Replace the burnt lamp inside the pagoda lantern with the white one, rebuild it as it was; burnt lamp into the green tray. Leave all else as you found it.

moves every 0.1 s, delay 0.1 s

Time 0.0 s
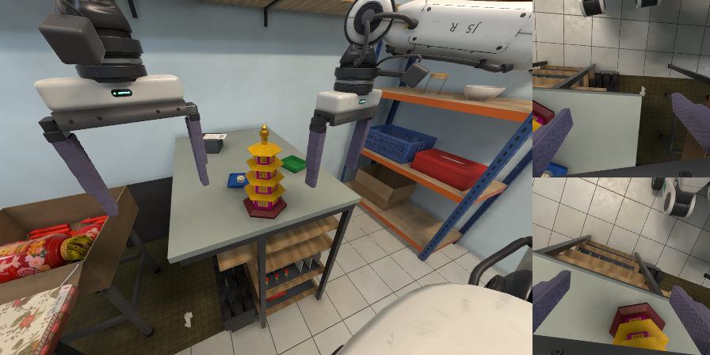C533 R537555338500600500417500444128e602501302 L456548310500600500417500444128e423493244 E466533

hold
B500500497
B500500489
B500500478
R501500500 B500500467
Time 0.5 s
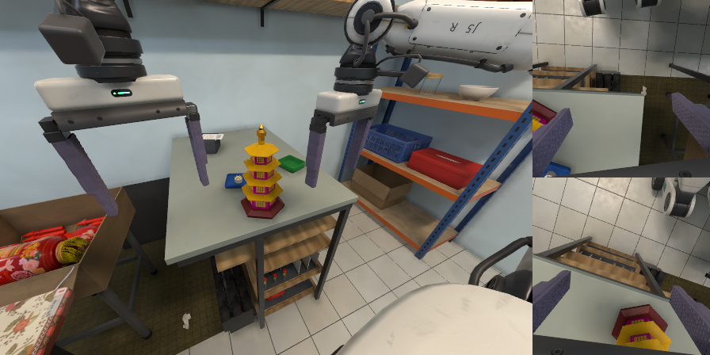C533 R537555338500600500417501444128e601501303 L456548310500600500417500444128e423493243 E466533

L501500500 B500500457
B500500448
R501500500 L501500501 B500500440
B500500433
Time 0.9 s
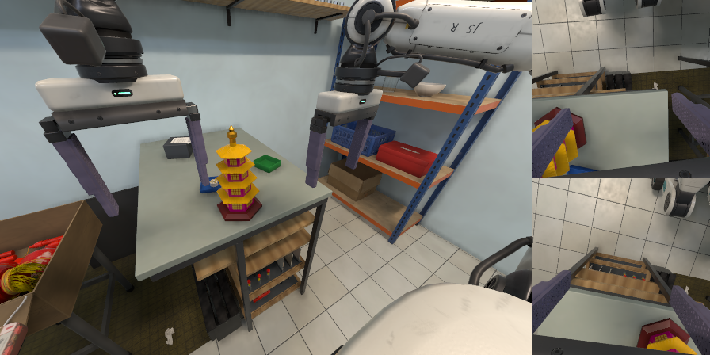C533 R538555338500600500417500444128e600501304 L456548310500600500417500444128e422493242 E466533

L501500500 B500500428
B500500425
B500500423
B500500422
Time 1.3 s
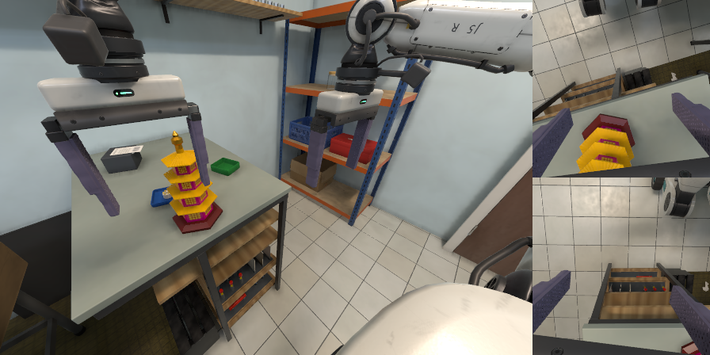C533 R538555338500600500417500444128e600501305 L456548310500600500417500444128e422493241 E466533

B500500423
B500500427
B500500431
B500500436
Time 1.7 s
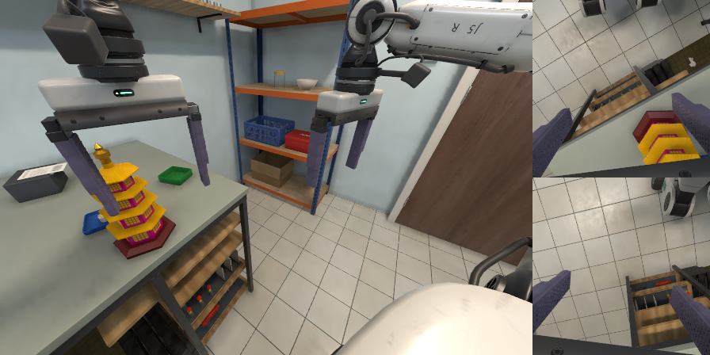C533 R538555338500600500417500444128e600501304 L456548310500600500417500444128e422493242 E466533

B500500443
B500500452
L499500500 B500500462
B500500472
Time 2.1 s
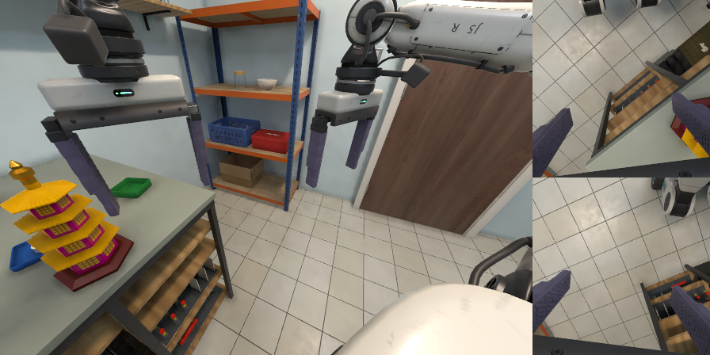C533 R538555338500600500417500444128e601501303 L456548310500600500417500444128e423493243 E466533

R499500500 B500500482
B501500492
R499500500 L499500499 B509500499
B524500501
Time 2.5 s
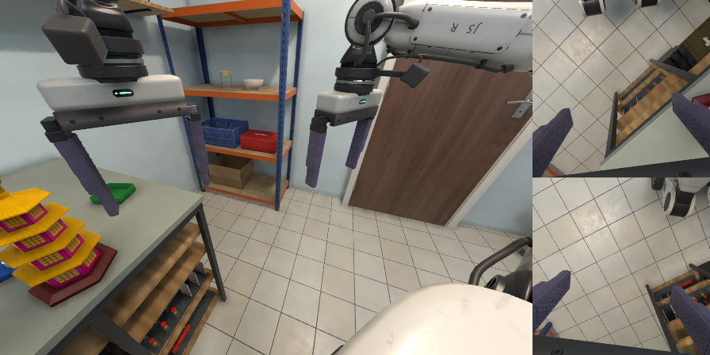C533 R537555338500600500417500444128e602501302 L456548310500600500417500444128e423493244 E466533

B540500500
B548500500
B548500500
B540500500
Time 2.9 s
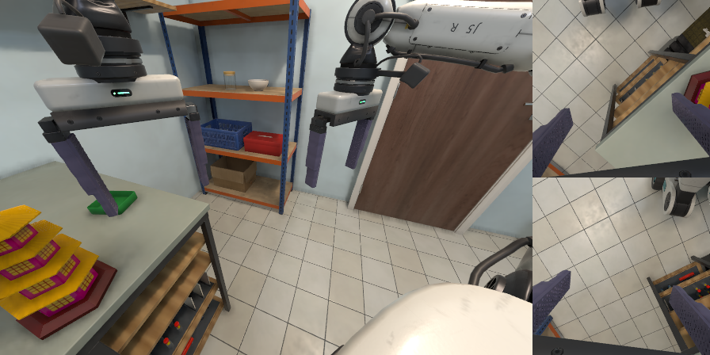C533 R537555338500600500417500444128e604501299 L456548310500600500417500444128e424493241 E466533

B525500499
hold
hold
hold
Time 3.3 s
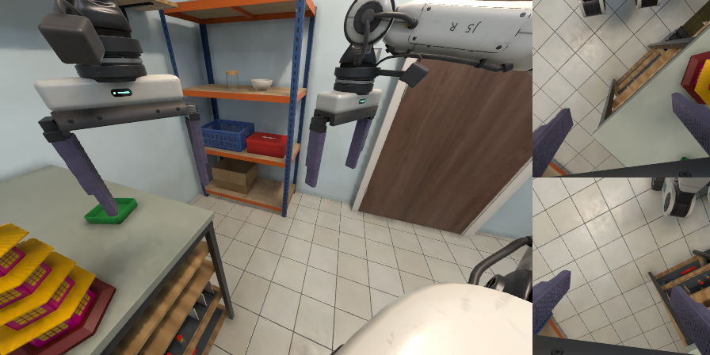C533 R537555338500600500417500444128e602501302 L456548310500600500417500444128e423493244 E466533

hold
hold
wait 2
E511500
E535499
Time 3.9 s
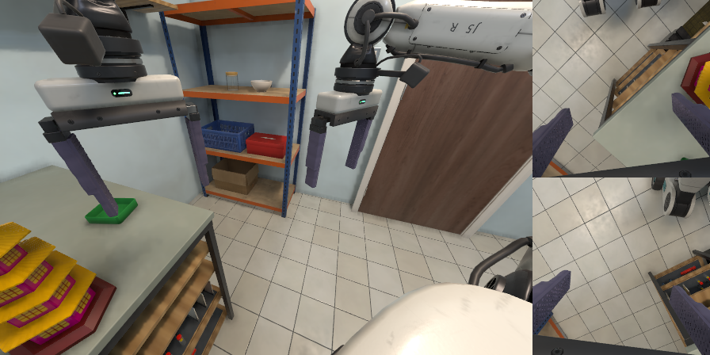C533 R537555338500600500417500444128e602501302 L456548310500600500417500444128e423493244 E466533

E568498
E601497
E625496
E636496
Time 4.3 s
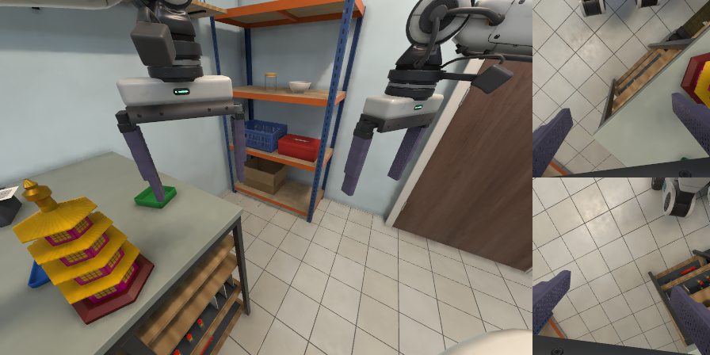C533 R562555326500600500406500466128e617501275 L476548318500600500406500465128e428493261 E480533

E633496
E616497
E587498
E551499
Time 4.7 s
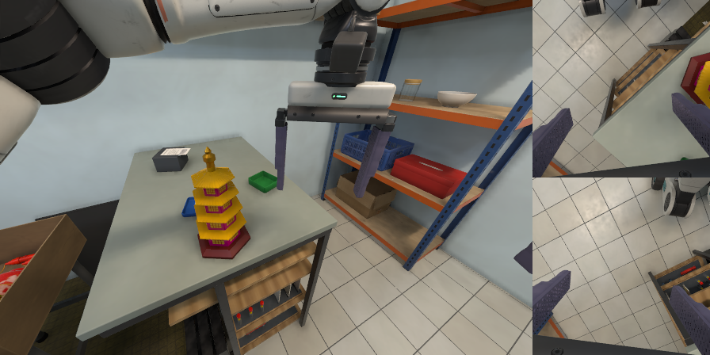C532 R605555276500600500403500522128e623501204 L529548316500600500402500522128e458493295 E513532

hold
hold
hold
hold
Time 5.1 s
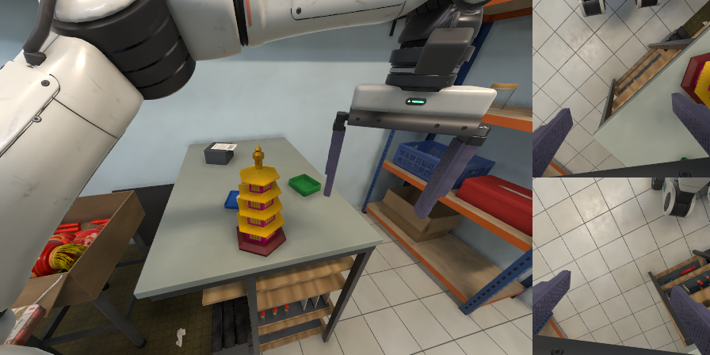C532 R612555257500600500408500539128e617501183 L544549310500600500408500538128e470493301 E523532

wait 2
R500499500
R500496500e500496500 L500496500e500496500
R500489500e500489500 L500489500e500489500
R500482500e500482500 L500482500e500482500
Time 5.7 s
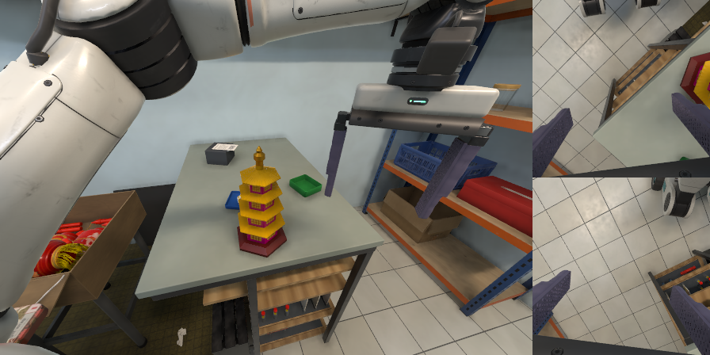C532 R612555256500600500408500539128e617502183 L544548310500600500408500539128e470494301 E523532

R500477500e499478500 L500476500e501479499
R500475500e499478500 L500475500e501479499
R500477500e499479500 L500477500e501479499
R500479500e500480500 L500479500e500480500
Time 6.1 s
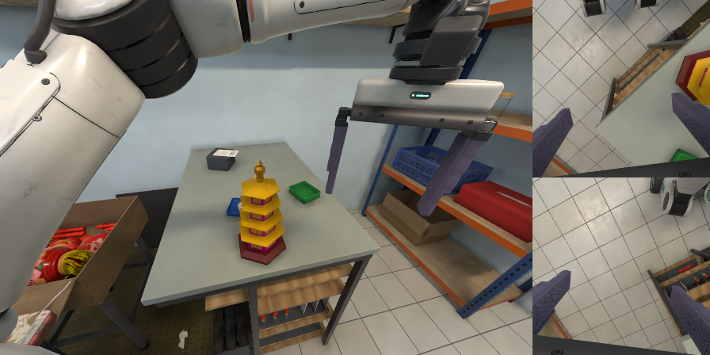C532 R612554256500600500408500539128e617502183 L544547310500600500408500539128e470494300 E523532

R500481500e500480500 L500481500e500480500
R500481500e500480500 L500482500e500480500
R500480500e500480500 L500480500e500480500
R500480500e500480500 L500480500e500480500
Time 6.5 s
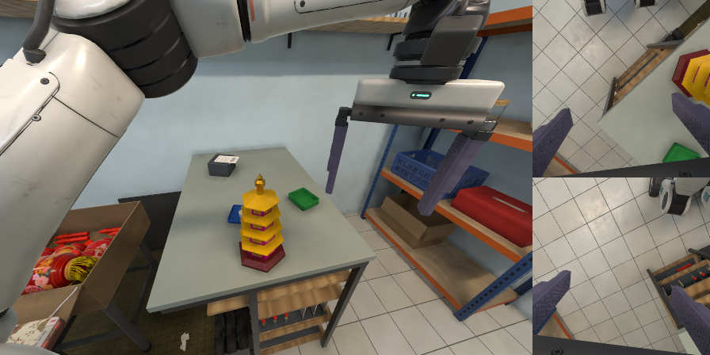C532 R612554256500600500408500539128e617502183 L544547310500600500408500539128e471494300 E523532

R500481500e500481500 L500481500e500480501
R500482500e501481500 L500481500e499480501
R500485500e501481499 L500484500e499480502
R500491500e501487499 L500491500e499486502
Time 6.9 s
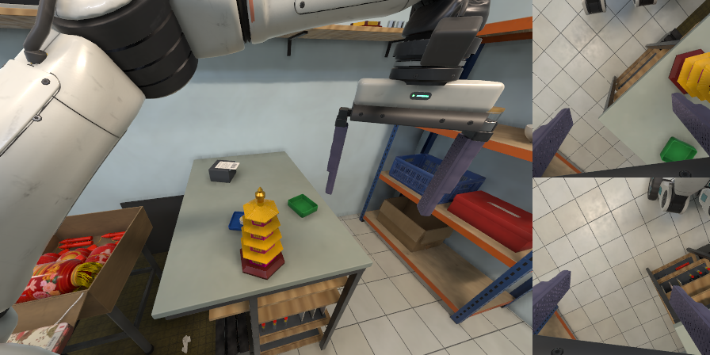C532 R612554256500600500408500539128e617502183 L544547310500600500408500539128e471494300 E523532

hold
hold
R500499500
hold
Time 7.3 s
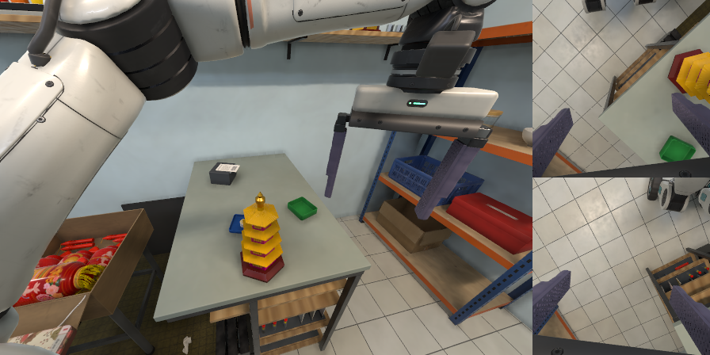C532 R612556256500600500408500539128e617501183 L544549310500600500408500539128e470494301 E523532

hold
hold
R501501501501501501500
R501502503503503503500
R501504505505506506500
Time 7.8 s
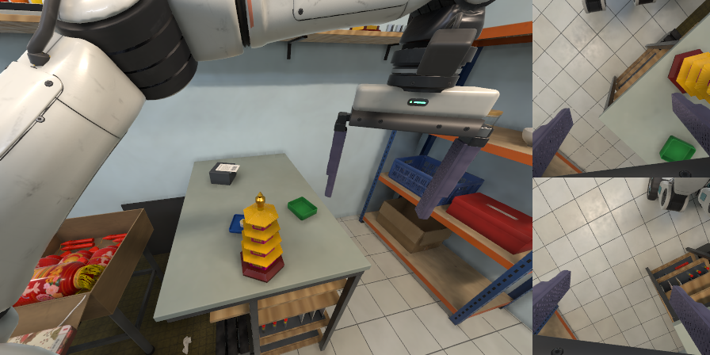C532 R612556257500600500408500540128e617502182 L544549310500600500408500539128e470494301 E523532

R502505507507509509500e505514491
R502507509509511512500e505517487
R502507513510513515500e508523488
R503508517511515517500e509528489
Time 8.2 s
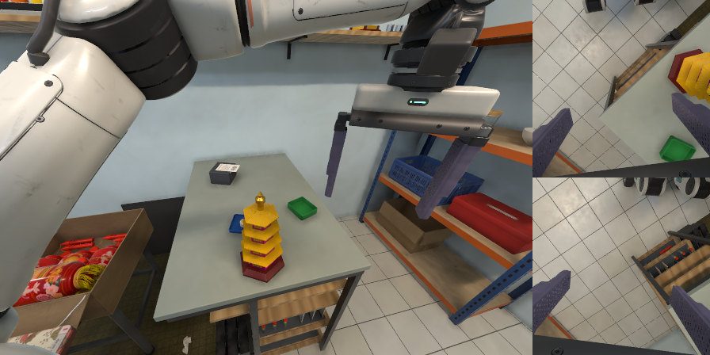C532 R613558260487599512415483550128e620508178 L544549310500600500408500539128e470494301 E523532

R503509521512516520500e509534489
R502509524513517522500e510540492
R502508529513518525500e509543493
R501508534512518527500e508548497
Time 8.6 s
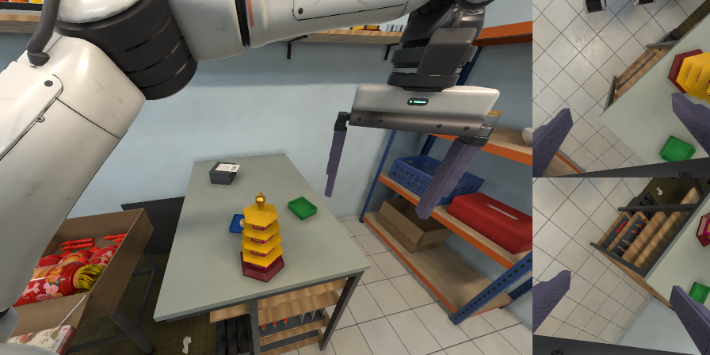C532 R614562268465587534439451562128e624522174 L544549310500600500408500539128e470494301 E523532

R499508538511518529500e508551505
R497507543510517531500e506553510
R494506547508516533500e503551515
R489504552507514534500e501550523
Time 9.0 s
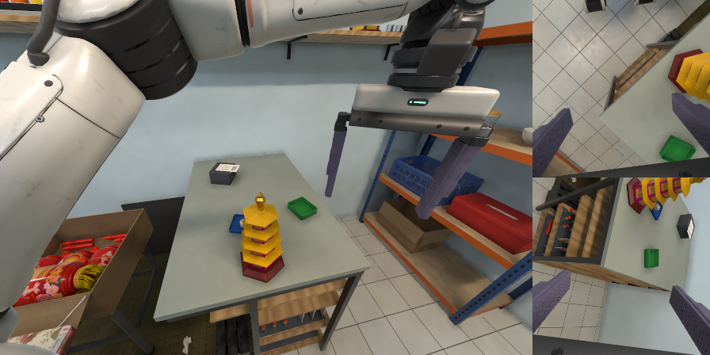C532 R613566285445558559486423562128e627544176 L544549310500600500408500539128e470494301 E523532

R486508554504512534500e499547530
R481513554499508532500e496543536
R473521551494504529500e493539541
R463530547489500525500e491532545
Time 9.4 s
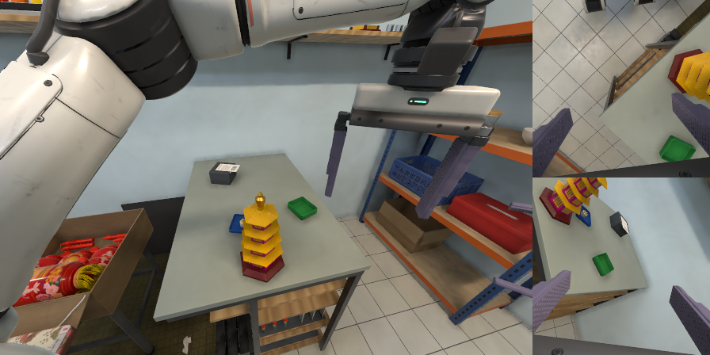C532 R607569308435524572536426557128e626565189 L544548310500600500408500539128e470493301 E523532

R454538542484496520500e489525548
R446539537481493515500e487519550
R440537532481491511500e486513550
R438533527481490508500e484507549
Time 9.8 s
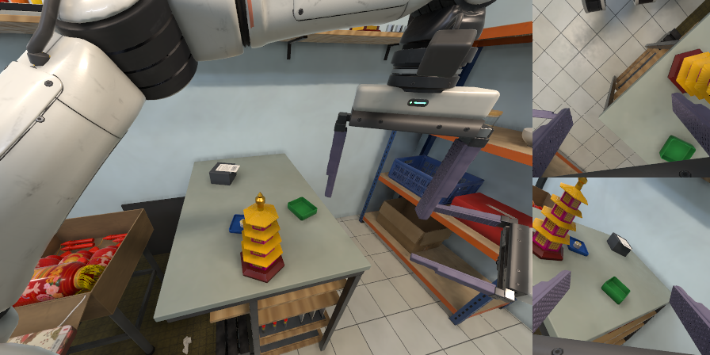C532 R587584327424516563552456573128e621577211 L544549310500600500408500539128e470494301 E523532

R440529522482490504500e483502546
R443525518484491501500e483498542
R448522513485492499500e484495537
R455519510487493497500e484493533
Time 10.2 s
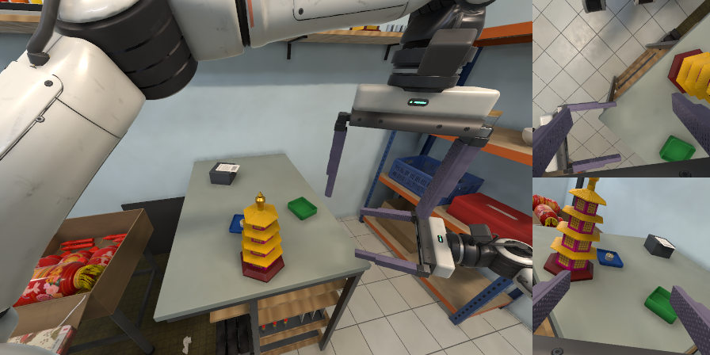C532 R560596338414524545542482589128e614579232 L544549310500600500408500539128e470494301 E523532

R462516507489494496500e486492528
R469512504491495496500
R477509503493496496500
R484507502495497497500
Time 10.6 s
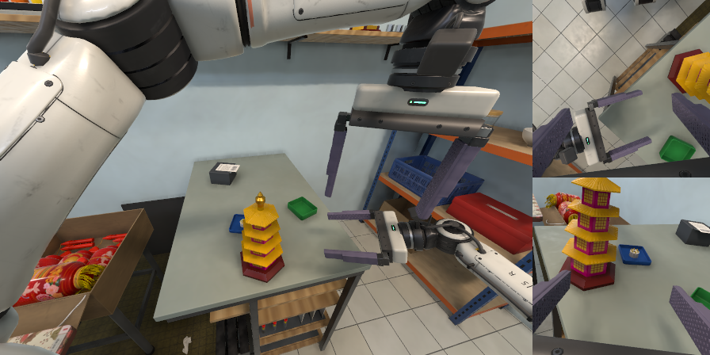C532 R542603341412535531532496595128e607576245 L544549310500600500408500539128e470494301 E523532

R490504501
R496501501499500499500
R499500500
hold
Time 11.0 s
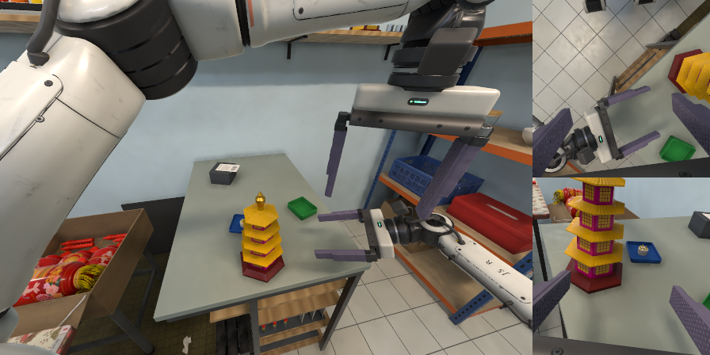C532 R538605342412539527530500596128e604575249 L544549310500600500408500539128e470494301 E523532

hold
hold
R495504495500500501482 L496500502500508500460
R488508490501500502500 L492501505500517500460
R478512483501500502500 L486503509500530500460
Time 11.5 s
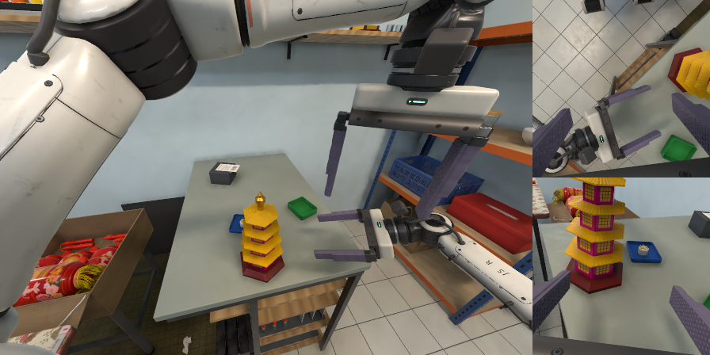C532 R537606341412539527530500595128e604575248 L543549310500600500410500543128e470494301 E523532

R473515479501500503500 L481504512500541500500e482507514
R475515479501500503500 L478504513500547500500e479508514
R480511484501500503500 L477504514500549500460e479511515
R489506491 L476505515500550501467e480513515
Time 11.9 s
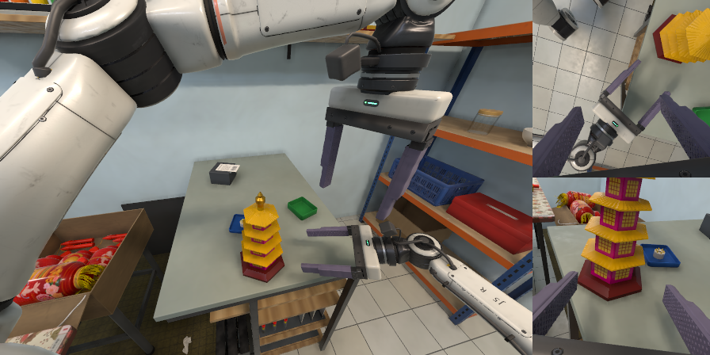C532 R526612333411535528530500595110e606582241 L536550315501600500447500585088e462497307 E523532

R496503497 L477504515500551501500e481513513
R499501499 L477504514500552500500e480513512
L477504514500551500500e480513511
L476504515501551501500e481513510
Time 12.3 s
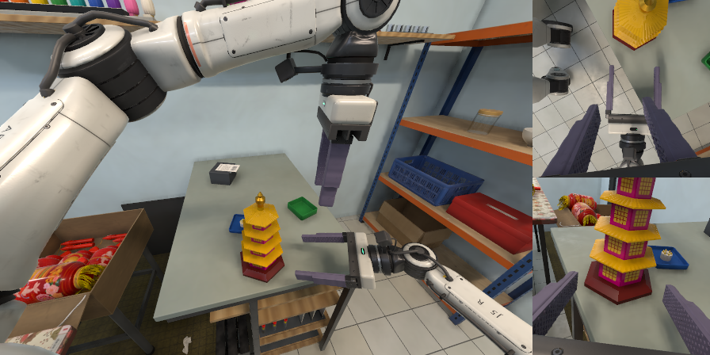C532 R523614330410533528530500595110e605584240 L526552321501600500522500597055e453503313 E523532

L477504515501551500500e480510507
L477505514500551500500e479505503
L477504514500551501500e480504502
L477504514500552501500e480504502
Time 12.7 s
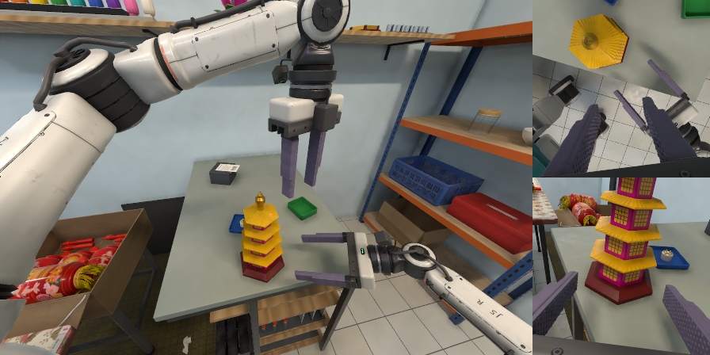C532 R523614330410533528530500595110e605584240 L515554327501600500584500554055e443507316 E523532

L477505515500552500500e480504501
L476505514500551500500e480508502
L477503514500550500500e481504500
L481503512500544500500e484501499
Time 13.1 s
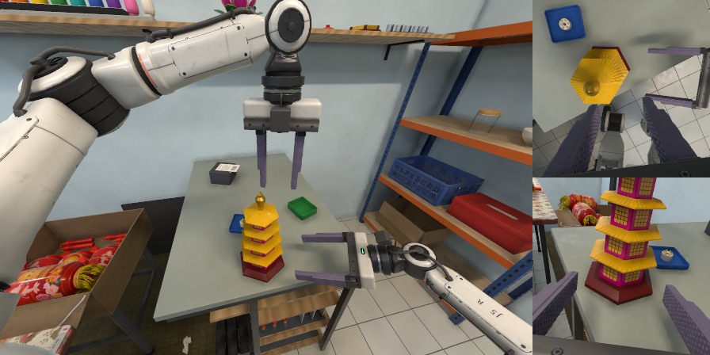C532 R523614330410533528530500595110e605584240 L505556334500600500598500479055e434510317 E523532

L485503509500535500500e488504500
L490502506500522501500
L495501503500510501500
L499500501500504500500
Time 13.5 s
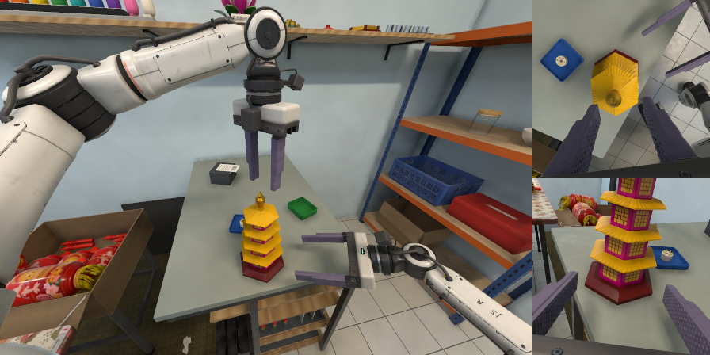C532 R523614330410533528530500595110e605584240 L498557338500600500574500433055e429511317 E523532

hold
hold
R496505502 L499503500500499500491
R491510504500499500500 L498507501
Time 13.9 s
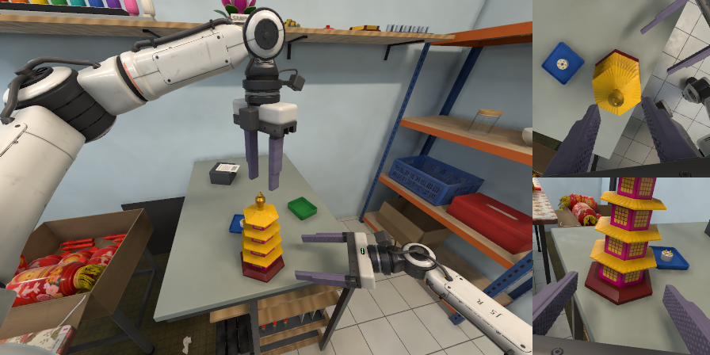C532 R523614330410533528530500595110e605584240 L498557338500600500571500430055e429512317 E523532

R484517506 L496512503
R478520508 L496516503
R473519509 L497518502
R472515510500500500500 L498517501
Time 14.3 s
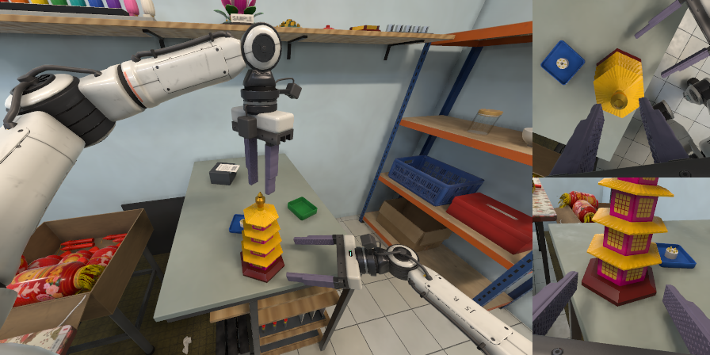C532 R517620333410533527529500596110e599587243 L496562339500600500572500430046e427514318 E523532

R472510509 L499517501
R474506508 L500517501e495504500
R475503508 L500515500
R477500508 L500513499
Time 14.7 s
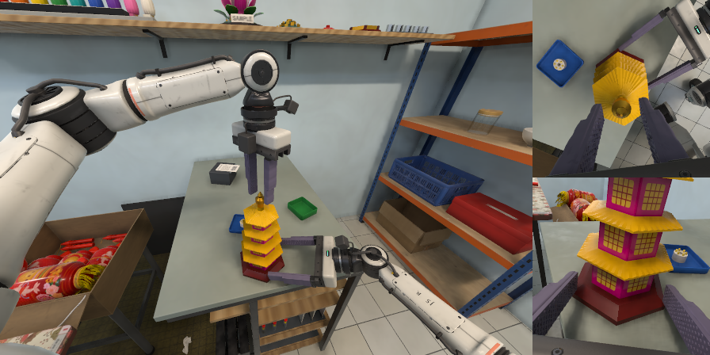C532 R505625337409533527528500596110e590589249 L496570339500600500572500431046e425517319 E523532

R480499506 L500510500
R484500505 L500505500
R490500503
R496500501 L500500500
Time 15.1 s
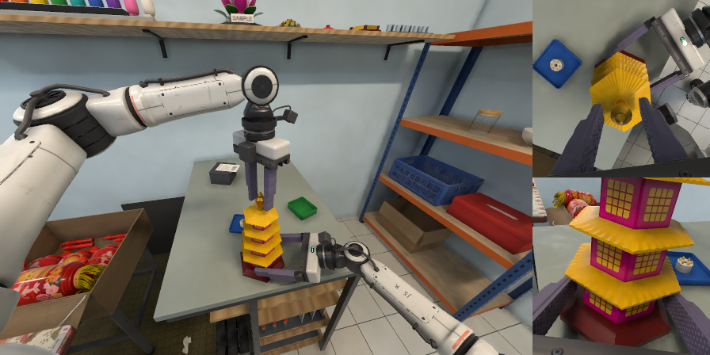C532 R496625339410533527528500596110e585589253 L496574339500600500572500430046e424519319 E523532

hold
hold
hold
R500500500500500500467 L500500500500500500473
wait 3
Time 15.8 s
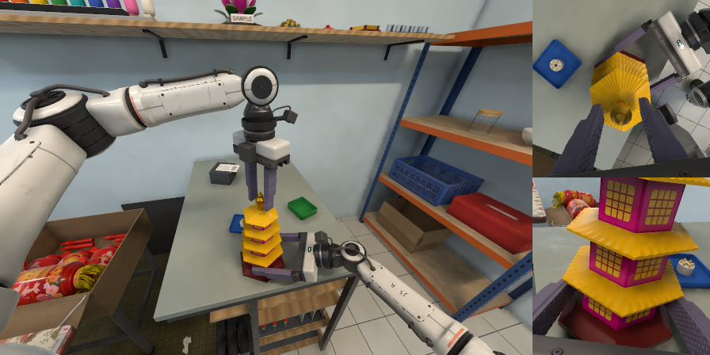C532 R495625340410533527529500596110e584589253 L496574339500600500572500430046e424519319 E523532

hold
hold
hold
hold
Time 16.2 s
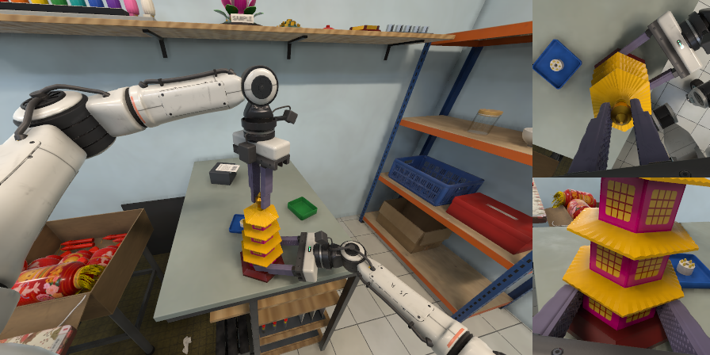C532 R495625340410533527528500596083e584589253 L496574339500600500572500430025e424519319 E523532

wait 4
L500500499
hold
hold
L500500499500489500500
L500500499500477500500
L500500499500464500500
L500500499500453500500e500493498
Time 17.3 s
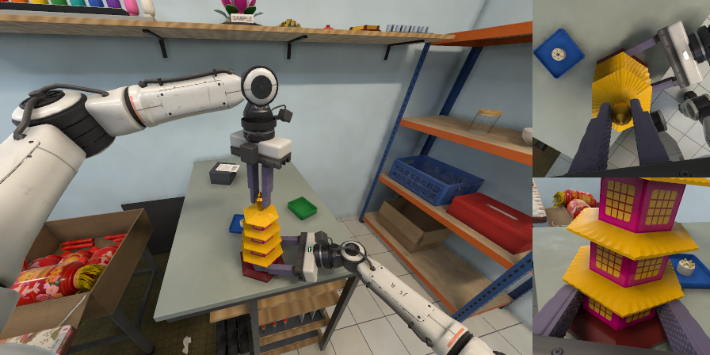C532 R495625340410533527528500596083e584589253 L496574339500600500586500449025e424519319 E523532

L500500499500448500500
L500500499500448500500
L500500499500448500500e501492497
L501500499500447500500
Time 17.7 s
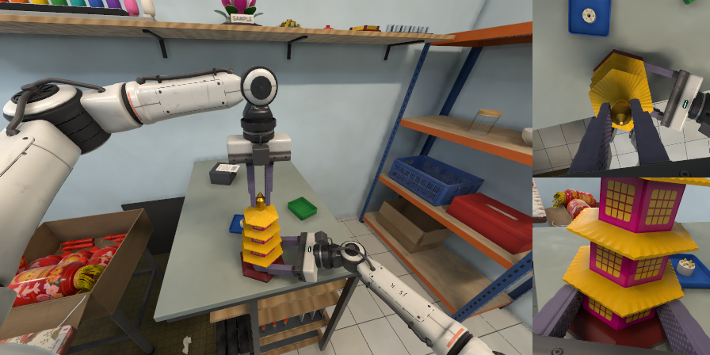C532 R495625340410533527528500596083e584589253 L496574339500600500597500523025e424517318 E523532

L501500499500447500500
L501500499500448500500e501491497
L500500499500448500500
L501500499500448500500
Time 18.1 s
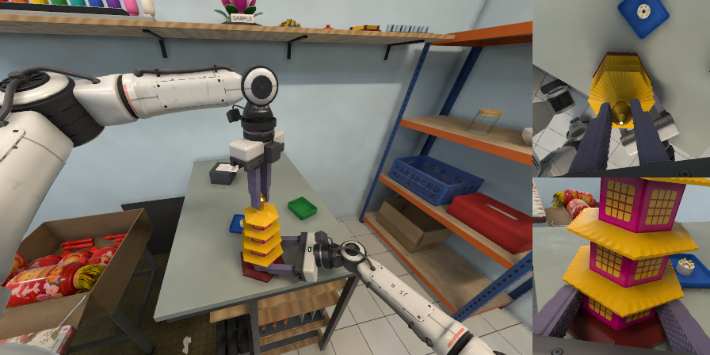C532 R495625340410533527529500596083e584589253 L496574339500600500551500586025e424513317 E523532

L501500499500448500500e501492496
L500500499500448500500
L501500500500448500500e501491496
L501500500500448500500
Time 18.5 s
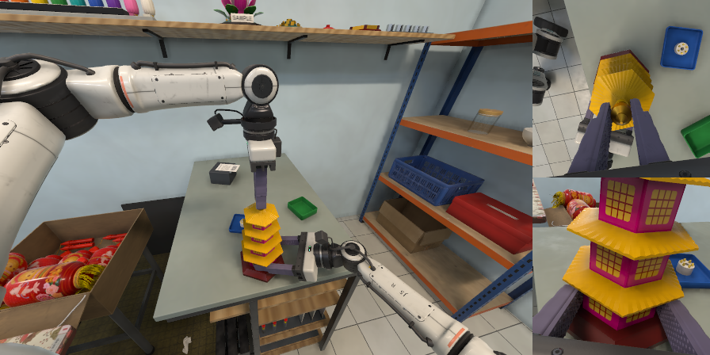C532 R495625340410533527529500596083e584589253 L496574339500600500475500597025e424510315 E523532

L500500500500448500500e501491496
L501500500500448500500
L501500500500448500500e502490495
L500500500500448500500
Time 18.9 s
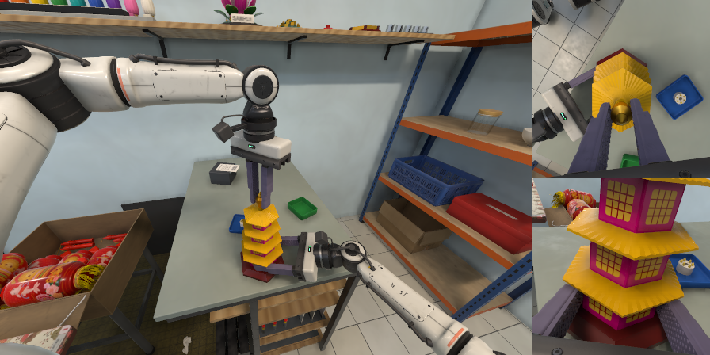C532 R495625340410533527529500596083e584589253 L496574339500600500413500550025e425506314 E523532

L500500500500448500500e502490495
L500500500500448500500
L500500500500448500500e503489494
L500500500500448500500
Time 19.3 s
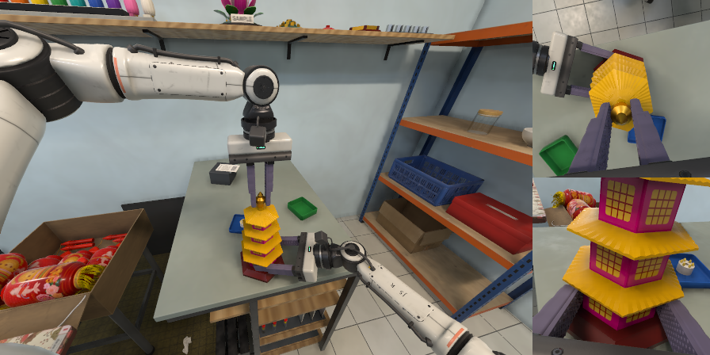C532 R495625340410533527529500596083e584589253 L496574339500600500404500474025e426502312 E523532

L500500500500449500500
L500500500500449500500
L500500500500451500500e501497498
L499500500500457500500
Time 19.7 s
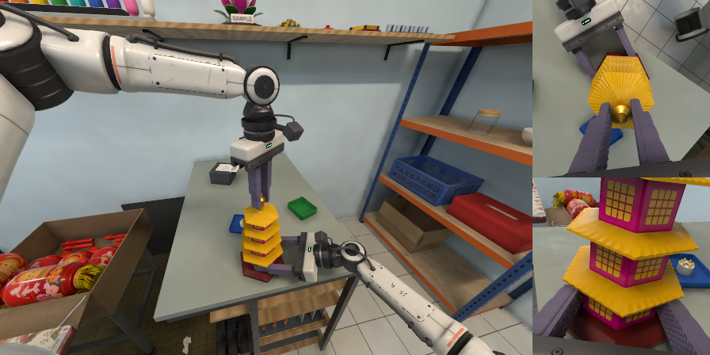C532 R495625340410533527529500596083e584589253 L496574339500600500450500414025e427498309 E523532

L499500500500471500500
L499500500500486500510
L499500500500495500508
hold
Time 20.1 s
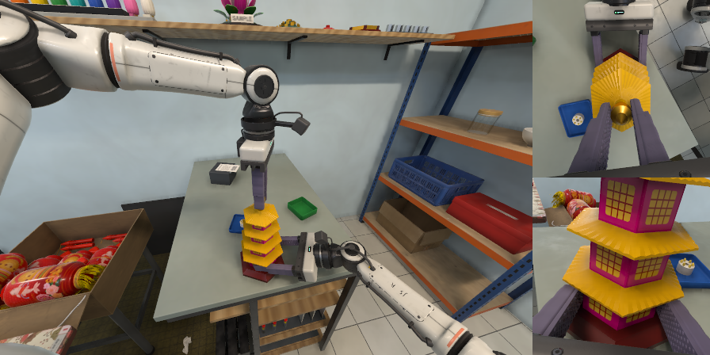C532 R495625340410533527529500596083e584589253 L496574339500600500484500401025e427497309 E523532

hold
hold
L500500500500500500500
L501500500500501500500
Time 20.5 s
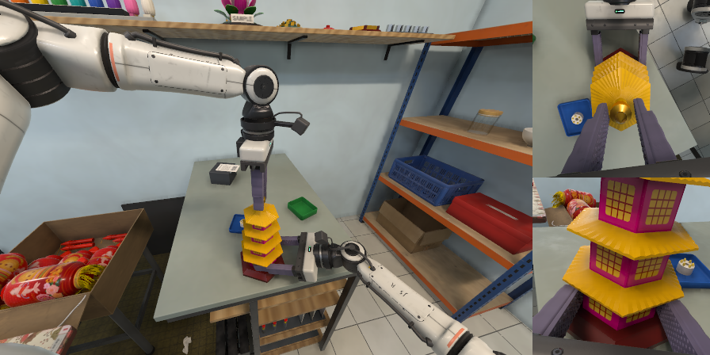C532 R495625340410533527529500596083e584589253 L495574339500600500485500401033e427497309 E523532

L501500500500511500500
L500500500500523500500
L500500500500536500500e498506503
L500500500500547500500
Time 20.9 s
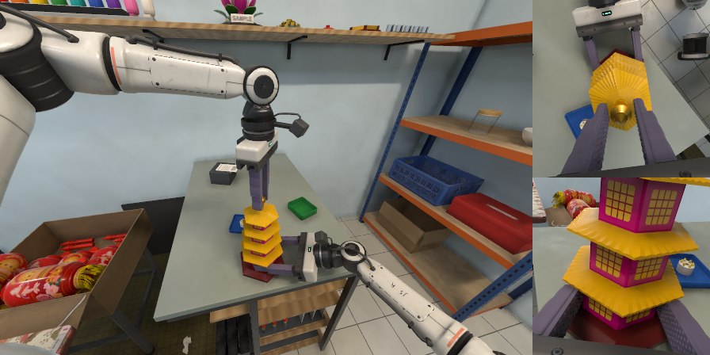C532 R495625340410533527529500596083e584589253 L496574339500600500461500408033e427498310 E523532

L500500500500552500500
L500500500500552500500e497509506
L500500500500552500500
L500500500500552500500
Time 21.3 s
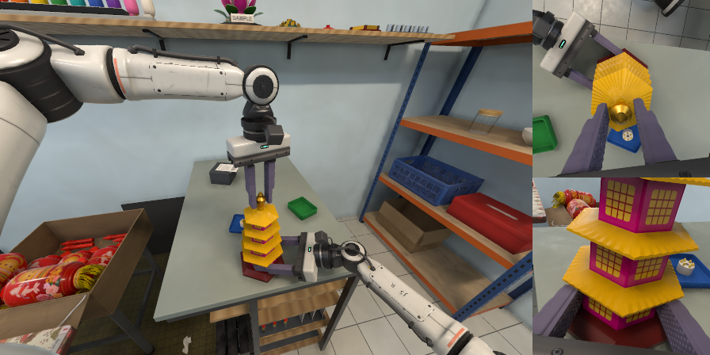C532 R495625340410533527529500596083e584590253 L496574339500600500408500461033e426503312 E523532

L499501500500552500500e499509504
L500500500500553500500
L500500500500553500500
L500500500500552500500e500507504
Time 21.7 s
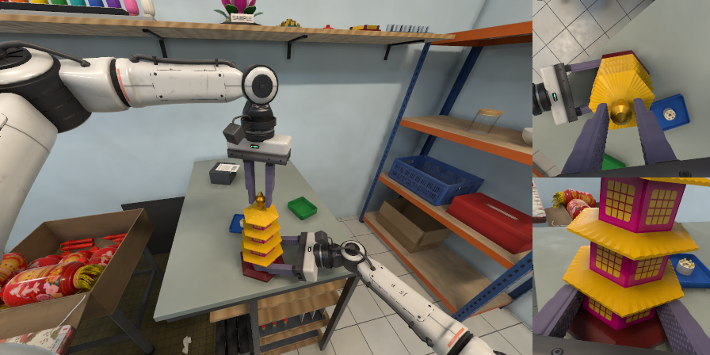C532 R495625340410533527529500596083e584589253 L496573339500600500408500539033e425507314 E523532

L500500500500552500500
L501500499500552500500
L500500500500552500500e500506503
L500500500500552500500
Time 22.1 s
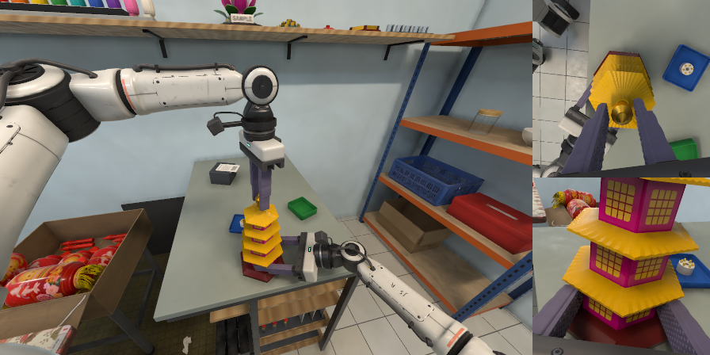C532 R495625340410533527529500596083e584589253 L496574339500600500464500593033e424511316 E523532

L500500500501552500500
L499501500501553500500e500506502
L500500500500553500500
L500499500500552500500
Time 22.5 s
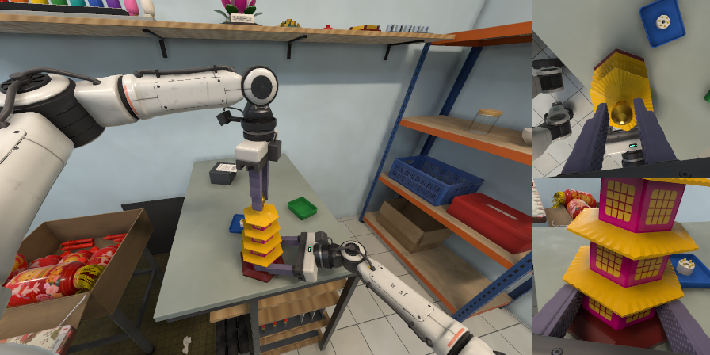C532 R495625340410533527529500596083e584589253 L496574339500600500542500591033e424513317 E523532

L500500500500552500500e501506503
L500501500500552500500
L500500500500552500500
L500500500500553500500e501505502
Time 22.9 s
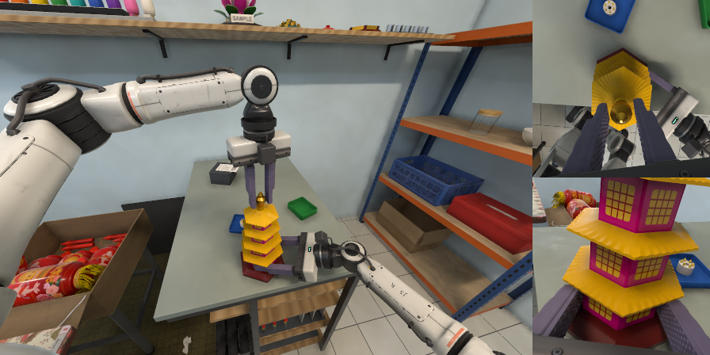C532 R495625340410533527529500596083e584589253 L496574339500600500594500534033e424517318 E523532

L500500500500553500500
L500500500500552500500
L500500500500549500500e500504501
L500500500500543500500
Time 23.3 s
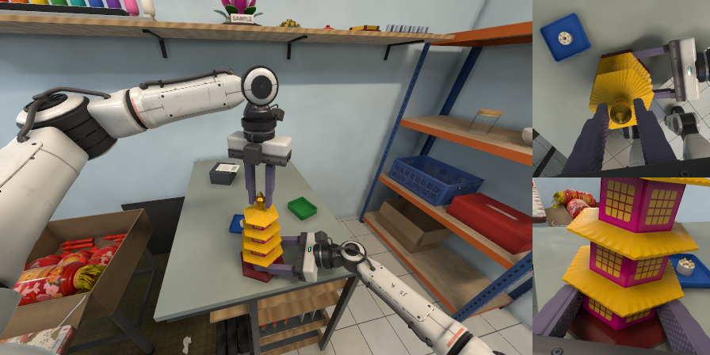C532 R495625340410533527529500596083e584589253 L496574339500600500590500457033e424520319 E523532

L500500500500529500500
L500500500500514500500
L500500500500505500500
hold
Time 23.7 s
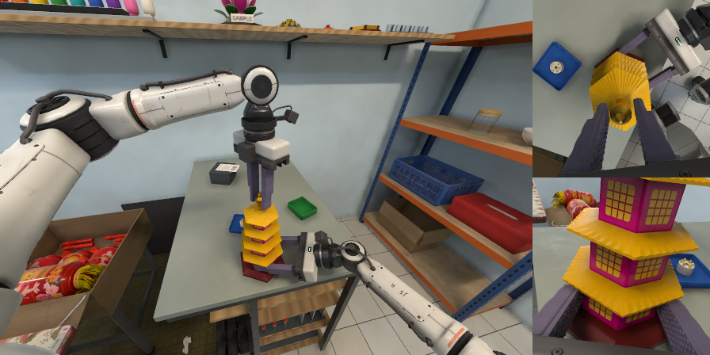C532 R495625340410533527529500596083e584589253 L496574339500600500569500427033e425521320 E523532

hold
L500500500500500500489
hold
hold
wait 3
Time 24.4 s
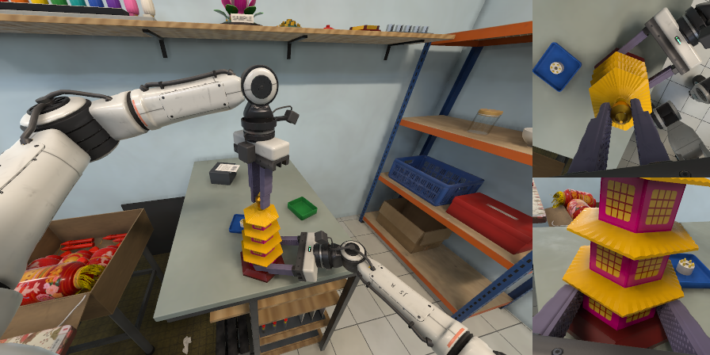C532 R495625340410533527529500596083e584589253 L496574339500600500568500427025e425521320 E523532

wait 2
L501500500500489500500
L501500500500476500500e499494498
L500500500500463500500
L500500500500453500500
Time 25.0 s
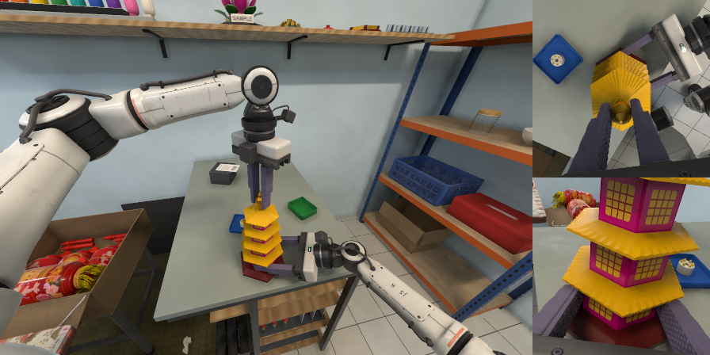C532 R495625340410533527529500596083e584589253 L496574339500600500580500440025e425520319 E523532

L500500500500449500500
L500500500500448500500e501493498
L500500500500448500500
L500500500500447500500
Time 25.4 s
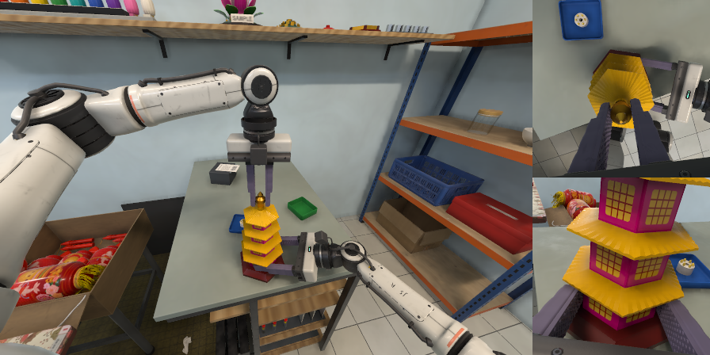C532 R495625340410533527529500596083e584589253 L496574339500600500599500510025e424518319 E523532

L500500500500447500500e500492497
L500500500500448500500
L500500500500448500500
L500500500500448500500e500492497
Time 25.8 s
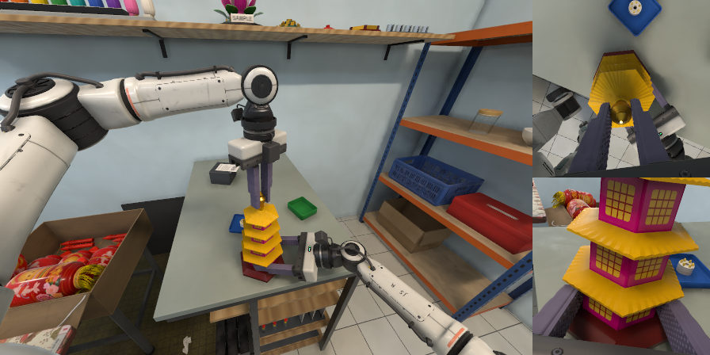C532 R495625340410533527529500596083e584589253 L496574339500600500562500578025e424515318 E523532

L500500500500448501500
L499500500500448501500
L499500500500448500500e500491496
L499500499500447500500
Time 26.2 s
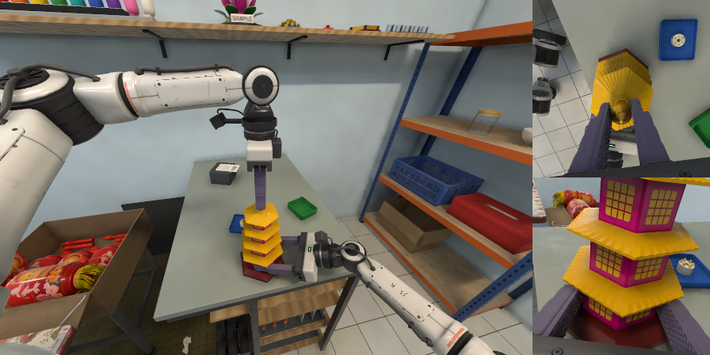C532 R495625340410533527529500596083e584589253 L496574339500600500488500599025e424512317 E523532

L500500499500447500500
L500500499500448500500e501491496
L500500500500448500500
L500500499500448500500
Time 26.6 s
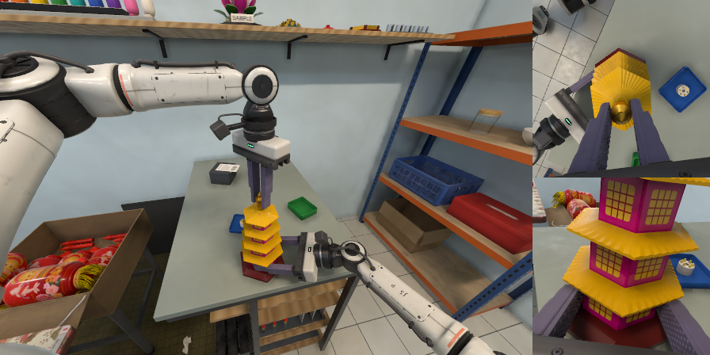C532 R495625340410533527529500596083e584589253 L496574339500600500420500560025e424508315 E523532

L500500499500448500500e502490495
L500500499500448500500
L500500499500448500500
L500500499500448500500e503489495
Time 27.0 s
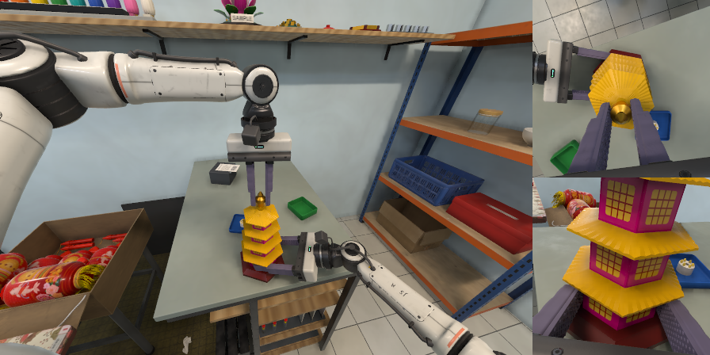C532 R495625340410533527529500596083e584589253 L496573339500600500401500486025e425504313 E523532

L500500499500447500500
L500500499500448500500
L500500499500451500500e505489493
L501500499500457500500
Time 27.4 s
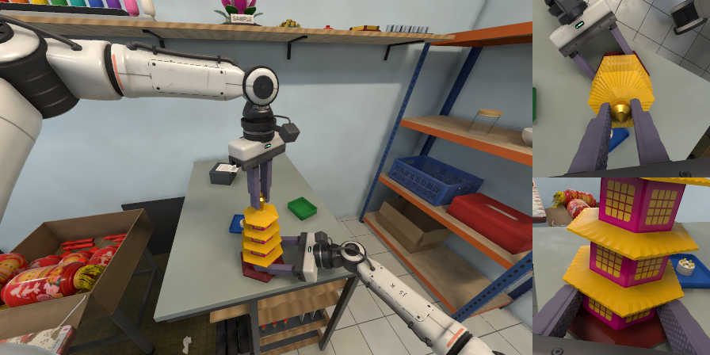C532 R495625340410533527528500596083e584590253 L496574339500600500441500419025e426501311 E523532

L501500499500471500500
L500500500500485500510
L500500500500495500508
L501500499500499500500
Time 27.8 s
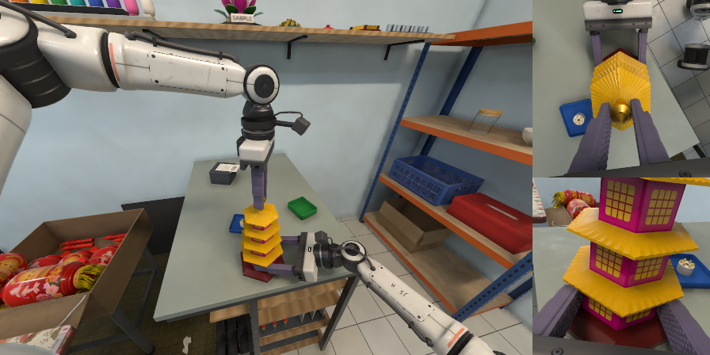C532 R495625340410533527529500596083e584589253 L496573339500600500483500401025e427497309 E523532

hold
L500500500500502500500
L500500501500511500500
L500500501500523500500
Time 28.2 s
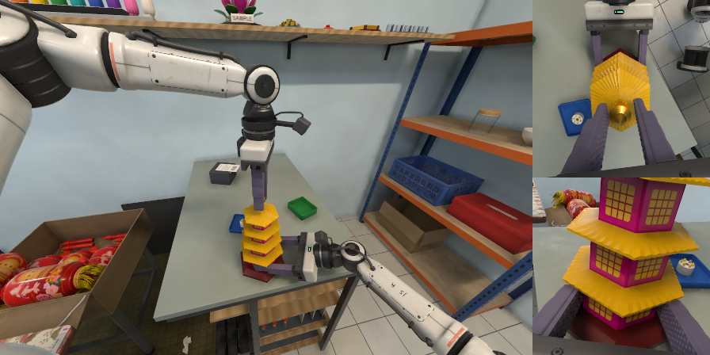C532 R495625340410533527529500596083e584589253 L496573339500600500483500401033e427497309 E523532

L500500500500537500500e497506504
L499500499500547500500
L500500500500551500500
L500500500499552500500e498509505
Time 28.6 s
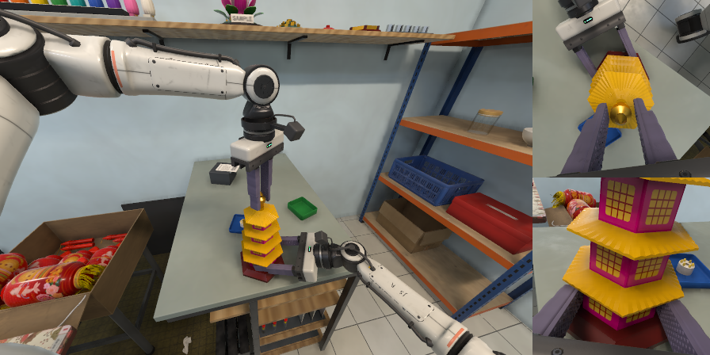C532 R495625340410533527529500596083e584589253 L496574339500600500437500423033e426500311 E523532

L500500500500553500500
L500499500500553500500
L500500500500552500500e499509505
L500501500500552500500
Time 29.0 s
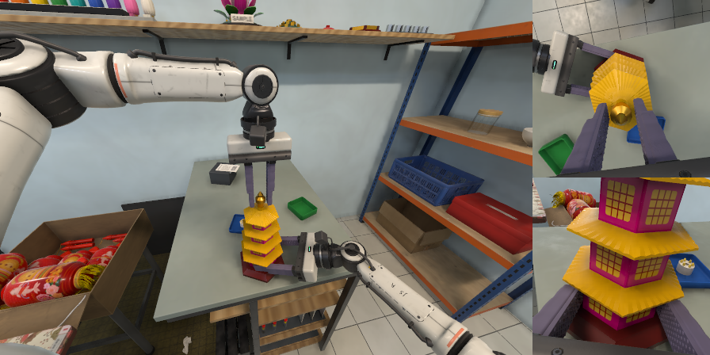C532 R495625340410533527529500596083e584589253 L496573339500600500400500492033e425505313 E523532

L500500500500553500500
L500500500500553501500e500507503
L500500500500552500500
L500500500500552500500
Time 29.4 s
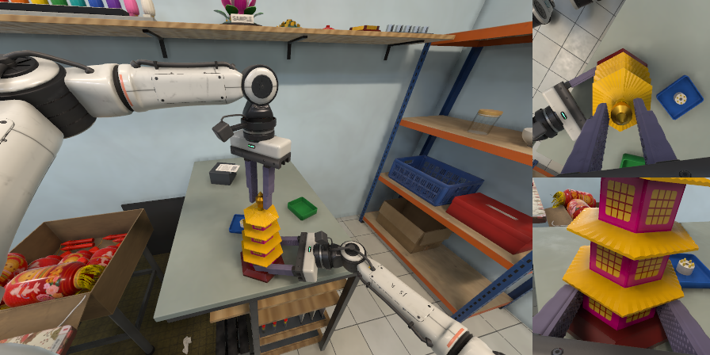C532 R495625340410533527529500596083e584589253 L496574339500600500425500566033e424509315 E523532

L499500501500552500500e500506503
L500500500500553500500
L500500499500553500500
L500501500500552500500e500506502
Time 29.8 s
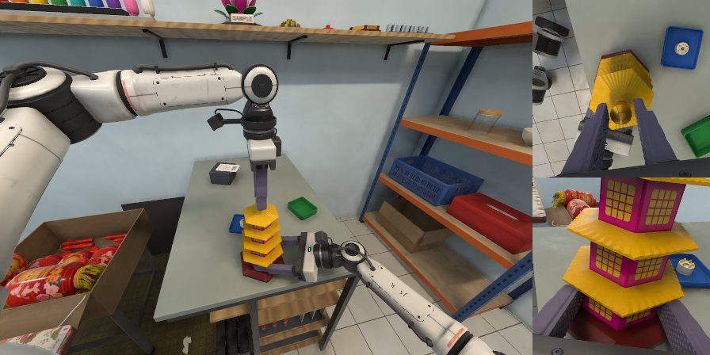C532 R495625340410533527529500596083e584589253 L496573339500600500494500600033e424512317 E523532

L500500500500552500500
L501499500501553500500
L500500500501553500500e500507503
L500501500500552500500
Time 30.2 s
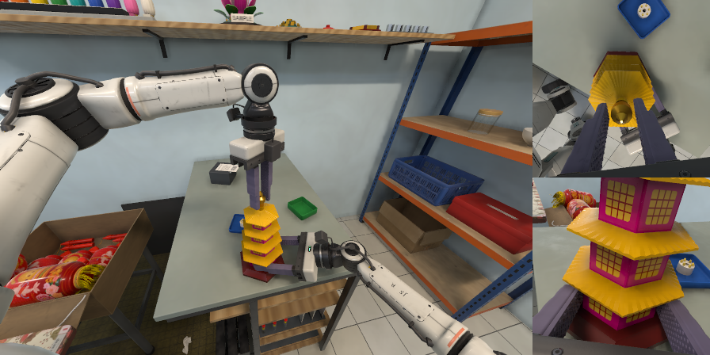C532 R495625340410533527529500596083e584589253 L496573339500600500568500574033e424515318 E523532

L500500500500552500500e501505502
L500500500500553500500
L500500500500553500500e500504501
L500500500500551500500
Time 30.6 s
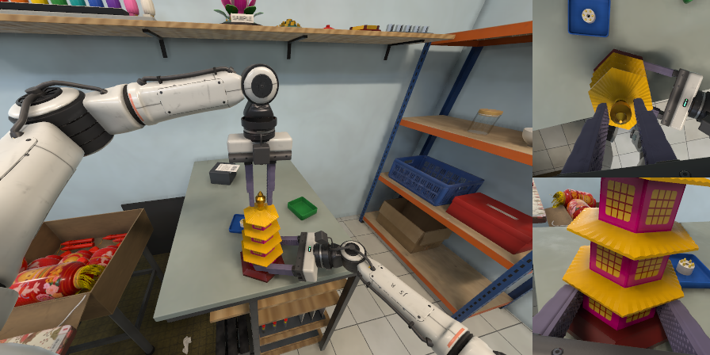C532 R495625340410533527529500596083e584589253 L496573339500600500600500502033e424518319 E523532

L500500500500546500500
L500500500500538500500
L500500500500522500500
L500500500500509500500e500498500
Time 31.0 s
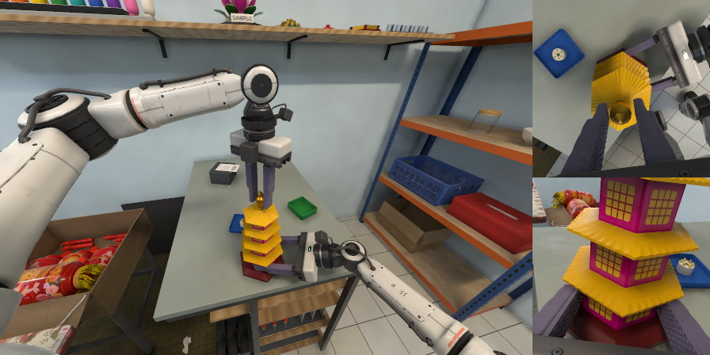C532 R495625340410533527529500596083e584589253 L496573339500600500579500438033e425521320 E523532

hold
hold
hold
L500500500500500500489
hold
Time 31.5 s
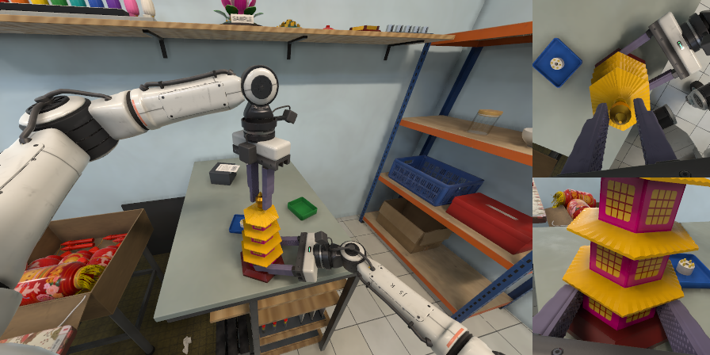C532 R495625340410533527529500596083e584589253 L496574339500600500573500432033e424521320 E523532

hold
hold
hold
hold
hold
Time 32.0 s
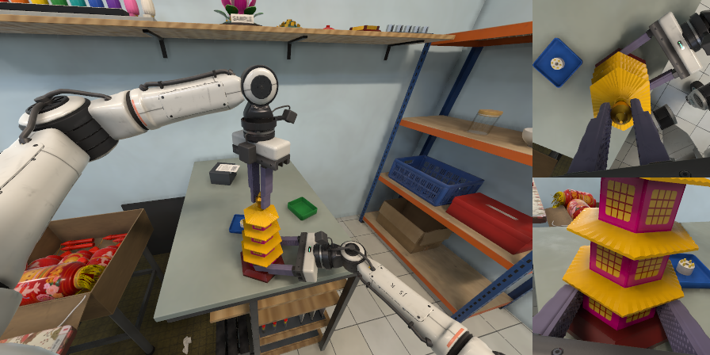C532 R495625340410533527529500596083e584589253 L496574339500600500573500432025e424521320 E523532

hold
L500500500500489500500
L500500500500476500500
L500500500500462500500e500495498
L500500500500452500500
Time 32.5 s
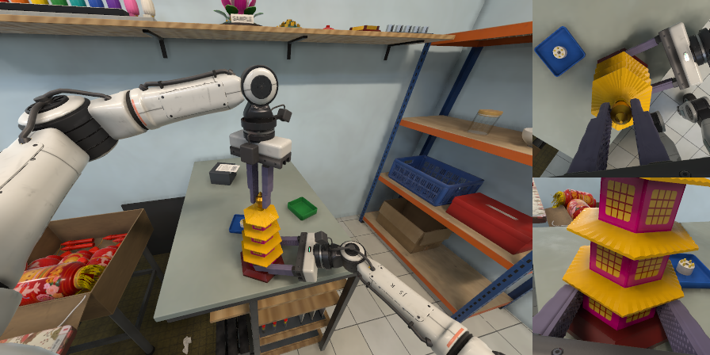C532 R495625340410533527529500596083e584589253 L496574339500600500588500452025e424520320 E523532

L500500500500449500500
L500500500500448500500e500493498
L500500500500447500500
L500500500500447500500e500492497
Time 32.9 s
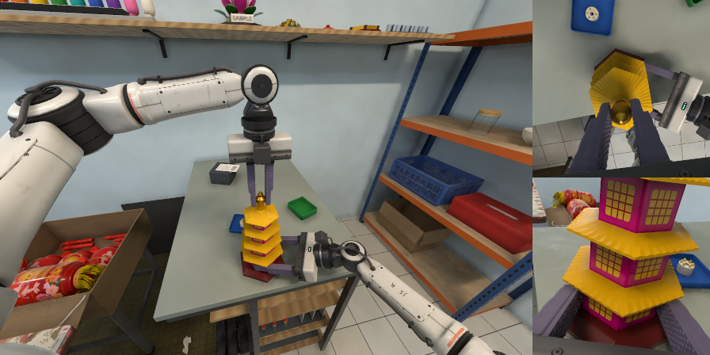C532 R495625340410533527529500596083e584589253 L496573339500600500596500528025e424518319 E523532

L500500500500448500500
L500500500500448500500
L500500500500447500500e500492497
L500500500500447500500
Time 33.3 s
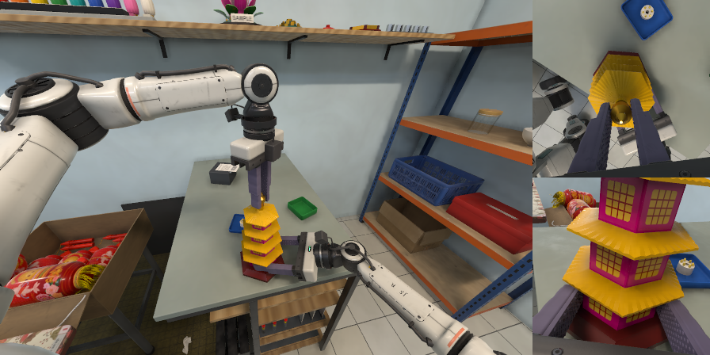C532 R495625340410533527529500596083e584589253 L496573339500600500547500588025e424515318 E523532

L500500500500448500500
L500500500500448500500e500492497
L500500500500447500500
L500500499500447500500
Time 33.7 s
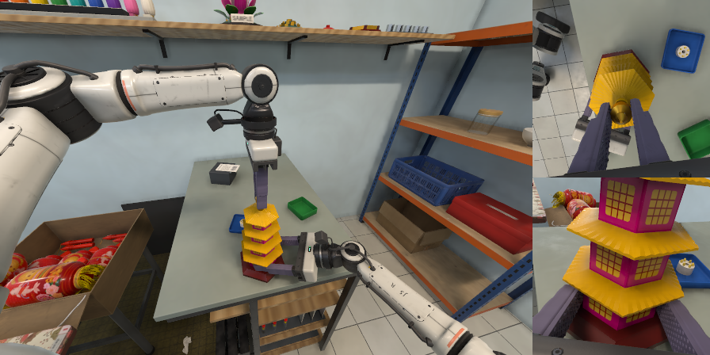C532 R495625340410533527529500596083e584590253 L496574339500600500469500595025e424512316 E523532

L500500499500448500500e501491496
L500500499500448500500
L500500499500447500500e502490495
L500500500500447500500
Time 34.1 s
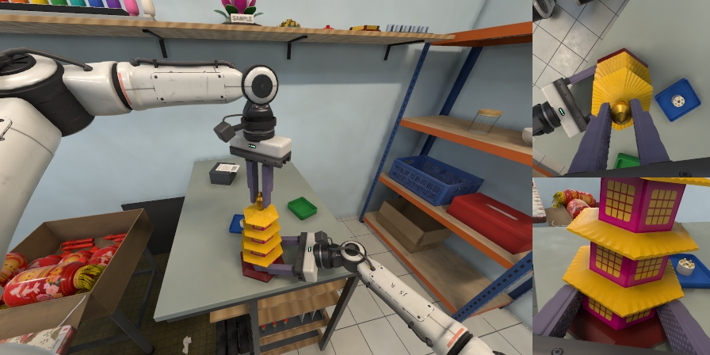C532 R495625340410533527529500596083e584589253 L496573339500600500410500544025e424508315 E523532

L500500499500448500500
L500500499500448500500e503489495
L500500499500447500500
L500500499500447500500
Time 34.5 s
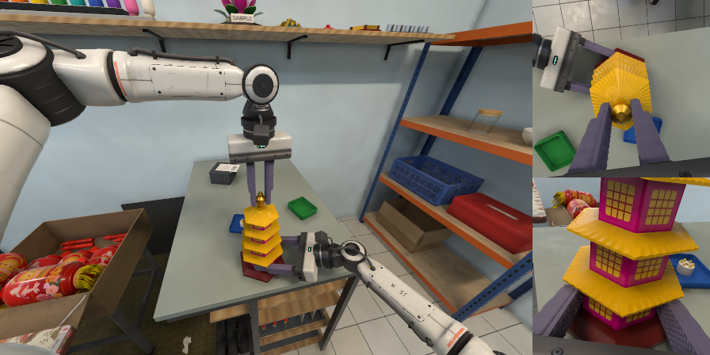C532 R495625340410533527528500596083e584589253 L496573339500600500406500467025e425504312 E523532

L500500499500448500500e504489494
L500500499500449500500
L500500499500454500500
L500500500500462500500
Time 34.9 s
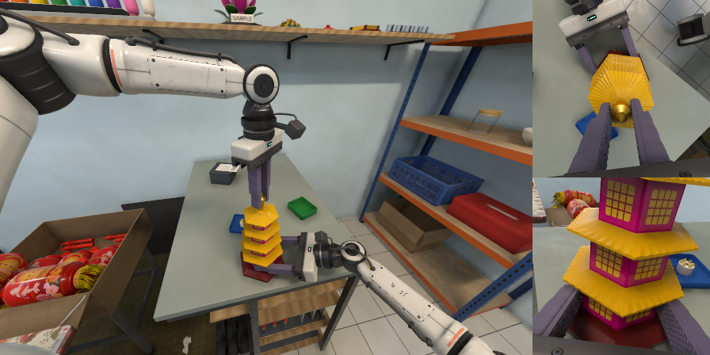C532 R495625340410533527529500596083e584589253 L496573339500600500456500410025e426499310 E523532

L500500500500477500500e503494496
L500500499500491500510
L500500499500498500508
hold
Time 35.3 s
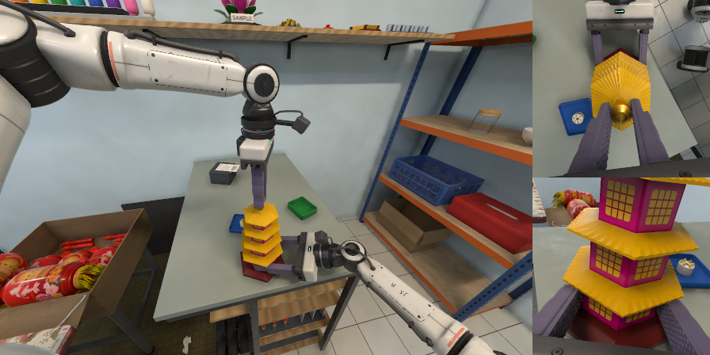C532 R495625340410533527529500596083e584589253 L496573339500600500484500401025e427497309 E523532

hold
L501500501500502500500
L500500501500511500500
L500500500500523500500
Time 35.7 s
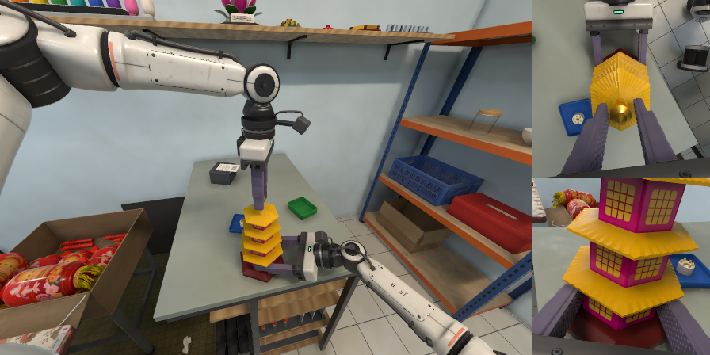C532 R495625340410533527529500596083e584589253 L496573339500600500481500402033e427497309 E523532

L500500500500536500500
L500500500500546500500e497508505
L500500500500551500500
L500500500500552500500
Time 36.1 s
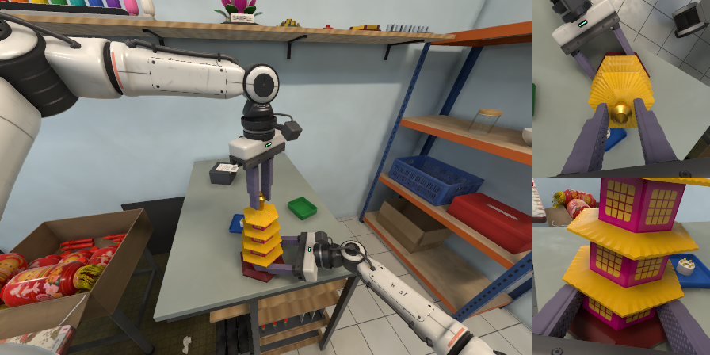C532 R495625340410533527529500596083e584589253 L496573339500600500430500429033e426500311 E523532

L500500500500552500500e498509505
L500500500500552500500
L500500500500552500500
L499501500500552501500e500508504
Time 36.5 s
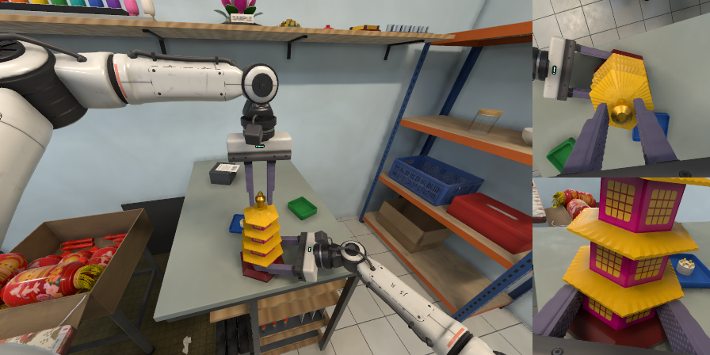C532 R495625340410533527529500596083e584589253 L496573339501600500400501500033e425505313 E523532

L500500500500552501500
L501499500500552500500e500507504
L500500501500552500500
L500500500500552500500e500507503
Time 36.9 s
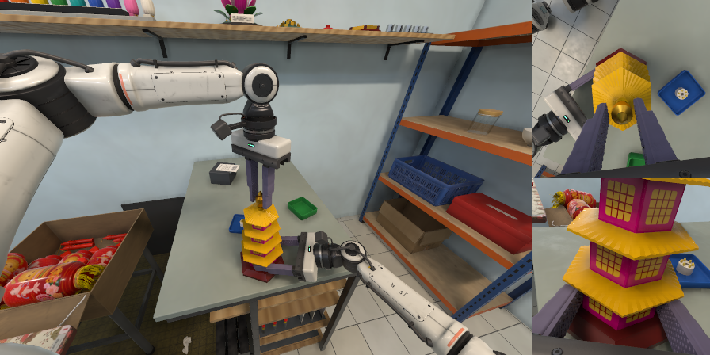C532 R495625340410533527529500596083e584590253 L496573339500600500430500571033e424509315 E523532

L500501500500552500500
L500500500500551500500
L499500500500551500500e500506503
L500500500500552500500
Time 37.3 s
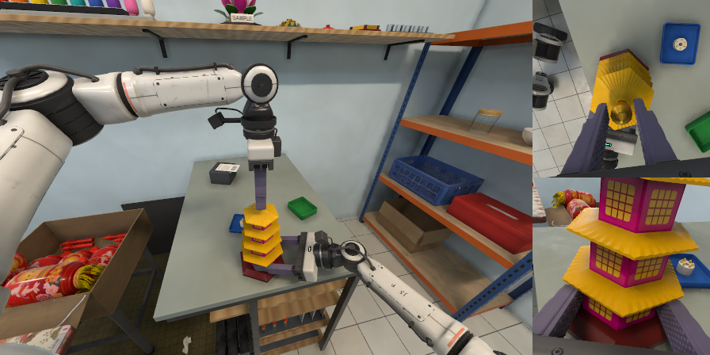C532 R495625340410533527529500596083e584589253 L496573339500600500501500600033e424513317 E523532

L500500499500552500500
L500500500500552500500e501505502
L500500500500552500500
L500500500500552500500
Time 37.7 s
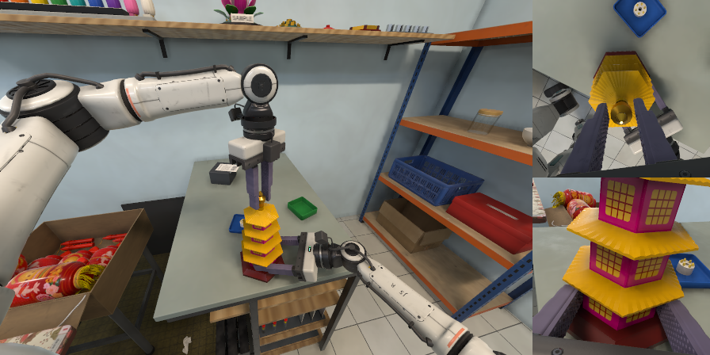C532 R495625340410533527529500596083e584589253 L496573339500600500572500570033e424515318 E523532

L500500500500552500500e500505502
L500500500501552500500
L500500500501551500500
L500501500500547500500e500504501
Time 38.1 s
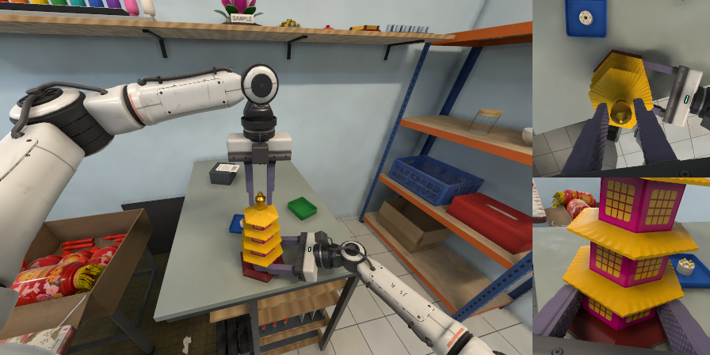C532 R495625340410533527529500596083e584589253 L496573339500600500600500498033e424518319 E523532

L500500500499535500500
L501499500500522500500
L501500500500510500500
L500500500
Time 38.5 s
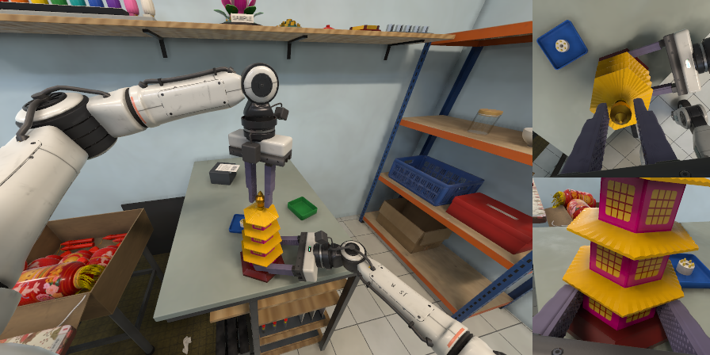C532 R495625340410533527529500596083e584589253 L496573339500600500588500453033e425519319 E523532

hold
L500500500500500500489
hold
hold
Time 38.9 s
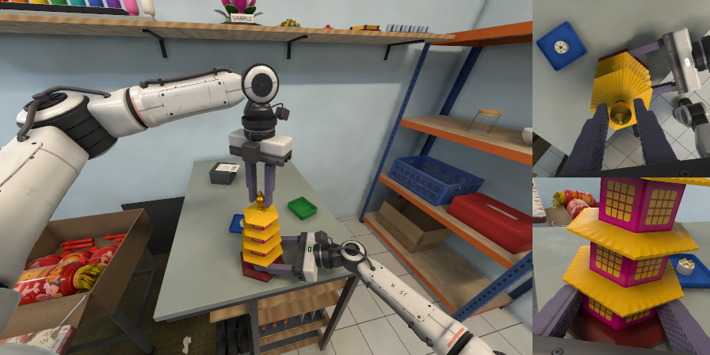C532 R495625340410533527529500596083e584589253 L496573339500600500588500453031e425520319 E523532

hold
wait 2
L500500499500489500500
L500500499500476500500
L500500499500463500500e499495498
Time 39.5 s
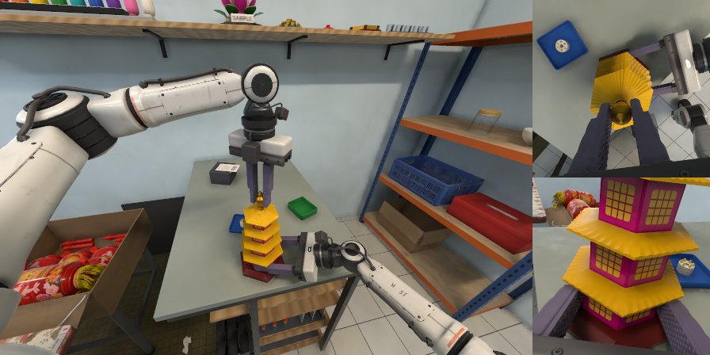C532 R495625340410533527529500596083e584589253 L496573339500600500591500459025e425520319 E523532

L500500499500452500500
L500500499500448500500
L500500500500448500500e499493498
L500500500500448500500
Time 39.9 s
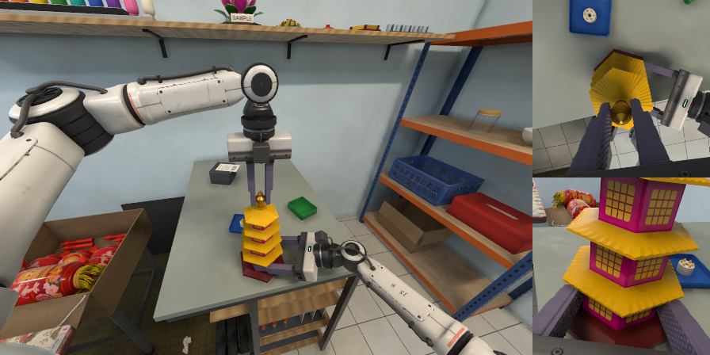C532 R495625340410533527529500596083e584589253 L496573339500600500597500524025e424518319 E523532

L500500499500447500500e500492497
L500500499500447500500
L500500499500448500500
L501500500500448500500e501492497
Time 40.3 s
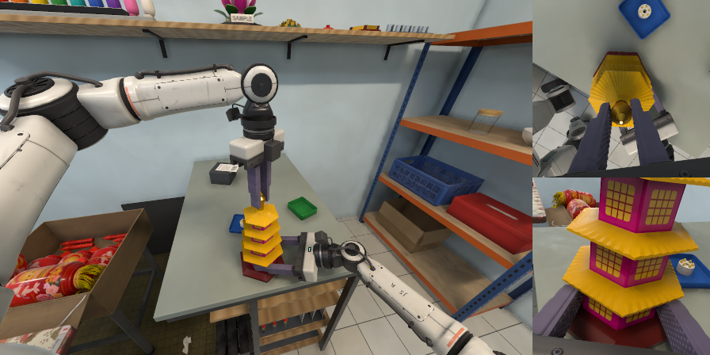C532 R495625340410533527529500596083e584589253 L495573339500600500551500586025e424515317 E523532

L501500500500447500500
L500500500500447500500
L500500500500448500500e501490496
L500500500500448500500
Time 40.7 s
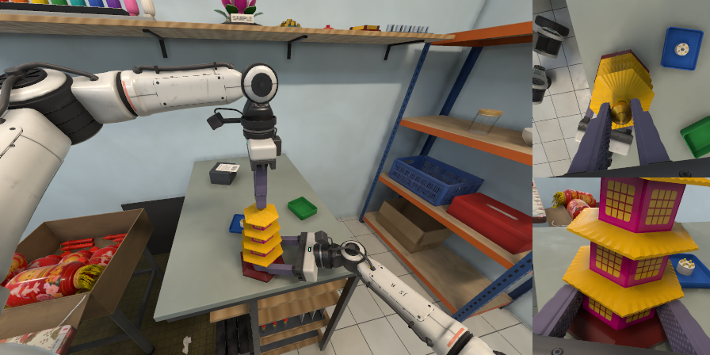C532 R495625340410533527529500596083e584589253 L496573339500600500474500596025e424512316 E523532

L500500500500447500500
L500500500500447500500e503492497
L500500500500447500500
L500500500500448500500e502491496
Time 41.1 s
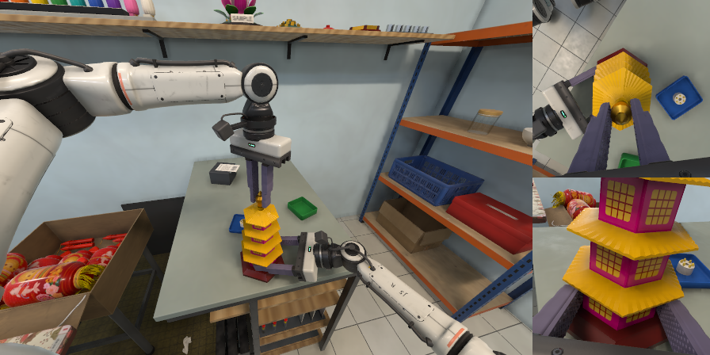C532 R495625340410533527529500596083e584589253 L496573339500600500413500548025e424508315 E523532

L500500500500448500500
L500500500500447500500e503490495
L500500500500447500500
L500500500500448500500e502490494
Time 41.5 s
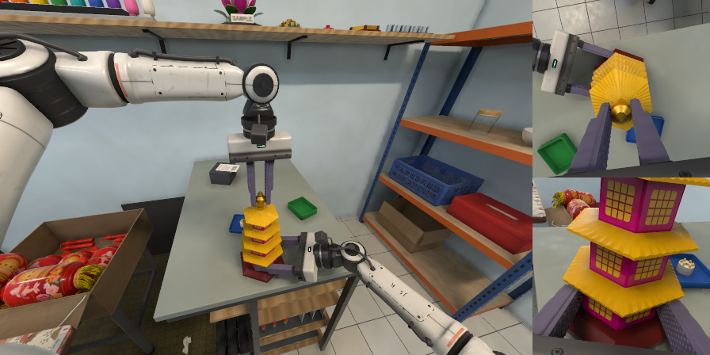C532 R495625340410533527529500596083e584589253 L496573339500600500404500471025e425504313 E523532

L500500500500450500500
L500499500500459500500
L500497500500470500500
L500496500500484500500e501493496
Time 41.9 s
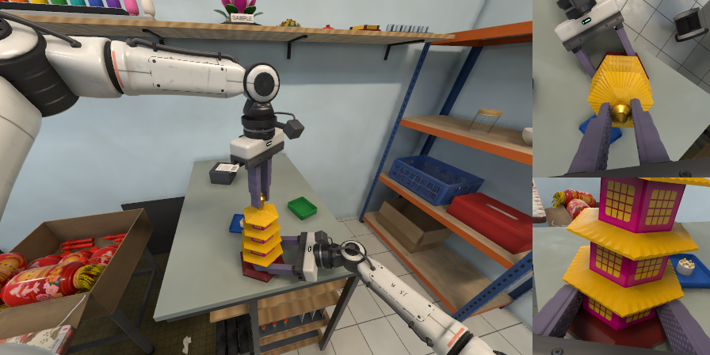C532 R495625340410533527529500596083e584589253 L496573339500600500448500415025e426500311 E523532

L500496500
hold
L500500500500500500500
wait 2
L500497500
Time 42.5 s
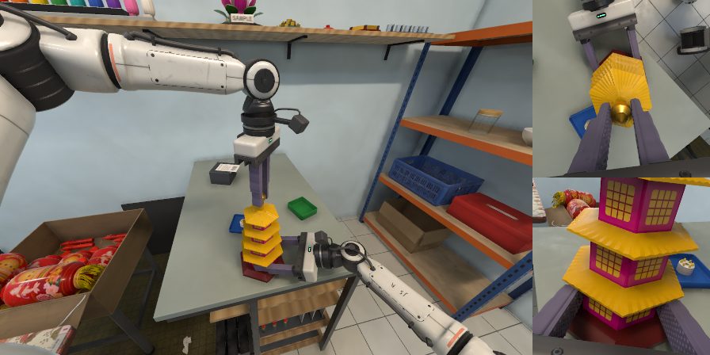C532 R495625340410533527529500596083e584589253 L496572339500600500461500408025e427498310 E523532

L499493500
L495490500
L489488500500501500500
L476490501500504500500
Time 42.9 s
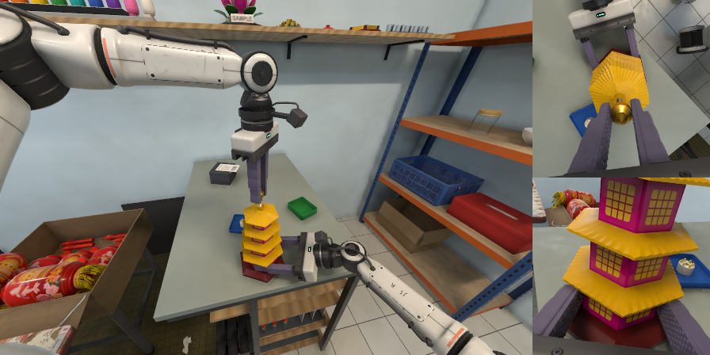C532 R495625340410533527529500596083e584589253 L494568339500600500460500408025e426498309 E523532

L463494501500505500500
L454498501500506500500e460508489
L449501501500507501500e459511487
L452506501499507501500e461516488
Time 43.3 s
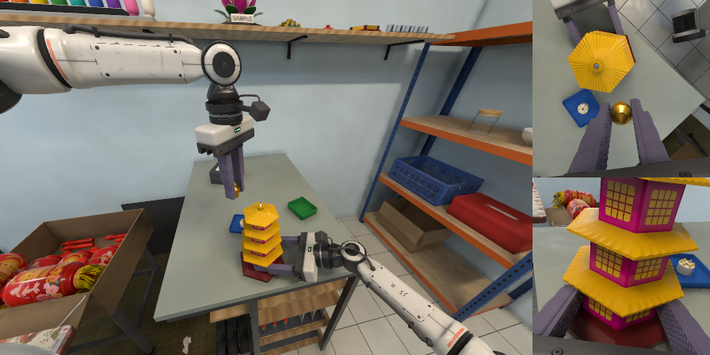C532 R495625340410533527529500596083e584589253 L477566340501600501453501412025e413500305 E523532

L457513502499507501500
L466526502500506501500e472528496
L475537501500506501500e477530499
L482545500500507501500e483530501
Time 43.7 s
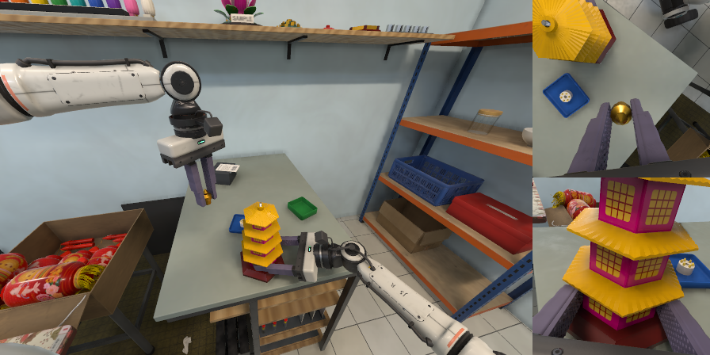C532 R495625340410533527529500596083e584589253 L460575340500600500444500417025e397510301 E523532

L486549500500507500500e486530501
L489551500500507500500
L492551500500507500500e491526501
L495552500501507500500
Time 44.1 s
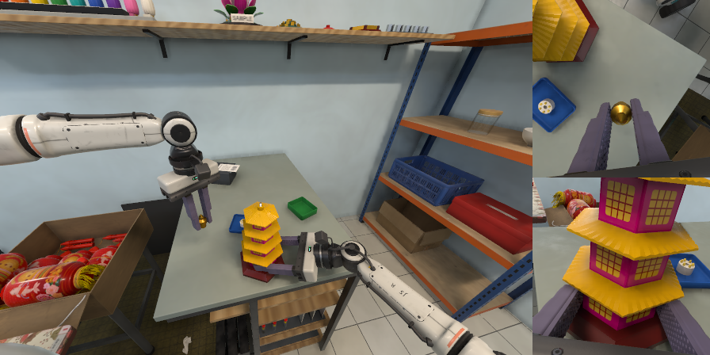C532 R495625340410533527529500596083e584589253 L454596340500600499435499424025e391522302 E523532

L498552501501506499500
L500548500500506499500
L500543500500505500500e503517506
L500534500501504500500e503514505
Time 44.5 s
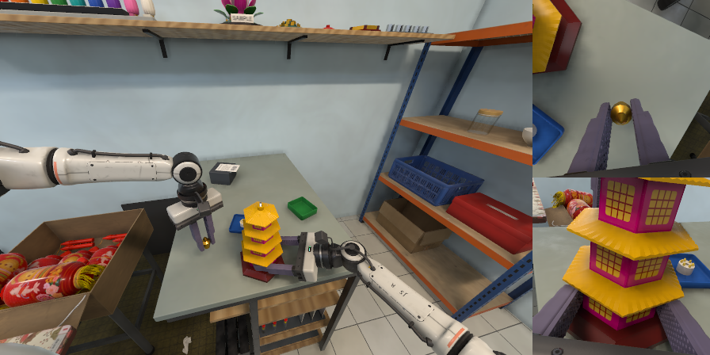C532 R495625340410533527529500596083e584589253 L453618340500600499428499430025e390531304 E523532

L500525500
L500518500
L500514500
L500510500
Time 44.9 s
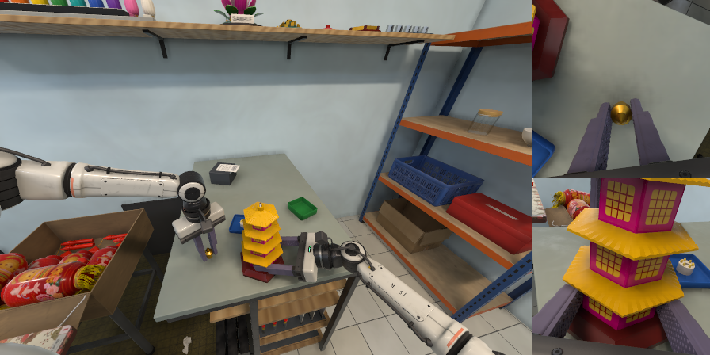C532 R495625340410533527529500596083e584589253 L453630340500600500427500432025e392536306 E523532

L499507500
L500504500
L500501500500500500517
hold
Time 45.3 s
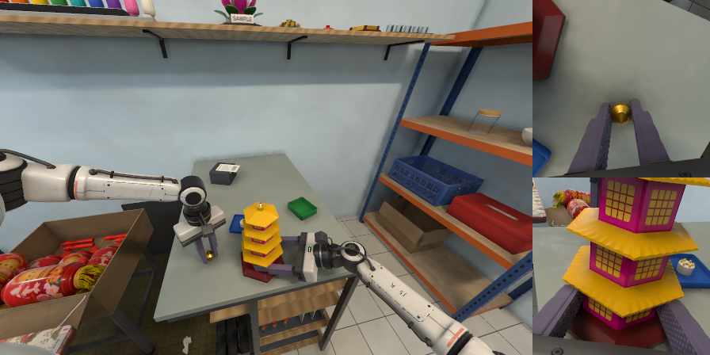C532 R495625340410533527529500596083e584589253 L453632340500600500427500432025e392537306 E523532

hold
hold
hold
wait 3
R500499500 L500498500
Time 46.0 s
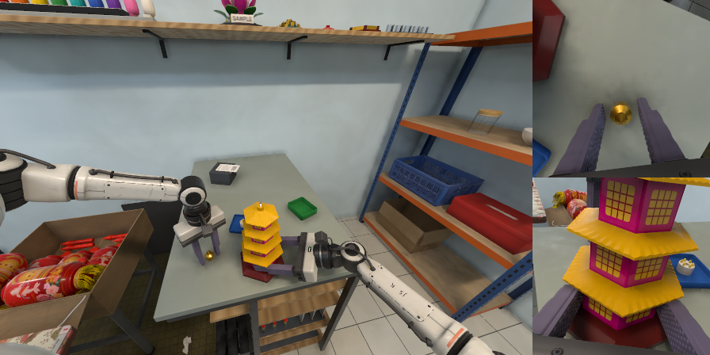C532 R495625340410533527529500596083e584589253 L453632340500600500427500432042e392537306 E523532

R500497500 L500495500
R500494500 L500491500
R500491500 L500488500
R500486500 L500483500
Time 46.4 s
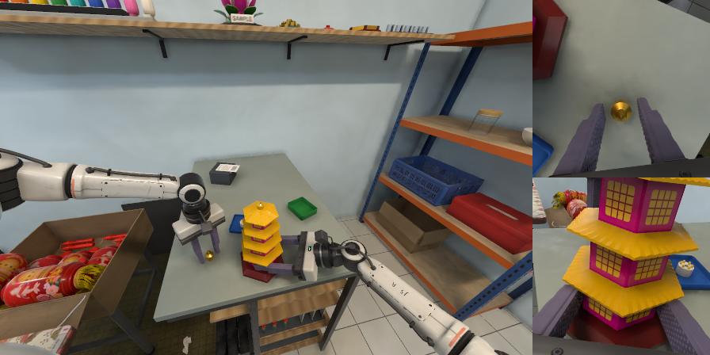C532 R495624340410534527529500596083e584589253 L453629340500600500427500432042e392536306 E523532

R500481500 L501480500
R500477500 L501480500500500499500
R500474500 L502482500499498498500
R500470500e512484505 L505485499499496496500
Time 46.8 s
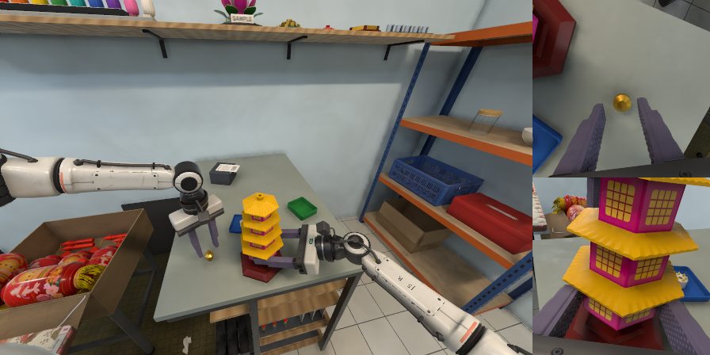C532 R494615340410534527529500596083e587586254 L453621340501600500427501432042e390535304 E523532

R500467500 L507488500499495495500
R500465499 L509492500499493493500
R500466499 L510495500499491491500e493499493
R500466500 L511496499499490491500
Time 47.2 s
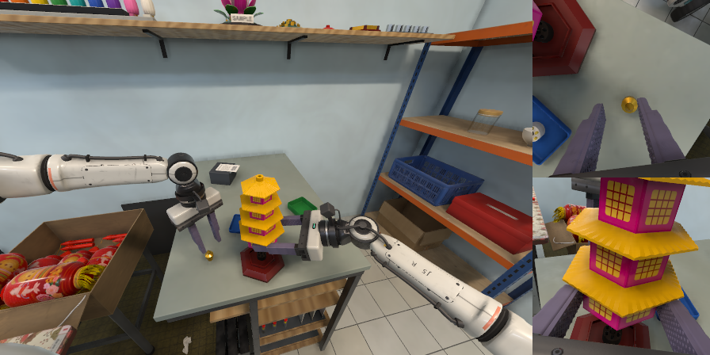C532 R495601340410534527529500596083e593579256 L457616340510599499434506425042e388534302 E523532

R500466500 L512496499498490491500
R500466500 L512497499497491490500
R500466500 L512497500497491490500
R500466500 L512496500497490490500
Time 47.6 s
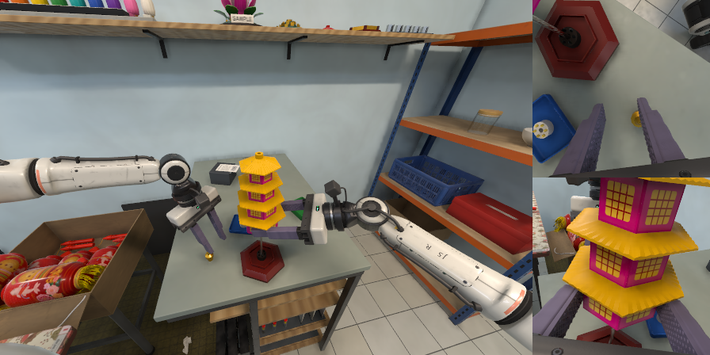C532 R494587340410534527529500596083e596571258 L462615340525597499447512416042e385535299 E523532

R501466500 L512496500497490490500
R501467499 L511496499497491490500
R502470498 L511496499496491490500
R506476496 L512495499496491491500
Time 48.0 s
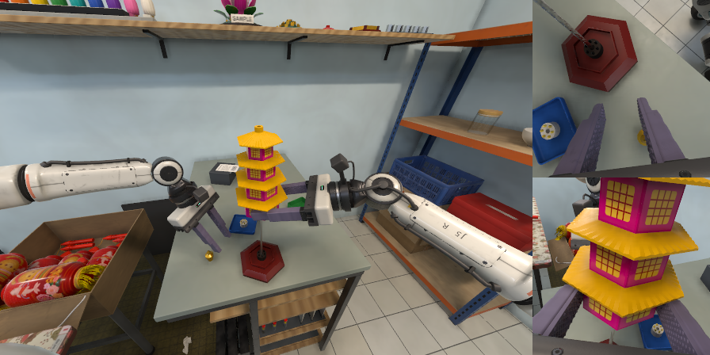C532 R495572339410534527529500596083e598563260 L467613340539592499462515409042e382537296 E523532

R511481494 L512495500496491491500
R516488490 L512496500495491490500
R520493487 L511496500494492490500
R524497484 L511495499494492490500
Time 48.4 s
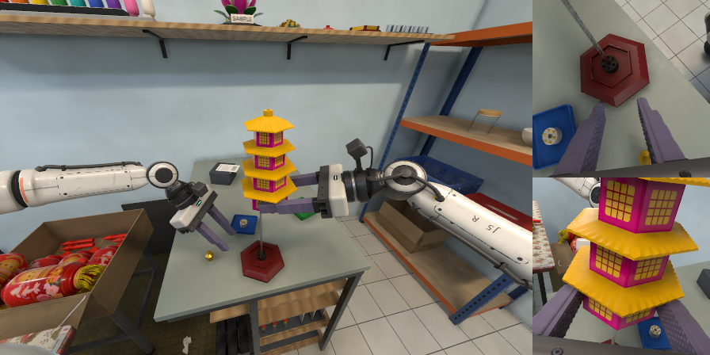C532 R500565336410534527529500596083e602559258 L472611340552585498477512403042e381539294 E523532

R527499482 L512495499494492490500
R528500481 L512495499494492491500
R528499482 L510496500494493491500
R528499482 L509496500495494492500
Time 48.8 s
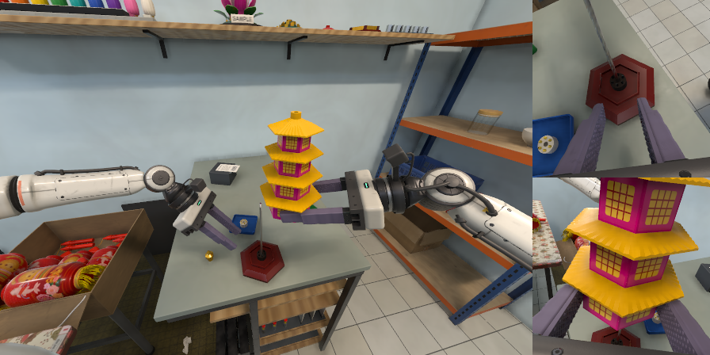C532 R512565328410533528529500596083e611560249 L477609340564577498490505401042e379540293 E523532

R528500482 L507497500496495494500
R528500482 L505497499497497496500
R528500482 L503498500499498497500
R528500482e514497476
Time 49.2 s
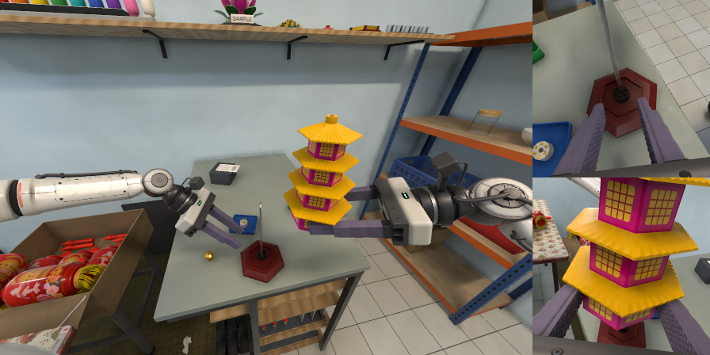C532 R525565320410533527529500596083e618562239 L480608340570571498497500400042e379541292 E523532

R528499482
R528499481
R528499481
R528500482
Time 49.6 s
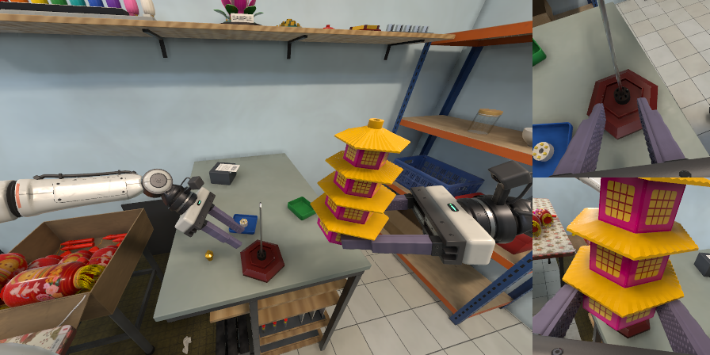C532 R537564312410533527529500596083e624560227 L480607340571571498497501400042e379541292 E523532

R528500482
R528500482 L500500500499500500500
R528500482
R526500484
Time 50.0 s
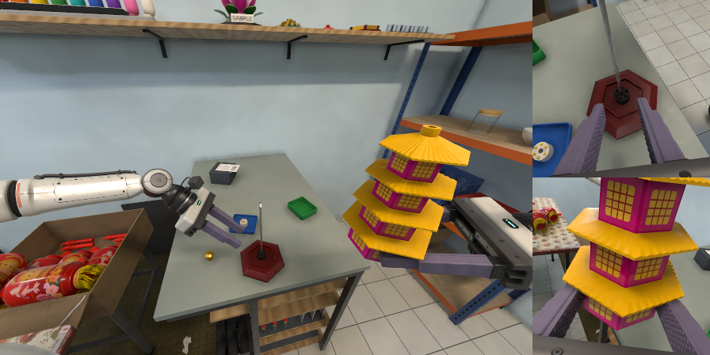C532 R550564304410533527529500596083e627560216 L480607340571571498497500400042e379541292 E523532

R524500485
R520500487
R515499490
R510499494
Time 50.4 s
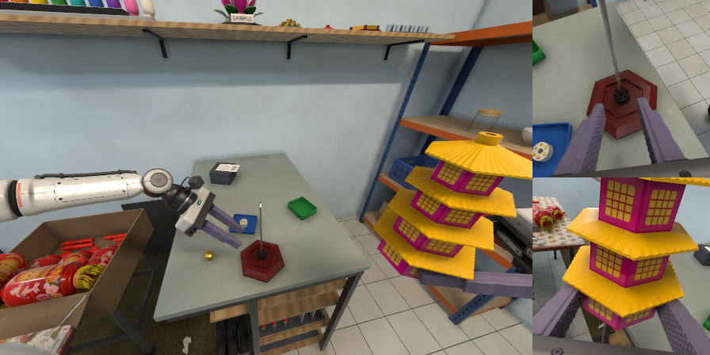C532 R560564298410533527529500596083e629558207 L480607340571571498497500400042e379541292 E523532

R505500497
R502500499
hold
hold
L503504499500500500503
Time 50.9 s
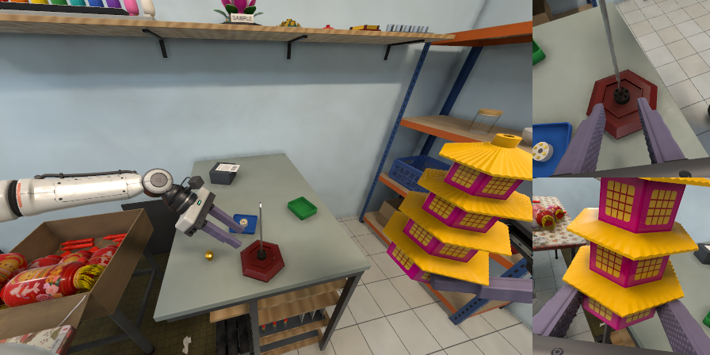C532 R562564297410533527529500596083e629558205 L480607340571571498497500400042e379541292 E523532

L507508499
L512513500
L516516500e511498513
L518518500e513499515
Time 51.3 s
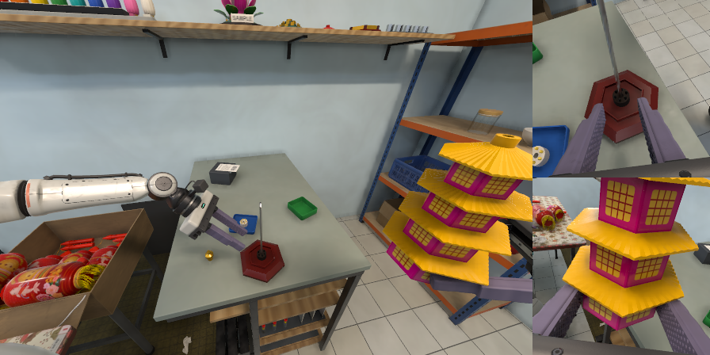C532 R562564297410534527529500596083e629558205 L483611339571571498497500400045e381541294 E523532

L518518500e515500516
L516517499
L513514500
L511512499
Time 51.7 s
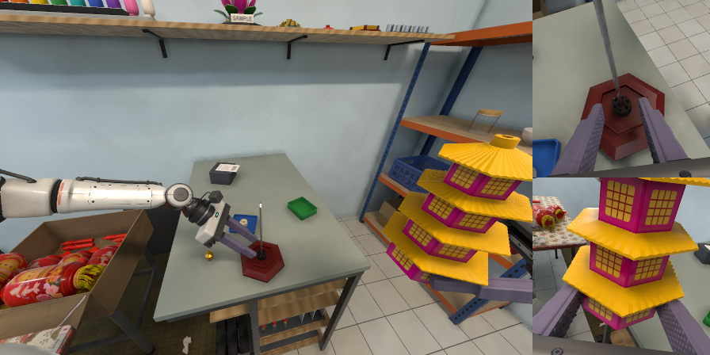C532 R562565297410534527529500596083e629558205 L491619339571571498497500400045e387541301 E523532

L511510500
L510510500
L508508499
L505505500
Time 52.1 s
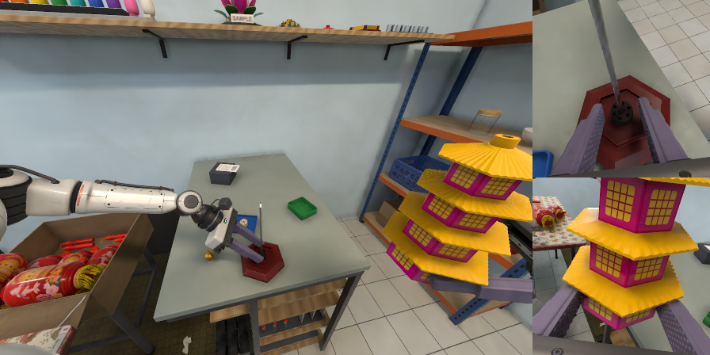C532 R562565297410534527529500596083e629558205 L496624339571571498497500400045e391543305 E523532

L503503500
hold
L500500500
L499500500500500500480
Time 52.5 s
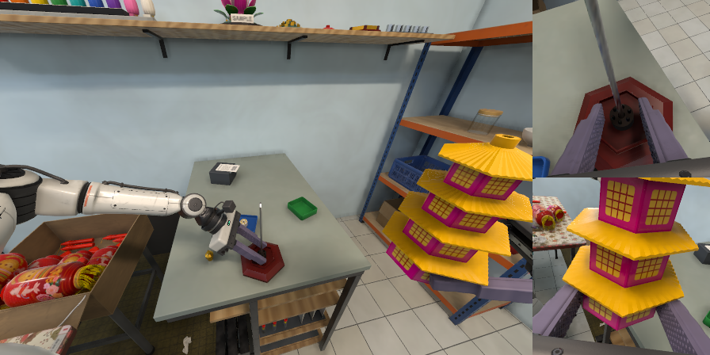C532 R562565297410533527529500596083e629558205 L497625339571571498497500400045e392543307 E523532

hold
L500500500
hold
hold
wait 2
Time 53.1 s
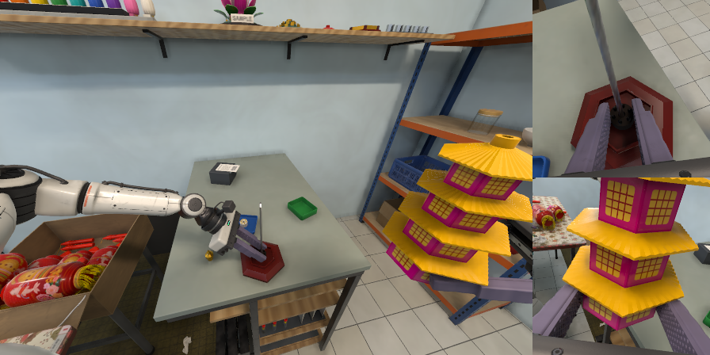C532 R562565297410533527529500596083e629558205 L497625339571571498497500400028e392543306 E523532

hold
L500497500
L500493500
L500486500
L500479500
L500471500
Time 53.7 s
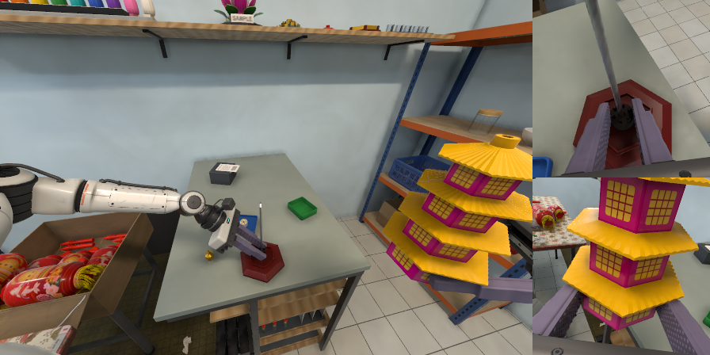C532 R562565297410533527529500596083e629558205 L497622339571571498497500400028e391542306 E523532

L500465499
L500461500e495486494
Re501496499 L500460500
L500460500
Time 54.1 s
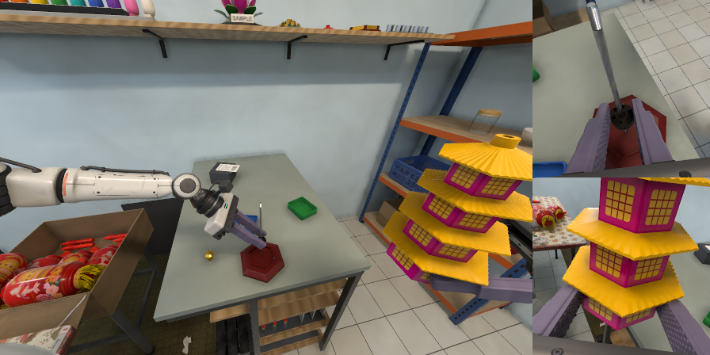C532 R562564297410533527529500596083e629558205 L497607339571571498497500400028e389537303 E523532

L500459500
L500460499
L501460500
L501460500
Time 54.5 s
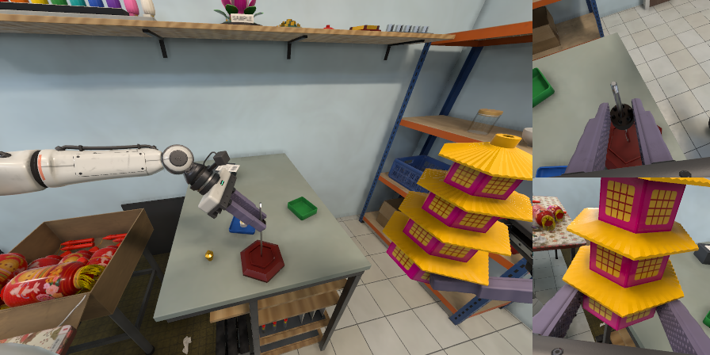C532 R562564297410533527529500596083e629557205 L497589339571571498497500400028e387533300 E523532

L500460500
L500463500501501500500
L502469501503502500500
L505479505509507501500e507488504
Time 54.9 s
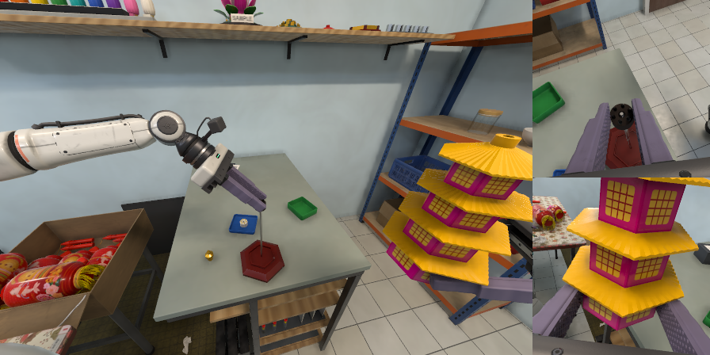C532 R562564297410533527529500596083e629557205 L497572339571571498497500400028e387529300 E523532

L509489509517513503500
L514496515527520505500
L517500519534526507500
L519501520537529508500
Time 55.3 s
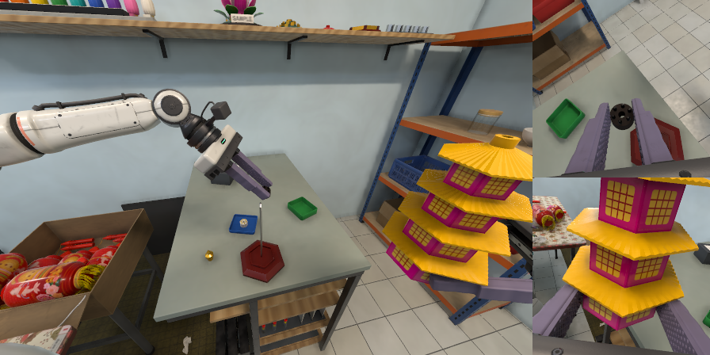C532 R562565297410534527529500596083e629557205 L501566343567574503477525406028e391524303 E523532

L519503520537531510500e522489513
L518506519536532512500e523488512
L516510518535532513500
L514516517534532515500
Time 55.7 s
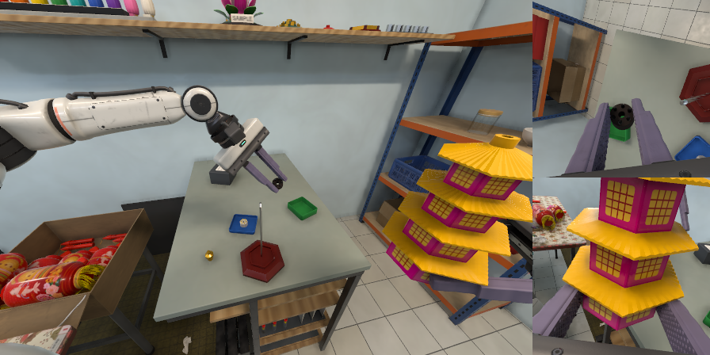C532 R562565297410534527529500596083e629557205 L509567352560579515435559452028e401520309 E523532

L513519516533533516500
L513519516532534518500
L513519516531534519500e524495509
L513519515530534521500e526493508
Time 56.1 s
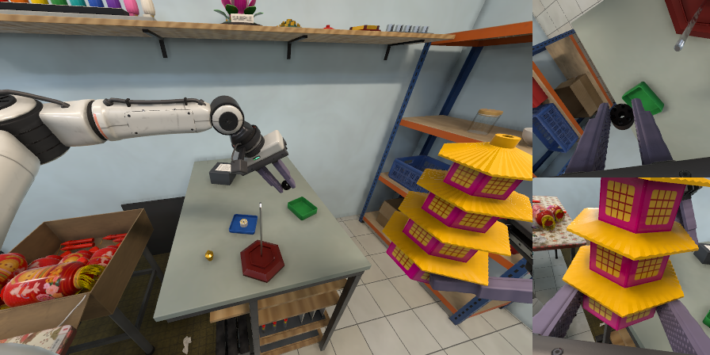C532 R562565297410534527529500596083e629557205 L516575359551582528414546520028e411519314 E523532

L513519515529534522500e528495508
L513519515527534524500e529496508
L513519515525533525500e531496507
L513519515524533526500e533496505
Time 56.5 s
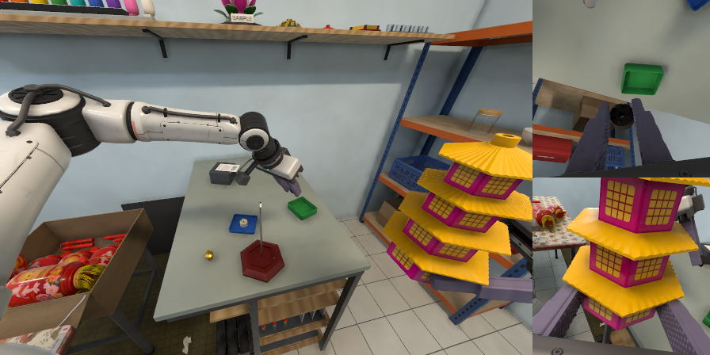C532 R562564297410534527529500596083e629557205 L521584366540583540432498573028e423517318 E523532

L513519515523534528500e534497504
L512518515522534529500e535498503
L512518515520534530500e536499501
L512518515518533531500e539500499
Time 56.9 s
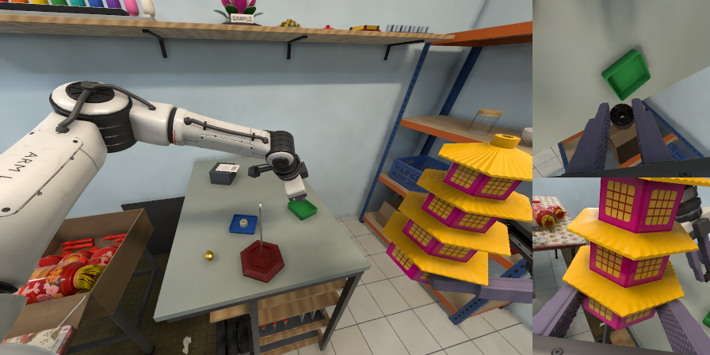C532 R562565297410534527529500596083e629557205 L527593373528581551487451586028e438516320 E523532

L513518515517533533500
L513518515516533534500e536514500
L512518515515532535500e534520500
L513518515513532535500e533524499
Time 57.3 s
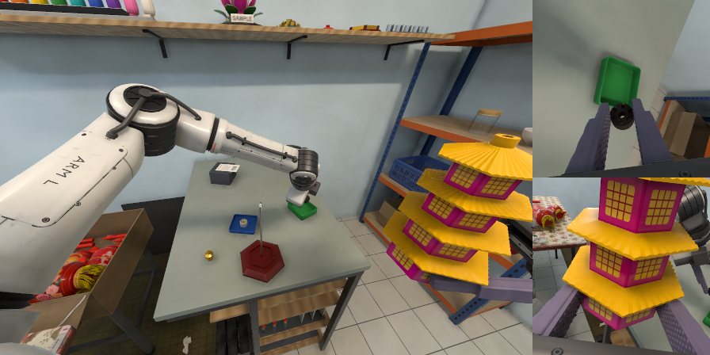C532 R562565297410534527529500596083e629557205 L533601379516579560555443561028e455519320 E523532

L513518514511531536500e532527497
L511516513509528534500e531525495
L510514511507524530500e527518492
L507509508505516521500e518515494
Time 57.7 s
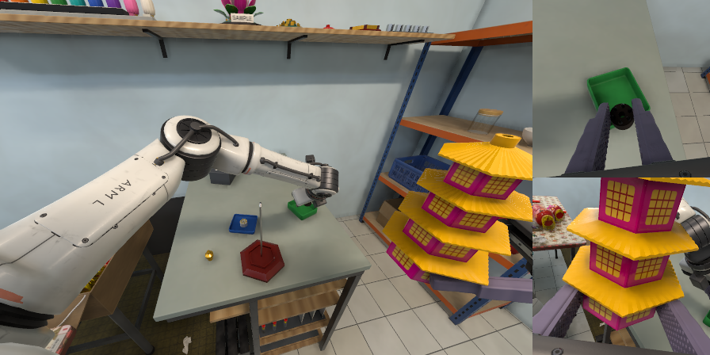C532 R562564297410534527529500596083e629556205 L538608386504574567596478518028e469529318 E523532

L504505504503509512500e508514498
L501502501501504505500
hold
L500499500
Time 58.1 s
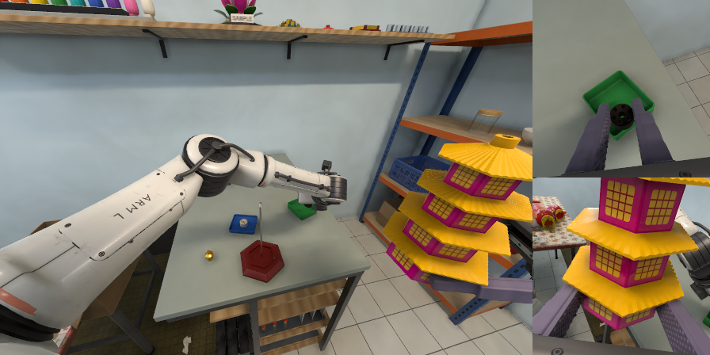C532 R562565297410533527529500596083e629557205 L540611388500571571600500501028e475535317 E523532

L500500500500500500500
L500501501
L500503503
L499504507
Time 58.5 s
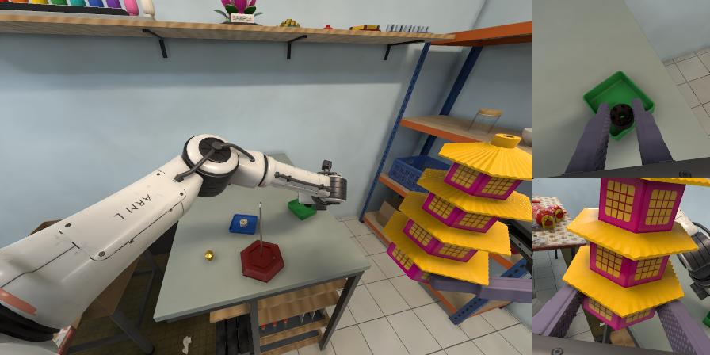C532 R562564297410533527529500596083e629557205 L540611388500571571600500500028e475535317 E523532

L498508513
L498512517
L498514520
L498513521
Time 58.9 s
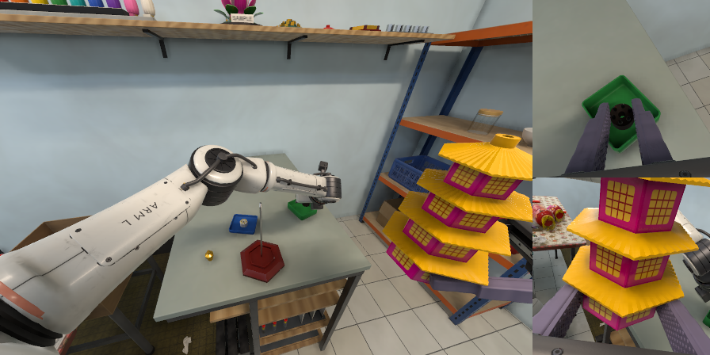C532 R562564297410534527529500596083e629557205 L539616394499571570600500501028e476540317 E523532

L497513519
L498514515
L499514509
L500514504
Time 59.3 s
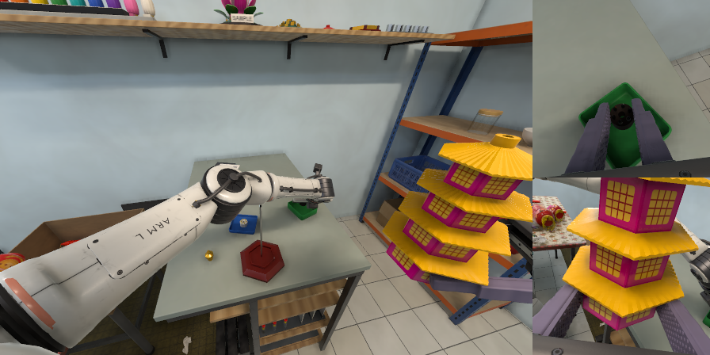C532 R562564297410534527529500596083e629557205 L538622402499571570600500501028e480548314 E523532

L500514501
L500513500
L500510500
L500506500500500500510
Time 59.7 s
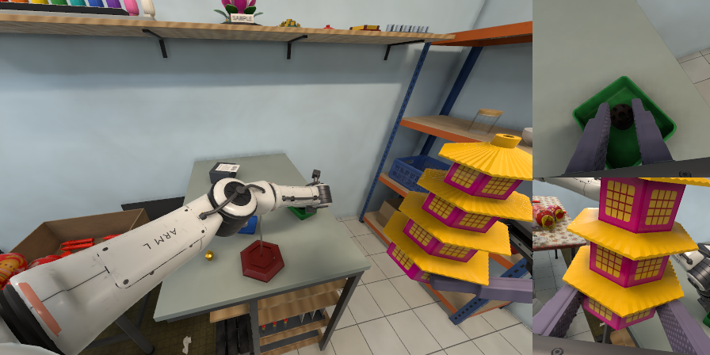C532 R562564297410534527529500596083e629557205 L538628403500571571600500500028e482554312 E523532

L500503500
hold
hold
hold
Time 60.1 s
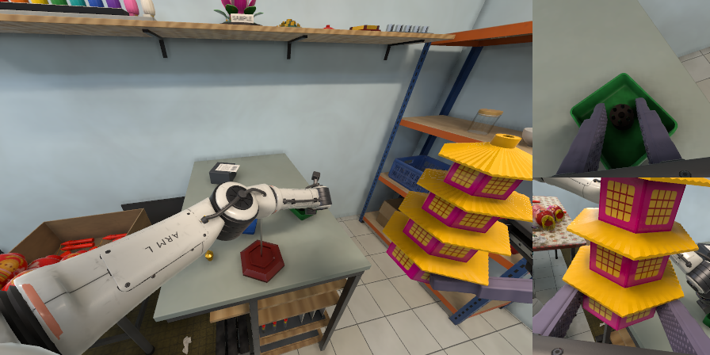C532 R562564297410533527529500596083e629557205 L538629403500571571600500500038e483555312 E523532

hold
L500496500
L500491500
L500484500
L499480500500500500506
L496477501500501500500
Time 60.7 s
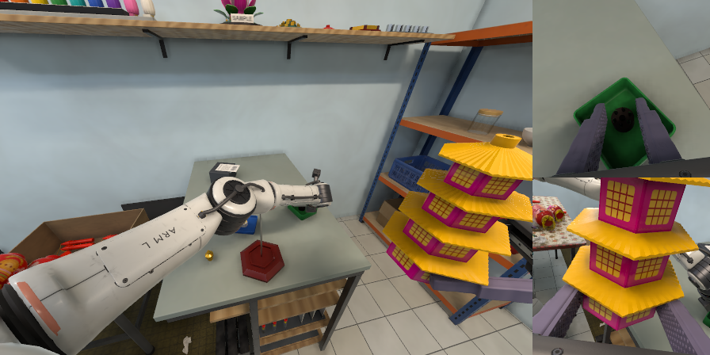C532 R562564297410533527529500596083e629557205 L538626403500571571600500501038e481552313 E523532

L490476504e483476510
Re500500500 L480475508500503500500e473472514
L470476511499504500500e462473516
L462476515499505500500e454474514
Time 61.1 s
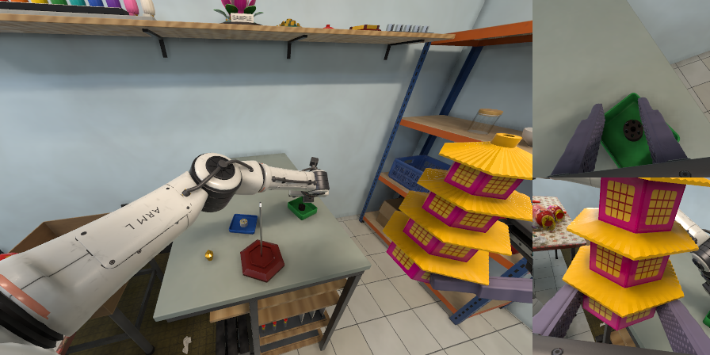C532 R562564297410533527529500596083e629557205 L534615404501570571600500498044e473542318 E523532

L458476516499506500500e453477512
L457476516499506500500e452480508
L457477515499506500500e454483504
L459482508499505500500
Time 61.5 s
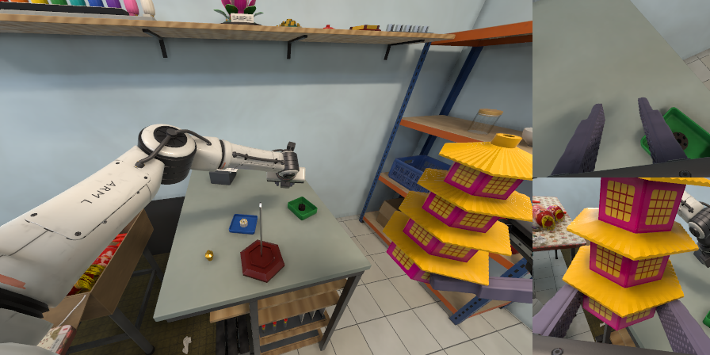C532 R562564297410533527529500596083e629557205 L516604411507571570599500490044e453532323 E523532

L462489499500505500500
L467498484500506500500
L471508470500506500500e449501493
L474513462500505500500e451506491
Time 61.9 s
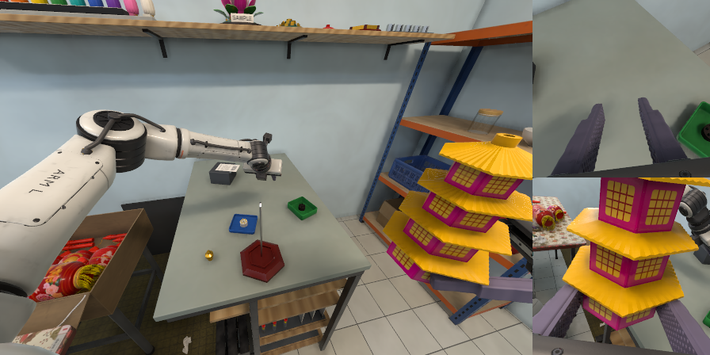C532 R562564297410533527529500596083e629556205 L499599410514571569598500481044e432526322 E523532

L475516458500505500500
L475517456499506500500
L475518456499506500500
L476517456500505500500e459516481
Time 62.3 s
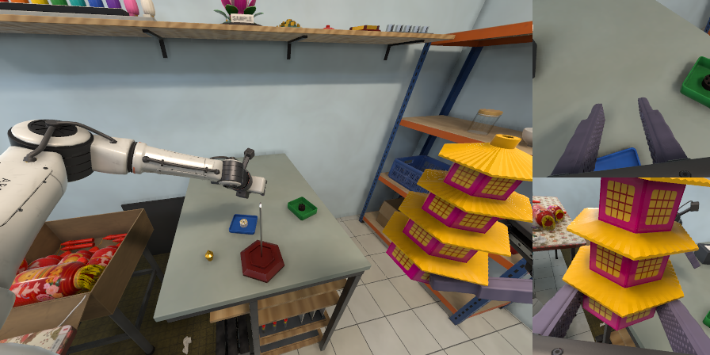C532 R562565297410533527529500596083e629557205 L488605392520571568596500472044e411529317 E523532

L476518457500505501500e461519479
L477516461500505500500
L481513466500505500500
L487509476
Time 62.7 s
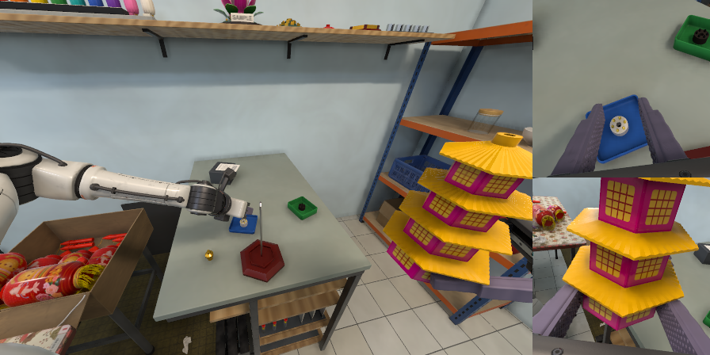C532 R562564297410533527529500596083e629556205 L478612373525570566593500464044e394536308 E523532

L492506487
L497503495499501500500
hold
L500500500500500500500
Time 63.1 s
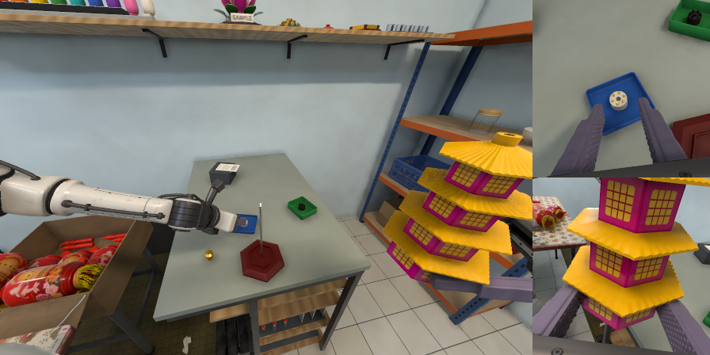C532 R562564297410533527529500596083e629556205 L474615366527571565592500461044e389538303 E523532

hold
hold
L500503503
L500507506
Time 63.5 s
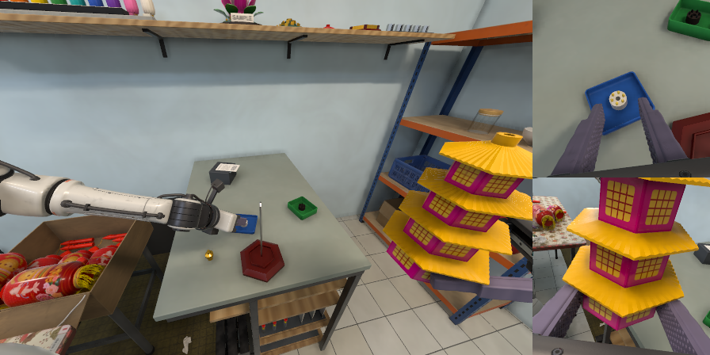C532 R562564297410533527529500596083e629556205 L474615366527571565592500461044e389538303 E523532

L502512511
L503516514
L503516514
L504515513
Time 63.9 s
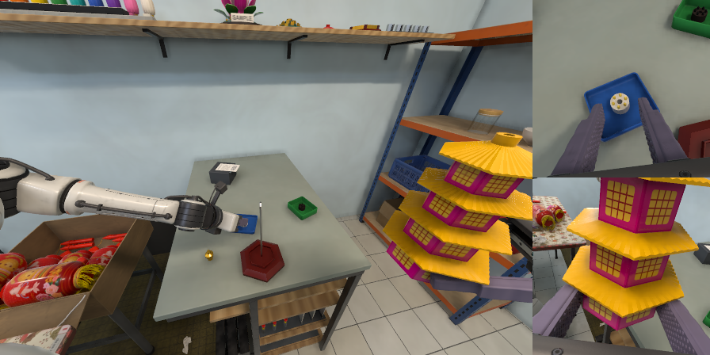C532 R562564297410534527529500596083e629556205 L475620371527571565592500461044e392539306 E523532

L504512512
L504511510
L504510508
L503509508
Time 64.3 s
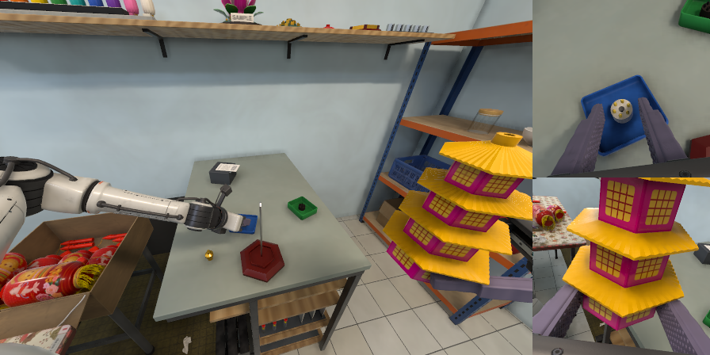C532 R562564297410534527529500596083e629556205 L476625376527571565592500461044e396541310 E523532

L503507507
L502504504
L501501502
hold
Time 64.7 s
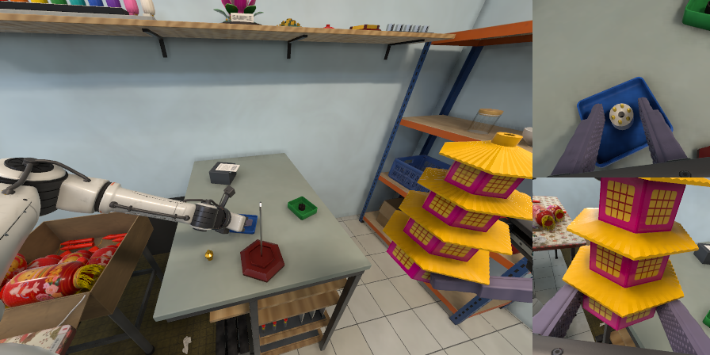C532 R562564297410533527529500596083e629556205 L478629379527571565592500461044e399542311 E523532

L500500500
L500500500500500500481
hold
hold
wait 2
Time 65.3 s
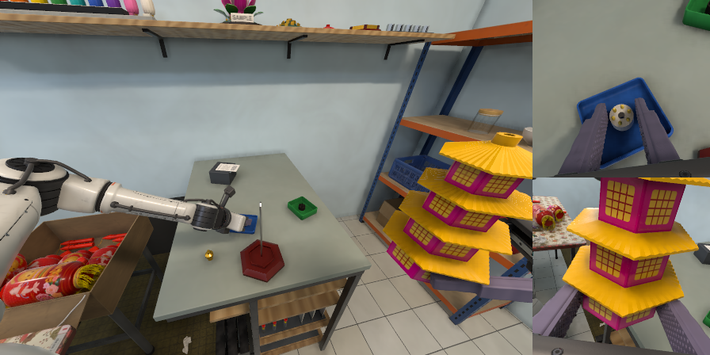C532 R562564297410533527529500596083e629556205 L478629379527571565592500461028e399542312 E523532

hold
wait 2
L500496500
L500491499
L500484499499499499500
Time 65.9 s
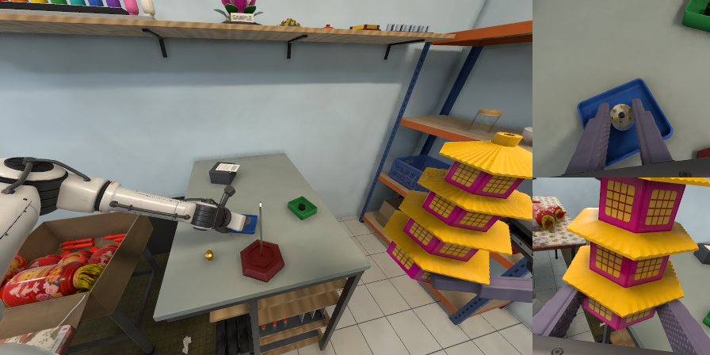C532 R562564297410533527529500596083e629556205 L478627379527571565592500461028e399542311 E523532

L500479499497496496500
L501476497494489488500
L503476495489482480500
L503476493484475474500
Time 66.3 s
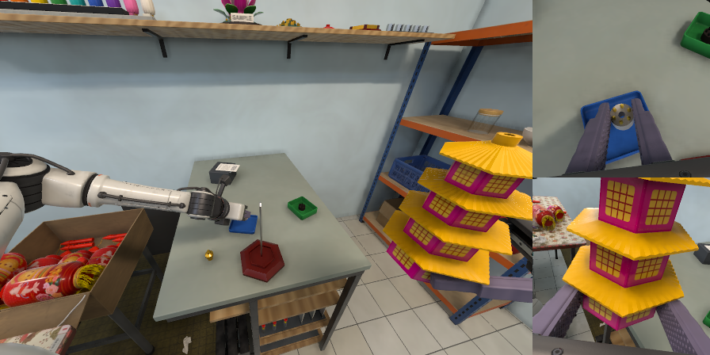C532 R562564297410533527529500596083e629556205 L478618378529572563595485473028e396539309 E523532

L505476491480471469500
L505476491478469468500
L505475491477468469500
L505475491476467470500
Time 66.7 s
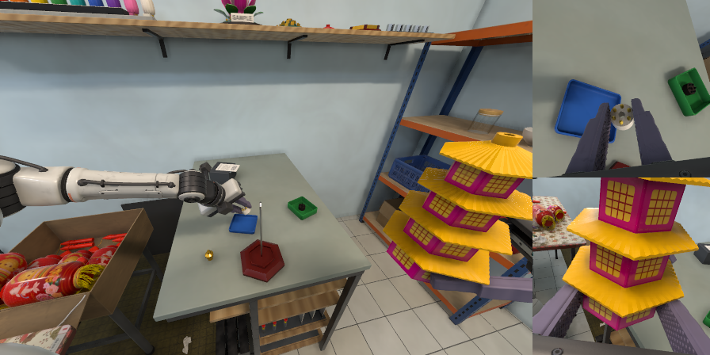C532 R562564297410533527529500596083e629556205 L480607374537575556578443525028e391539305 E523532

L506476491475467471500e495495495
L505476491474467472500e495494495
L505475491474466473500e495495495
L505476490472466474500
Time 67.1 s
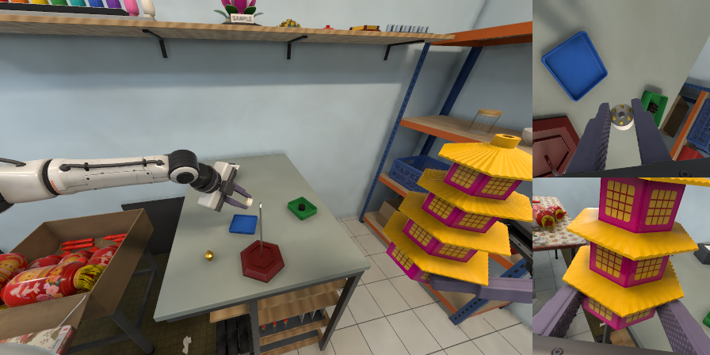C532 R562565297410533527529500596083e629557205 L482597370544577547524440576028e388538302 E523532

L505475490471467475500
L505475491471466477500
L505475491470466478500
L505476490469466479500
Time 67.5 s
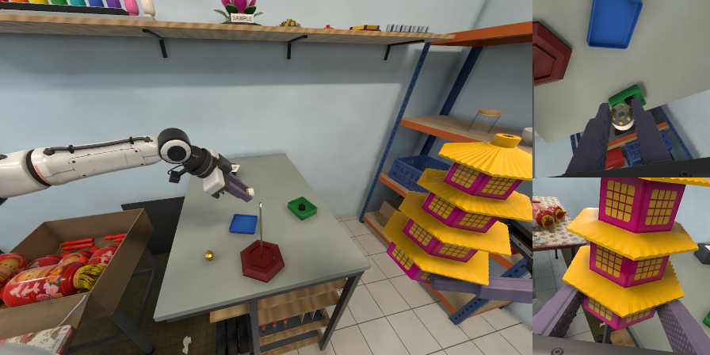C532 R562564297410533527529500596083e629557205 L485586366551577538462481590028e386536301 E523532

L504476491468466480500
L505475491467466481500e502492501
L506475490466467483500e502490501
L505475490466467484500
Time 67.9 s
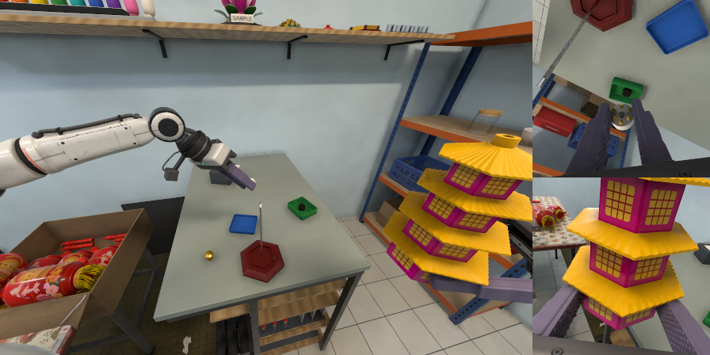C532 R562565297410533527529500596083e629557205 L487575362557577528425536555028e387534301 E523532

L504476490465466485500
L505477489464466487500
L506478488464467488500
L508481484464467489500
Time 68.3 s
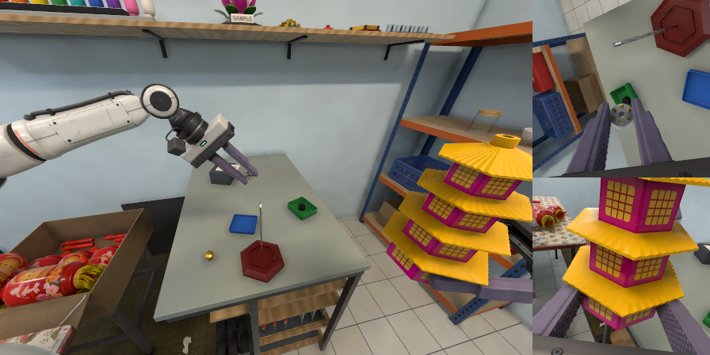C532 R562565297410533527529500596083e629557205 L489564357562576517425565485028e388531302 E523532

L509485480463467490500
L510489477462467492500e501492499
L511491476461468493500
L511491477462470494500
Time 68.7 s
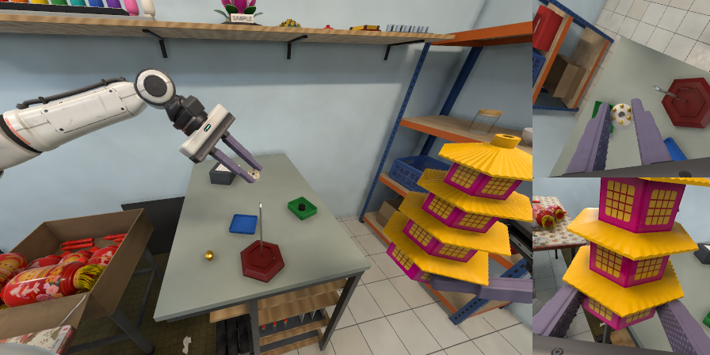C532 R562565297410533527529500596083e629557205 L493558348567574507458546421028e389529302 E523532

L510492479465472496500
L508493484474479497500
L505496489483486498500
L502498494491493499500
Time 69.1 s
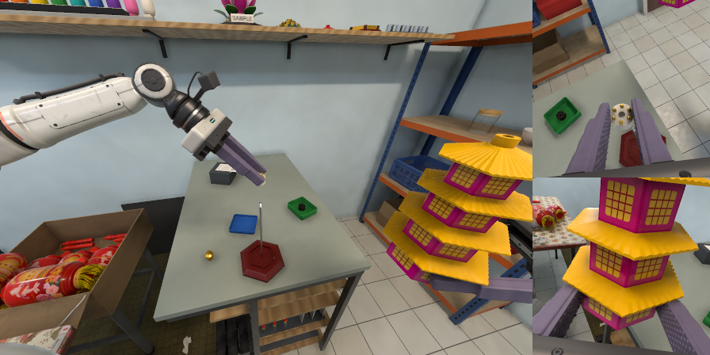C532 R562564297410533527529500596083e629557205 L497555340570571499493505400028e389527302 E523532

hold
L500500500
hold
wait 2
L500503500
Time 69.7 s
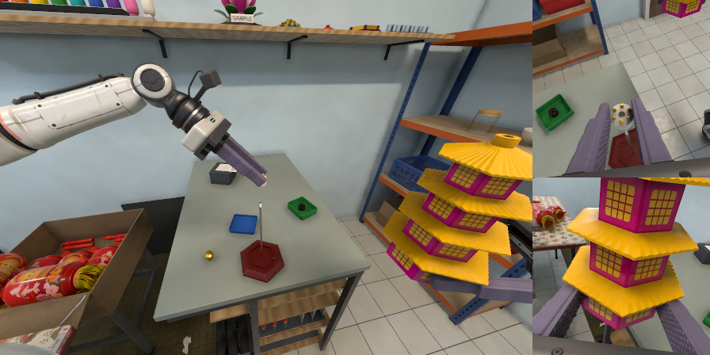C532 R562564297410533527529500596083e629557205 L498555339571571498497500400028e389527301 E523532

L500507500
L499512500
L499517500
L500519500
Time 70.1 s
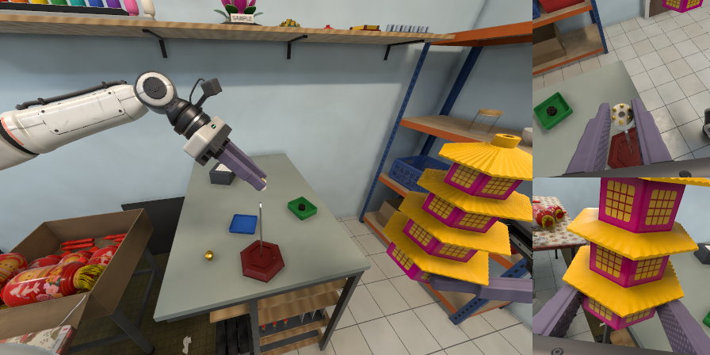C532 R562564297410533527529500596083e629557205 L497559339571571498497500400028e388528301 E523532

L500520500
L500517500
L500514500
L500509500
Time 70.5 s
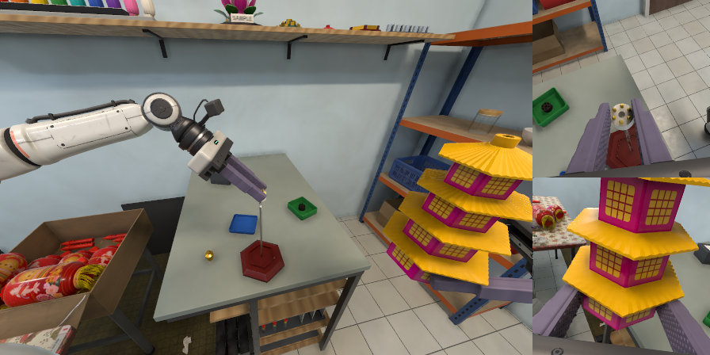C532 R562564297410533527529500596083e629557205 L498567339571571498497500400028e387531301 E523532

L500504500499500500500
hold
hold
L500500500
L500502500e498497498
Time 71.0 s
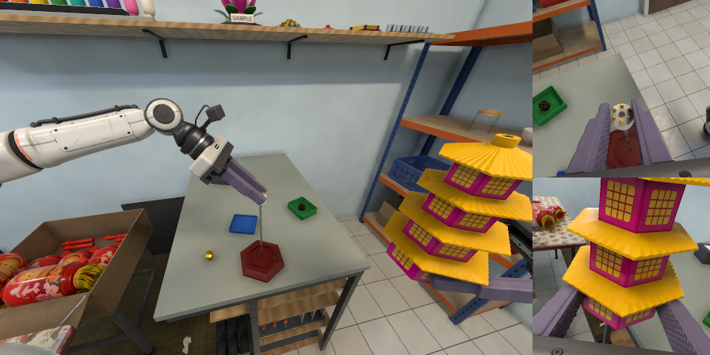C532 R562564297410533527529500596083e629557205 L497568339571571498497499400028e387532301 E523532

L500505500
L499505500
L499505500
L500504500
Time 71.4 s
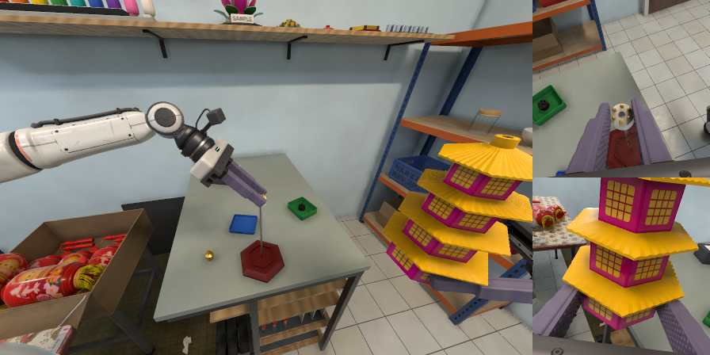C532 R562565297410533527529500596083e629557205 L497570339571571498497500400028e387531301 E523532

L500504500
hold
hold
hold
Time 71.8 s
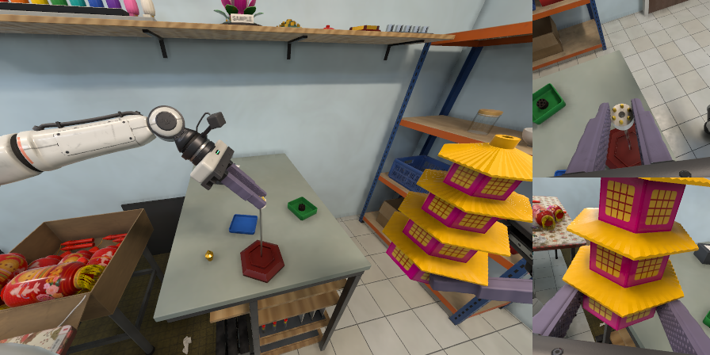C532 R562565297410533527529500596083e629557205 L497572339571571498497500400028e387532300 E523532

L500505500
L500512500
L500521499
L500529499
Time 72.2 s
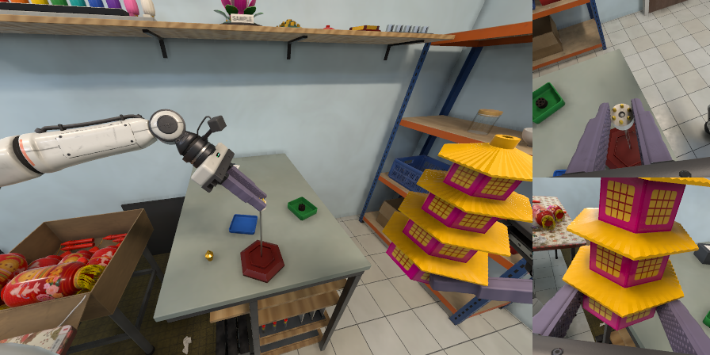C532 R562565297410533527529500596083e629557205 L497574339571571498497500400028e387533300 E523532

L500533500
L500535500
L499536500
L499536500
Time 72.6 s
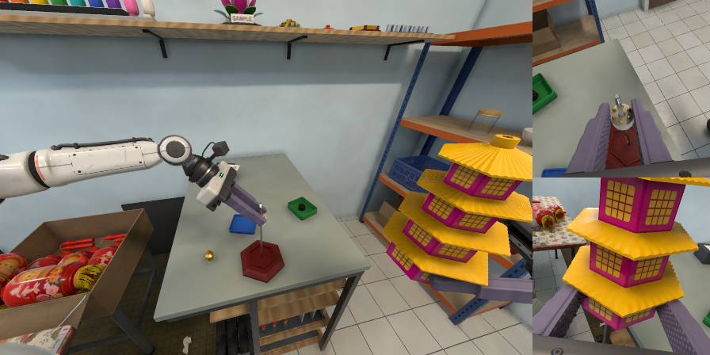C532 R562565297410533527529500596083e629557205 L498588339571571498497499400028e386536301 E523532

L500535500e503505503
L500535500
L499535501
L499536500
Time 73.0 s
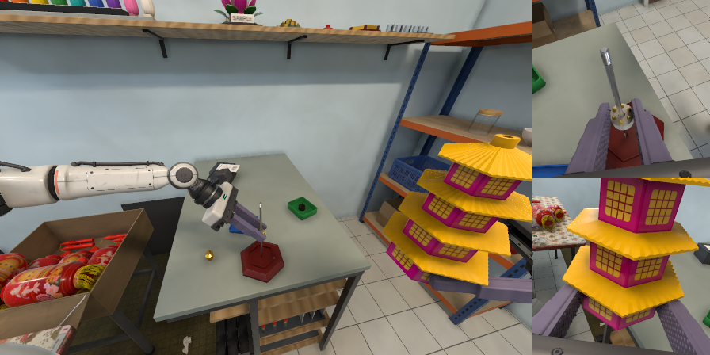C532 R562565297410533527529500596083e629557205 L497604339571571498497500400028e387540302 E523532

L500533500
L500530500
L500524500
L500518500
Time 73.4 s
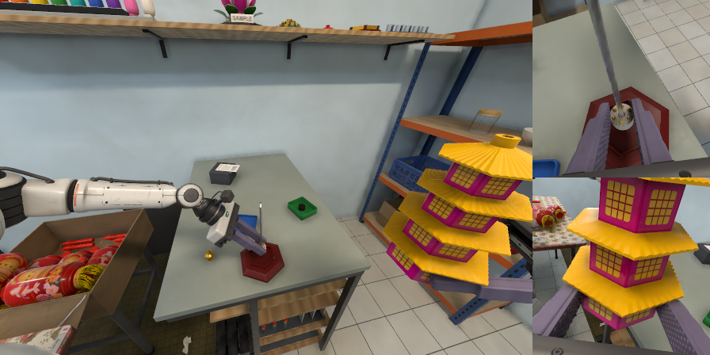C532 R562565297410534527529500596083e629557205 L497619339571571497497499400028e390544304 E523532

L500511500
L499507500
hold
L500501500500500500517
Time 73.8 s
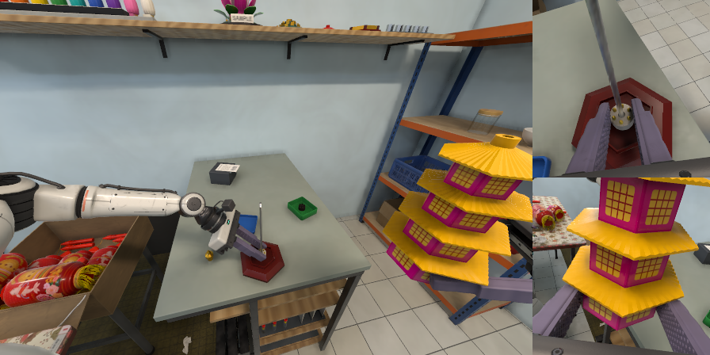C532 R562565297410533527529500596083e629557205 L497625339571571498497500400028e391546305 E523532

hold
hold
hold
hold
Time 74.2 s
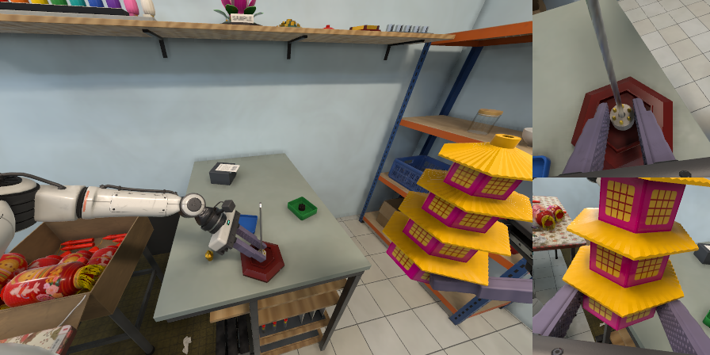C532 R562565297410533527529500596083e629557205 L497625339571571498497500400042e391547305 E523532

hold
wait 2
L498498500
L495495500
L491491501
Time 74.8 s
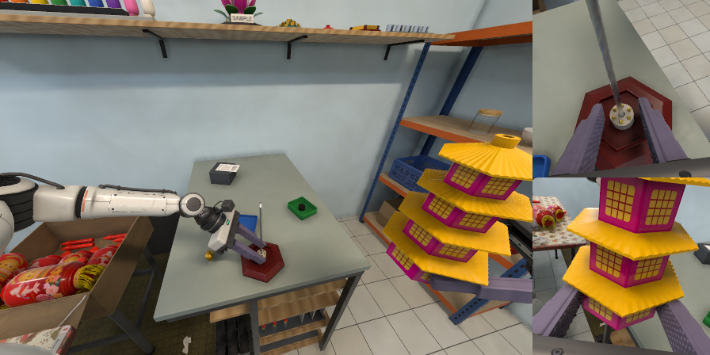C532 R562565297410533527529500596083e629557205 L497624339571571498497499400045e391546305 E523532

L487488501
R499499500 L483484500501501501500
R498499501 L480482500502502502500
R494500504 L477485500503504505500
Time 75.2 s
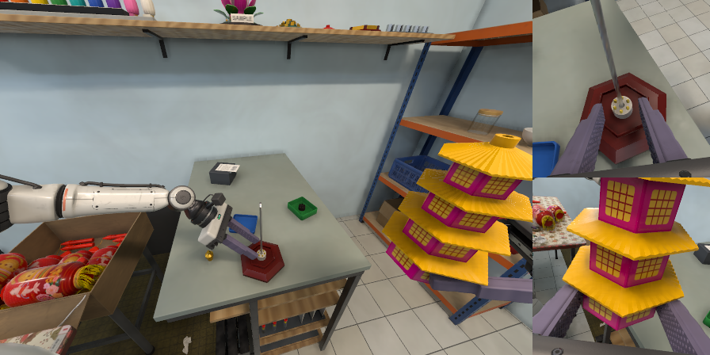C532 R562564297410533527529500596083e629557205 L490618339570571498496501400045e386545301 E523532

R489500507 L474489501505507509500
R484499510 L472494501508511513500
R480499513e499502509 L470498500510515517500e500490500
R476499516e496505520 L468502500511518520500
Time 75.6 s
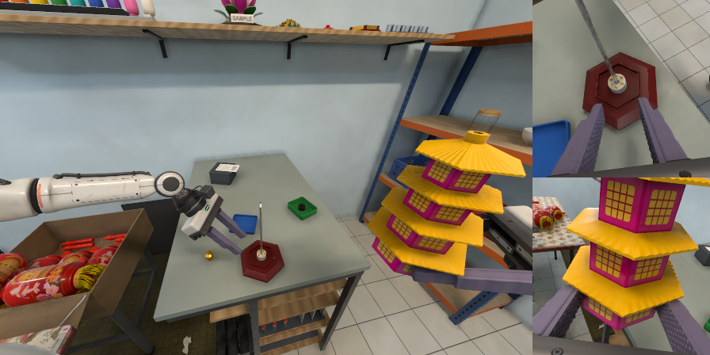C532 R556565300410534527529500596083e629558209 L479614340558582497483509402045e382542296 E523532

R473499518 L467504501512521523500
R472499519 L466505501510523524500
R472499518 L467504501508523523500
R472500518 L471503501506521521500
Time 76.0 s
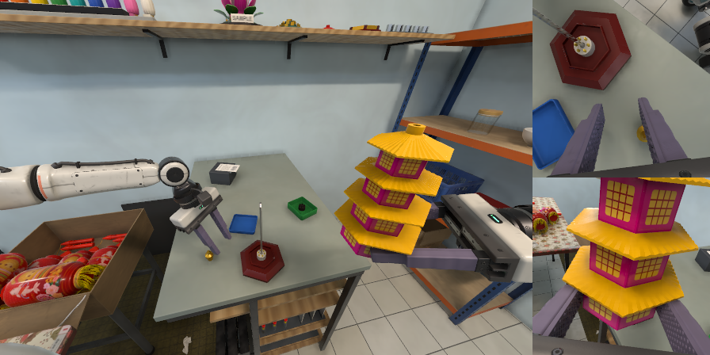C532 R544564308410534527528500596083e626560219 L464616340527596498449513415045e384539299 E523532

R472500518 L476502501504518518500
R472499518 L482502501502513513500
R472499518 L487502500501509509500e506493505
R472499518 L493501500501505505500e504493503
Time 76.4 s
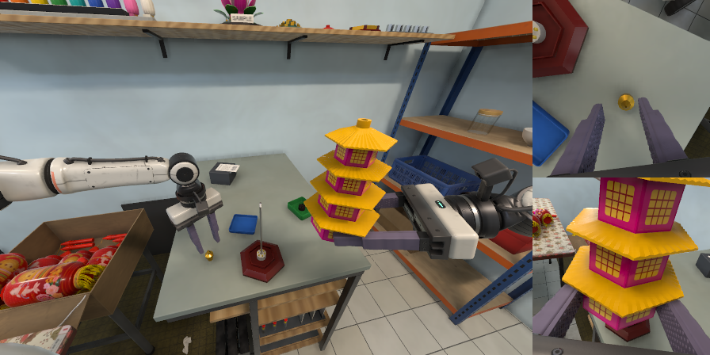C532 R531564316410534527528500596083e622561230 L454617340504600500428502430045e388537302 E523532

R473500518 Le501498501
R472499518 L500500499500500501500
R472499518
R472499518 L500500500
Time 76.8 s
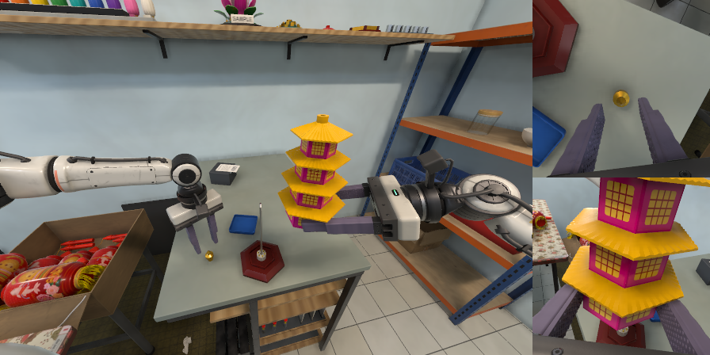C532 R519565324410534527528500596083e616561241 L453617340500600500426500432045e389535303 E523532

R472499518
R472500518
R473499518
R474500517
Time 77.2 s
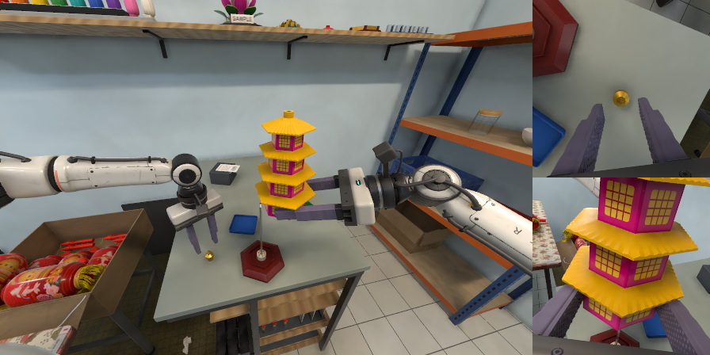C532 R506565332410534527528500596083e608560252 L453617340500600500426500432045e389535303 E523532

R476501515
R481502512
R485503510
R491504506
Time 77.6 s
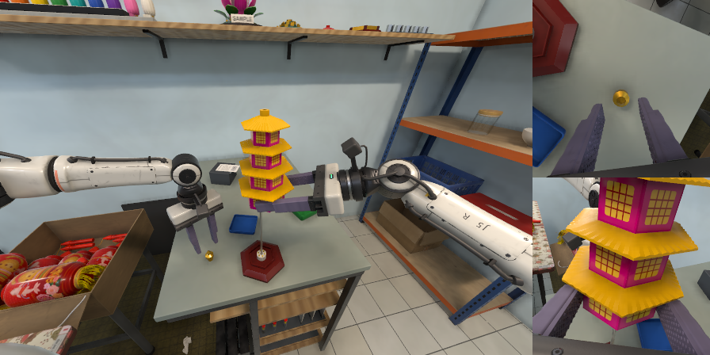C532 R497566338410534527528500596083e600560260 L453617340500600500426500432045e389535303 E523532

R495505503
R498504501
R499502500
R500501500
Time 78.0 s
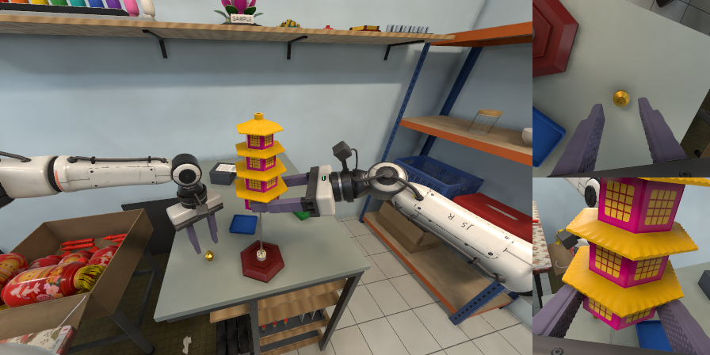C532 R495568340410533527529500596083e597561261 L453617340500600500426500432045e389535303 E523532

hold
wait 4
R500499499
hold
hold
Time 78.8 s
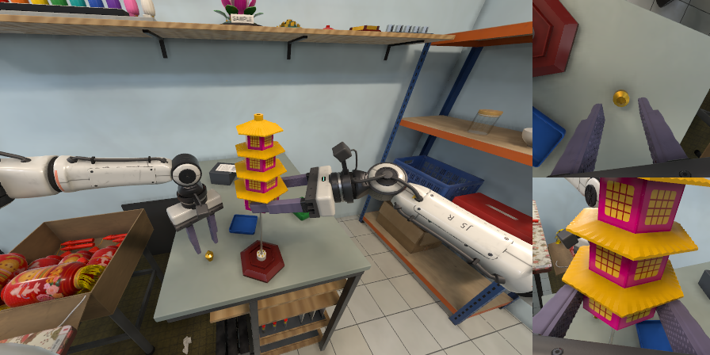C532 R495568340410533527529500596083e597561261 L453617340500600500426500432045e389535303 E523532

hold
R500502500
R500505500
R500510500
R500514500e501504498
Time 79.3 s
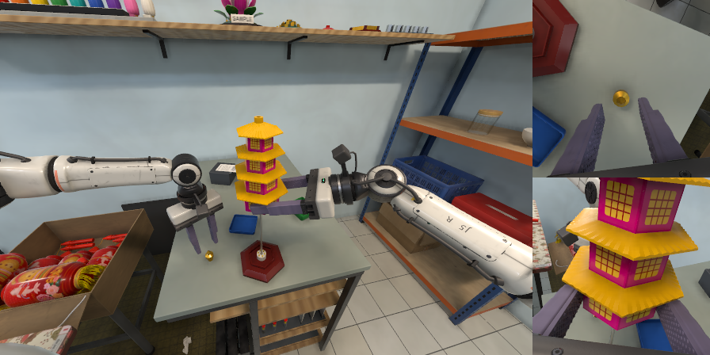C532 R495570340410533527529500596083e597562261 L453617340500600500426500432045e389535303 E523532

R500516500e501505498
R501516500e500507498
R500515500e499509497
R500513500e498509498
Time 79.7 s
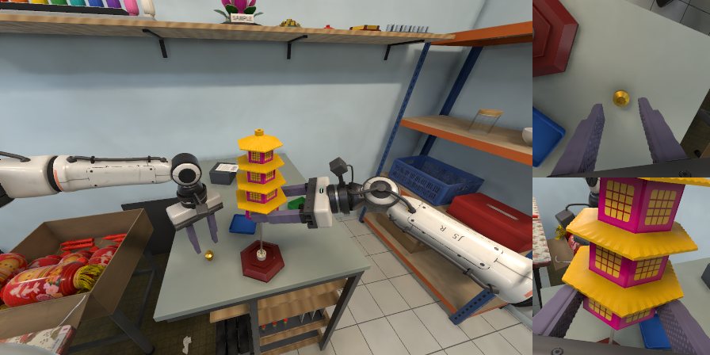C532 R495577340410533527529500596083e597564260 L453617340500600500426500432045e389535303 E523532

R500509500
R500505499
hold
R500500500
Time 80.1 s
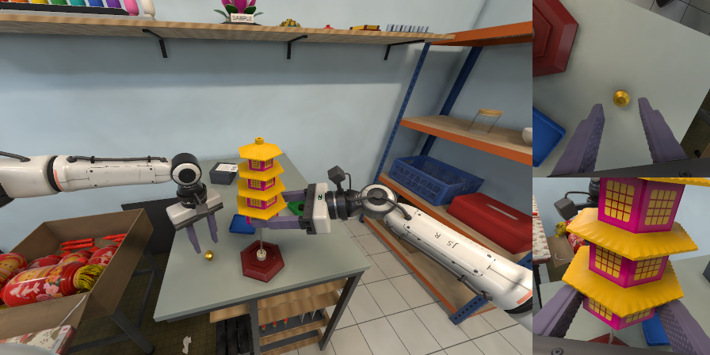C532 R495580340410533527529500596083e597567259 L453617340500600500426500432045e389535303 E523532

hold
hold
R500501499
R500502499
R500504500
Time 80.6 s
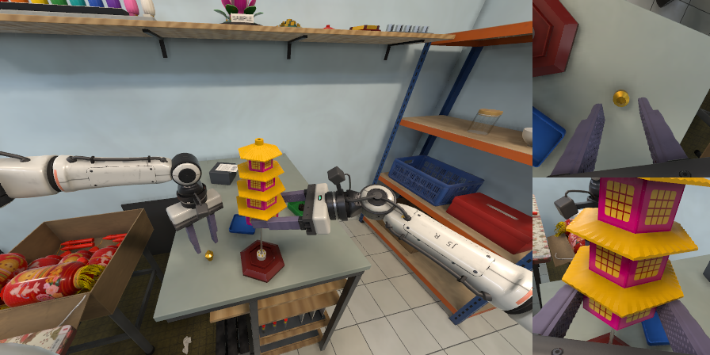C532 R495581340410533527529500596083e597567259 L453617340500600500426500432045e389535303 E523532

R500504500
R500503500
R500501500500501500500
hold
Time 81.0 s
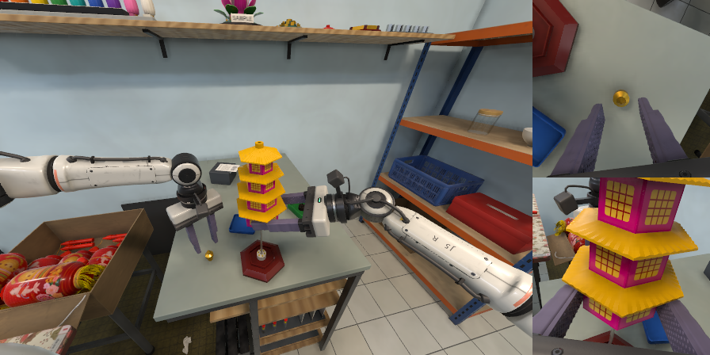C532 R495582340410533527529500596083e597568259 L453617340500600500426500432045e389535303 E523532

hold
R500500500
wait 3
R500504500
R500508500
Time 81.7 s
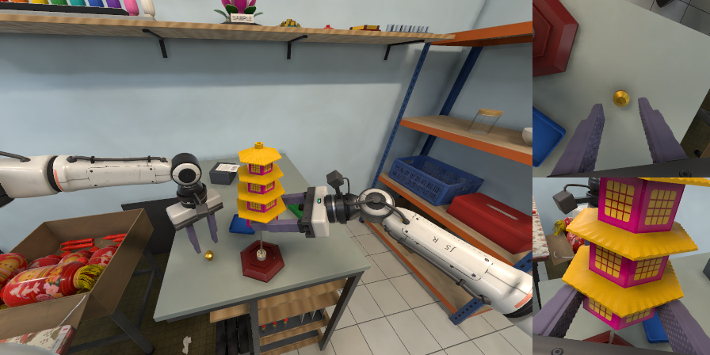C532 R495583340410534528529500596083e597568259 L453617340500600500426500432045e389535303 E523532

R500514500
R500517500
R500518500
R500516500
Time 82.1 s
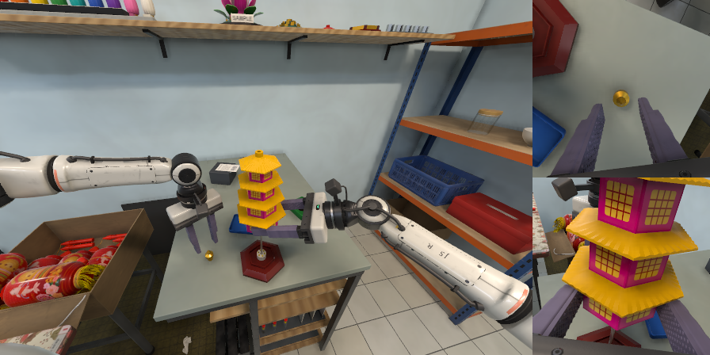C532 R495588340410533528529500596083e596571258 L453617340500600500426500432045e389535303 E523532

R500512499
R501508499
R501505500
R500503500
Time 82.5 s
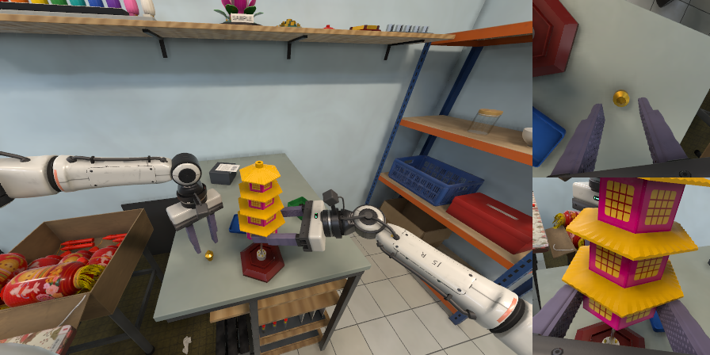C532 R495594340410533528529500596083e595574257 L453617340500600500426500432045e389535303 E523532

hold
R500500500
hold
hold
R500503500
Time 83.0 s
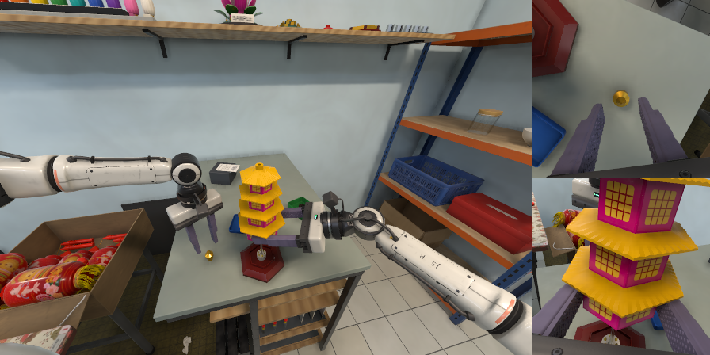C532 R495595340410534528529500596083e595575257 L453617340500600500426500432045e389535303 E523532

R500509500
R500514500
R500517500
R500517500
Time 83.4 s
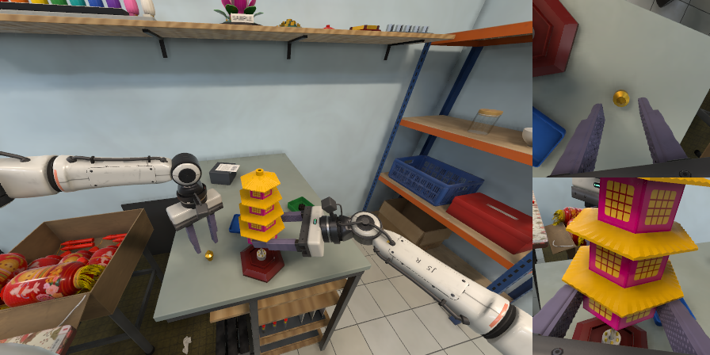C532 R495600340410533528529500596083e594577256 L453617340500600500426500432045e389535303 E523532

R500514500
R500510500
R500507500
R500503500
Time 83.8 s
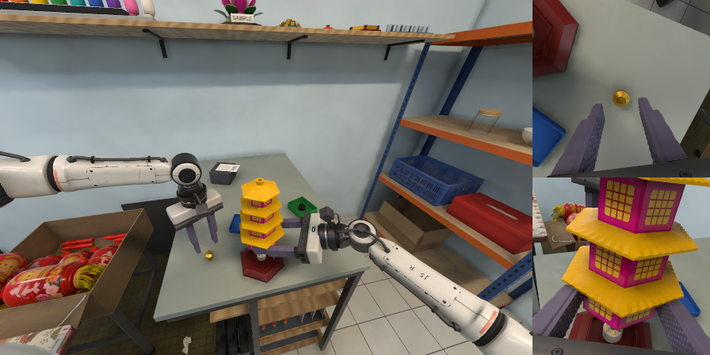C532 R495606340410534528529500596083e592580256 L453617340500600500426500432045e389535303 E523532

R500501500
hold
R500500500500499501500
hold
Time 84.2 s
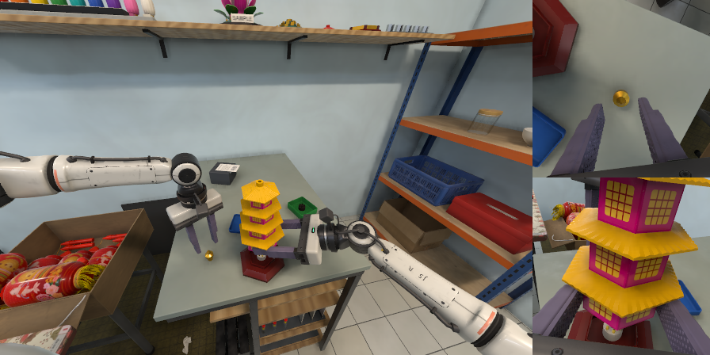C532 R495606340410533528529500596083e592581255 L453617340500600500426500432045e389535303 E523532

R500500500500500500500
hold
R501499500
hold
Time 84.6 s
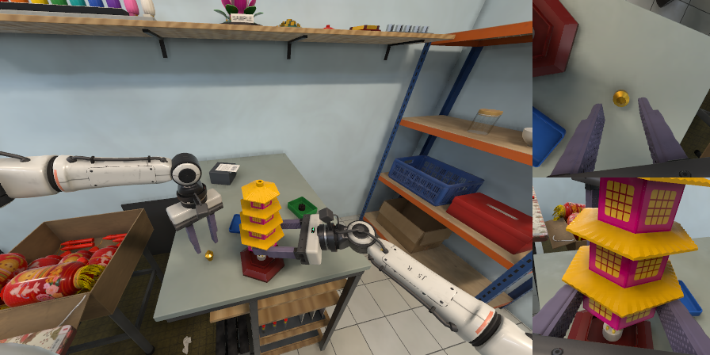C532 R494607340410533527529500596083e591581256 L453617340500600500426500432045e389535303 E523532

hold
R500504499
R500509499
R500514500
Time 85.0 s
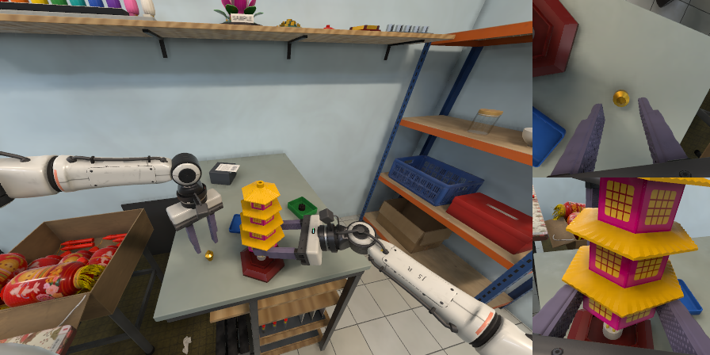C532 R495608340410533527529500596083e591581255 L453617340500600500426500432045e389535303 E523532

R500517500
R500515500
R499512500
R500508500
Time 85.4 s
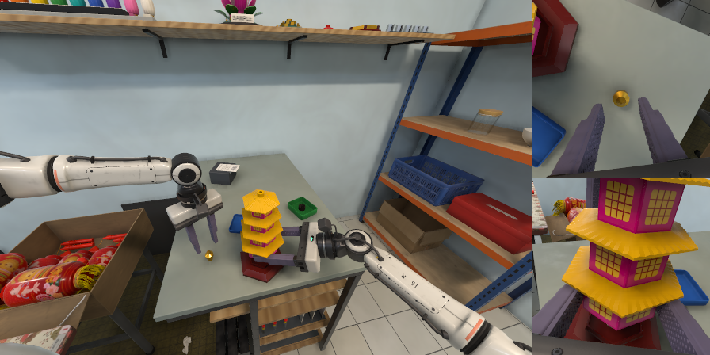C532 R495615340410533527529500596083e589585254 L453617340500600500426500432045e389535303 E523532

R500506500
hold
hold
hold
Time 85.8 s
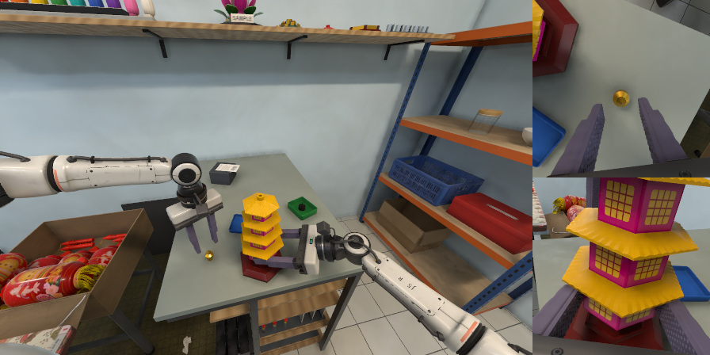C532 R495617340410533527529500596083e588586254 L453617340500600500426500432045e389535303 E523532

R501501500 L500503500500500500497
R501503500 L500507500
R500505500 L500513500
R499506500 L500516500
R499507499 L500517500
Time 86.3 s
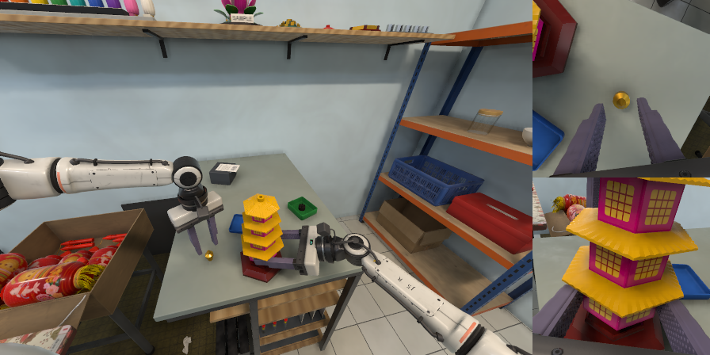C532 R495618340410533527529500596083e587586254 L453620340500600500426500432042e389536304 E523532

R500508499 L500517500
R500508500 L500517500
R500508500 L500517500
R500508500 L500513500
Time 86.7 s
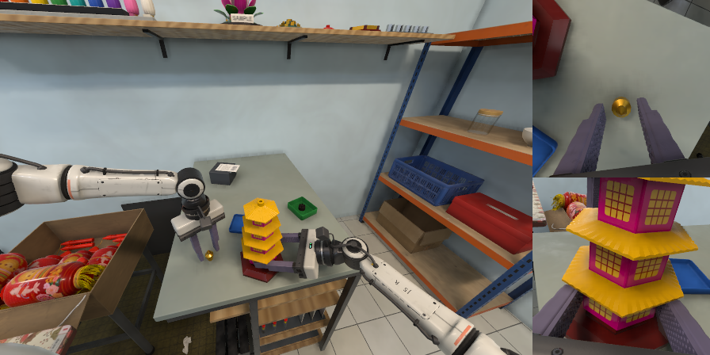C532 R495622340410533527529500596083e586588254 L453627340500600500426500432042e390538305 E523532

R501507500 L500509500
R500505500 L500505500
R500503500
R500501500
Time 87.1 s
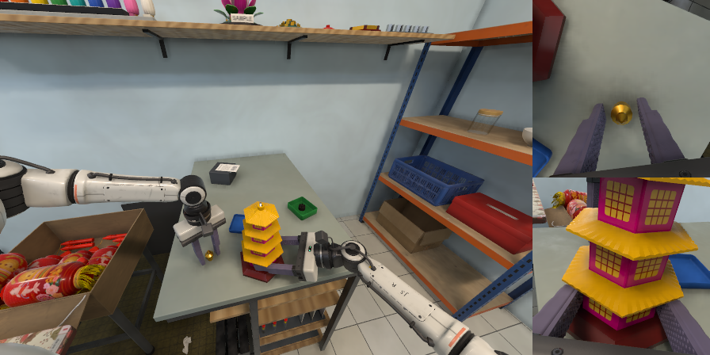C532 R495625340410533527529500596083e584589253 L453632340500600500426500432042e391540306 E523532

L500500500500500500480
hold
hold
hold
hold
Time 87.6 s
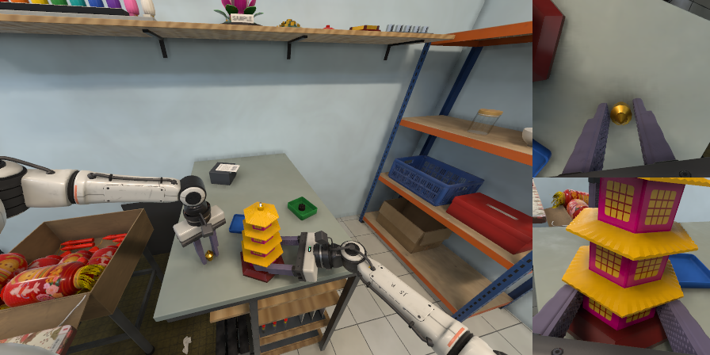C532 R495625340410533527529500596083e584589253 L453632340500600500426500432025e391540306 E523532

hold
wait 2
L500496500
L500491500
L500484500
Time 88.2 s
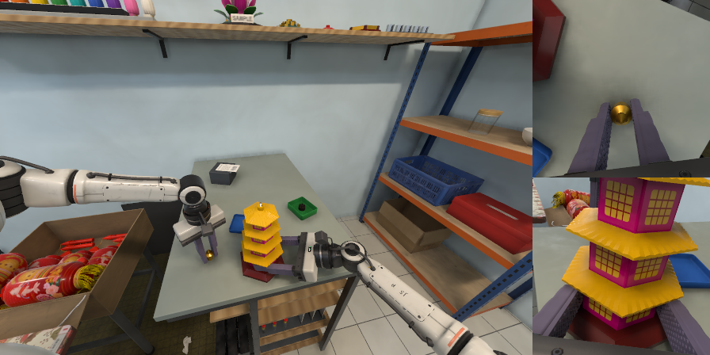C532 R495625340410533527529500596083e584589253 L453631340500600500426500432025e391539305 E523532

L501477500e499490498
L503470500499498500500
L506464500499495500500
L510457500500493500500
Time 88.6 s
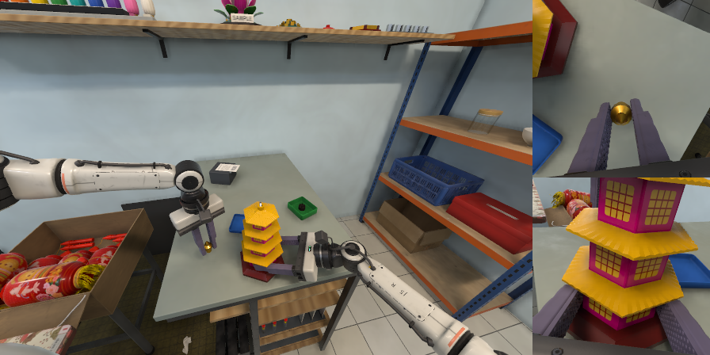C532 R495625340410533527529500596083e584589254 L454619340500600500428500431025e390536304 E523532

L512452499500491500500
L513450499499490501500
L513450500499490501500
L514450500500490500500e512479505
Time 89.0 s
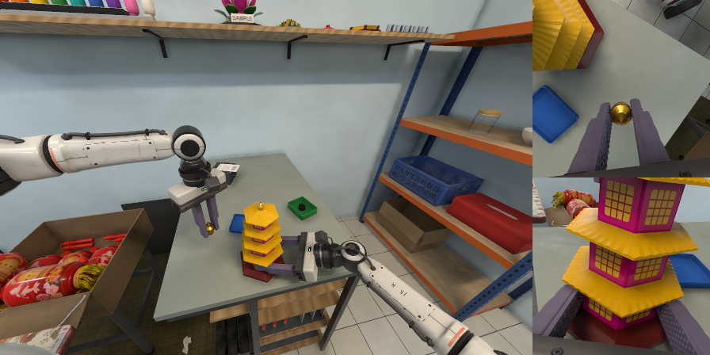C531 R495625340410533527529500596083e584589254 L459598340500600500438500421025e392530305 E523532

L514450500500490500500e514477505
L515451500500490500500e515478505
L517455500500490500500e518479506
L524463500500490500500e524479508
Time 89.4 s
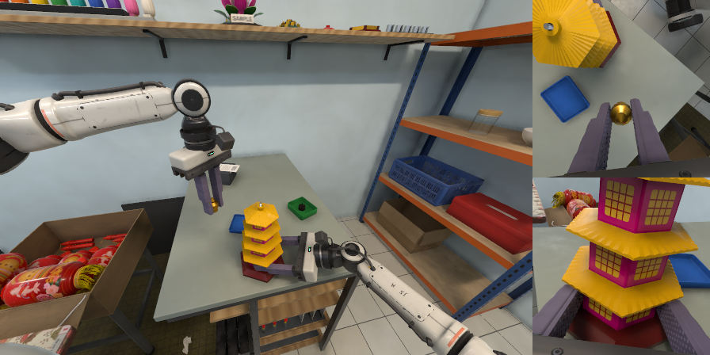C532 R495625340410533527529500596083e584589253 L466576340500600500451500413025e398521307 E523532

L532472500500490500500e530480510
L541482500500490500500e536482512
L546490499500491500500e539485512
L542494499500492500500e536488509
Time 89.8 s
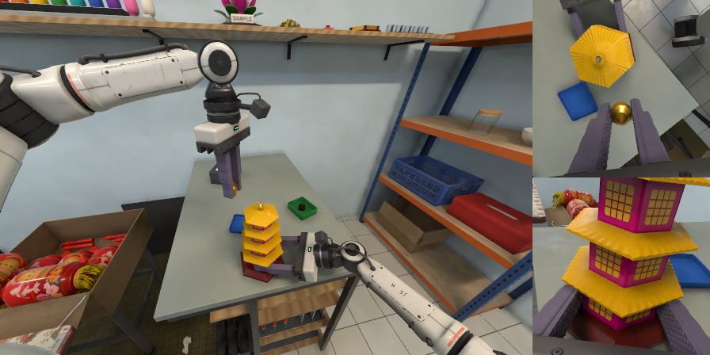C531 R495625340410533527529500596083e584589254 L481565340500600500465500406025e411513312 E523532

L534495500500493499500
L521497501
L510499500500498499500
hold
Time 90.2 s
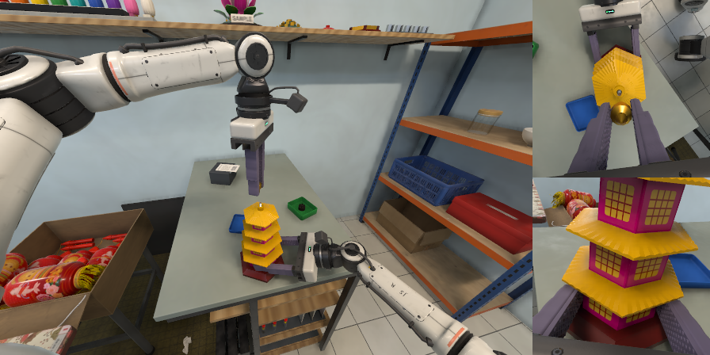C532 R495625340410533527529500596083e584589253 L494563340500600500473500404025e424509315 E523532

hold
hold
hold
L500503500
L501506500
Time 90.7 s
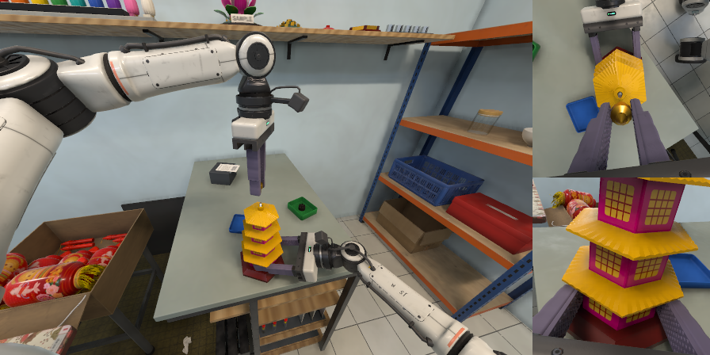C532 R495625340410533527529500596083e584589253 L494563339500600500474500404025e424509315 E523532

L502510500
L503513500501500501500
L503513500
L503510499
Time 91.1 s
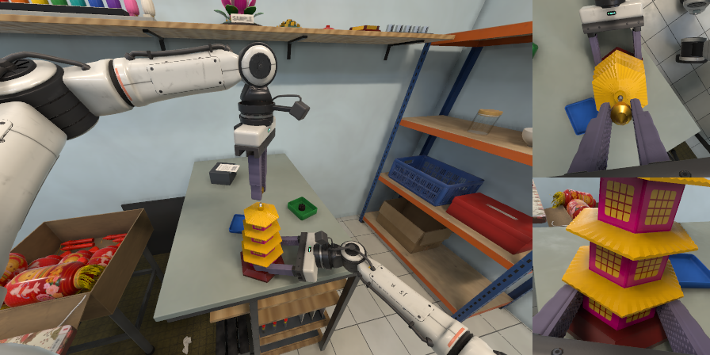C532 R495625340410533527529500596083e584589253 L495567339500600500474500404025e425510316 E523532

L502506500
L501504500
L500502500
hold
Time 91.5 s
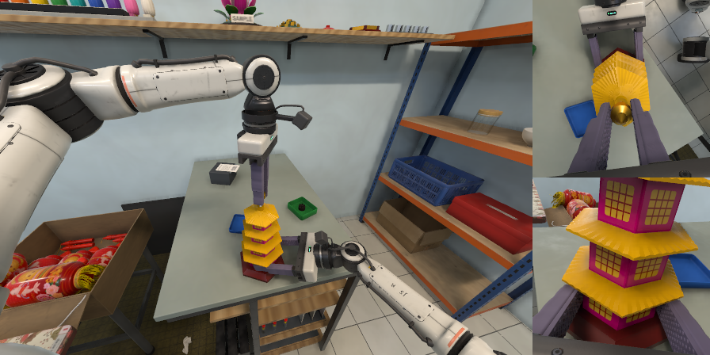C532 R495625340410533527529500596083e584589253 L496570339499600501474500404025e425511316 E523532

hold
hold
L500502501
L500504501
L500506500
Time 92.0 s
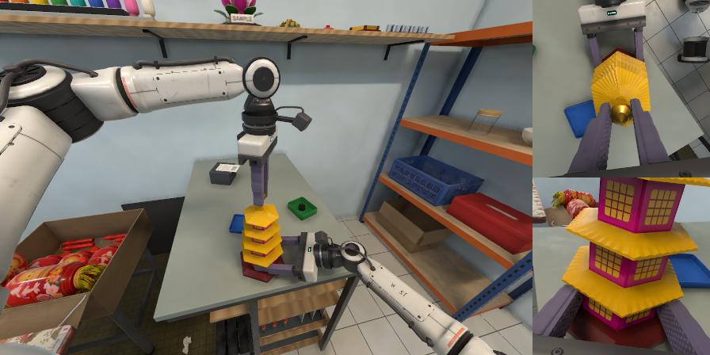C532 R495625340410533527529500596083e584589253 L496571339499600501474500404025e425511316 E523532

L500505500
L499504500
L500503500
hold
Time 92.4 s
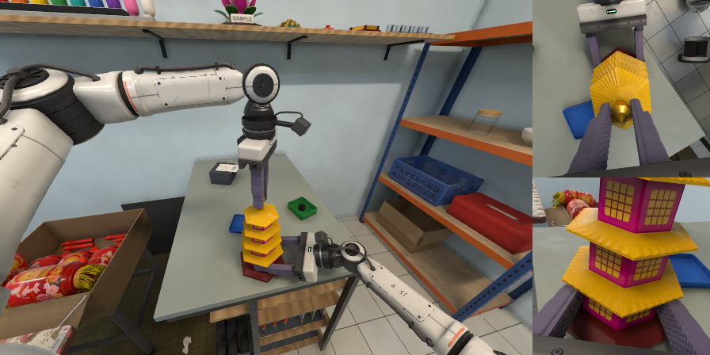C532 R495625340410533527529500596083e584589253 L496573339499600501474500404025e425512317 E523532

hold
L500501500500511500500
L500501500500524500500e499501500
L500501500499537500500
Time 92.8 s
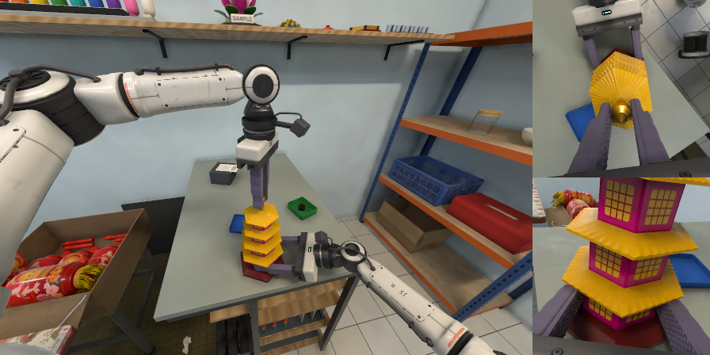C532 R495625340410533527529500596083e584589253 L496573339499600501462500407025e425513317 E523532

L500501500499547500500
L500501500499551500500
L500501500500552500500e500505502
L500501500500553500500
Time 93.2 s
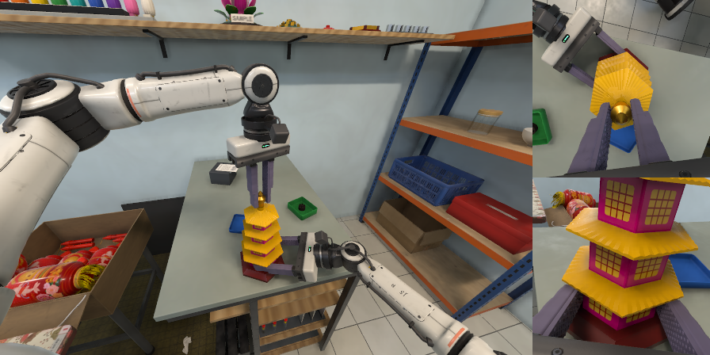C532 R495625340410533527529500596083e584589253 L496573339500600500411500454025e424515318 E523532

L500501500500553500500
L500501500500552500500e501505502
L500501500500552501500
L500501500500552501500
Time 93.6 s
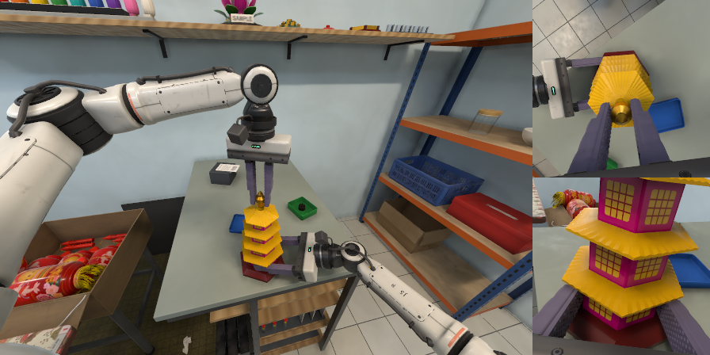C532 R495625340410533527529500596083e584589253 L496573339500600501405500531025e424518319 E523532

L500501500499553501500
L500501500499553500500e502504502
L501501500500552500500
L501501500500552500500
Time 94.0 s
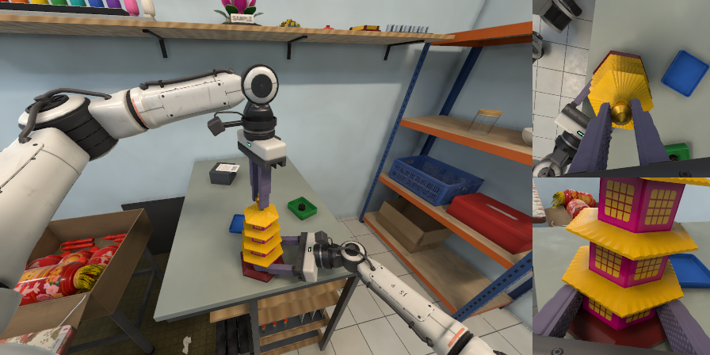C532 R495625340410533527529500596083e584589253 L496573339500600500456500590025e425520320 E523532

L501501500500553500500
L501501500500553500500e501504501
L501501500500552500500
L501501500500552500500
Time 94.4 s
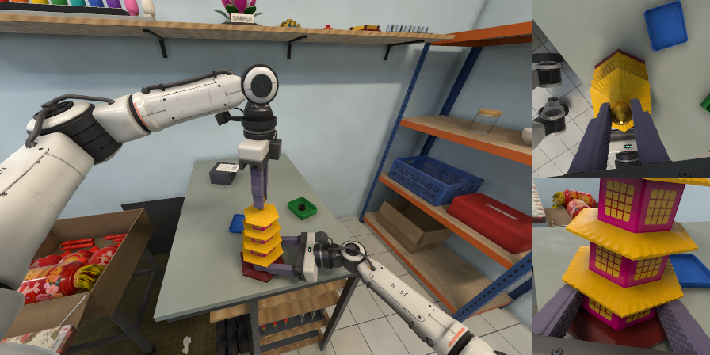C531 R495625340410533527529500596083e584589253 L496573339500600500534500594025e425523320 E523532

L501501500500553500500e500503501
L501501500500553500500
L500501500500552500500
L500501500500552501500
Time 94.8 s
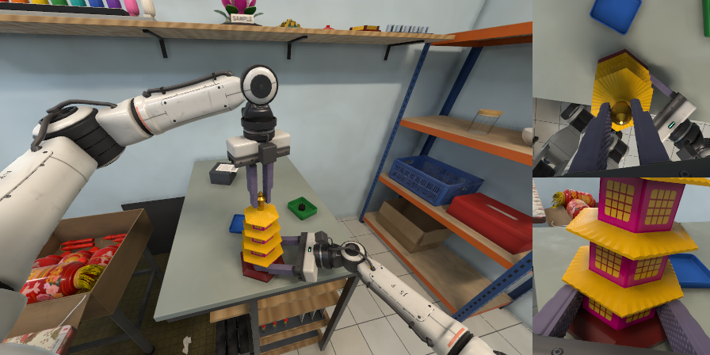C531 R495625340410533527529500596083e584589253 L496573339500600501591500542025e425525321 E523532

L500501500500552501500e502503501
L500501500499552500500e500496499
L500501500499552500500e498493498
L500501500500549500500
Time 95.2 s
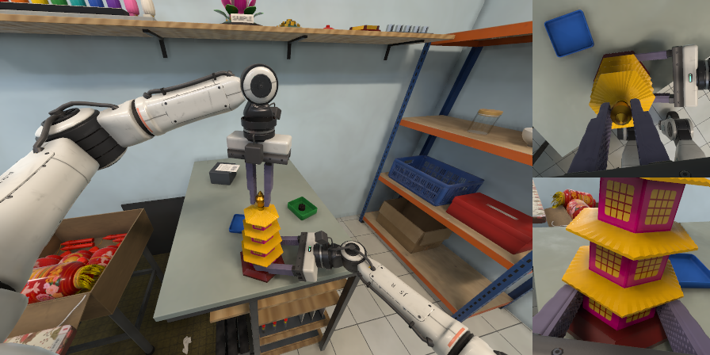C531 R495625340410533527529500596083e584589253 L496573339500600500594500465025e425525321 E523532

L500501500500544500500
L500501500500530501500
L500501500500515501510
L500501500500505500508
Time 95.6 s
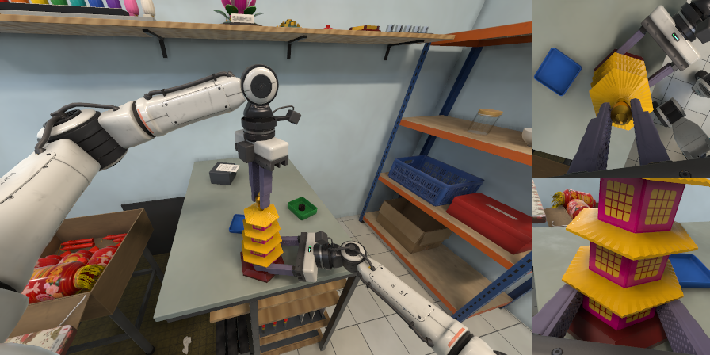C532 R495625340410533527529500596083e584589253 L496574339500600500561501421025e425526321 E523532

hold
hold
L500499501500498500500
L500499501500489500500
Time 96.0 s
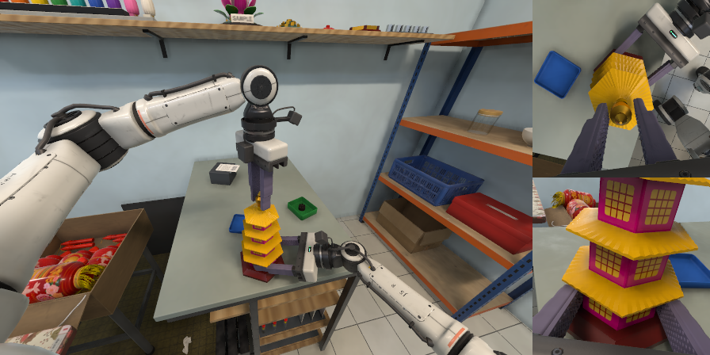C532 R495625340410533527529500596083e584589253 L496574339500600500560500420033e425526321 E523532

L500500500500477500500e500495499
L500501500500463500500
L500500500500453500500
L500500500500449500500e499493498
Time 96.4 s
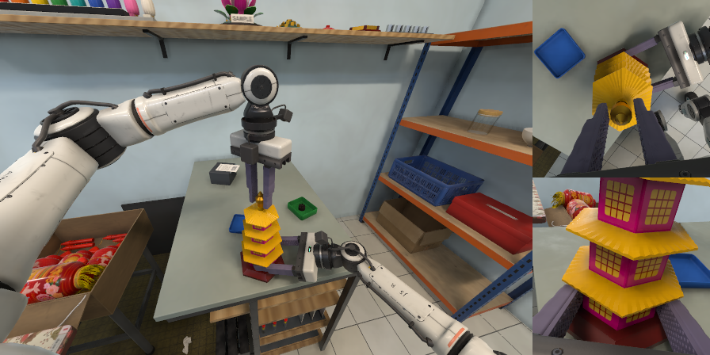C531 R495625340410533527529500596083e584589253 L496574339500600500588500452033e425525321 E523532

L500500500500448500500
L500500500500448500500
L500500500500447500500
L500500500501447500500e499494498
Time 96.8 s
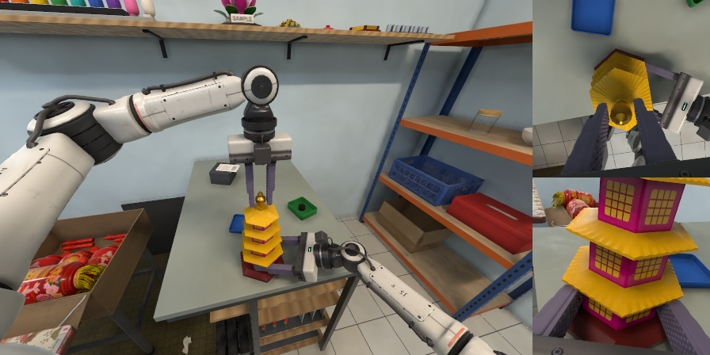C532 R495625340410533527529500596083e584589253 L496574339500600500596500528033e425523320 E523532

L500500500500448500500
L500500500500448500500
L500500501500448500500e500493498
L501500500500448500500
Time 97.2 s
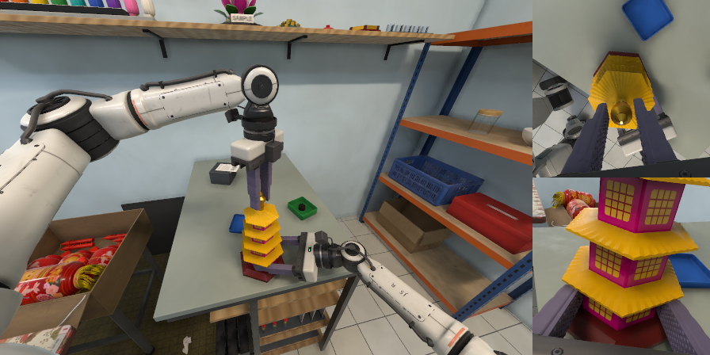C532 R495625340410533527529500596083e584589253 L496574339500600500547500588033e425521320 E523532

L500500500500447500500
L500500500500447500500e499494498
L500500500500448500500
L500500500500448500500
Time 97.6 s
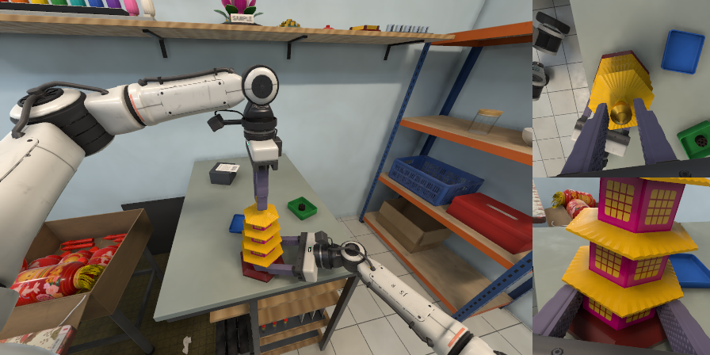C532 R495625340410533527529500596083e584589253 L496574339500600500469500595033e424518319 E523532

L500501500500448500500e500492497
L500500500500448500500
L500500500501448500500
L500500501500448500500e500493497
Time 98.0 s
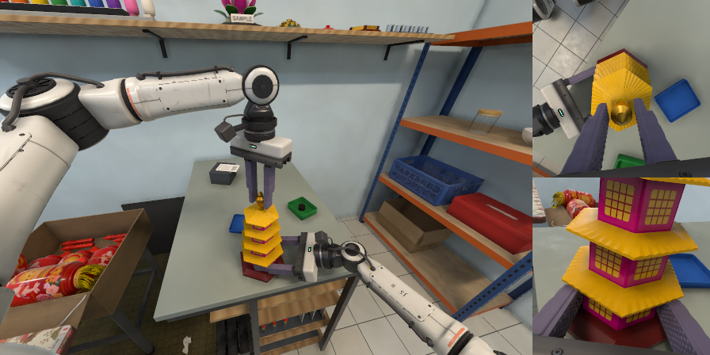C531 R495625340410533527529500596083e584589253 L496574339500600500410499545033e424515318 E523532

L500500500500448500500
L500500500500447500500
L500501500500447500500e499493497
L500500501501448499500
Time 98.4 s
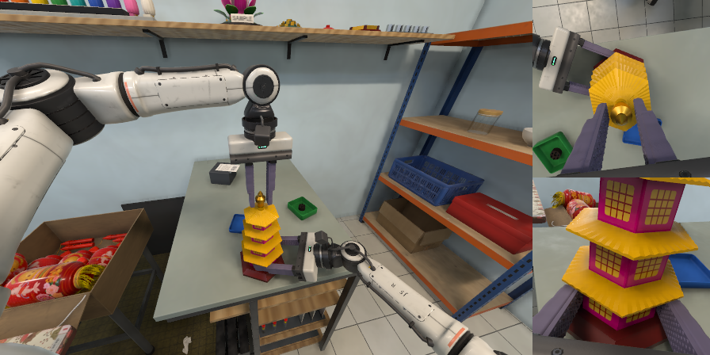C531 R495625340410533527529500596083e584589253 L496574339499600500406499467033e425512317 E523532

L500500500501448500500
L500500500500451500500e501491496
L500500501500457499500
L500500500500471500500
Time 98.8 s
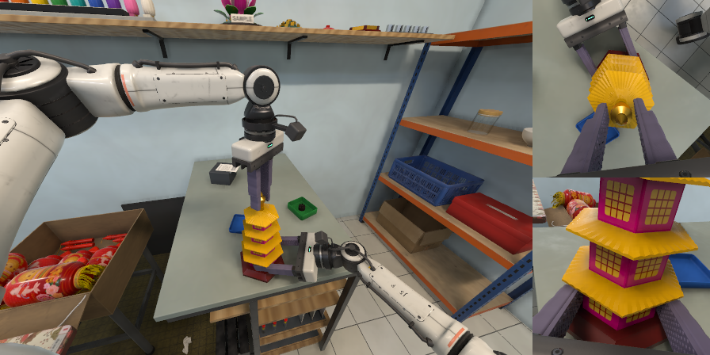C532 R495625340410533527529500596083e584589253 L496574339499600500454500411033e425509315 E523532

L500500500500485500500
hold
L500500500500499500500
hold
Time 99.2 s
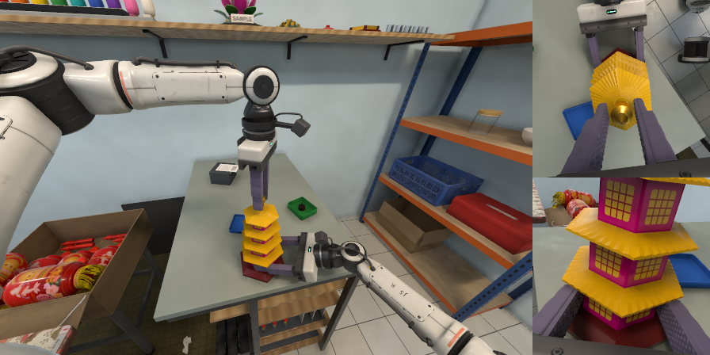C532 R495625340410533527529500596083e584589253 L496574339500600500474500403033e425508315 E523532

L500500500500500500489
hold
hold
hold
hold
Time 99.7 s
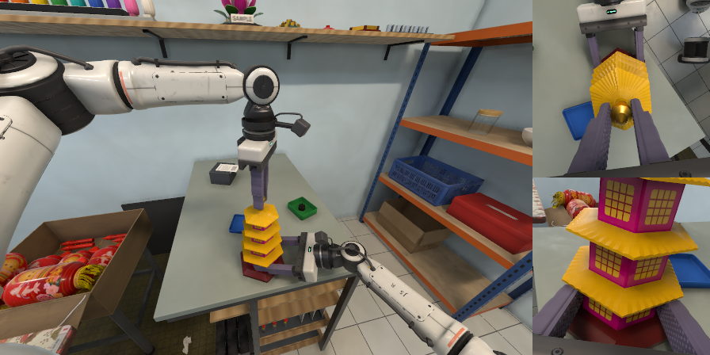C532 R495625340410533527529500596083e584589253 L496574339500600500474500403025e425508315 E523532

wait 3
L500500500500511500500
L500500500500524500500
L500500500500537500500e499504502
L500500500500547500500
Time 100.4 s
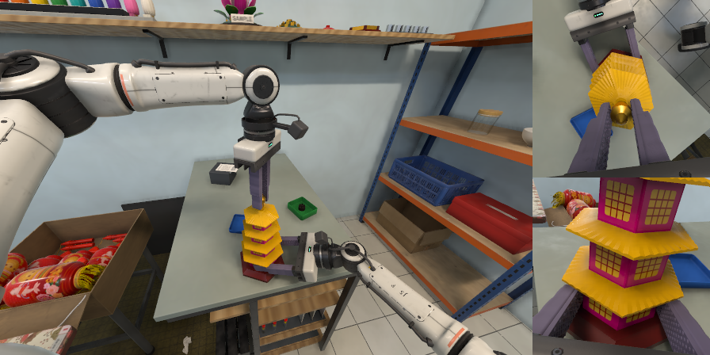C532 R495625340410533527529500596083e584589253 L496574339500600501451500413025e425509315 E523532

L500500500499552500500
L500500500499553500500e500507503
L500500500500552500500
L500500500500552500500
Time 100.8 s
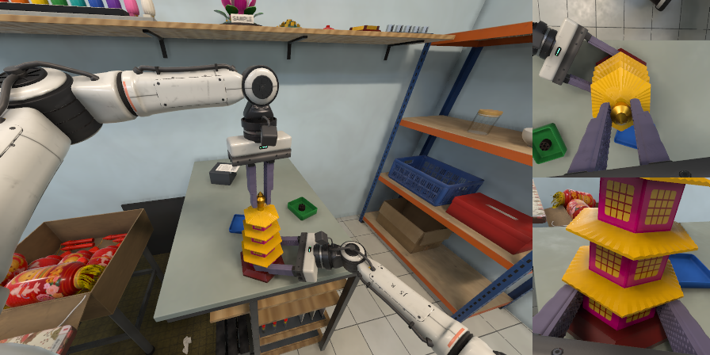C532 R495625340410533527529500596083e584589253 L496574339500600500404500473025e424512316 E523532

L500500500500552500500e501507503
L500500500500552500500
L500500500500553500500
L500500500500553501500e502505502
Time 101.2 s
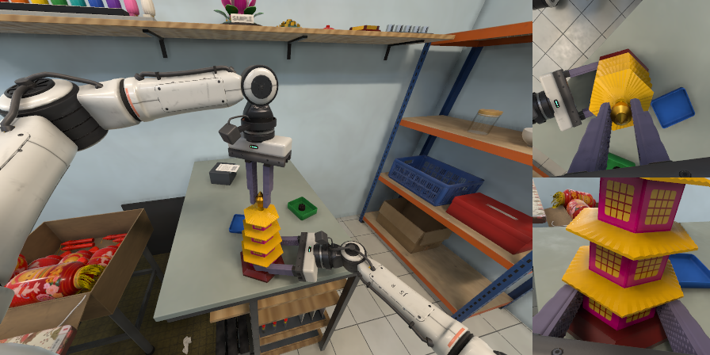C532 R495625340410533527529500596083e584589253 L496574339500600500413500549025e424515318 E523532

L500500500500552501500
L501500500500552500500
L501500500500553500500e501504502
L501500500500553500500
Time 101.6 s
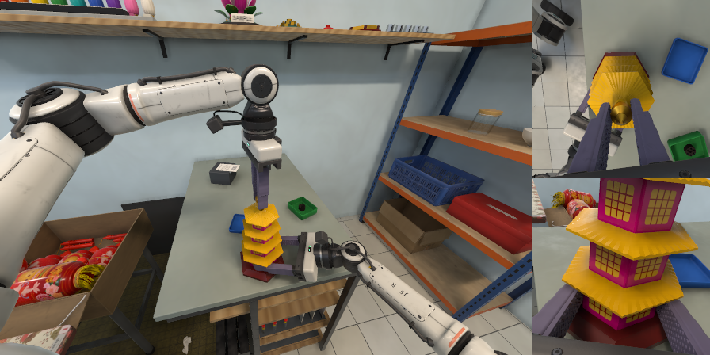C532 R495625340410533527529500596083e584589253 L496573339500600500475500597025e424518319 E523532

L501500500500552500500
L500500500500552500500e501505502
L500500500499552500500
L501500500499552500500
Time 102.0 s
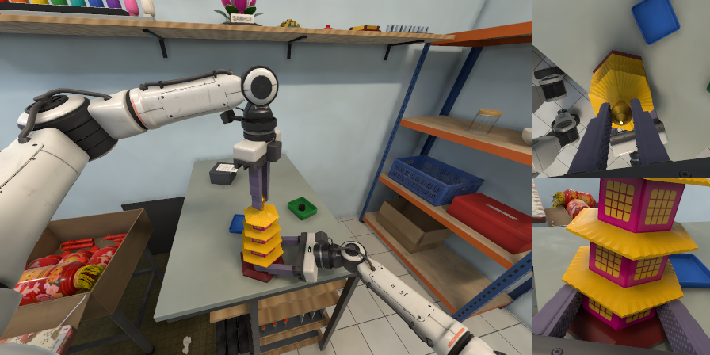C532 R495625340410533527529500596083e584589253 L496574339500600501551500586025e424520319 E523532

L501500500500553500500e501504501
L500500500500553500500
L500500500500552500500
L500500500500552500500e501503501
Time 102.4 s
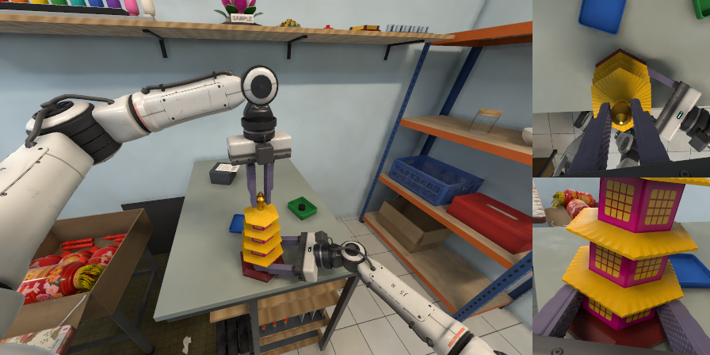C532 R495625340410533527529500596083e584589253 L496574339500600500597500523025e425523320 E523532

L500500500500552500500
L500500500500552501500
L500500500500549501500e501503501
L500500500500544500500
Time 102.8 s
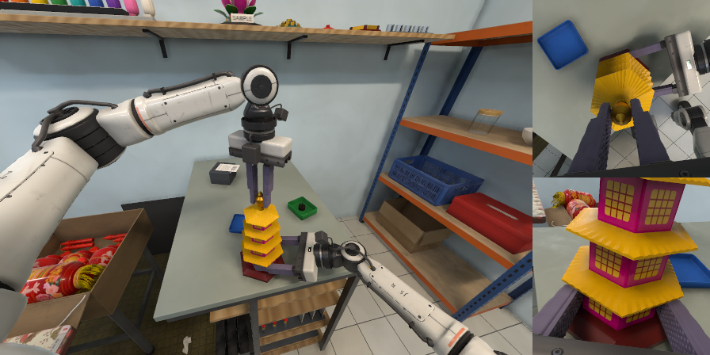C532 R495625340410533527529500596083e584589253 L496574339500600501585501447025e425525321 E523532

L500500500500530500500
L500500500500515500510
L500500500500505500508
hold
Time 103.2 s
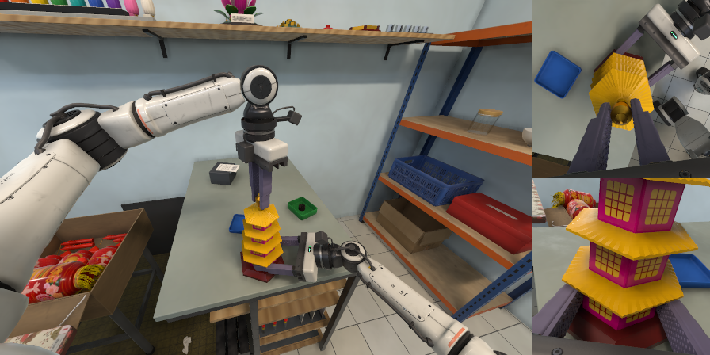C532 R495625340410533527529500596083e584589253 L496574339500600501559501420029e425526321 E523532

hold
L500501500500498500500
L500501500500489500500
L500500501500477500500
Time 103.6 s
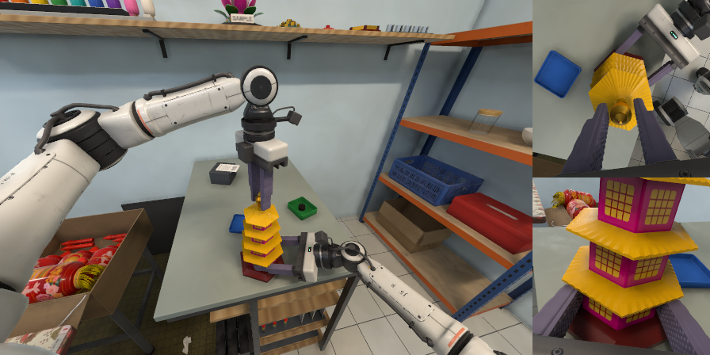C532 R495625340410533527529500596083e584589253 L496574339500600501562501422033e425526321 E523532

L500500501500464500500e501494499
L500500500500453500500
L500500500500449500500
L500500500500448500500e500496499
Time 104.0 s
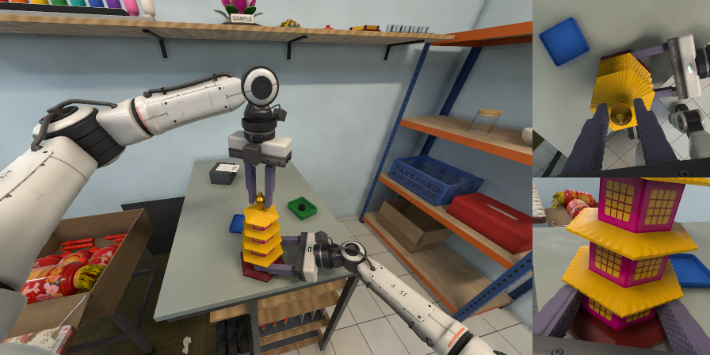C531 R495625340410533527529500596083e584589253 L496574339500600501595501470033e425524321 E523532

L500500500500448500500
L500500500500448500500e499493498
L500500500500447500500
L500500500500447500500
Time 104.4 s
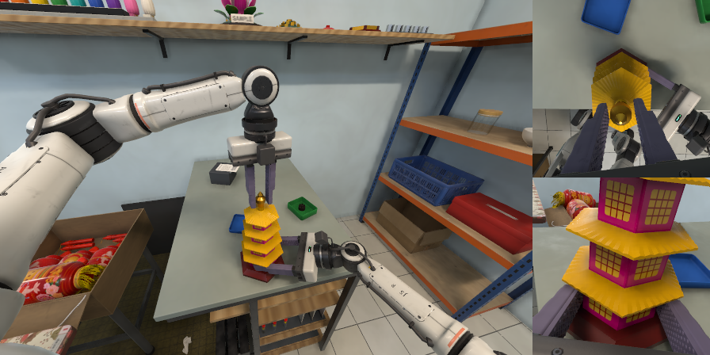C532 R495625340410533527529500596083e584589253 L496574339499600500589500546033e425522320 E523532

L500500500500448500500e499495498
L500500500501448500500
L500500500501448500500
L500501500500448500500e499493498
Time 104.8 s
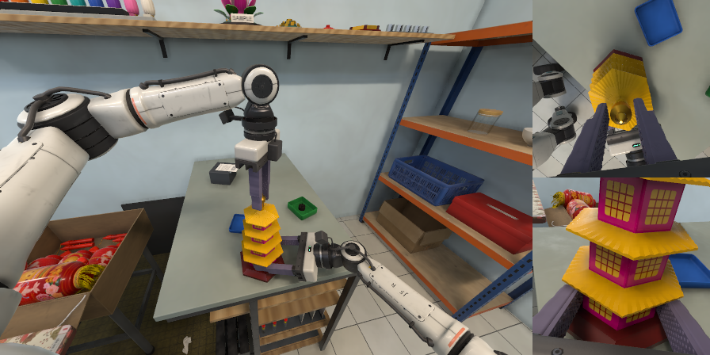C532 R495625340410533527529500596083e584589253 L496574339500600501529499596033e425520319 E523532

L500500501500448500500
L500500500500448500500
L500501500500448499500e499495498
L500500500500448499500
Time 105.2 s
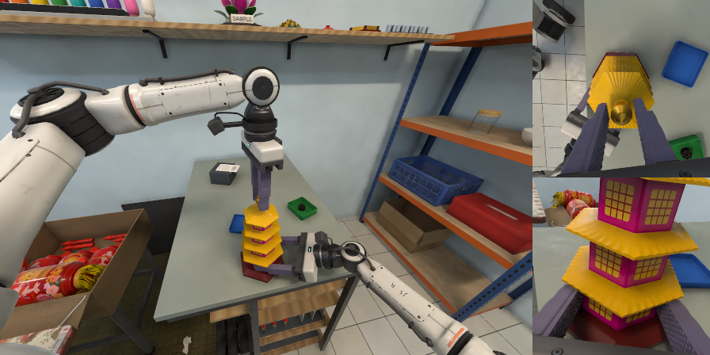C531 R495625340410533527529500596083e584589253 L496574339499600500452499588033e425518319 E523532

L500499500500448500500
L500500500500448500500e501492497
L500500501500448500500
L500500500500448500500
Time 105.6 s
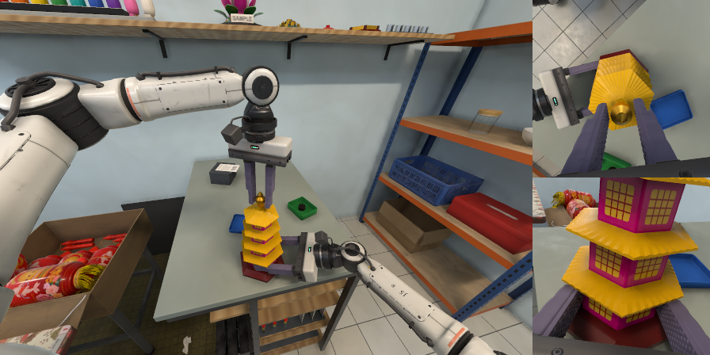C532 R495625340410533527529500596083e584589253 L496574339500600501404500527033e424515318 E523532

L500500500500447500500e500492497
L500500500500447500500
L500500500500448500500
L500500500501449500500e500491496
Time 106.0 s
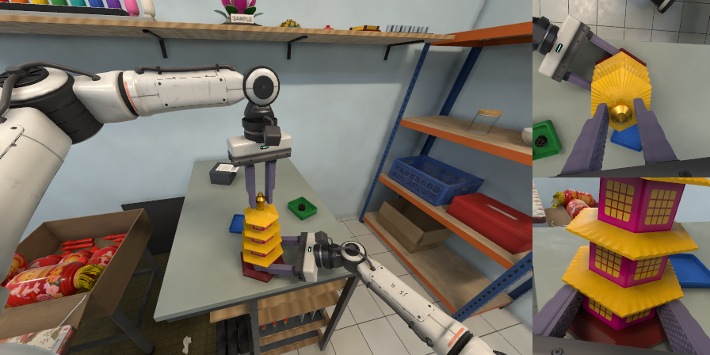C531 R495625340410533527529500596083e584589254 L496574339499600500414499450033e425512317 E523532

L500500500501451499500
L500500500500457499500
L500501501500471500500
L501500501500485500500
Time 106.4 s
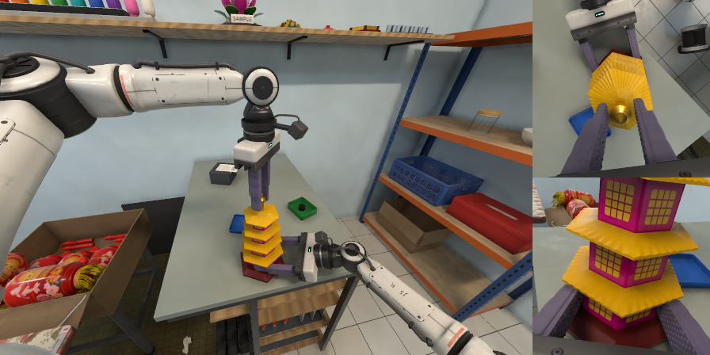C531 R495625340410533527529500596083e584589253 L496574339500600500464500407033e425509315 E523532

hold
L500500500500499500500
L500500500500500500489
hold
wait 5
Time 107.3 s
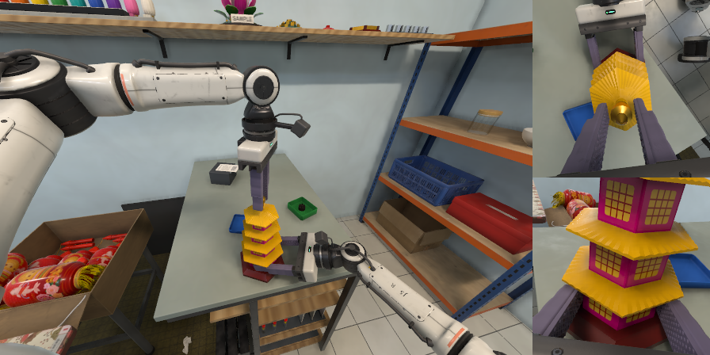C532 R495625340410533527529500596083e584589253 L496574339500600500472500404033e425509315 E523532

hold
hold
hold
L500500500500511500500e500499499
L500500500500524500500
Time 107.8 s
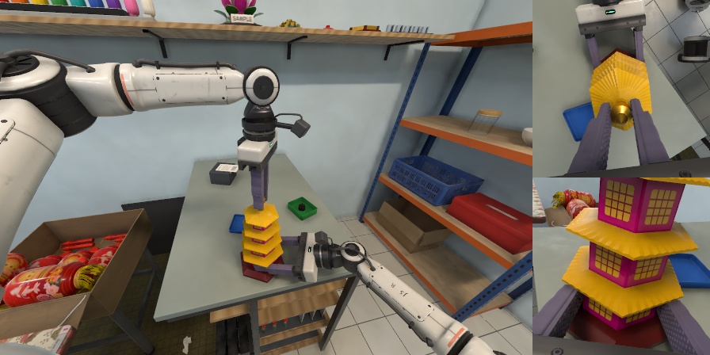C531 R495625340410533527529500596083e584589253 L496574339500600500472500404025e425509315 E523532

L500501500500537500500
L500501500500547500500e499506503
L500501500500551500500
L500501501499552500500
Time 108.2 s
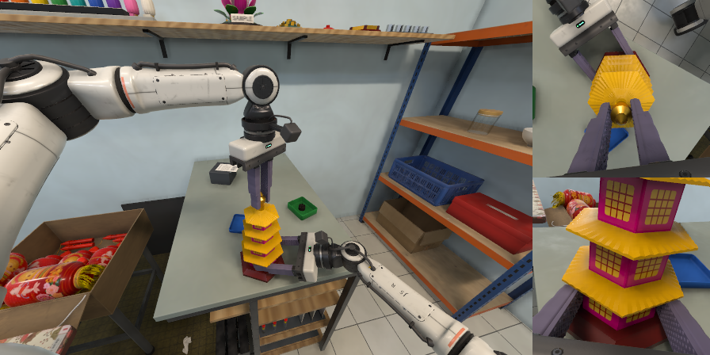C532 R495625340410533527529500596083e584589253 L496574339500600501428500431025e425510316 E523532

L500501501499553500500e500507503
L500500501500552500500
L500500501500552500500
L500500501500552500500
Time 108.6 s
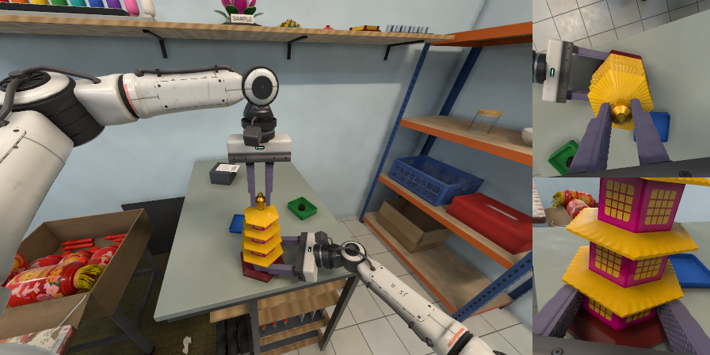C531 R495625340410533527529500596083e584589254 L496574339500600500400500503025e424514317 E523532

L500500501500552500500e501505502
L501500501500553500500
L501500501500553500500
L501500501500552500500e500505502
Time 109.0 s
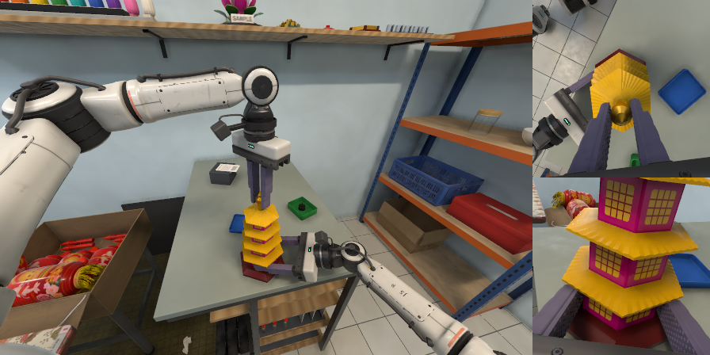C531 R495625340410533527529500596083e584589254 L496574339500600500432500574025e424517318 E523532

L501500500500552500500
L501501500500552500500
L501500500500553500500e500505501
L501500500500553500500
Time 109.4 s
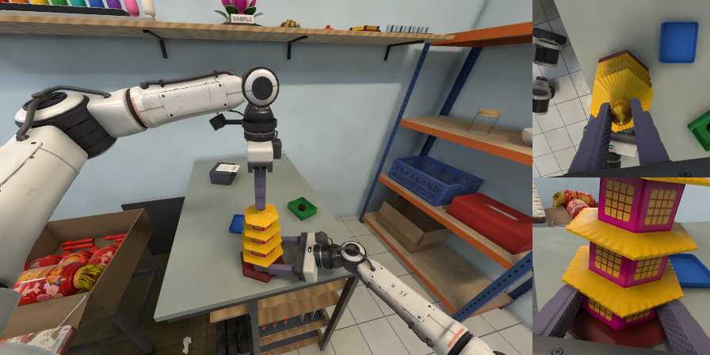C532 R495625340410533527529500596083e584589253 L496574339499600500505500600025e425520319 E523532

L501500500500552500500
L501500500499552500500e499504501
L501500500499553500500
L501500500500553500500
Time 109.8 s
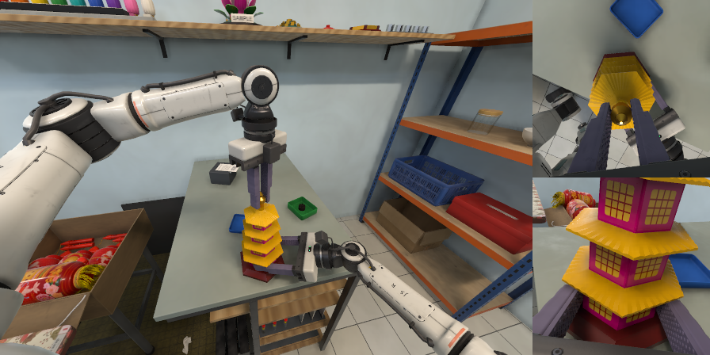C532 R495625340410533527529500596083e584589253 L496574339500600500575500566025e425522320 E523532

L501500500500552500500e500504501
L500500500499552500500
L500500500499552500500
L500500500500552500500e501504501
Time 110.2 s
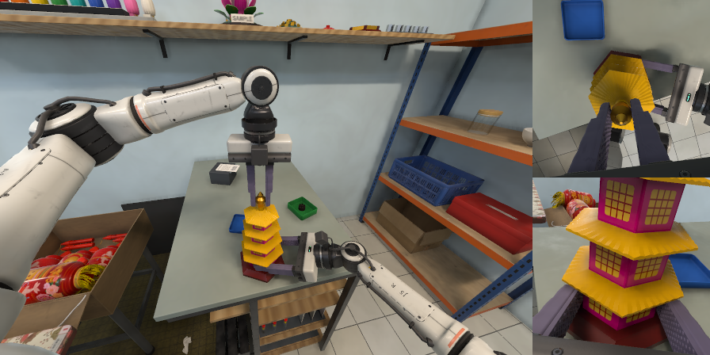C532 R495625340410533527529500596083e584589253 L496574339500600500600500493025e425524321 E523532

L500500500500549500500
L500500500500543500500
L500500500500529500500
L500500500500515500508
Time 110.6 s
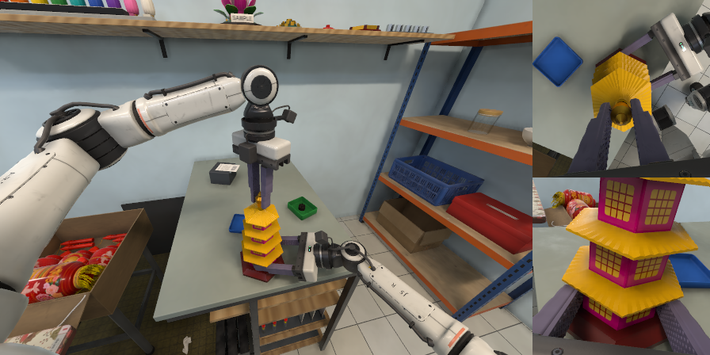C532 R495625340410533527529500596083e584589253 L496574339500600500569500428025e425526321 E523532

L500500500500506500500
hold
hold
L500501500500498500500
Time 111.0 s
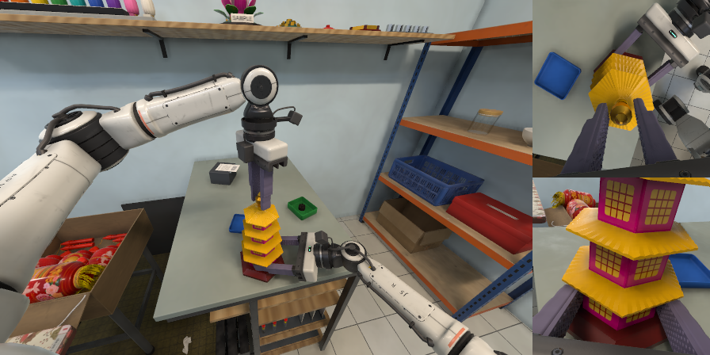C532 R495625340410533527529500596083e584589253 L496574339500600500558500419033e425526321 E523532

L500501500500489500500e499495499
L500500500500477500500
L500499500500464500500
L500501500500454500500
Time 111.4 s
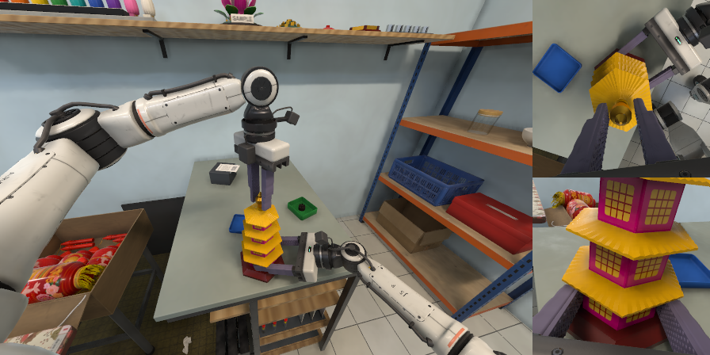C532 R495625340410533527529500596083e584589253 L496574339500600501572500430033e425525321 E523532

L500501501500449500500e500496499
L500500500500448500500
L500499500500448500500e499494498
L500500500500448500500
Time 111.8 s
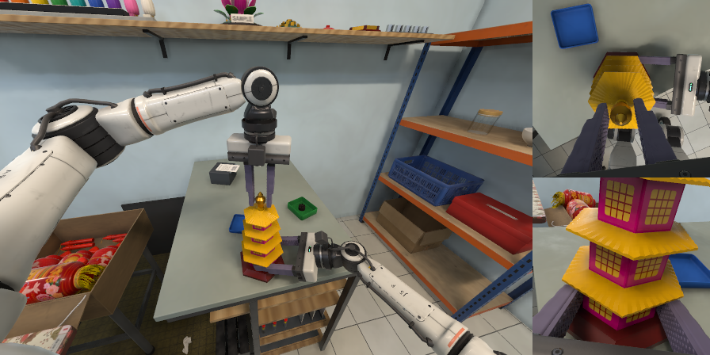C532 R495625340410533527529500596083e584589253 L496574339500600500600500497033e425524321 E523532

L500500500500448500500
L500500500500449500500e498494498
L500500501500449500500
L500500500501448500500
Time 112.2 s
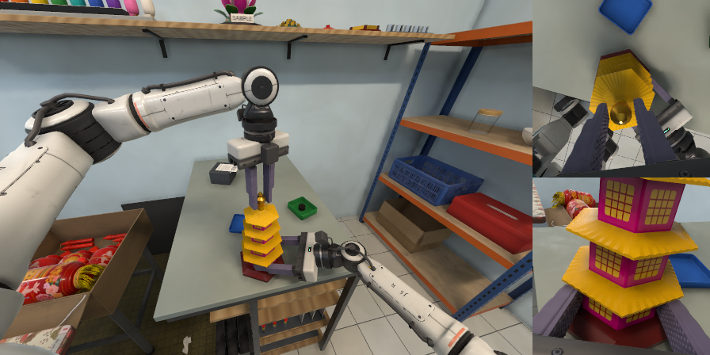C532 R495625340410533527529500596083e584589253 L496574339500600500573500569033e425522320 E523532

L500500500500448500500e499494498
L500500500500448500500
L500500500500448500500
L500500500500449500500e500493498
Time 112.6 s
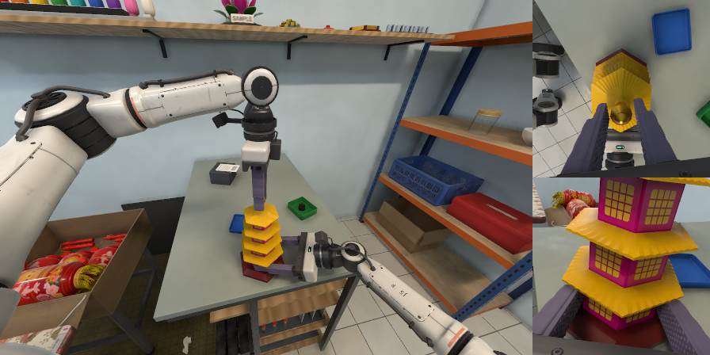C531 R495625340410533527529500596083e584589253 L496574339500600500502500600033e424519319 E523532

L500500501500449500500
L500500500500448500500
L500500500500448500500e499493497
L500500500500449500500
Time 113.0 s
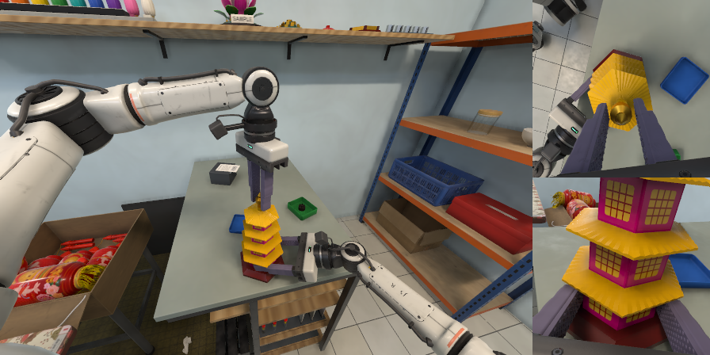C531 R495625340410533527529500596083e584589253 L496574339499600500431500572033e424517319 E523532

L500500500500449500500
L500501500500448500500e500493497
L500500500501448500500
L500500501501448500500
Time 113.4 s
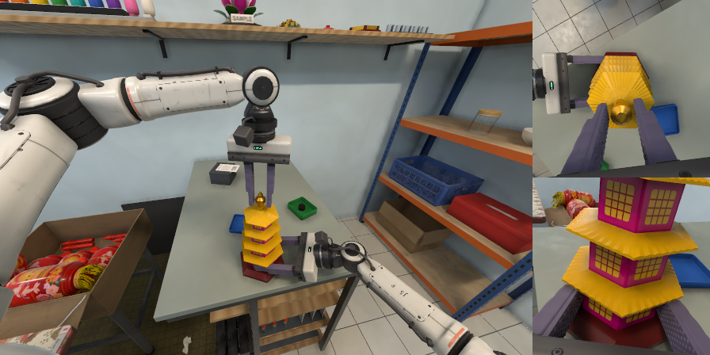C532 R495625340410533527529500596083e584589253 L496574339499600500400499502033e424514317 E523532

L500500500500448499500e500492497
L500500500500450499500
L500500500500460500500
L500500500500471500500
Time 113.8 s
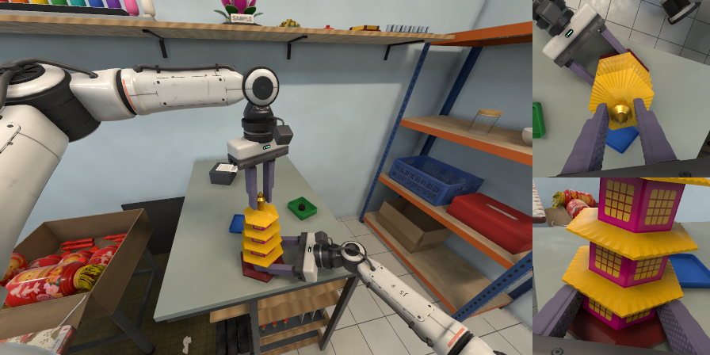C532 R495625340410533527529500596083e584589253 L496574339500600500427500431033e424511316 E523532

L500500501500484500500
hold
hold
L500500500500500500489
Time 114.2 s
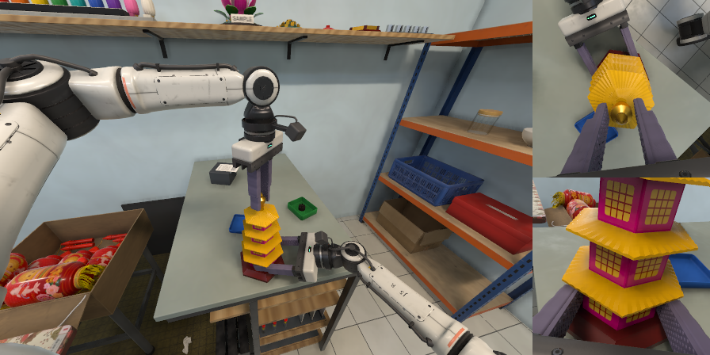C531 R495625340410533527529500596083e584589253 L496574339499600500449500414033e425510316 E523532

hold
hold
hold
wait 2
L500500500500512500500
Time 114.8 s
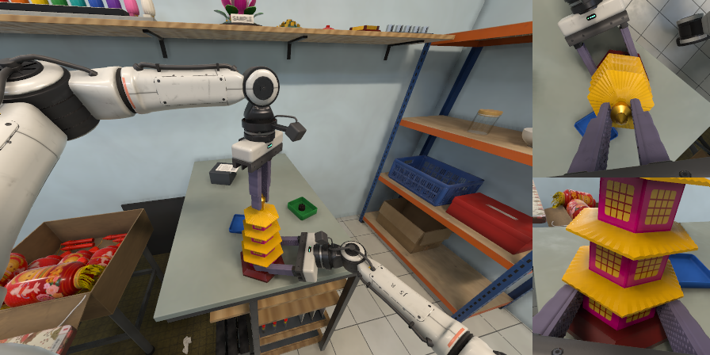C532 R495625340410533527529500596083e584589253 L496574339499600500449500414025e425510316 E523532

L500500500500524500500e499501500
L500500500500537500500
L500500500500547500500
L500500500500551500500e499507503
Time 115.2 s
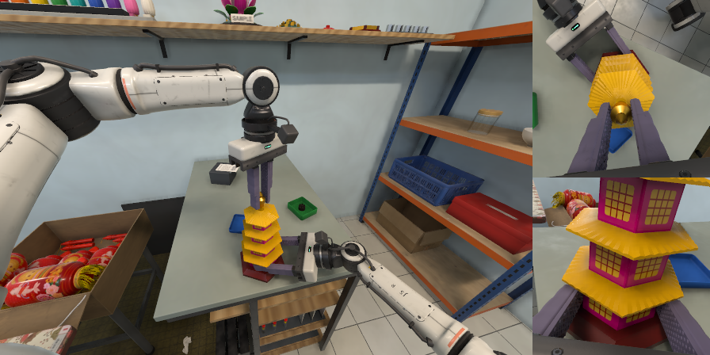C532 R495625340410533527529500596083e584589253 L496574339499600500423500436025e424511316 E523532

L500500500499552500500
L500500500499552500500
L500500500500552500500e500505502
L500500500500552500500
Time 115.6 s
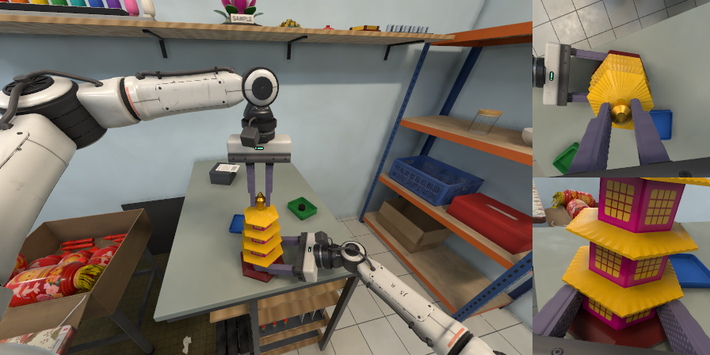C532 R495625340410533527529500596083e584589253 L496574339500600500400500509025e424515318 E523532

L500500500500552500500
L500500500500552500500e501505502
L500500500500552500500
L500500500500553500500
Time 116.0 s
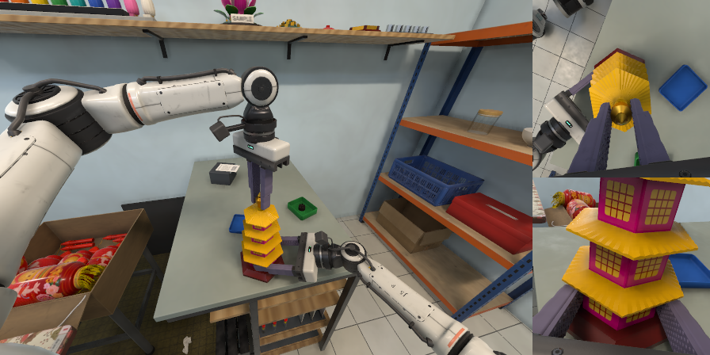C532 R495625340410533527529500596083e584589253 L496574339500600500436500577025e424517318 E523532

L500500500500553501500e502505502
L500500500500552501500
L500500500500552500500
L500500500499552500500e500504501
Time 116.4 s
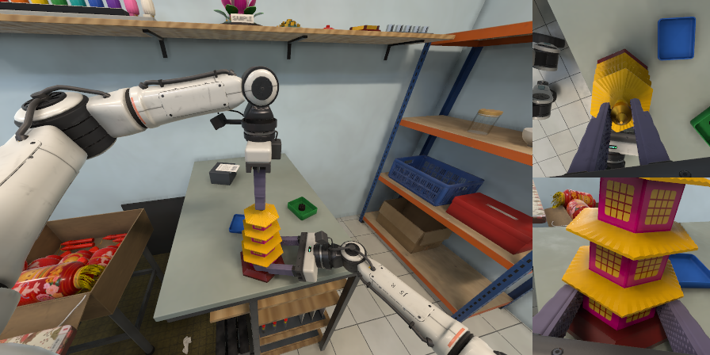C532 R495625340410533527529500596083e584589253 L496574339499600501511500599025e424520319 E523532

L500500500499552500500
L500500500500553500500
R500501500 L500500500500553500500e502504502
L500500500500552500500
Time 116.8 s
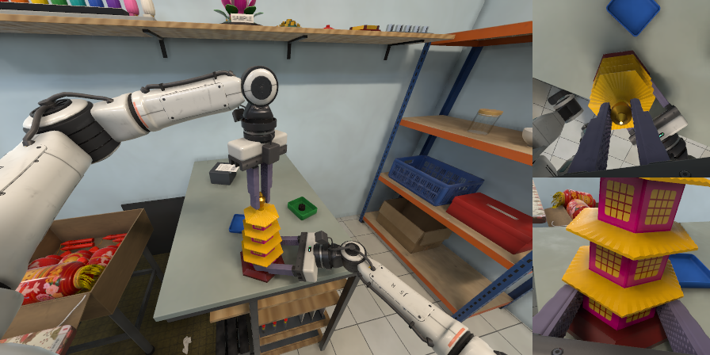C532 R495625340410533527529500596083e584589253 L496574339500600500578500562025e425522320 E523532

L500500500500553500500
L500501500500553500500e501504501
L500501500500552500500
L500501500500546500500
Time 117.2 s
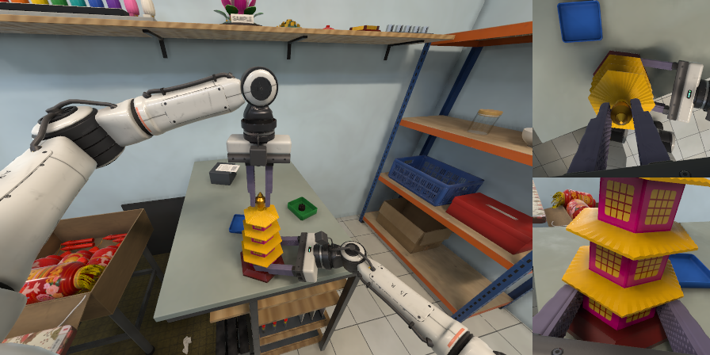C532 R495625340410533527529500596083e584589253 L496574339500600500599500488026e425524321 E523532

L500500500500538500500
L500500500500523501500
L500500500500510501500
hold
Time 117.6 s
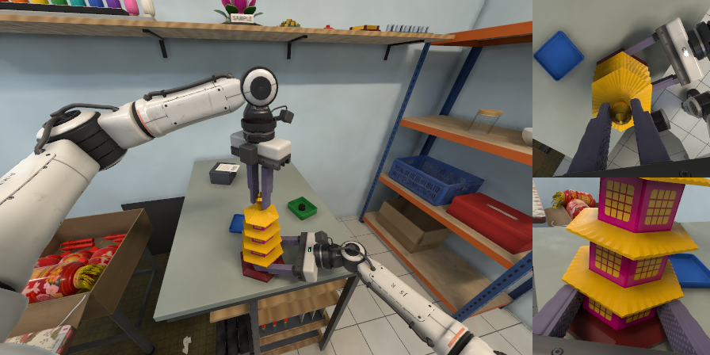C532 R495625340410533527529500596083e584589253 L496574339500600501579501439026e425526321 E523532

hold
L501500501500501500525
Le499497499
hold
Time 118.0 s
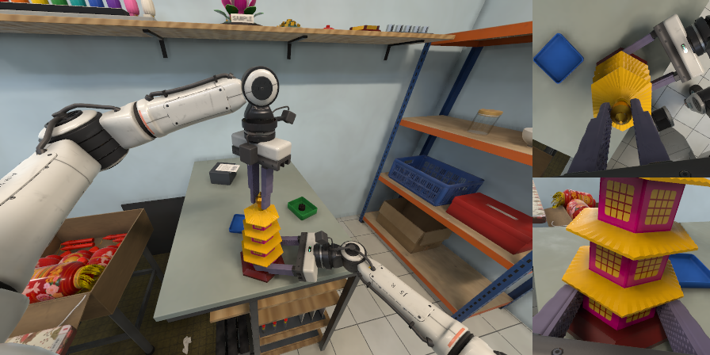C531 R495625340410533527529500596083e584589253 L496574339499600500577501436025e426526321 E523532

hold
L500501500
hold
L500500500500500500530
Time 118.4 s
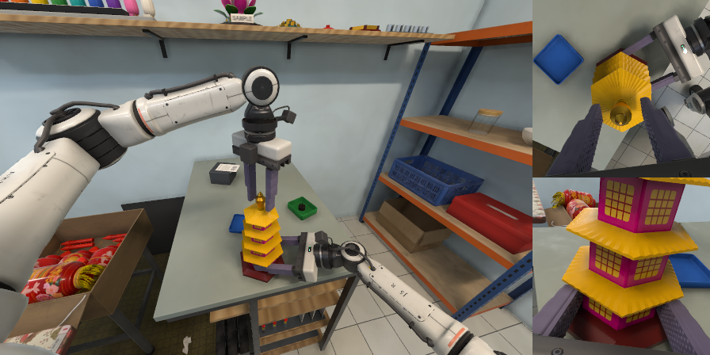C532 R495625340410533527529500596083e584589253 L496574339499600501577501436050e426525321 E523532

L500496500
L500490500
L500482500
L500477500e502484496
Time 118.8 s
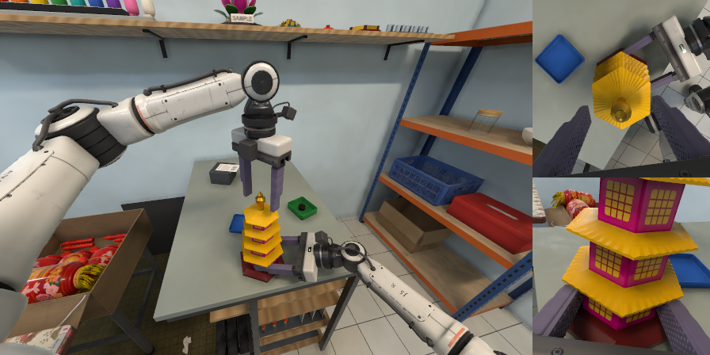C532 R495625340410533527529500596083e584589253 L496571339499600501577501436080e426524321 E523532

L500474500e502477494
L500475500e502477493
L500481500e502482494
L500488501e501487495
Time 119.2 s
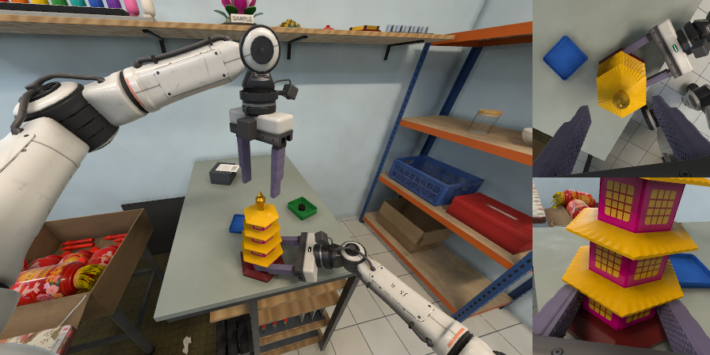C531 R495625340410533527529500596083e584589253 L496560339500600501577501436080e427516319 E523532

L500494501e501494498
L500498500
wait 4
L500501501
hold
hold
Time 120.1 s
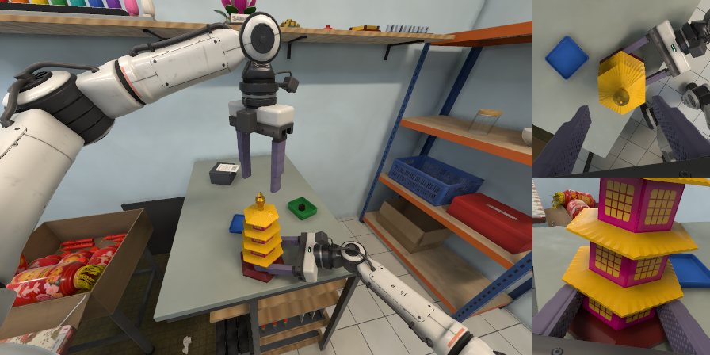C531 R495625340410533527529500596083e584589253 L496558339499600501577501436080e427513318 E523532

hold
R500500500
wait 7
R500500500500500500523 L494499500
R501500500 L486499499
R504500499 L477498499
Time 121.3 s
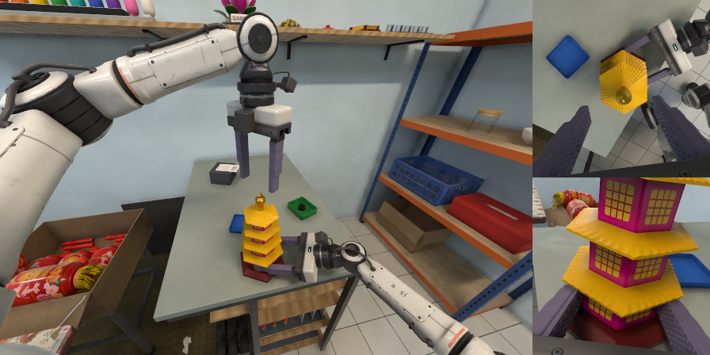C532 R495625340410533527529500596083e584589253 L494558339499600501577501436080e427513317 E523532

R509500497 L469497499
R518500494 L464496499
R524498492 L464496499
R526497492 L465497499e473503489
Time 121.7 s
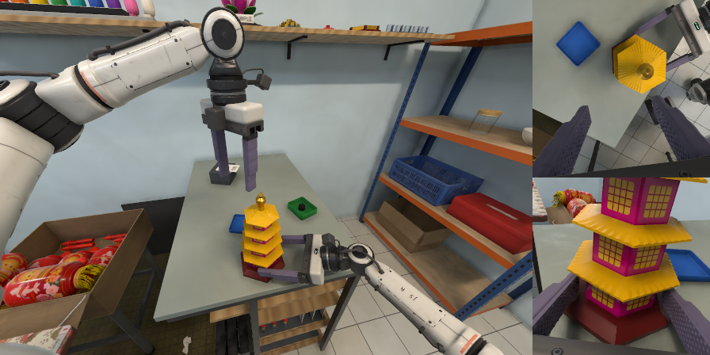C532 R500625338410533527529500596106e587590251 L480557339500600501577501436080e416515315 E523532

R527495491500499500500 L470497499
R528490491500499499500 L479498499
R530485491 L488499500
R531482491499500498500
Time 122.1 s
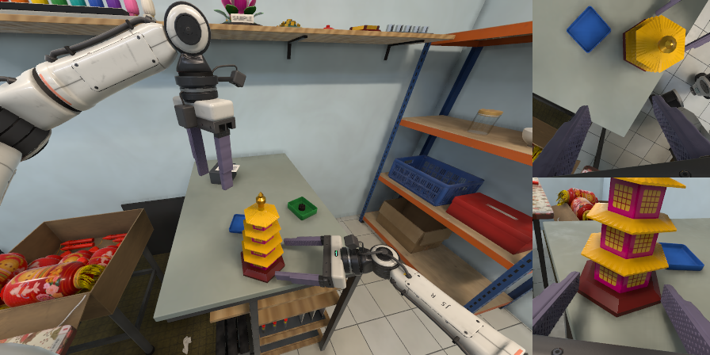C532 R512622334410534527529500596106e596588246 L469556338500600501577501436080e406517311 E523532

R531479491 L499500500
R530477491499499498500
R530478490499499498500
R526480492
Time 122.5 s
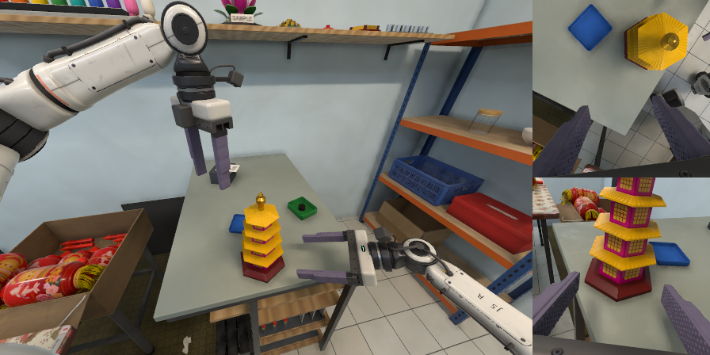C532 R526613330411537526529500596106e606582241 L468556338500600501577501436080e405517311 E523532

R521485494500500499500
R513491496
R505495498
hold
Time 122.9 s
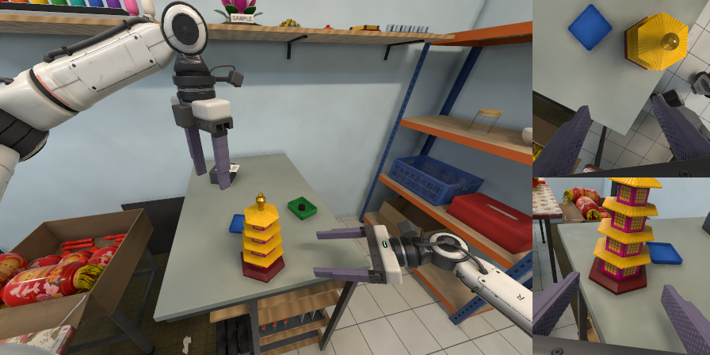C532 R534607328412539527529500596106e611578237 L468556339499600501577501436080e405517311 E523532

hold
hold
R501500500
hold
hold
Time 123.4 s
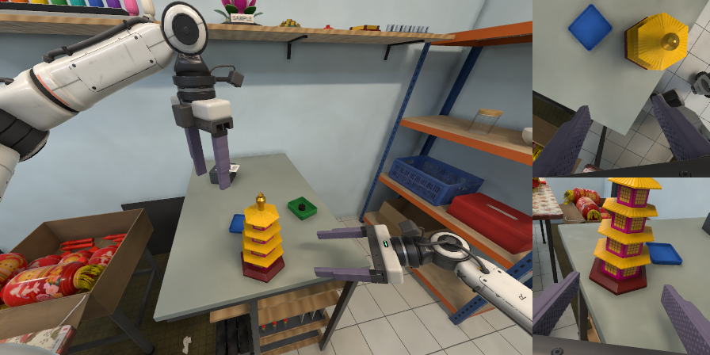C532 R534606328412539526529500596106e612578237 L468556339499600501577501436080e405517311 E523532

hold
hold
hold
hold
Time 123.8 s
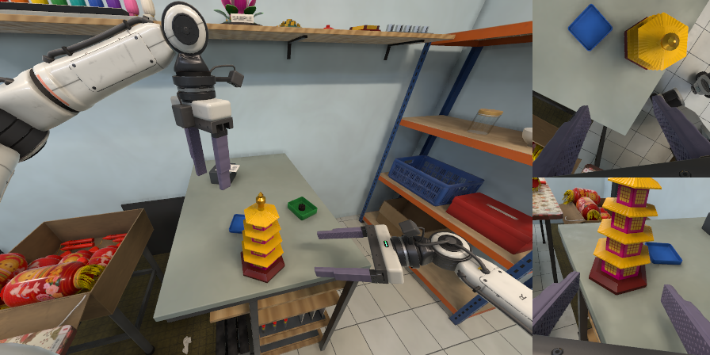C532 R534607328412539527529500596106e612578237 L468556339499600501577501436080e405517311 E523532

hold
hold
hold
hold
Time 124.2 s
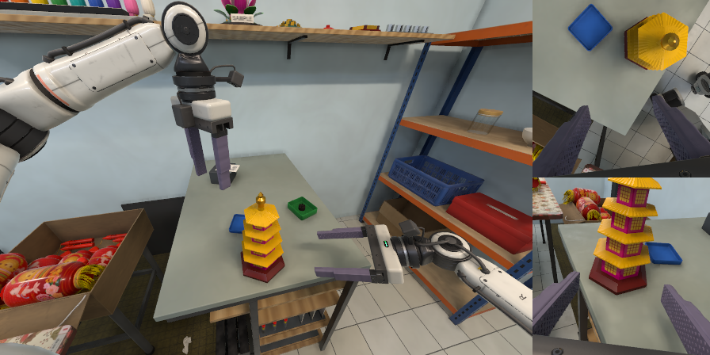C532 R534607328412539527529500596106e612578237 L468556339499600501577501436080e405517311 E523532

done
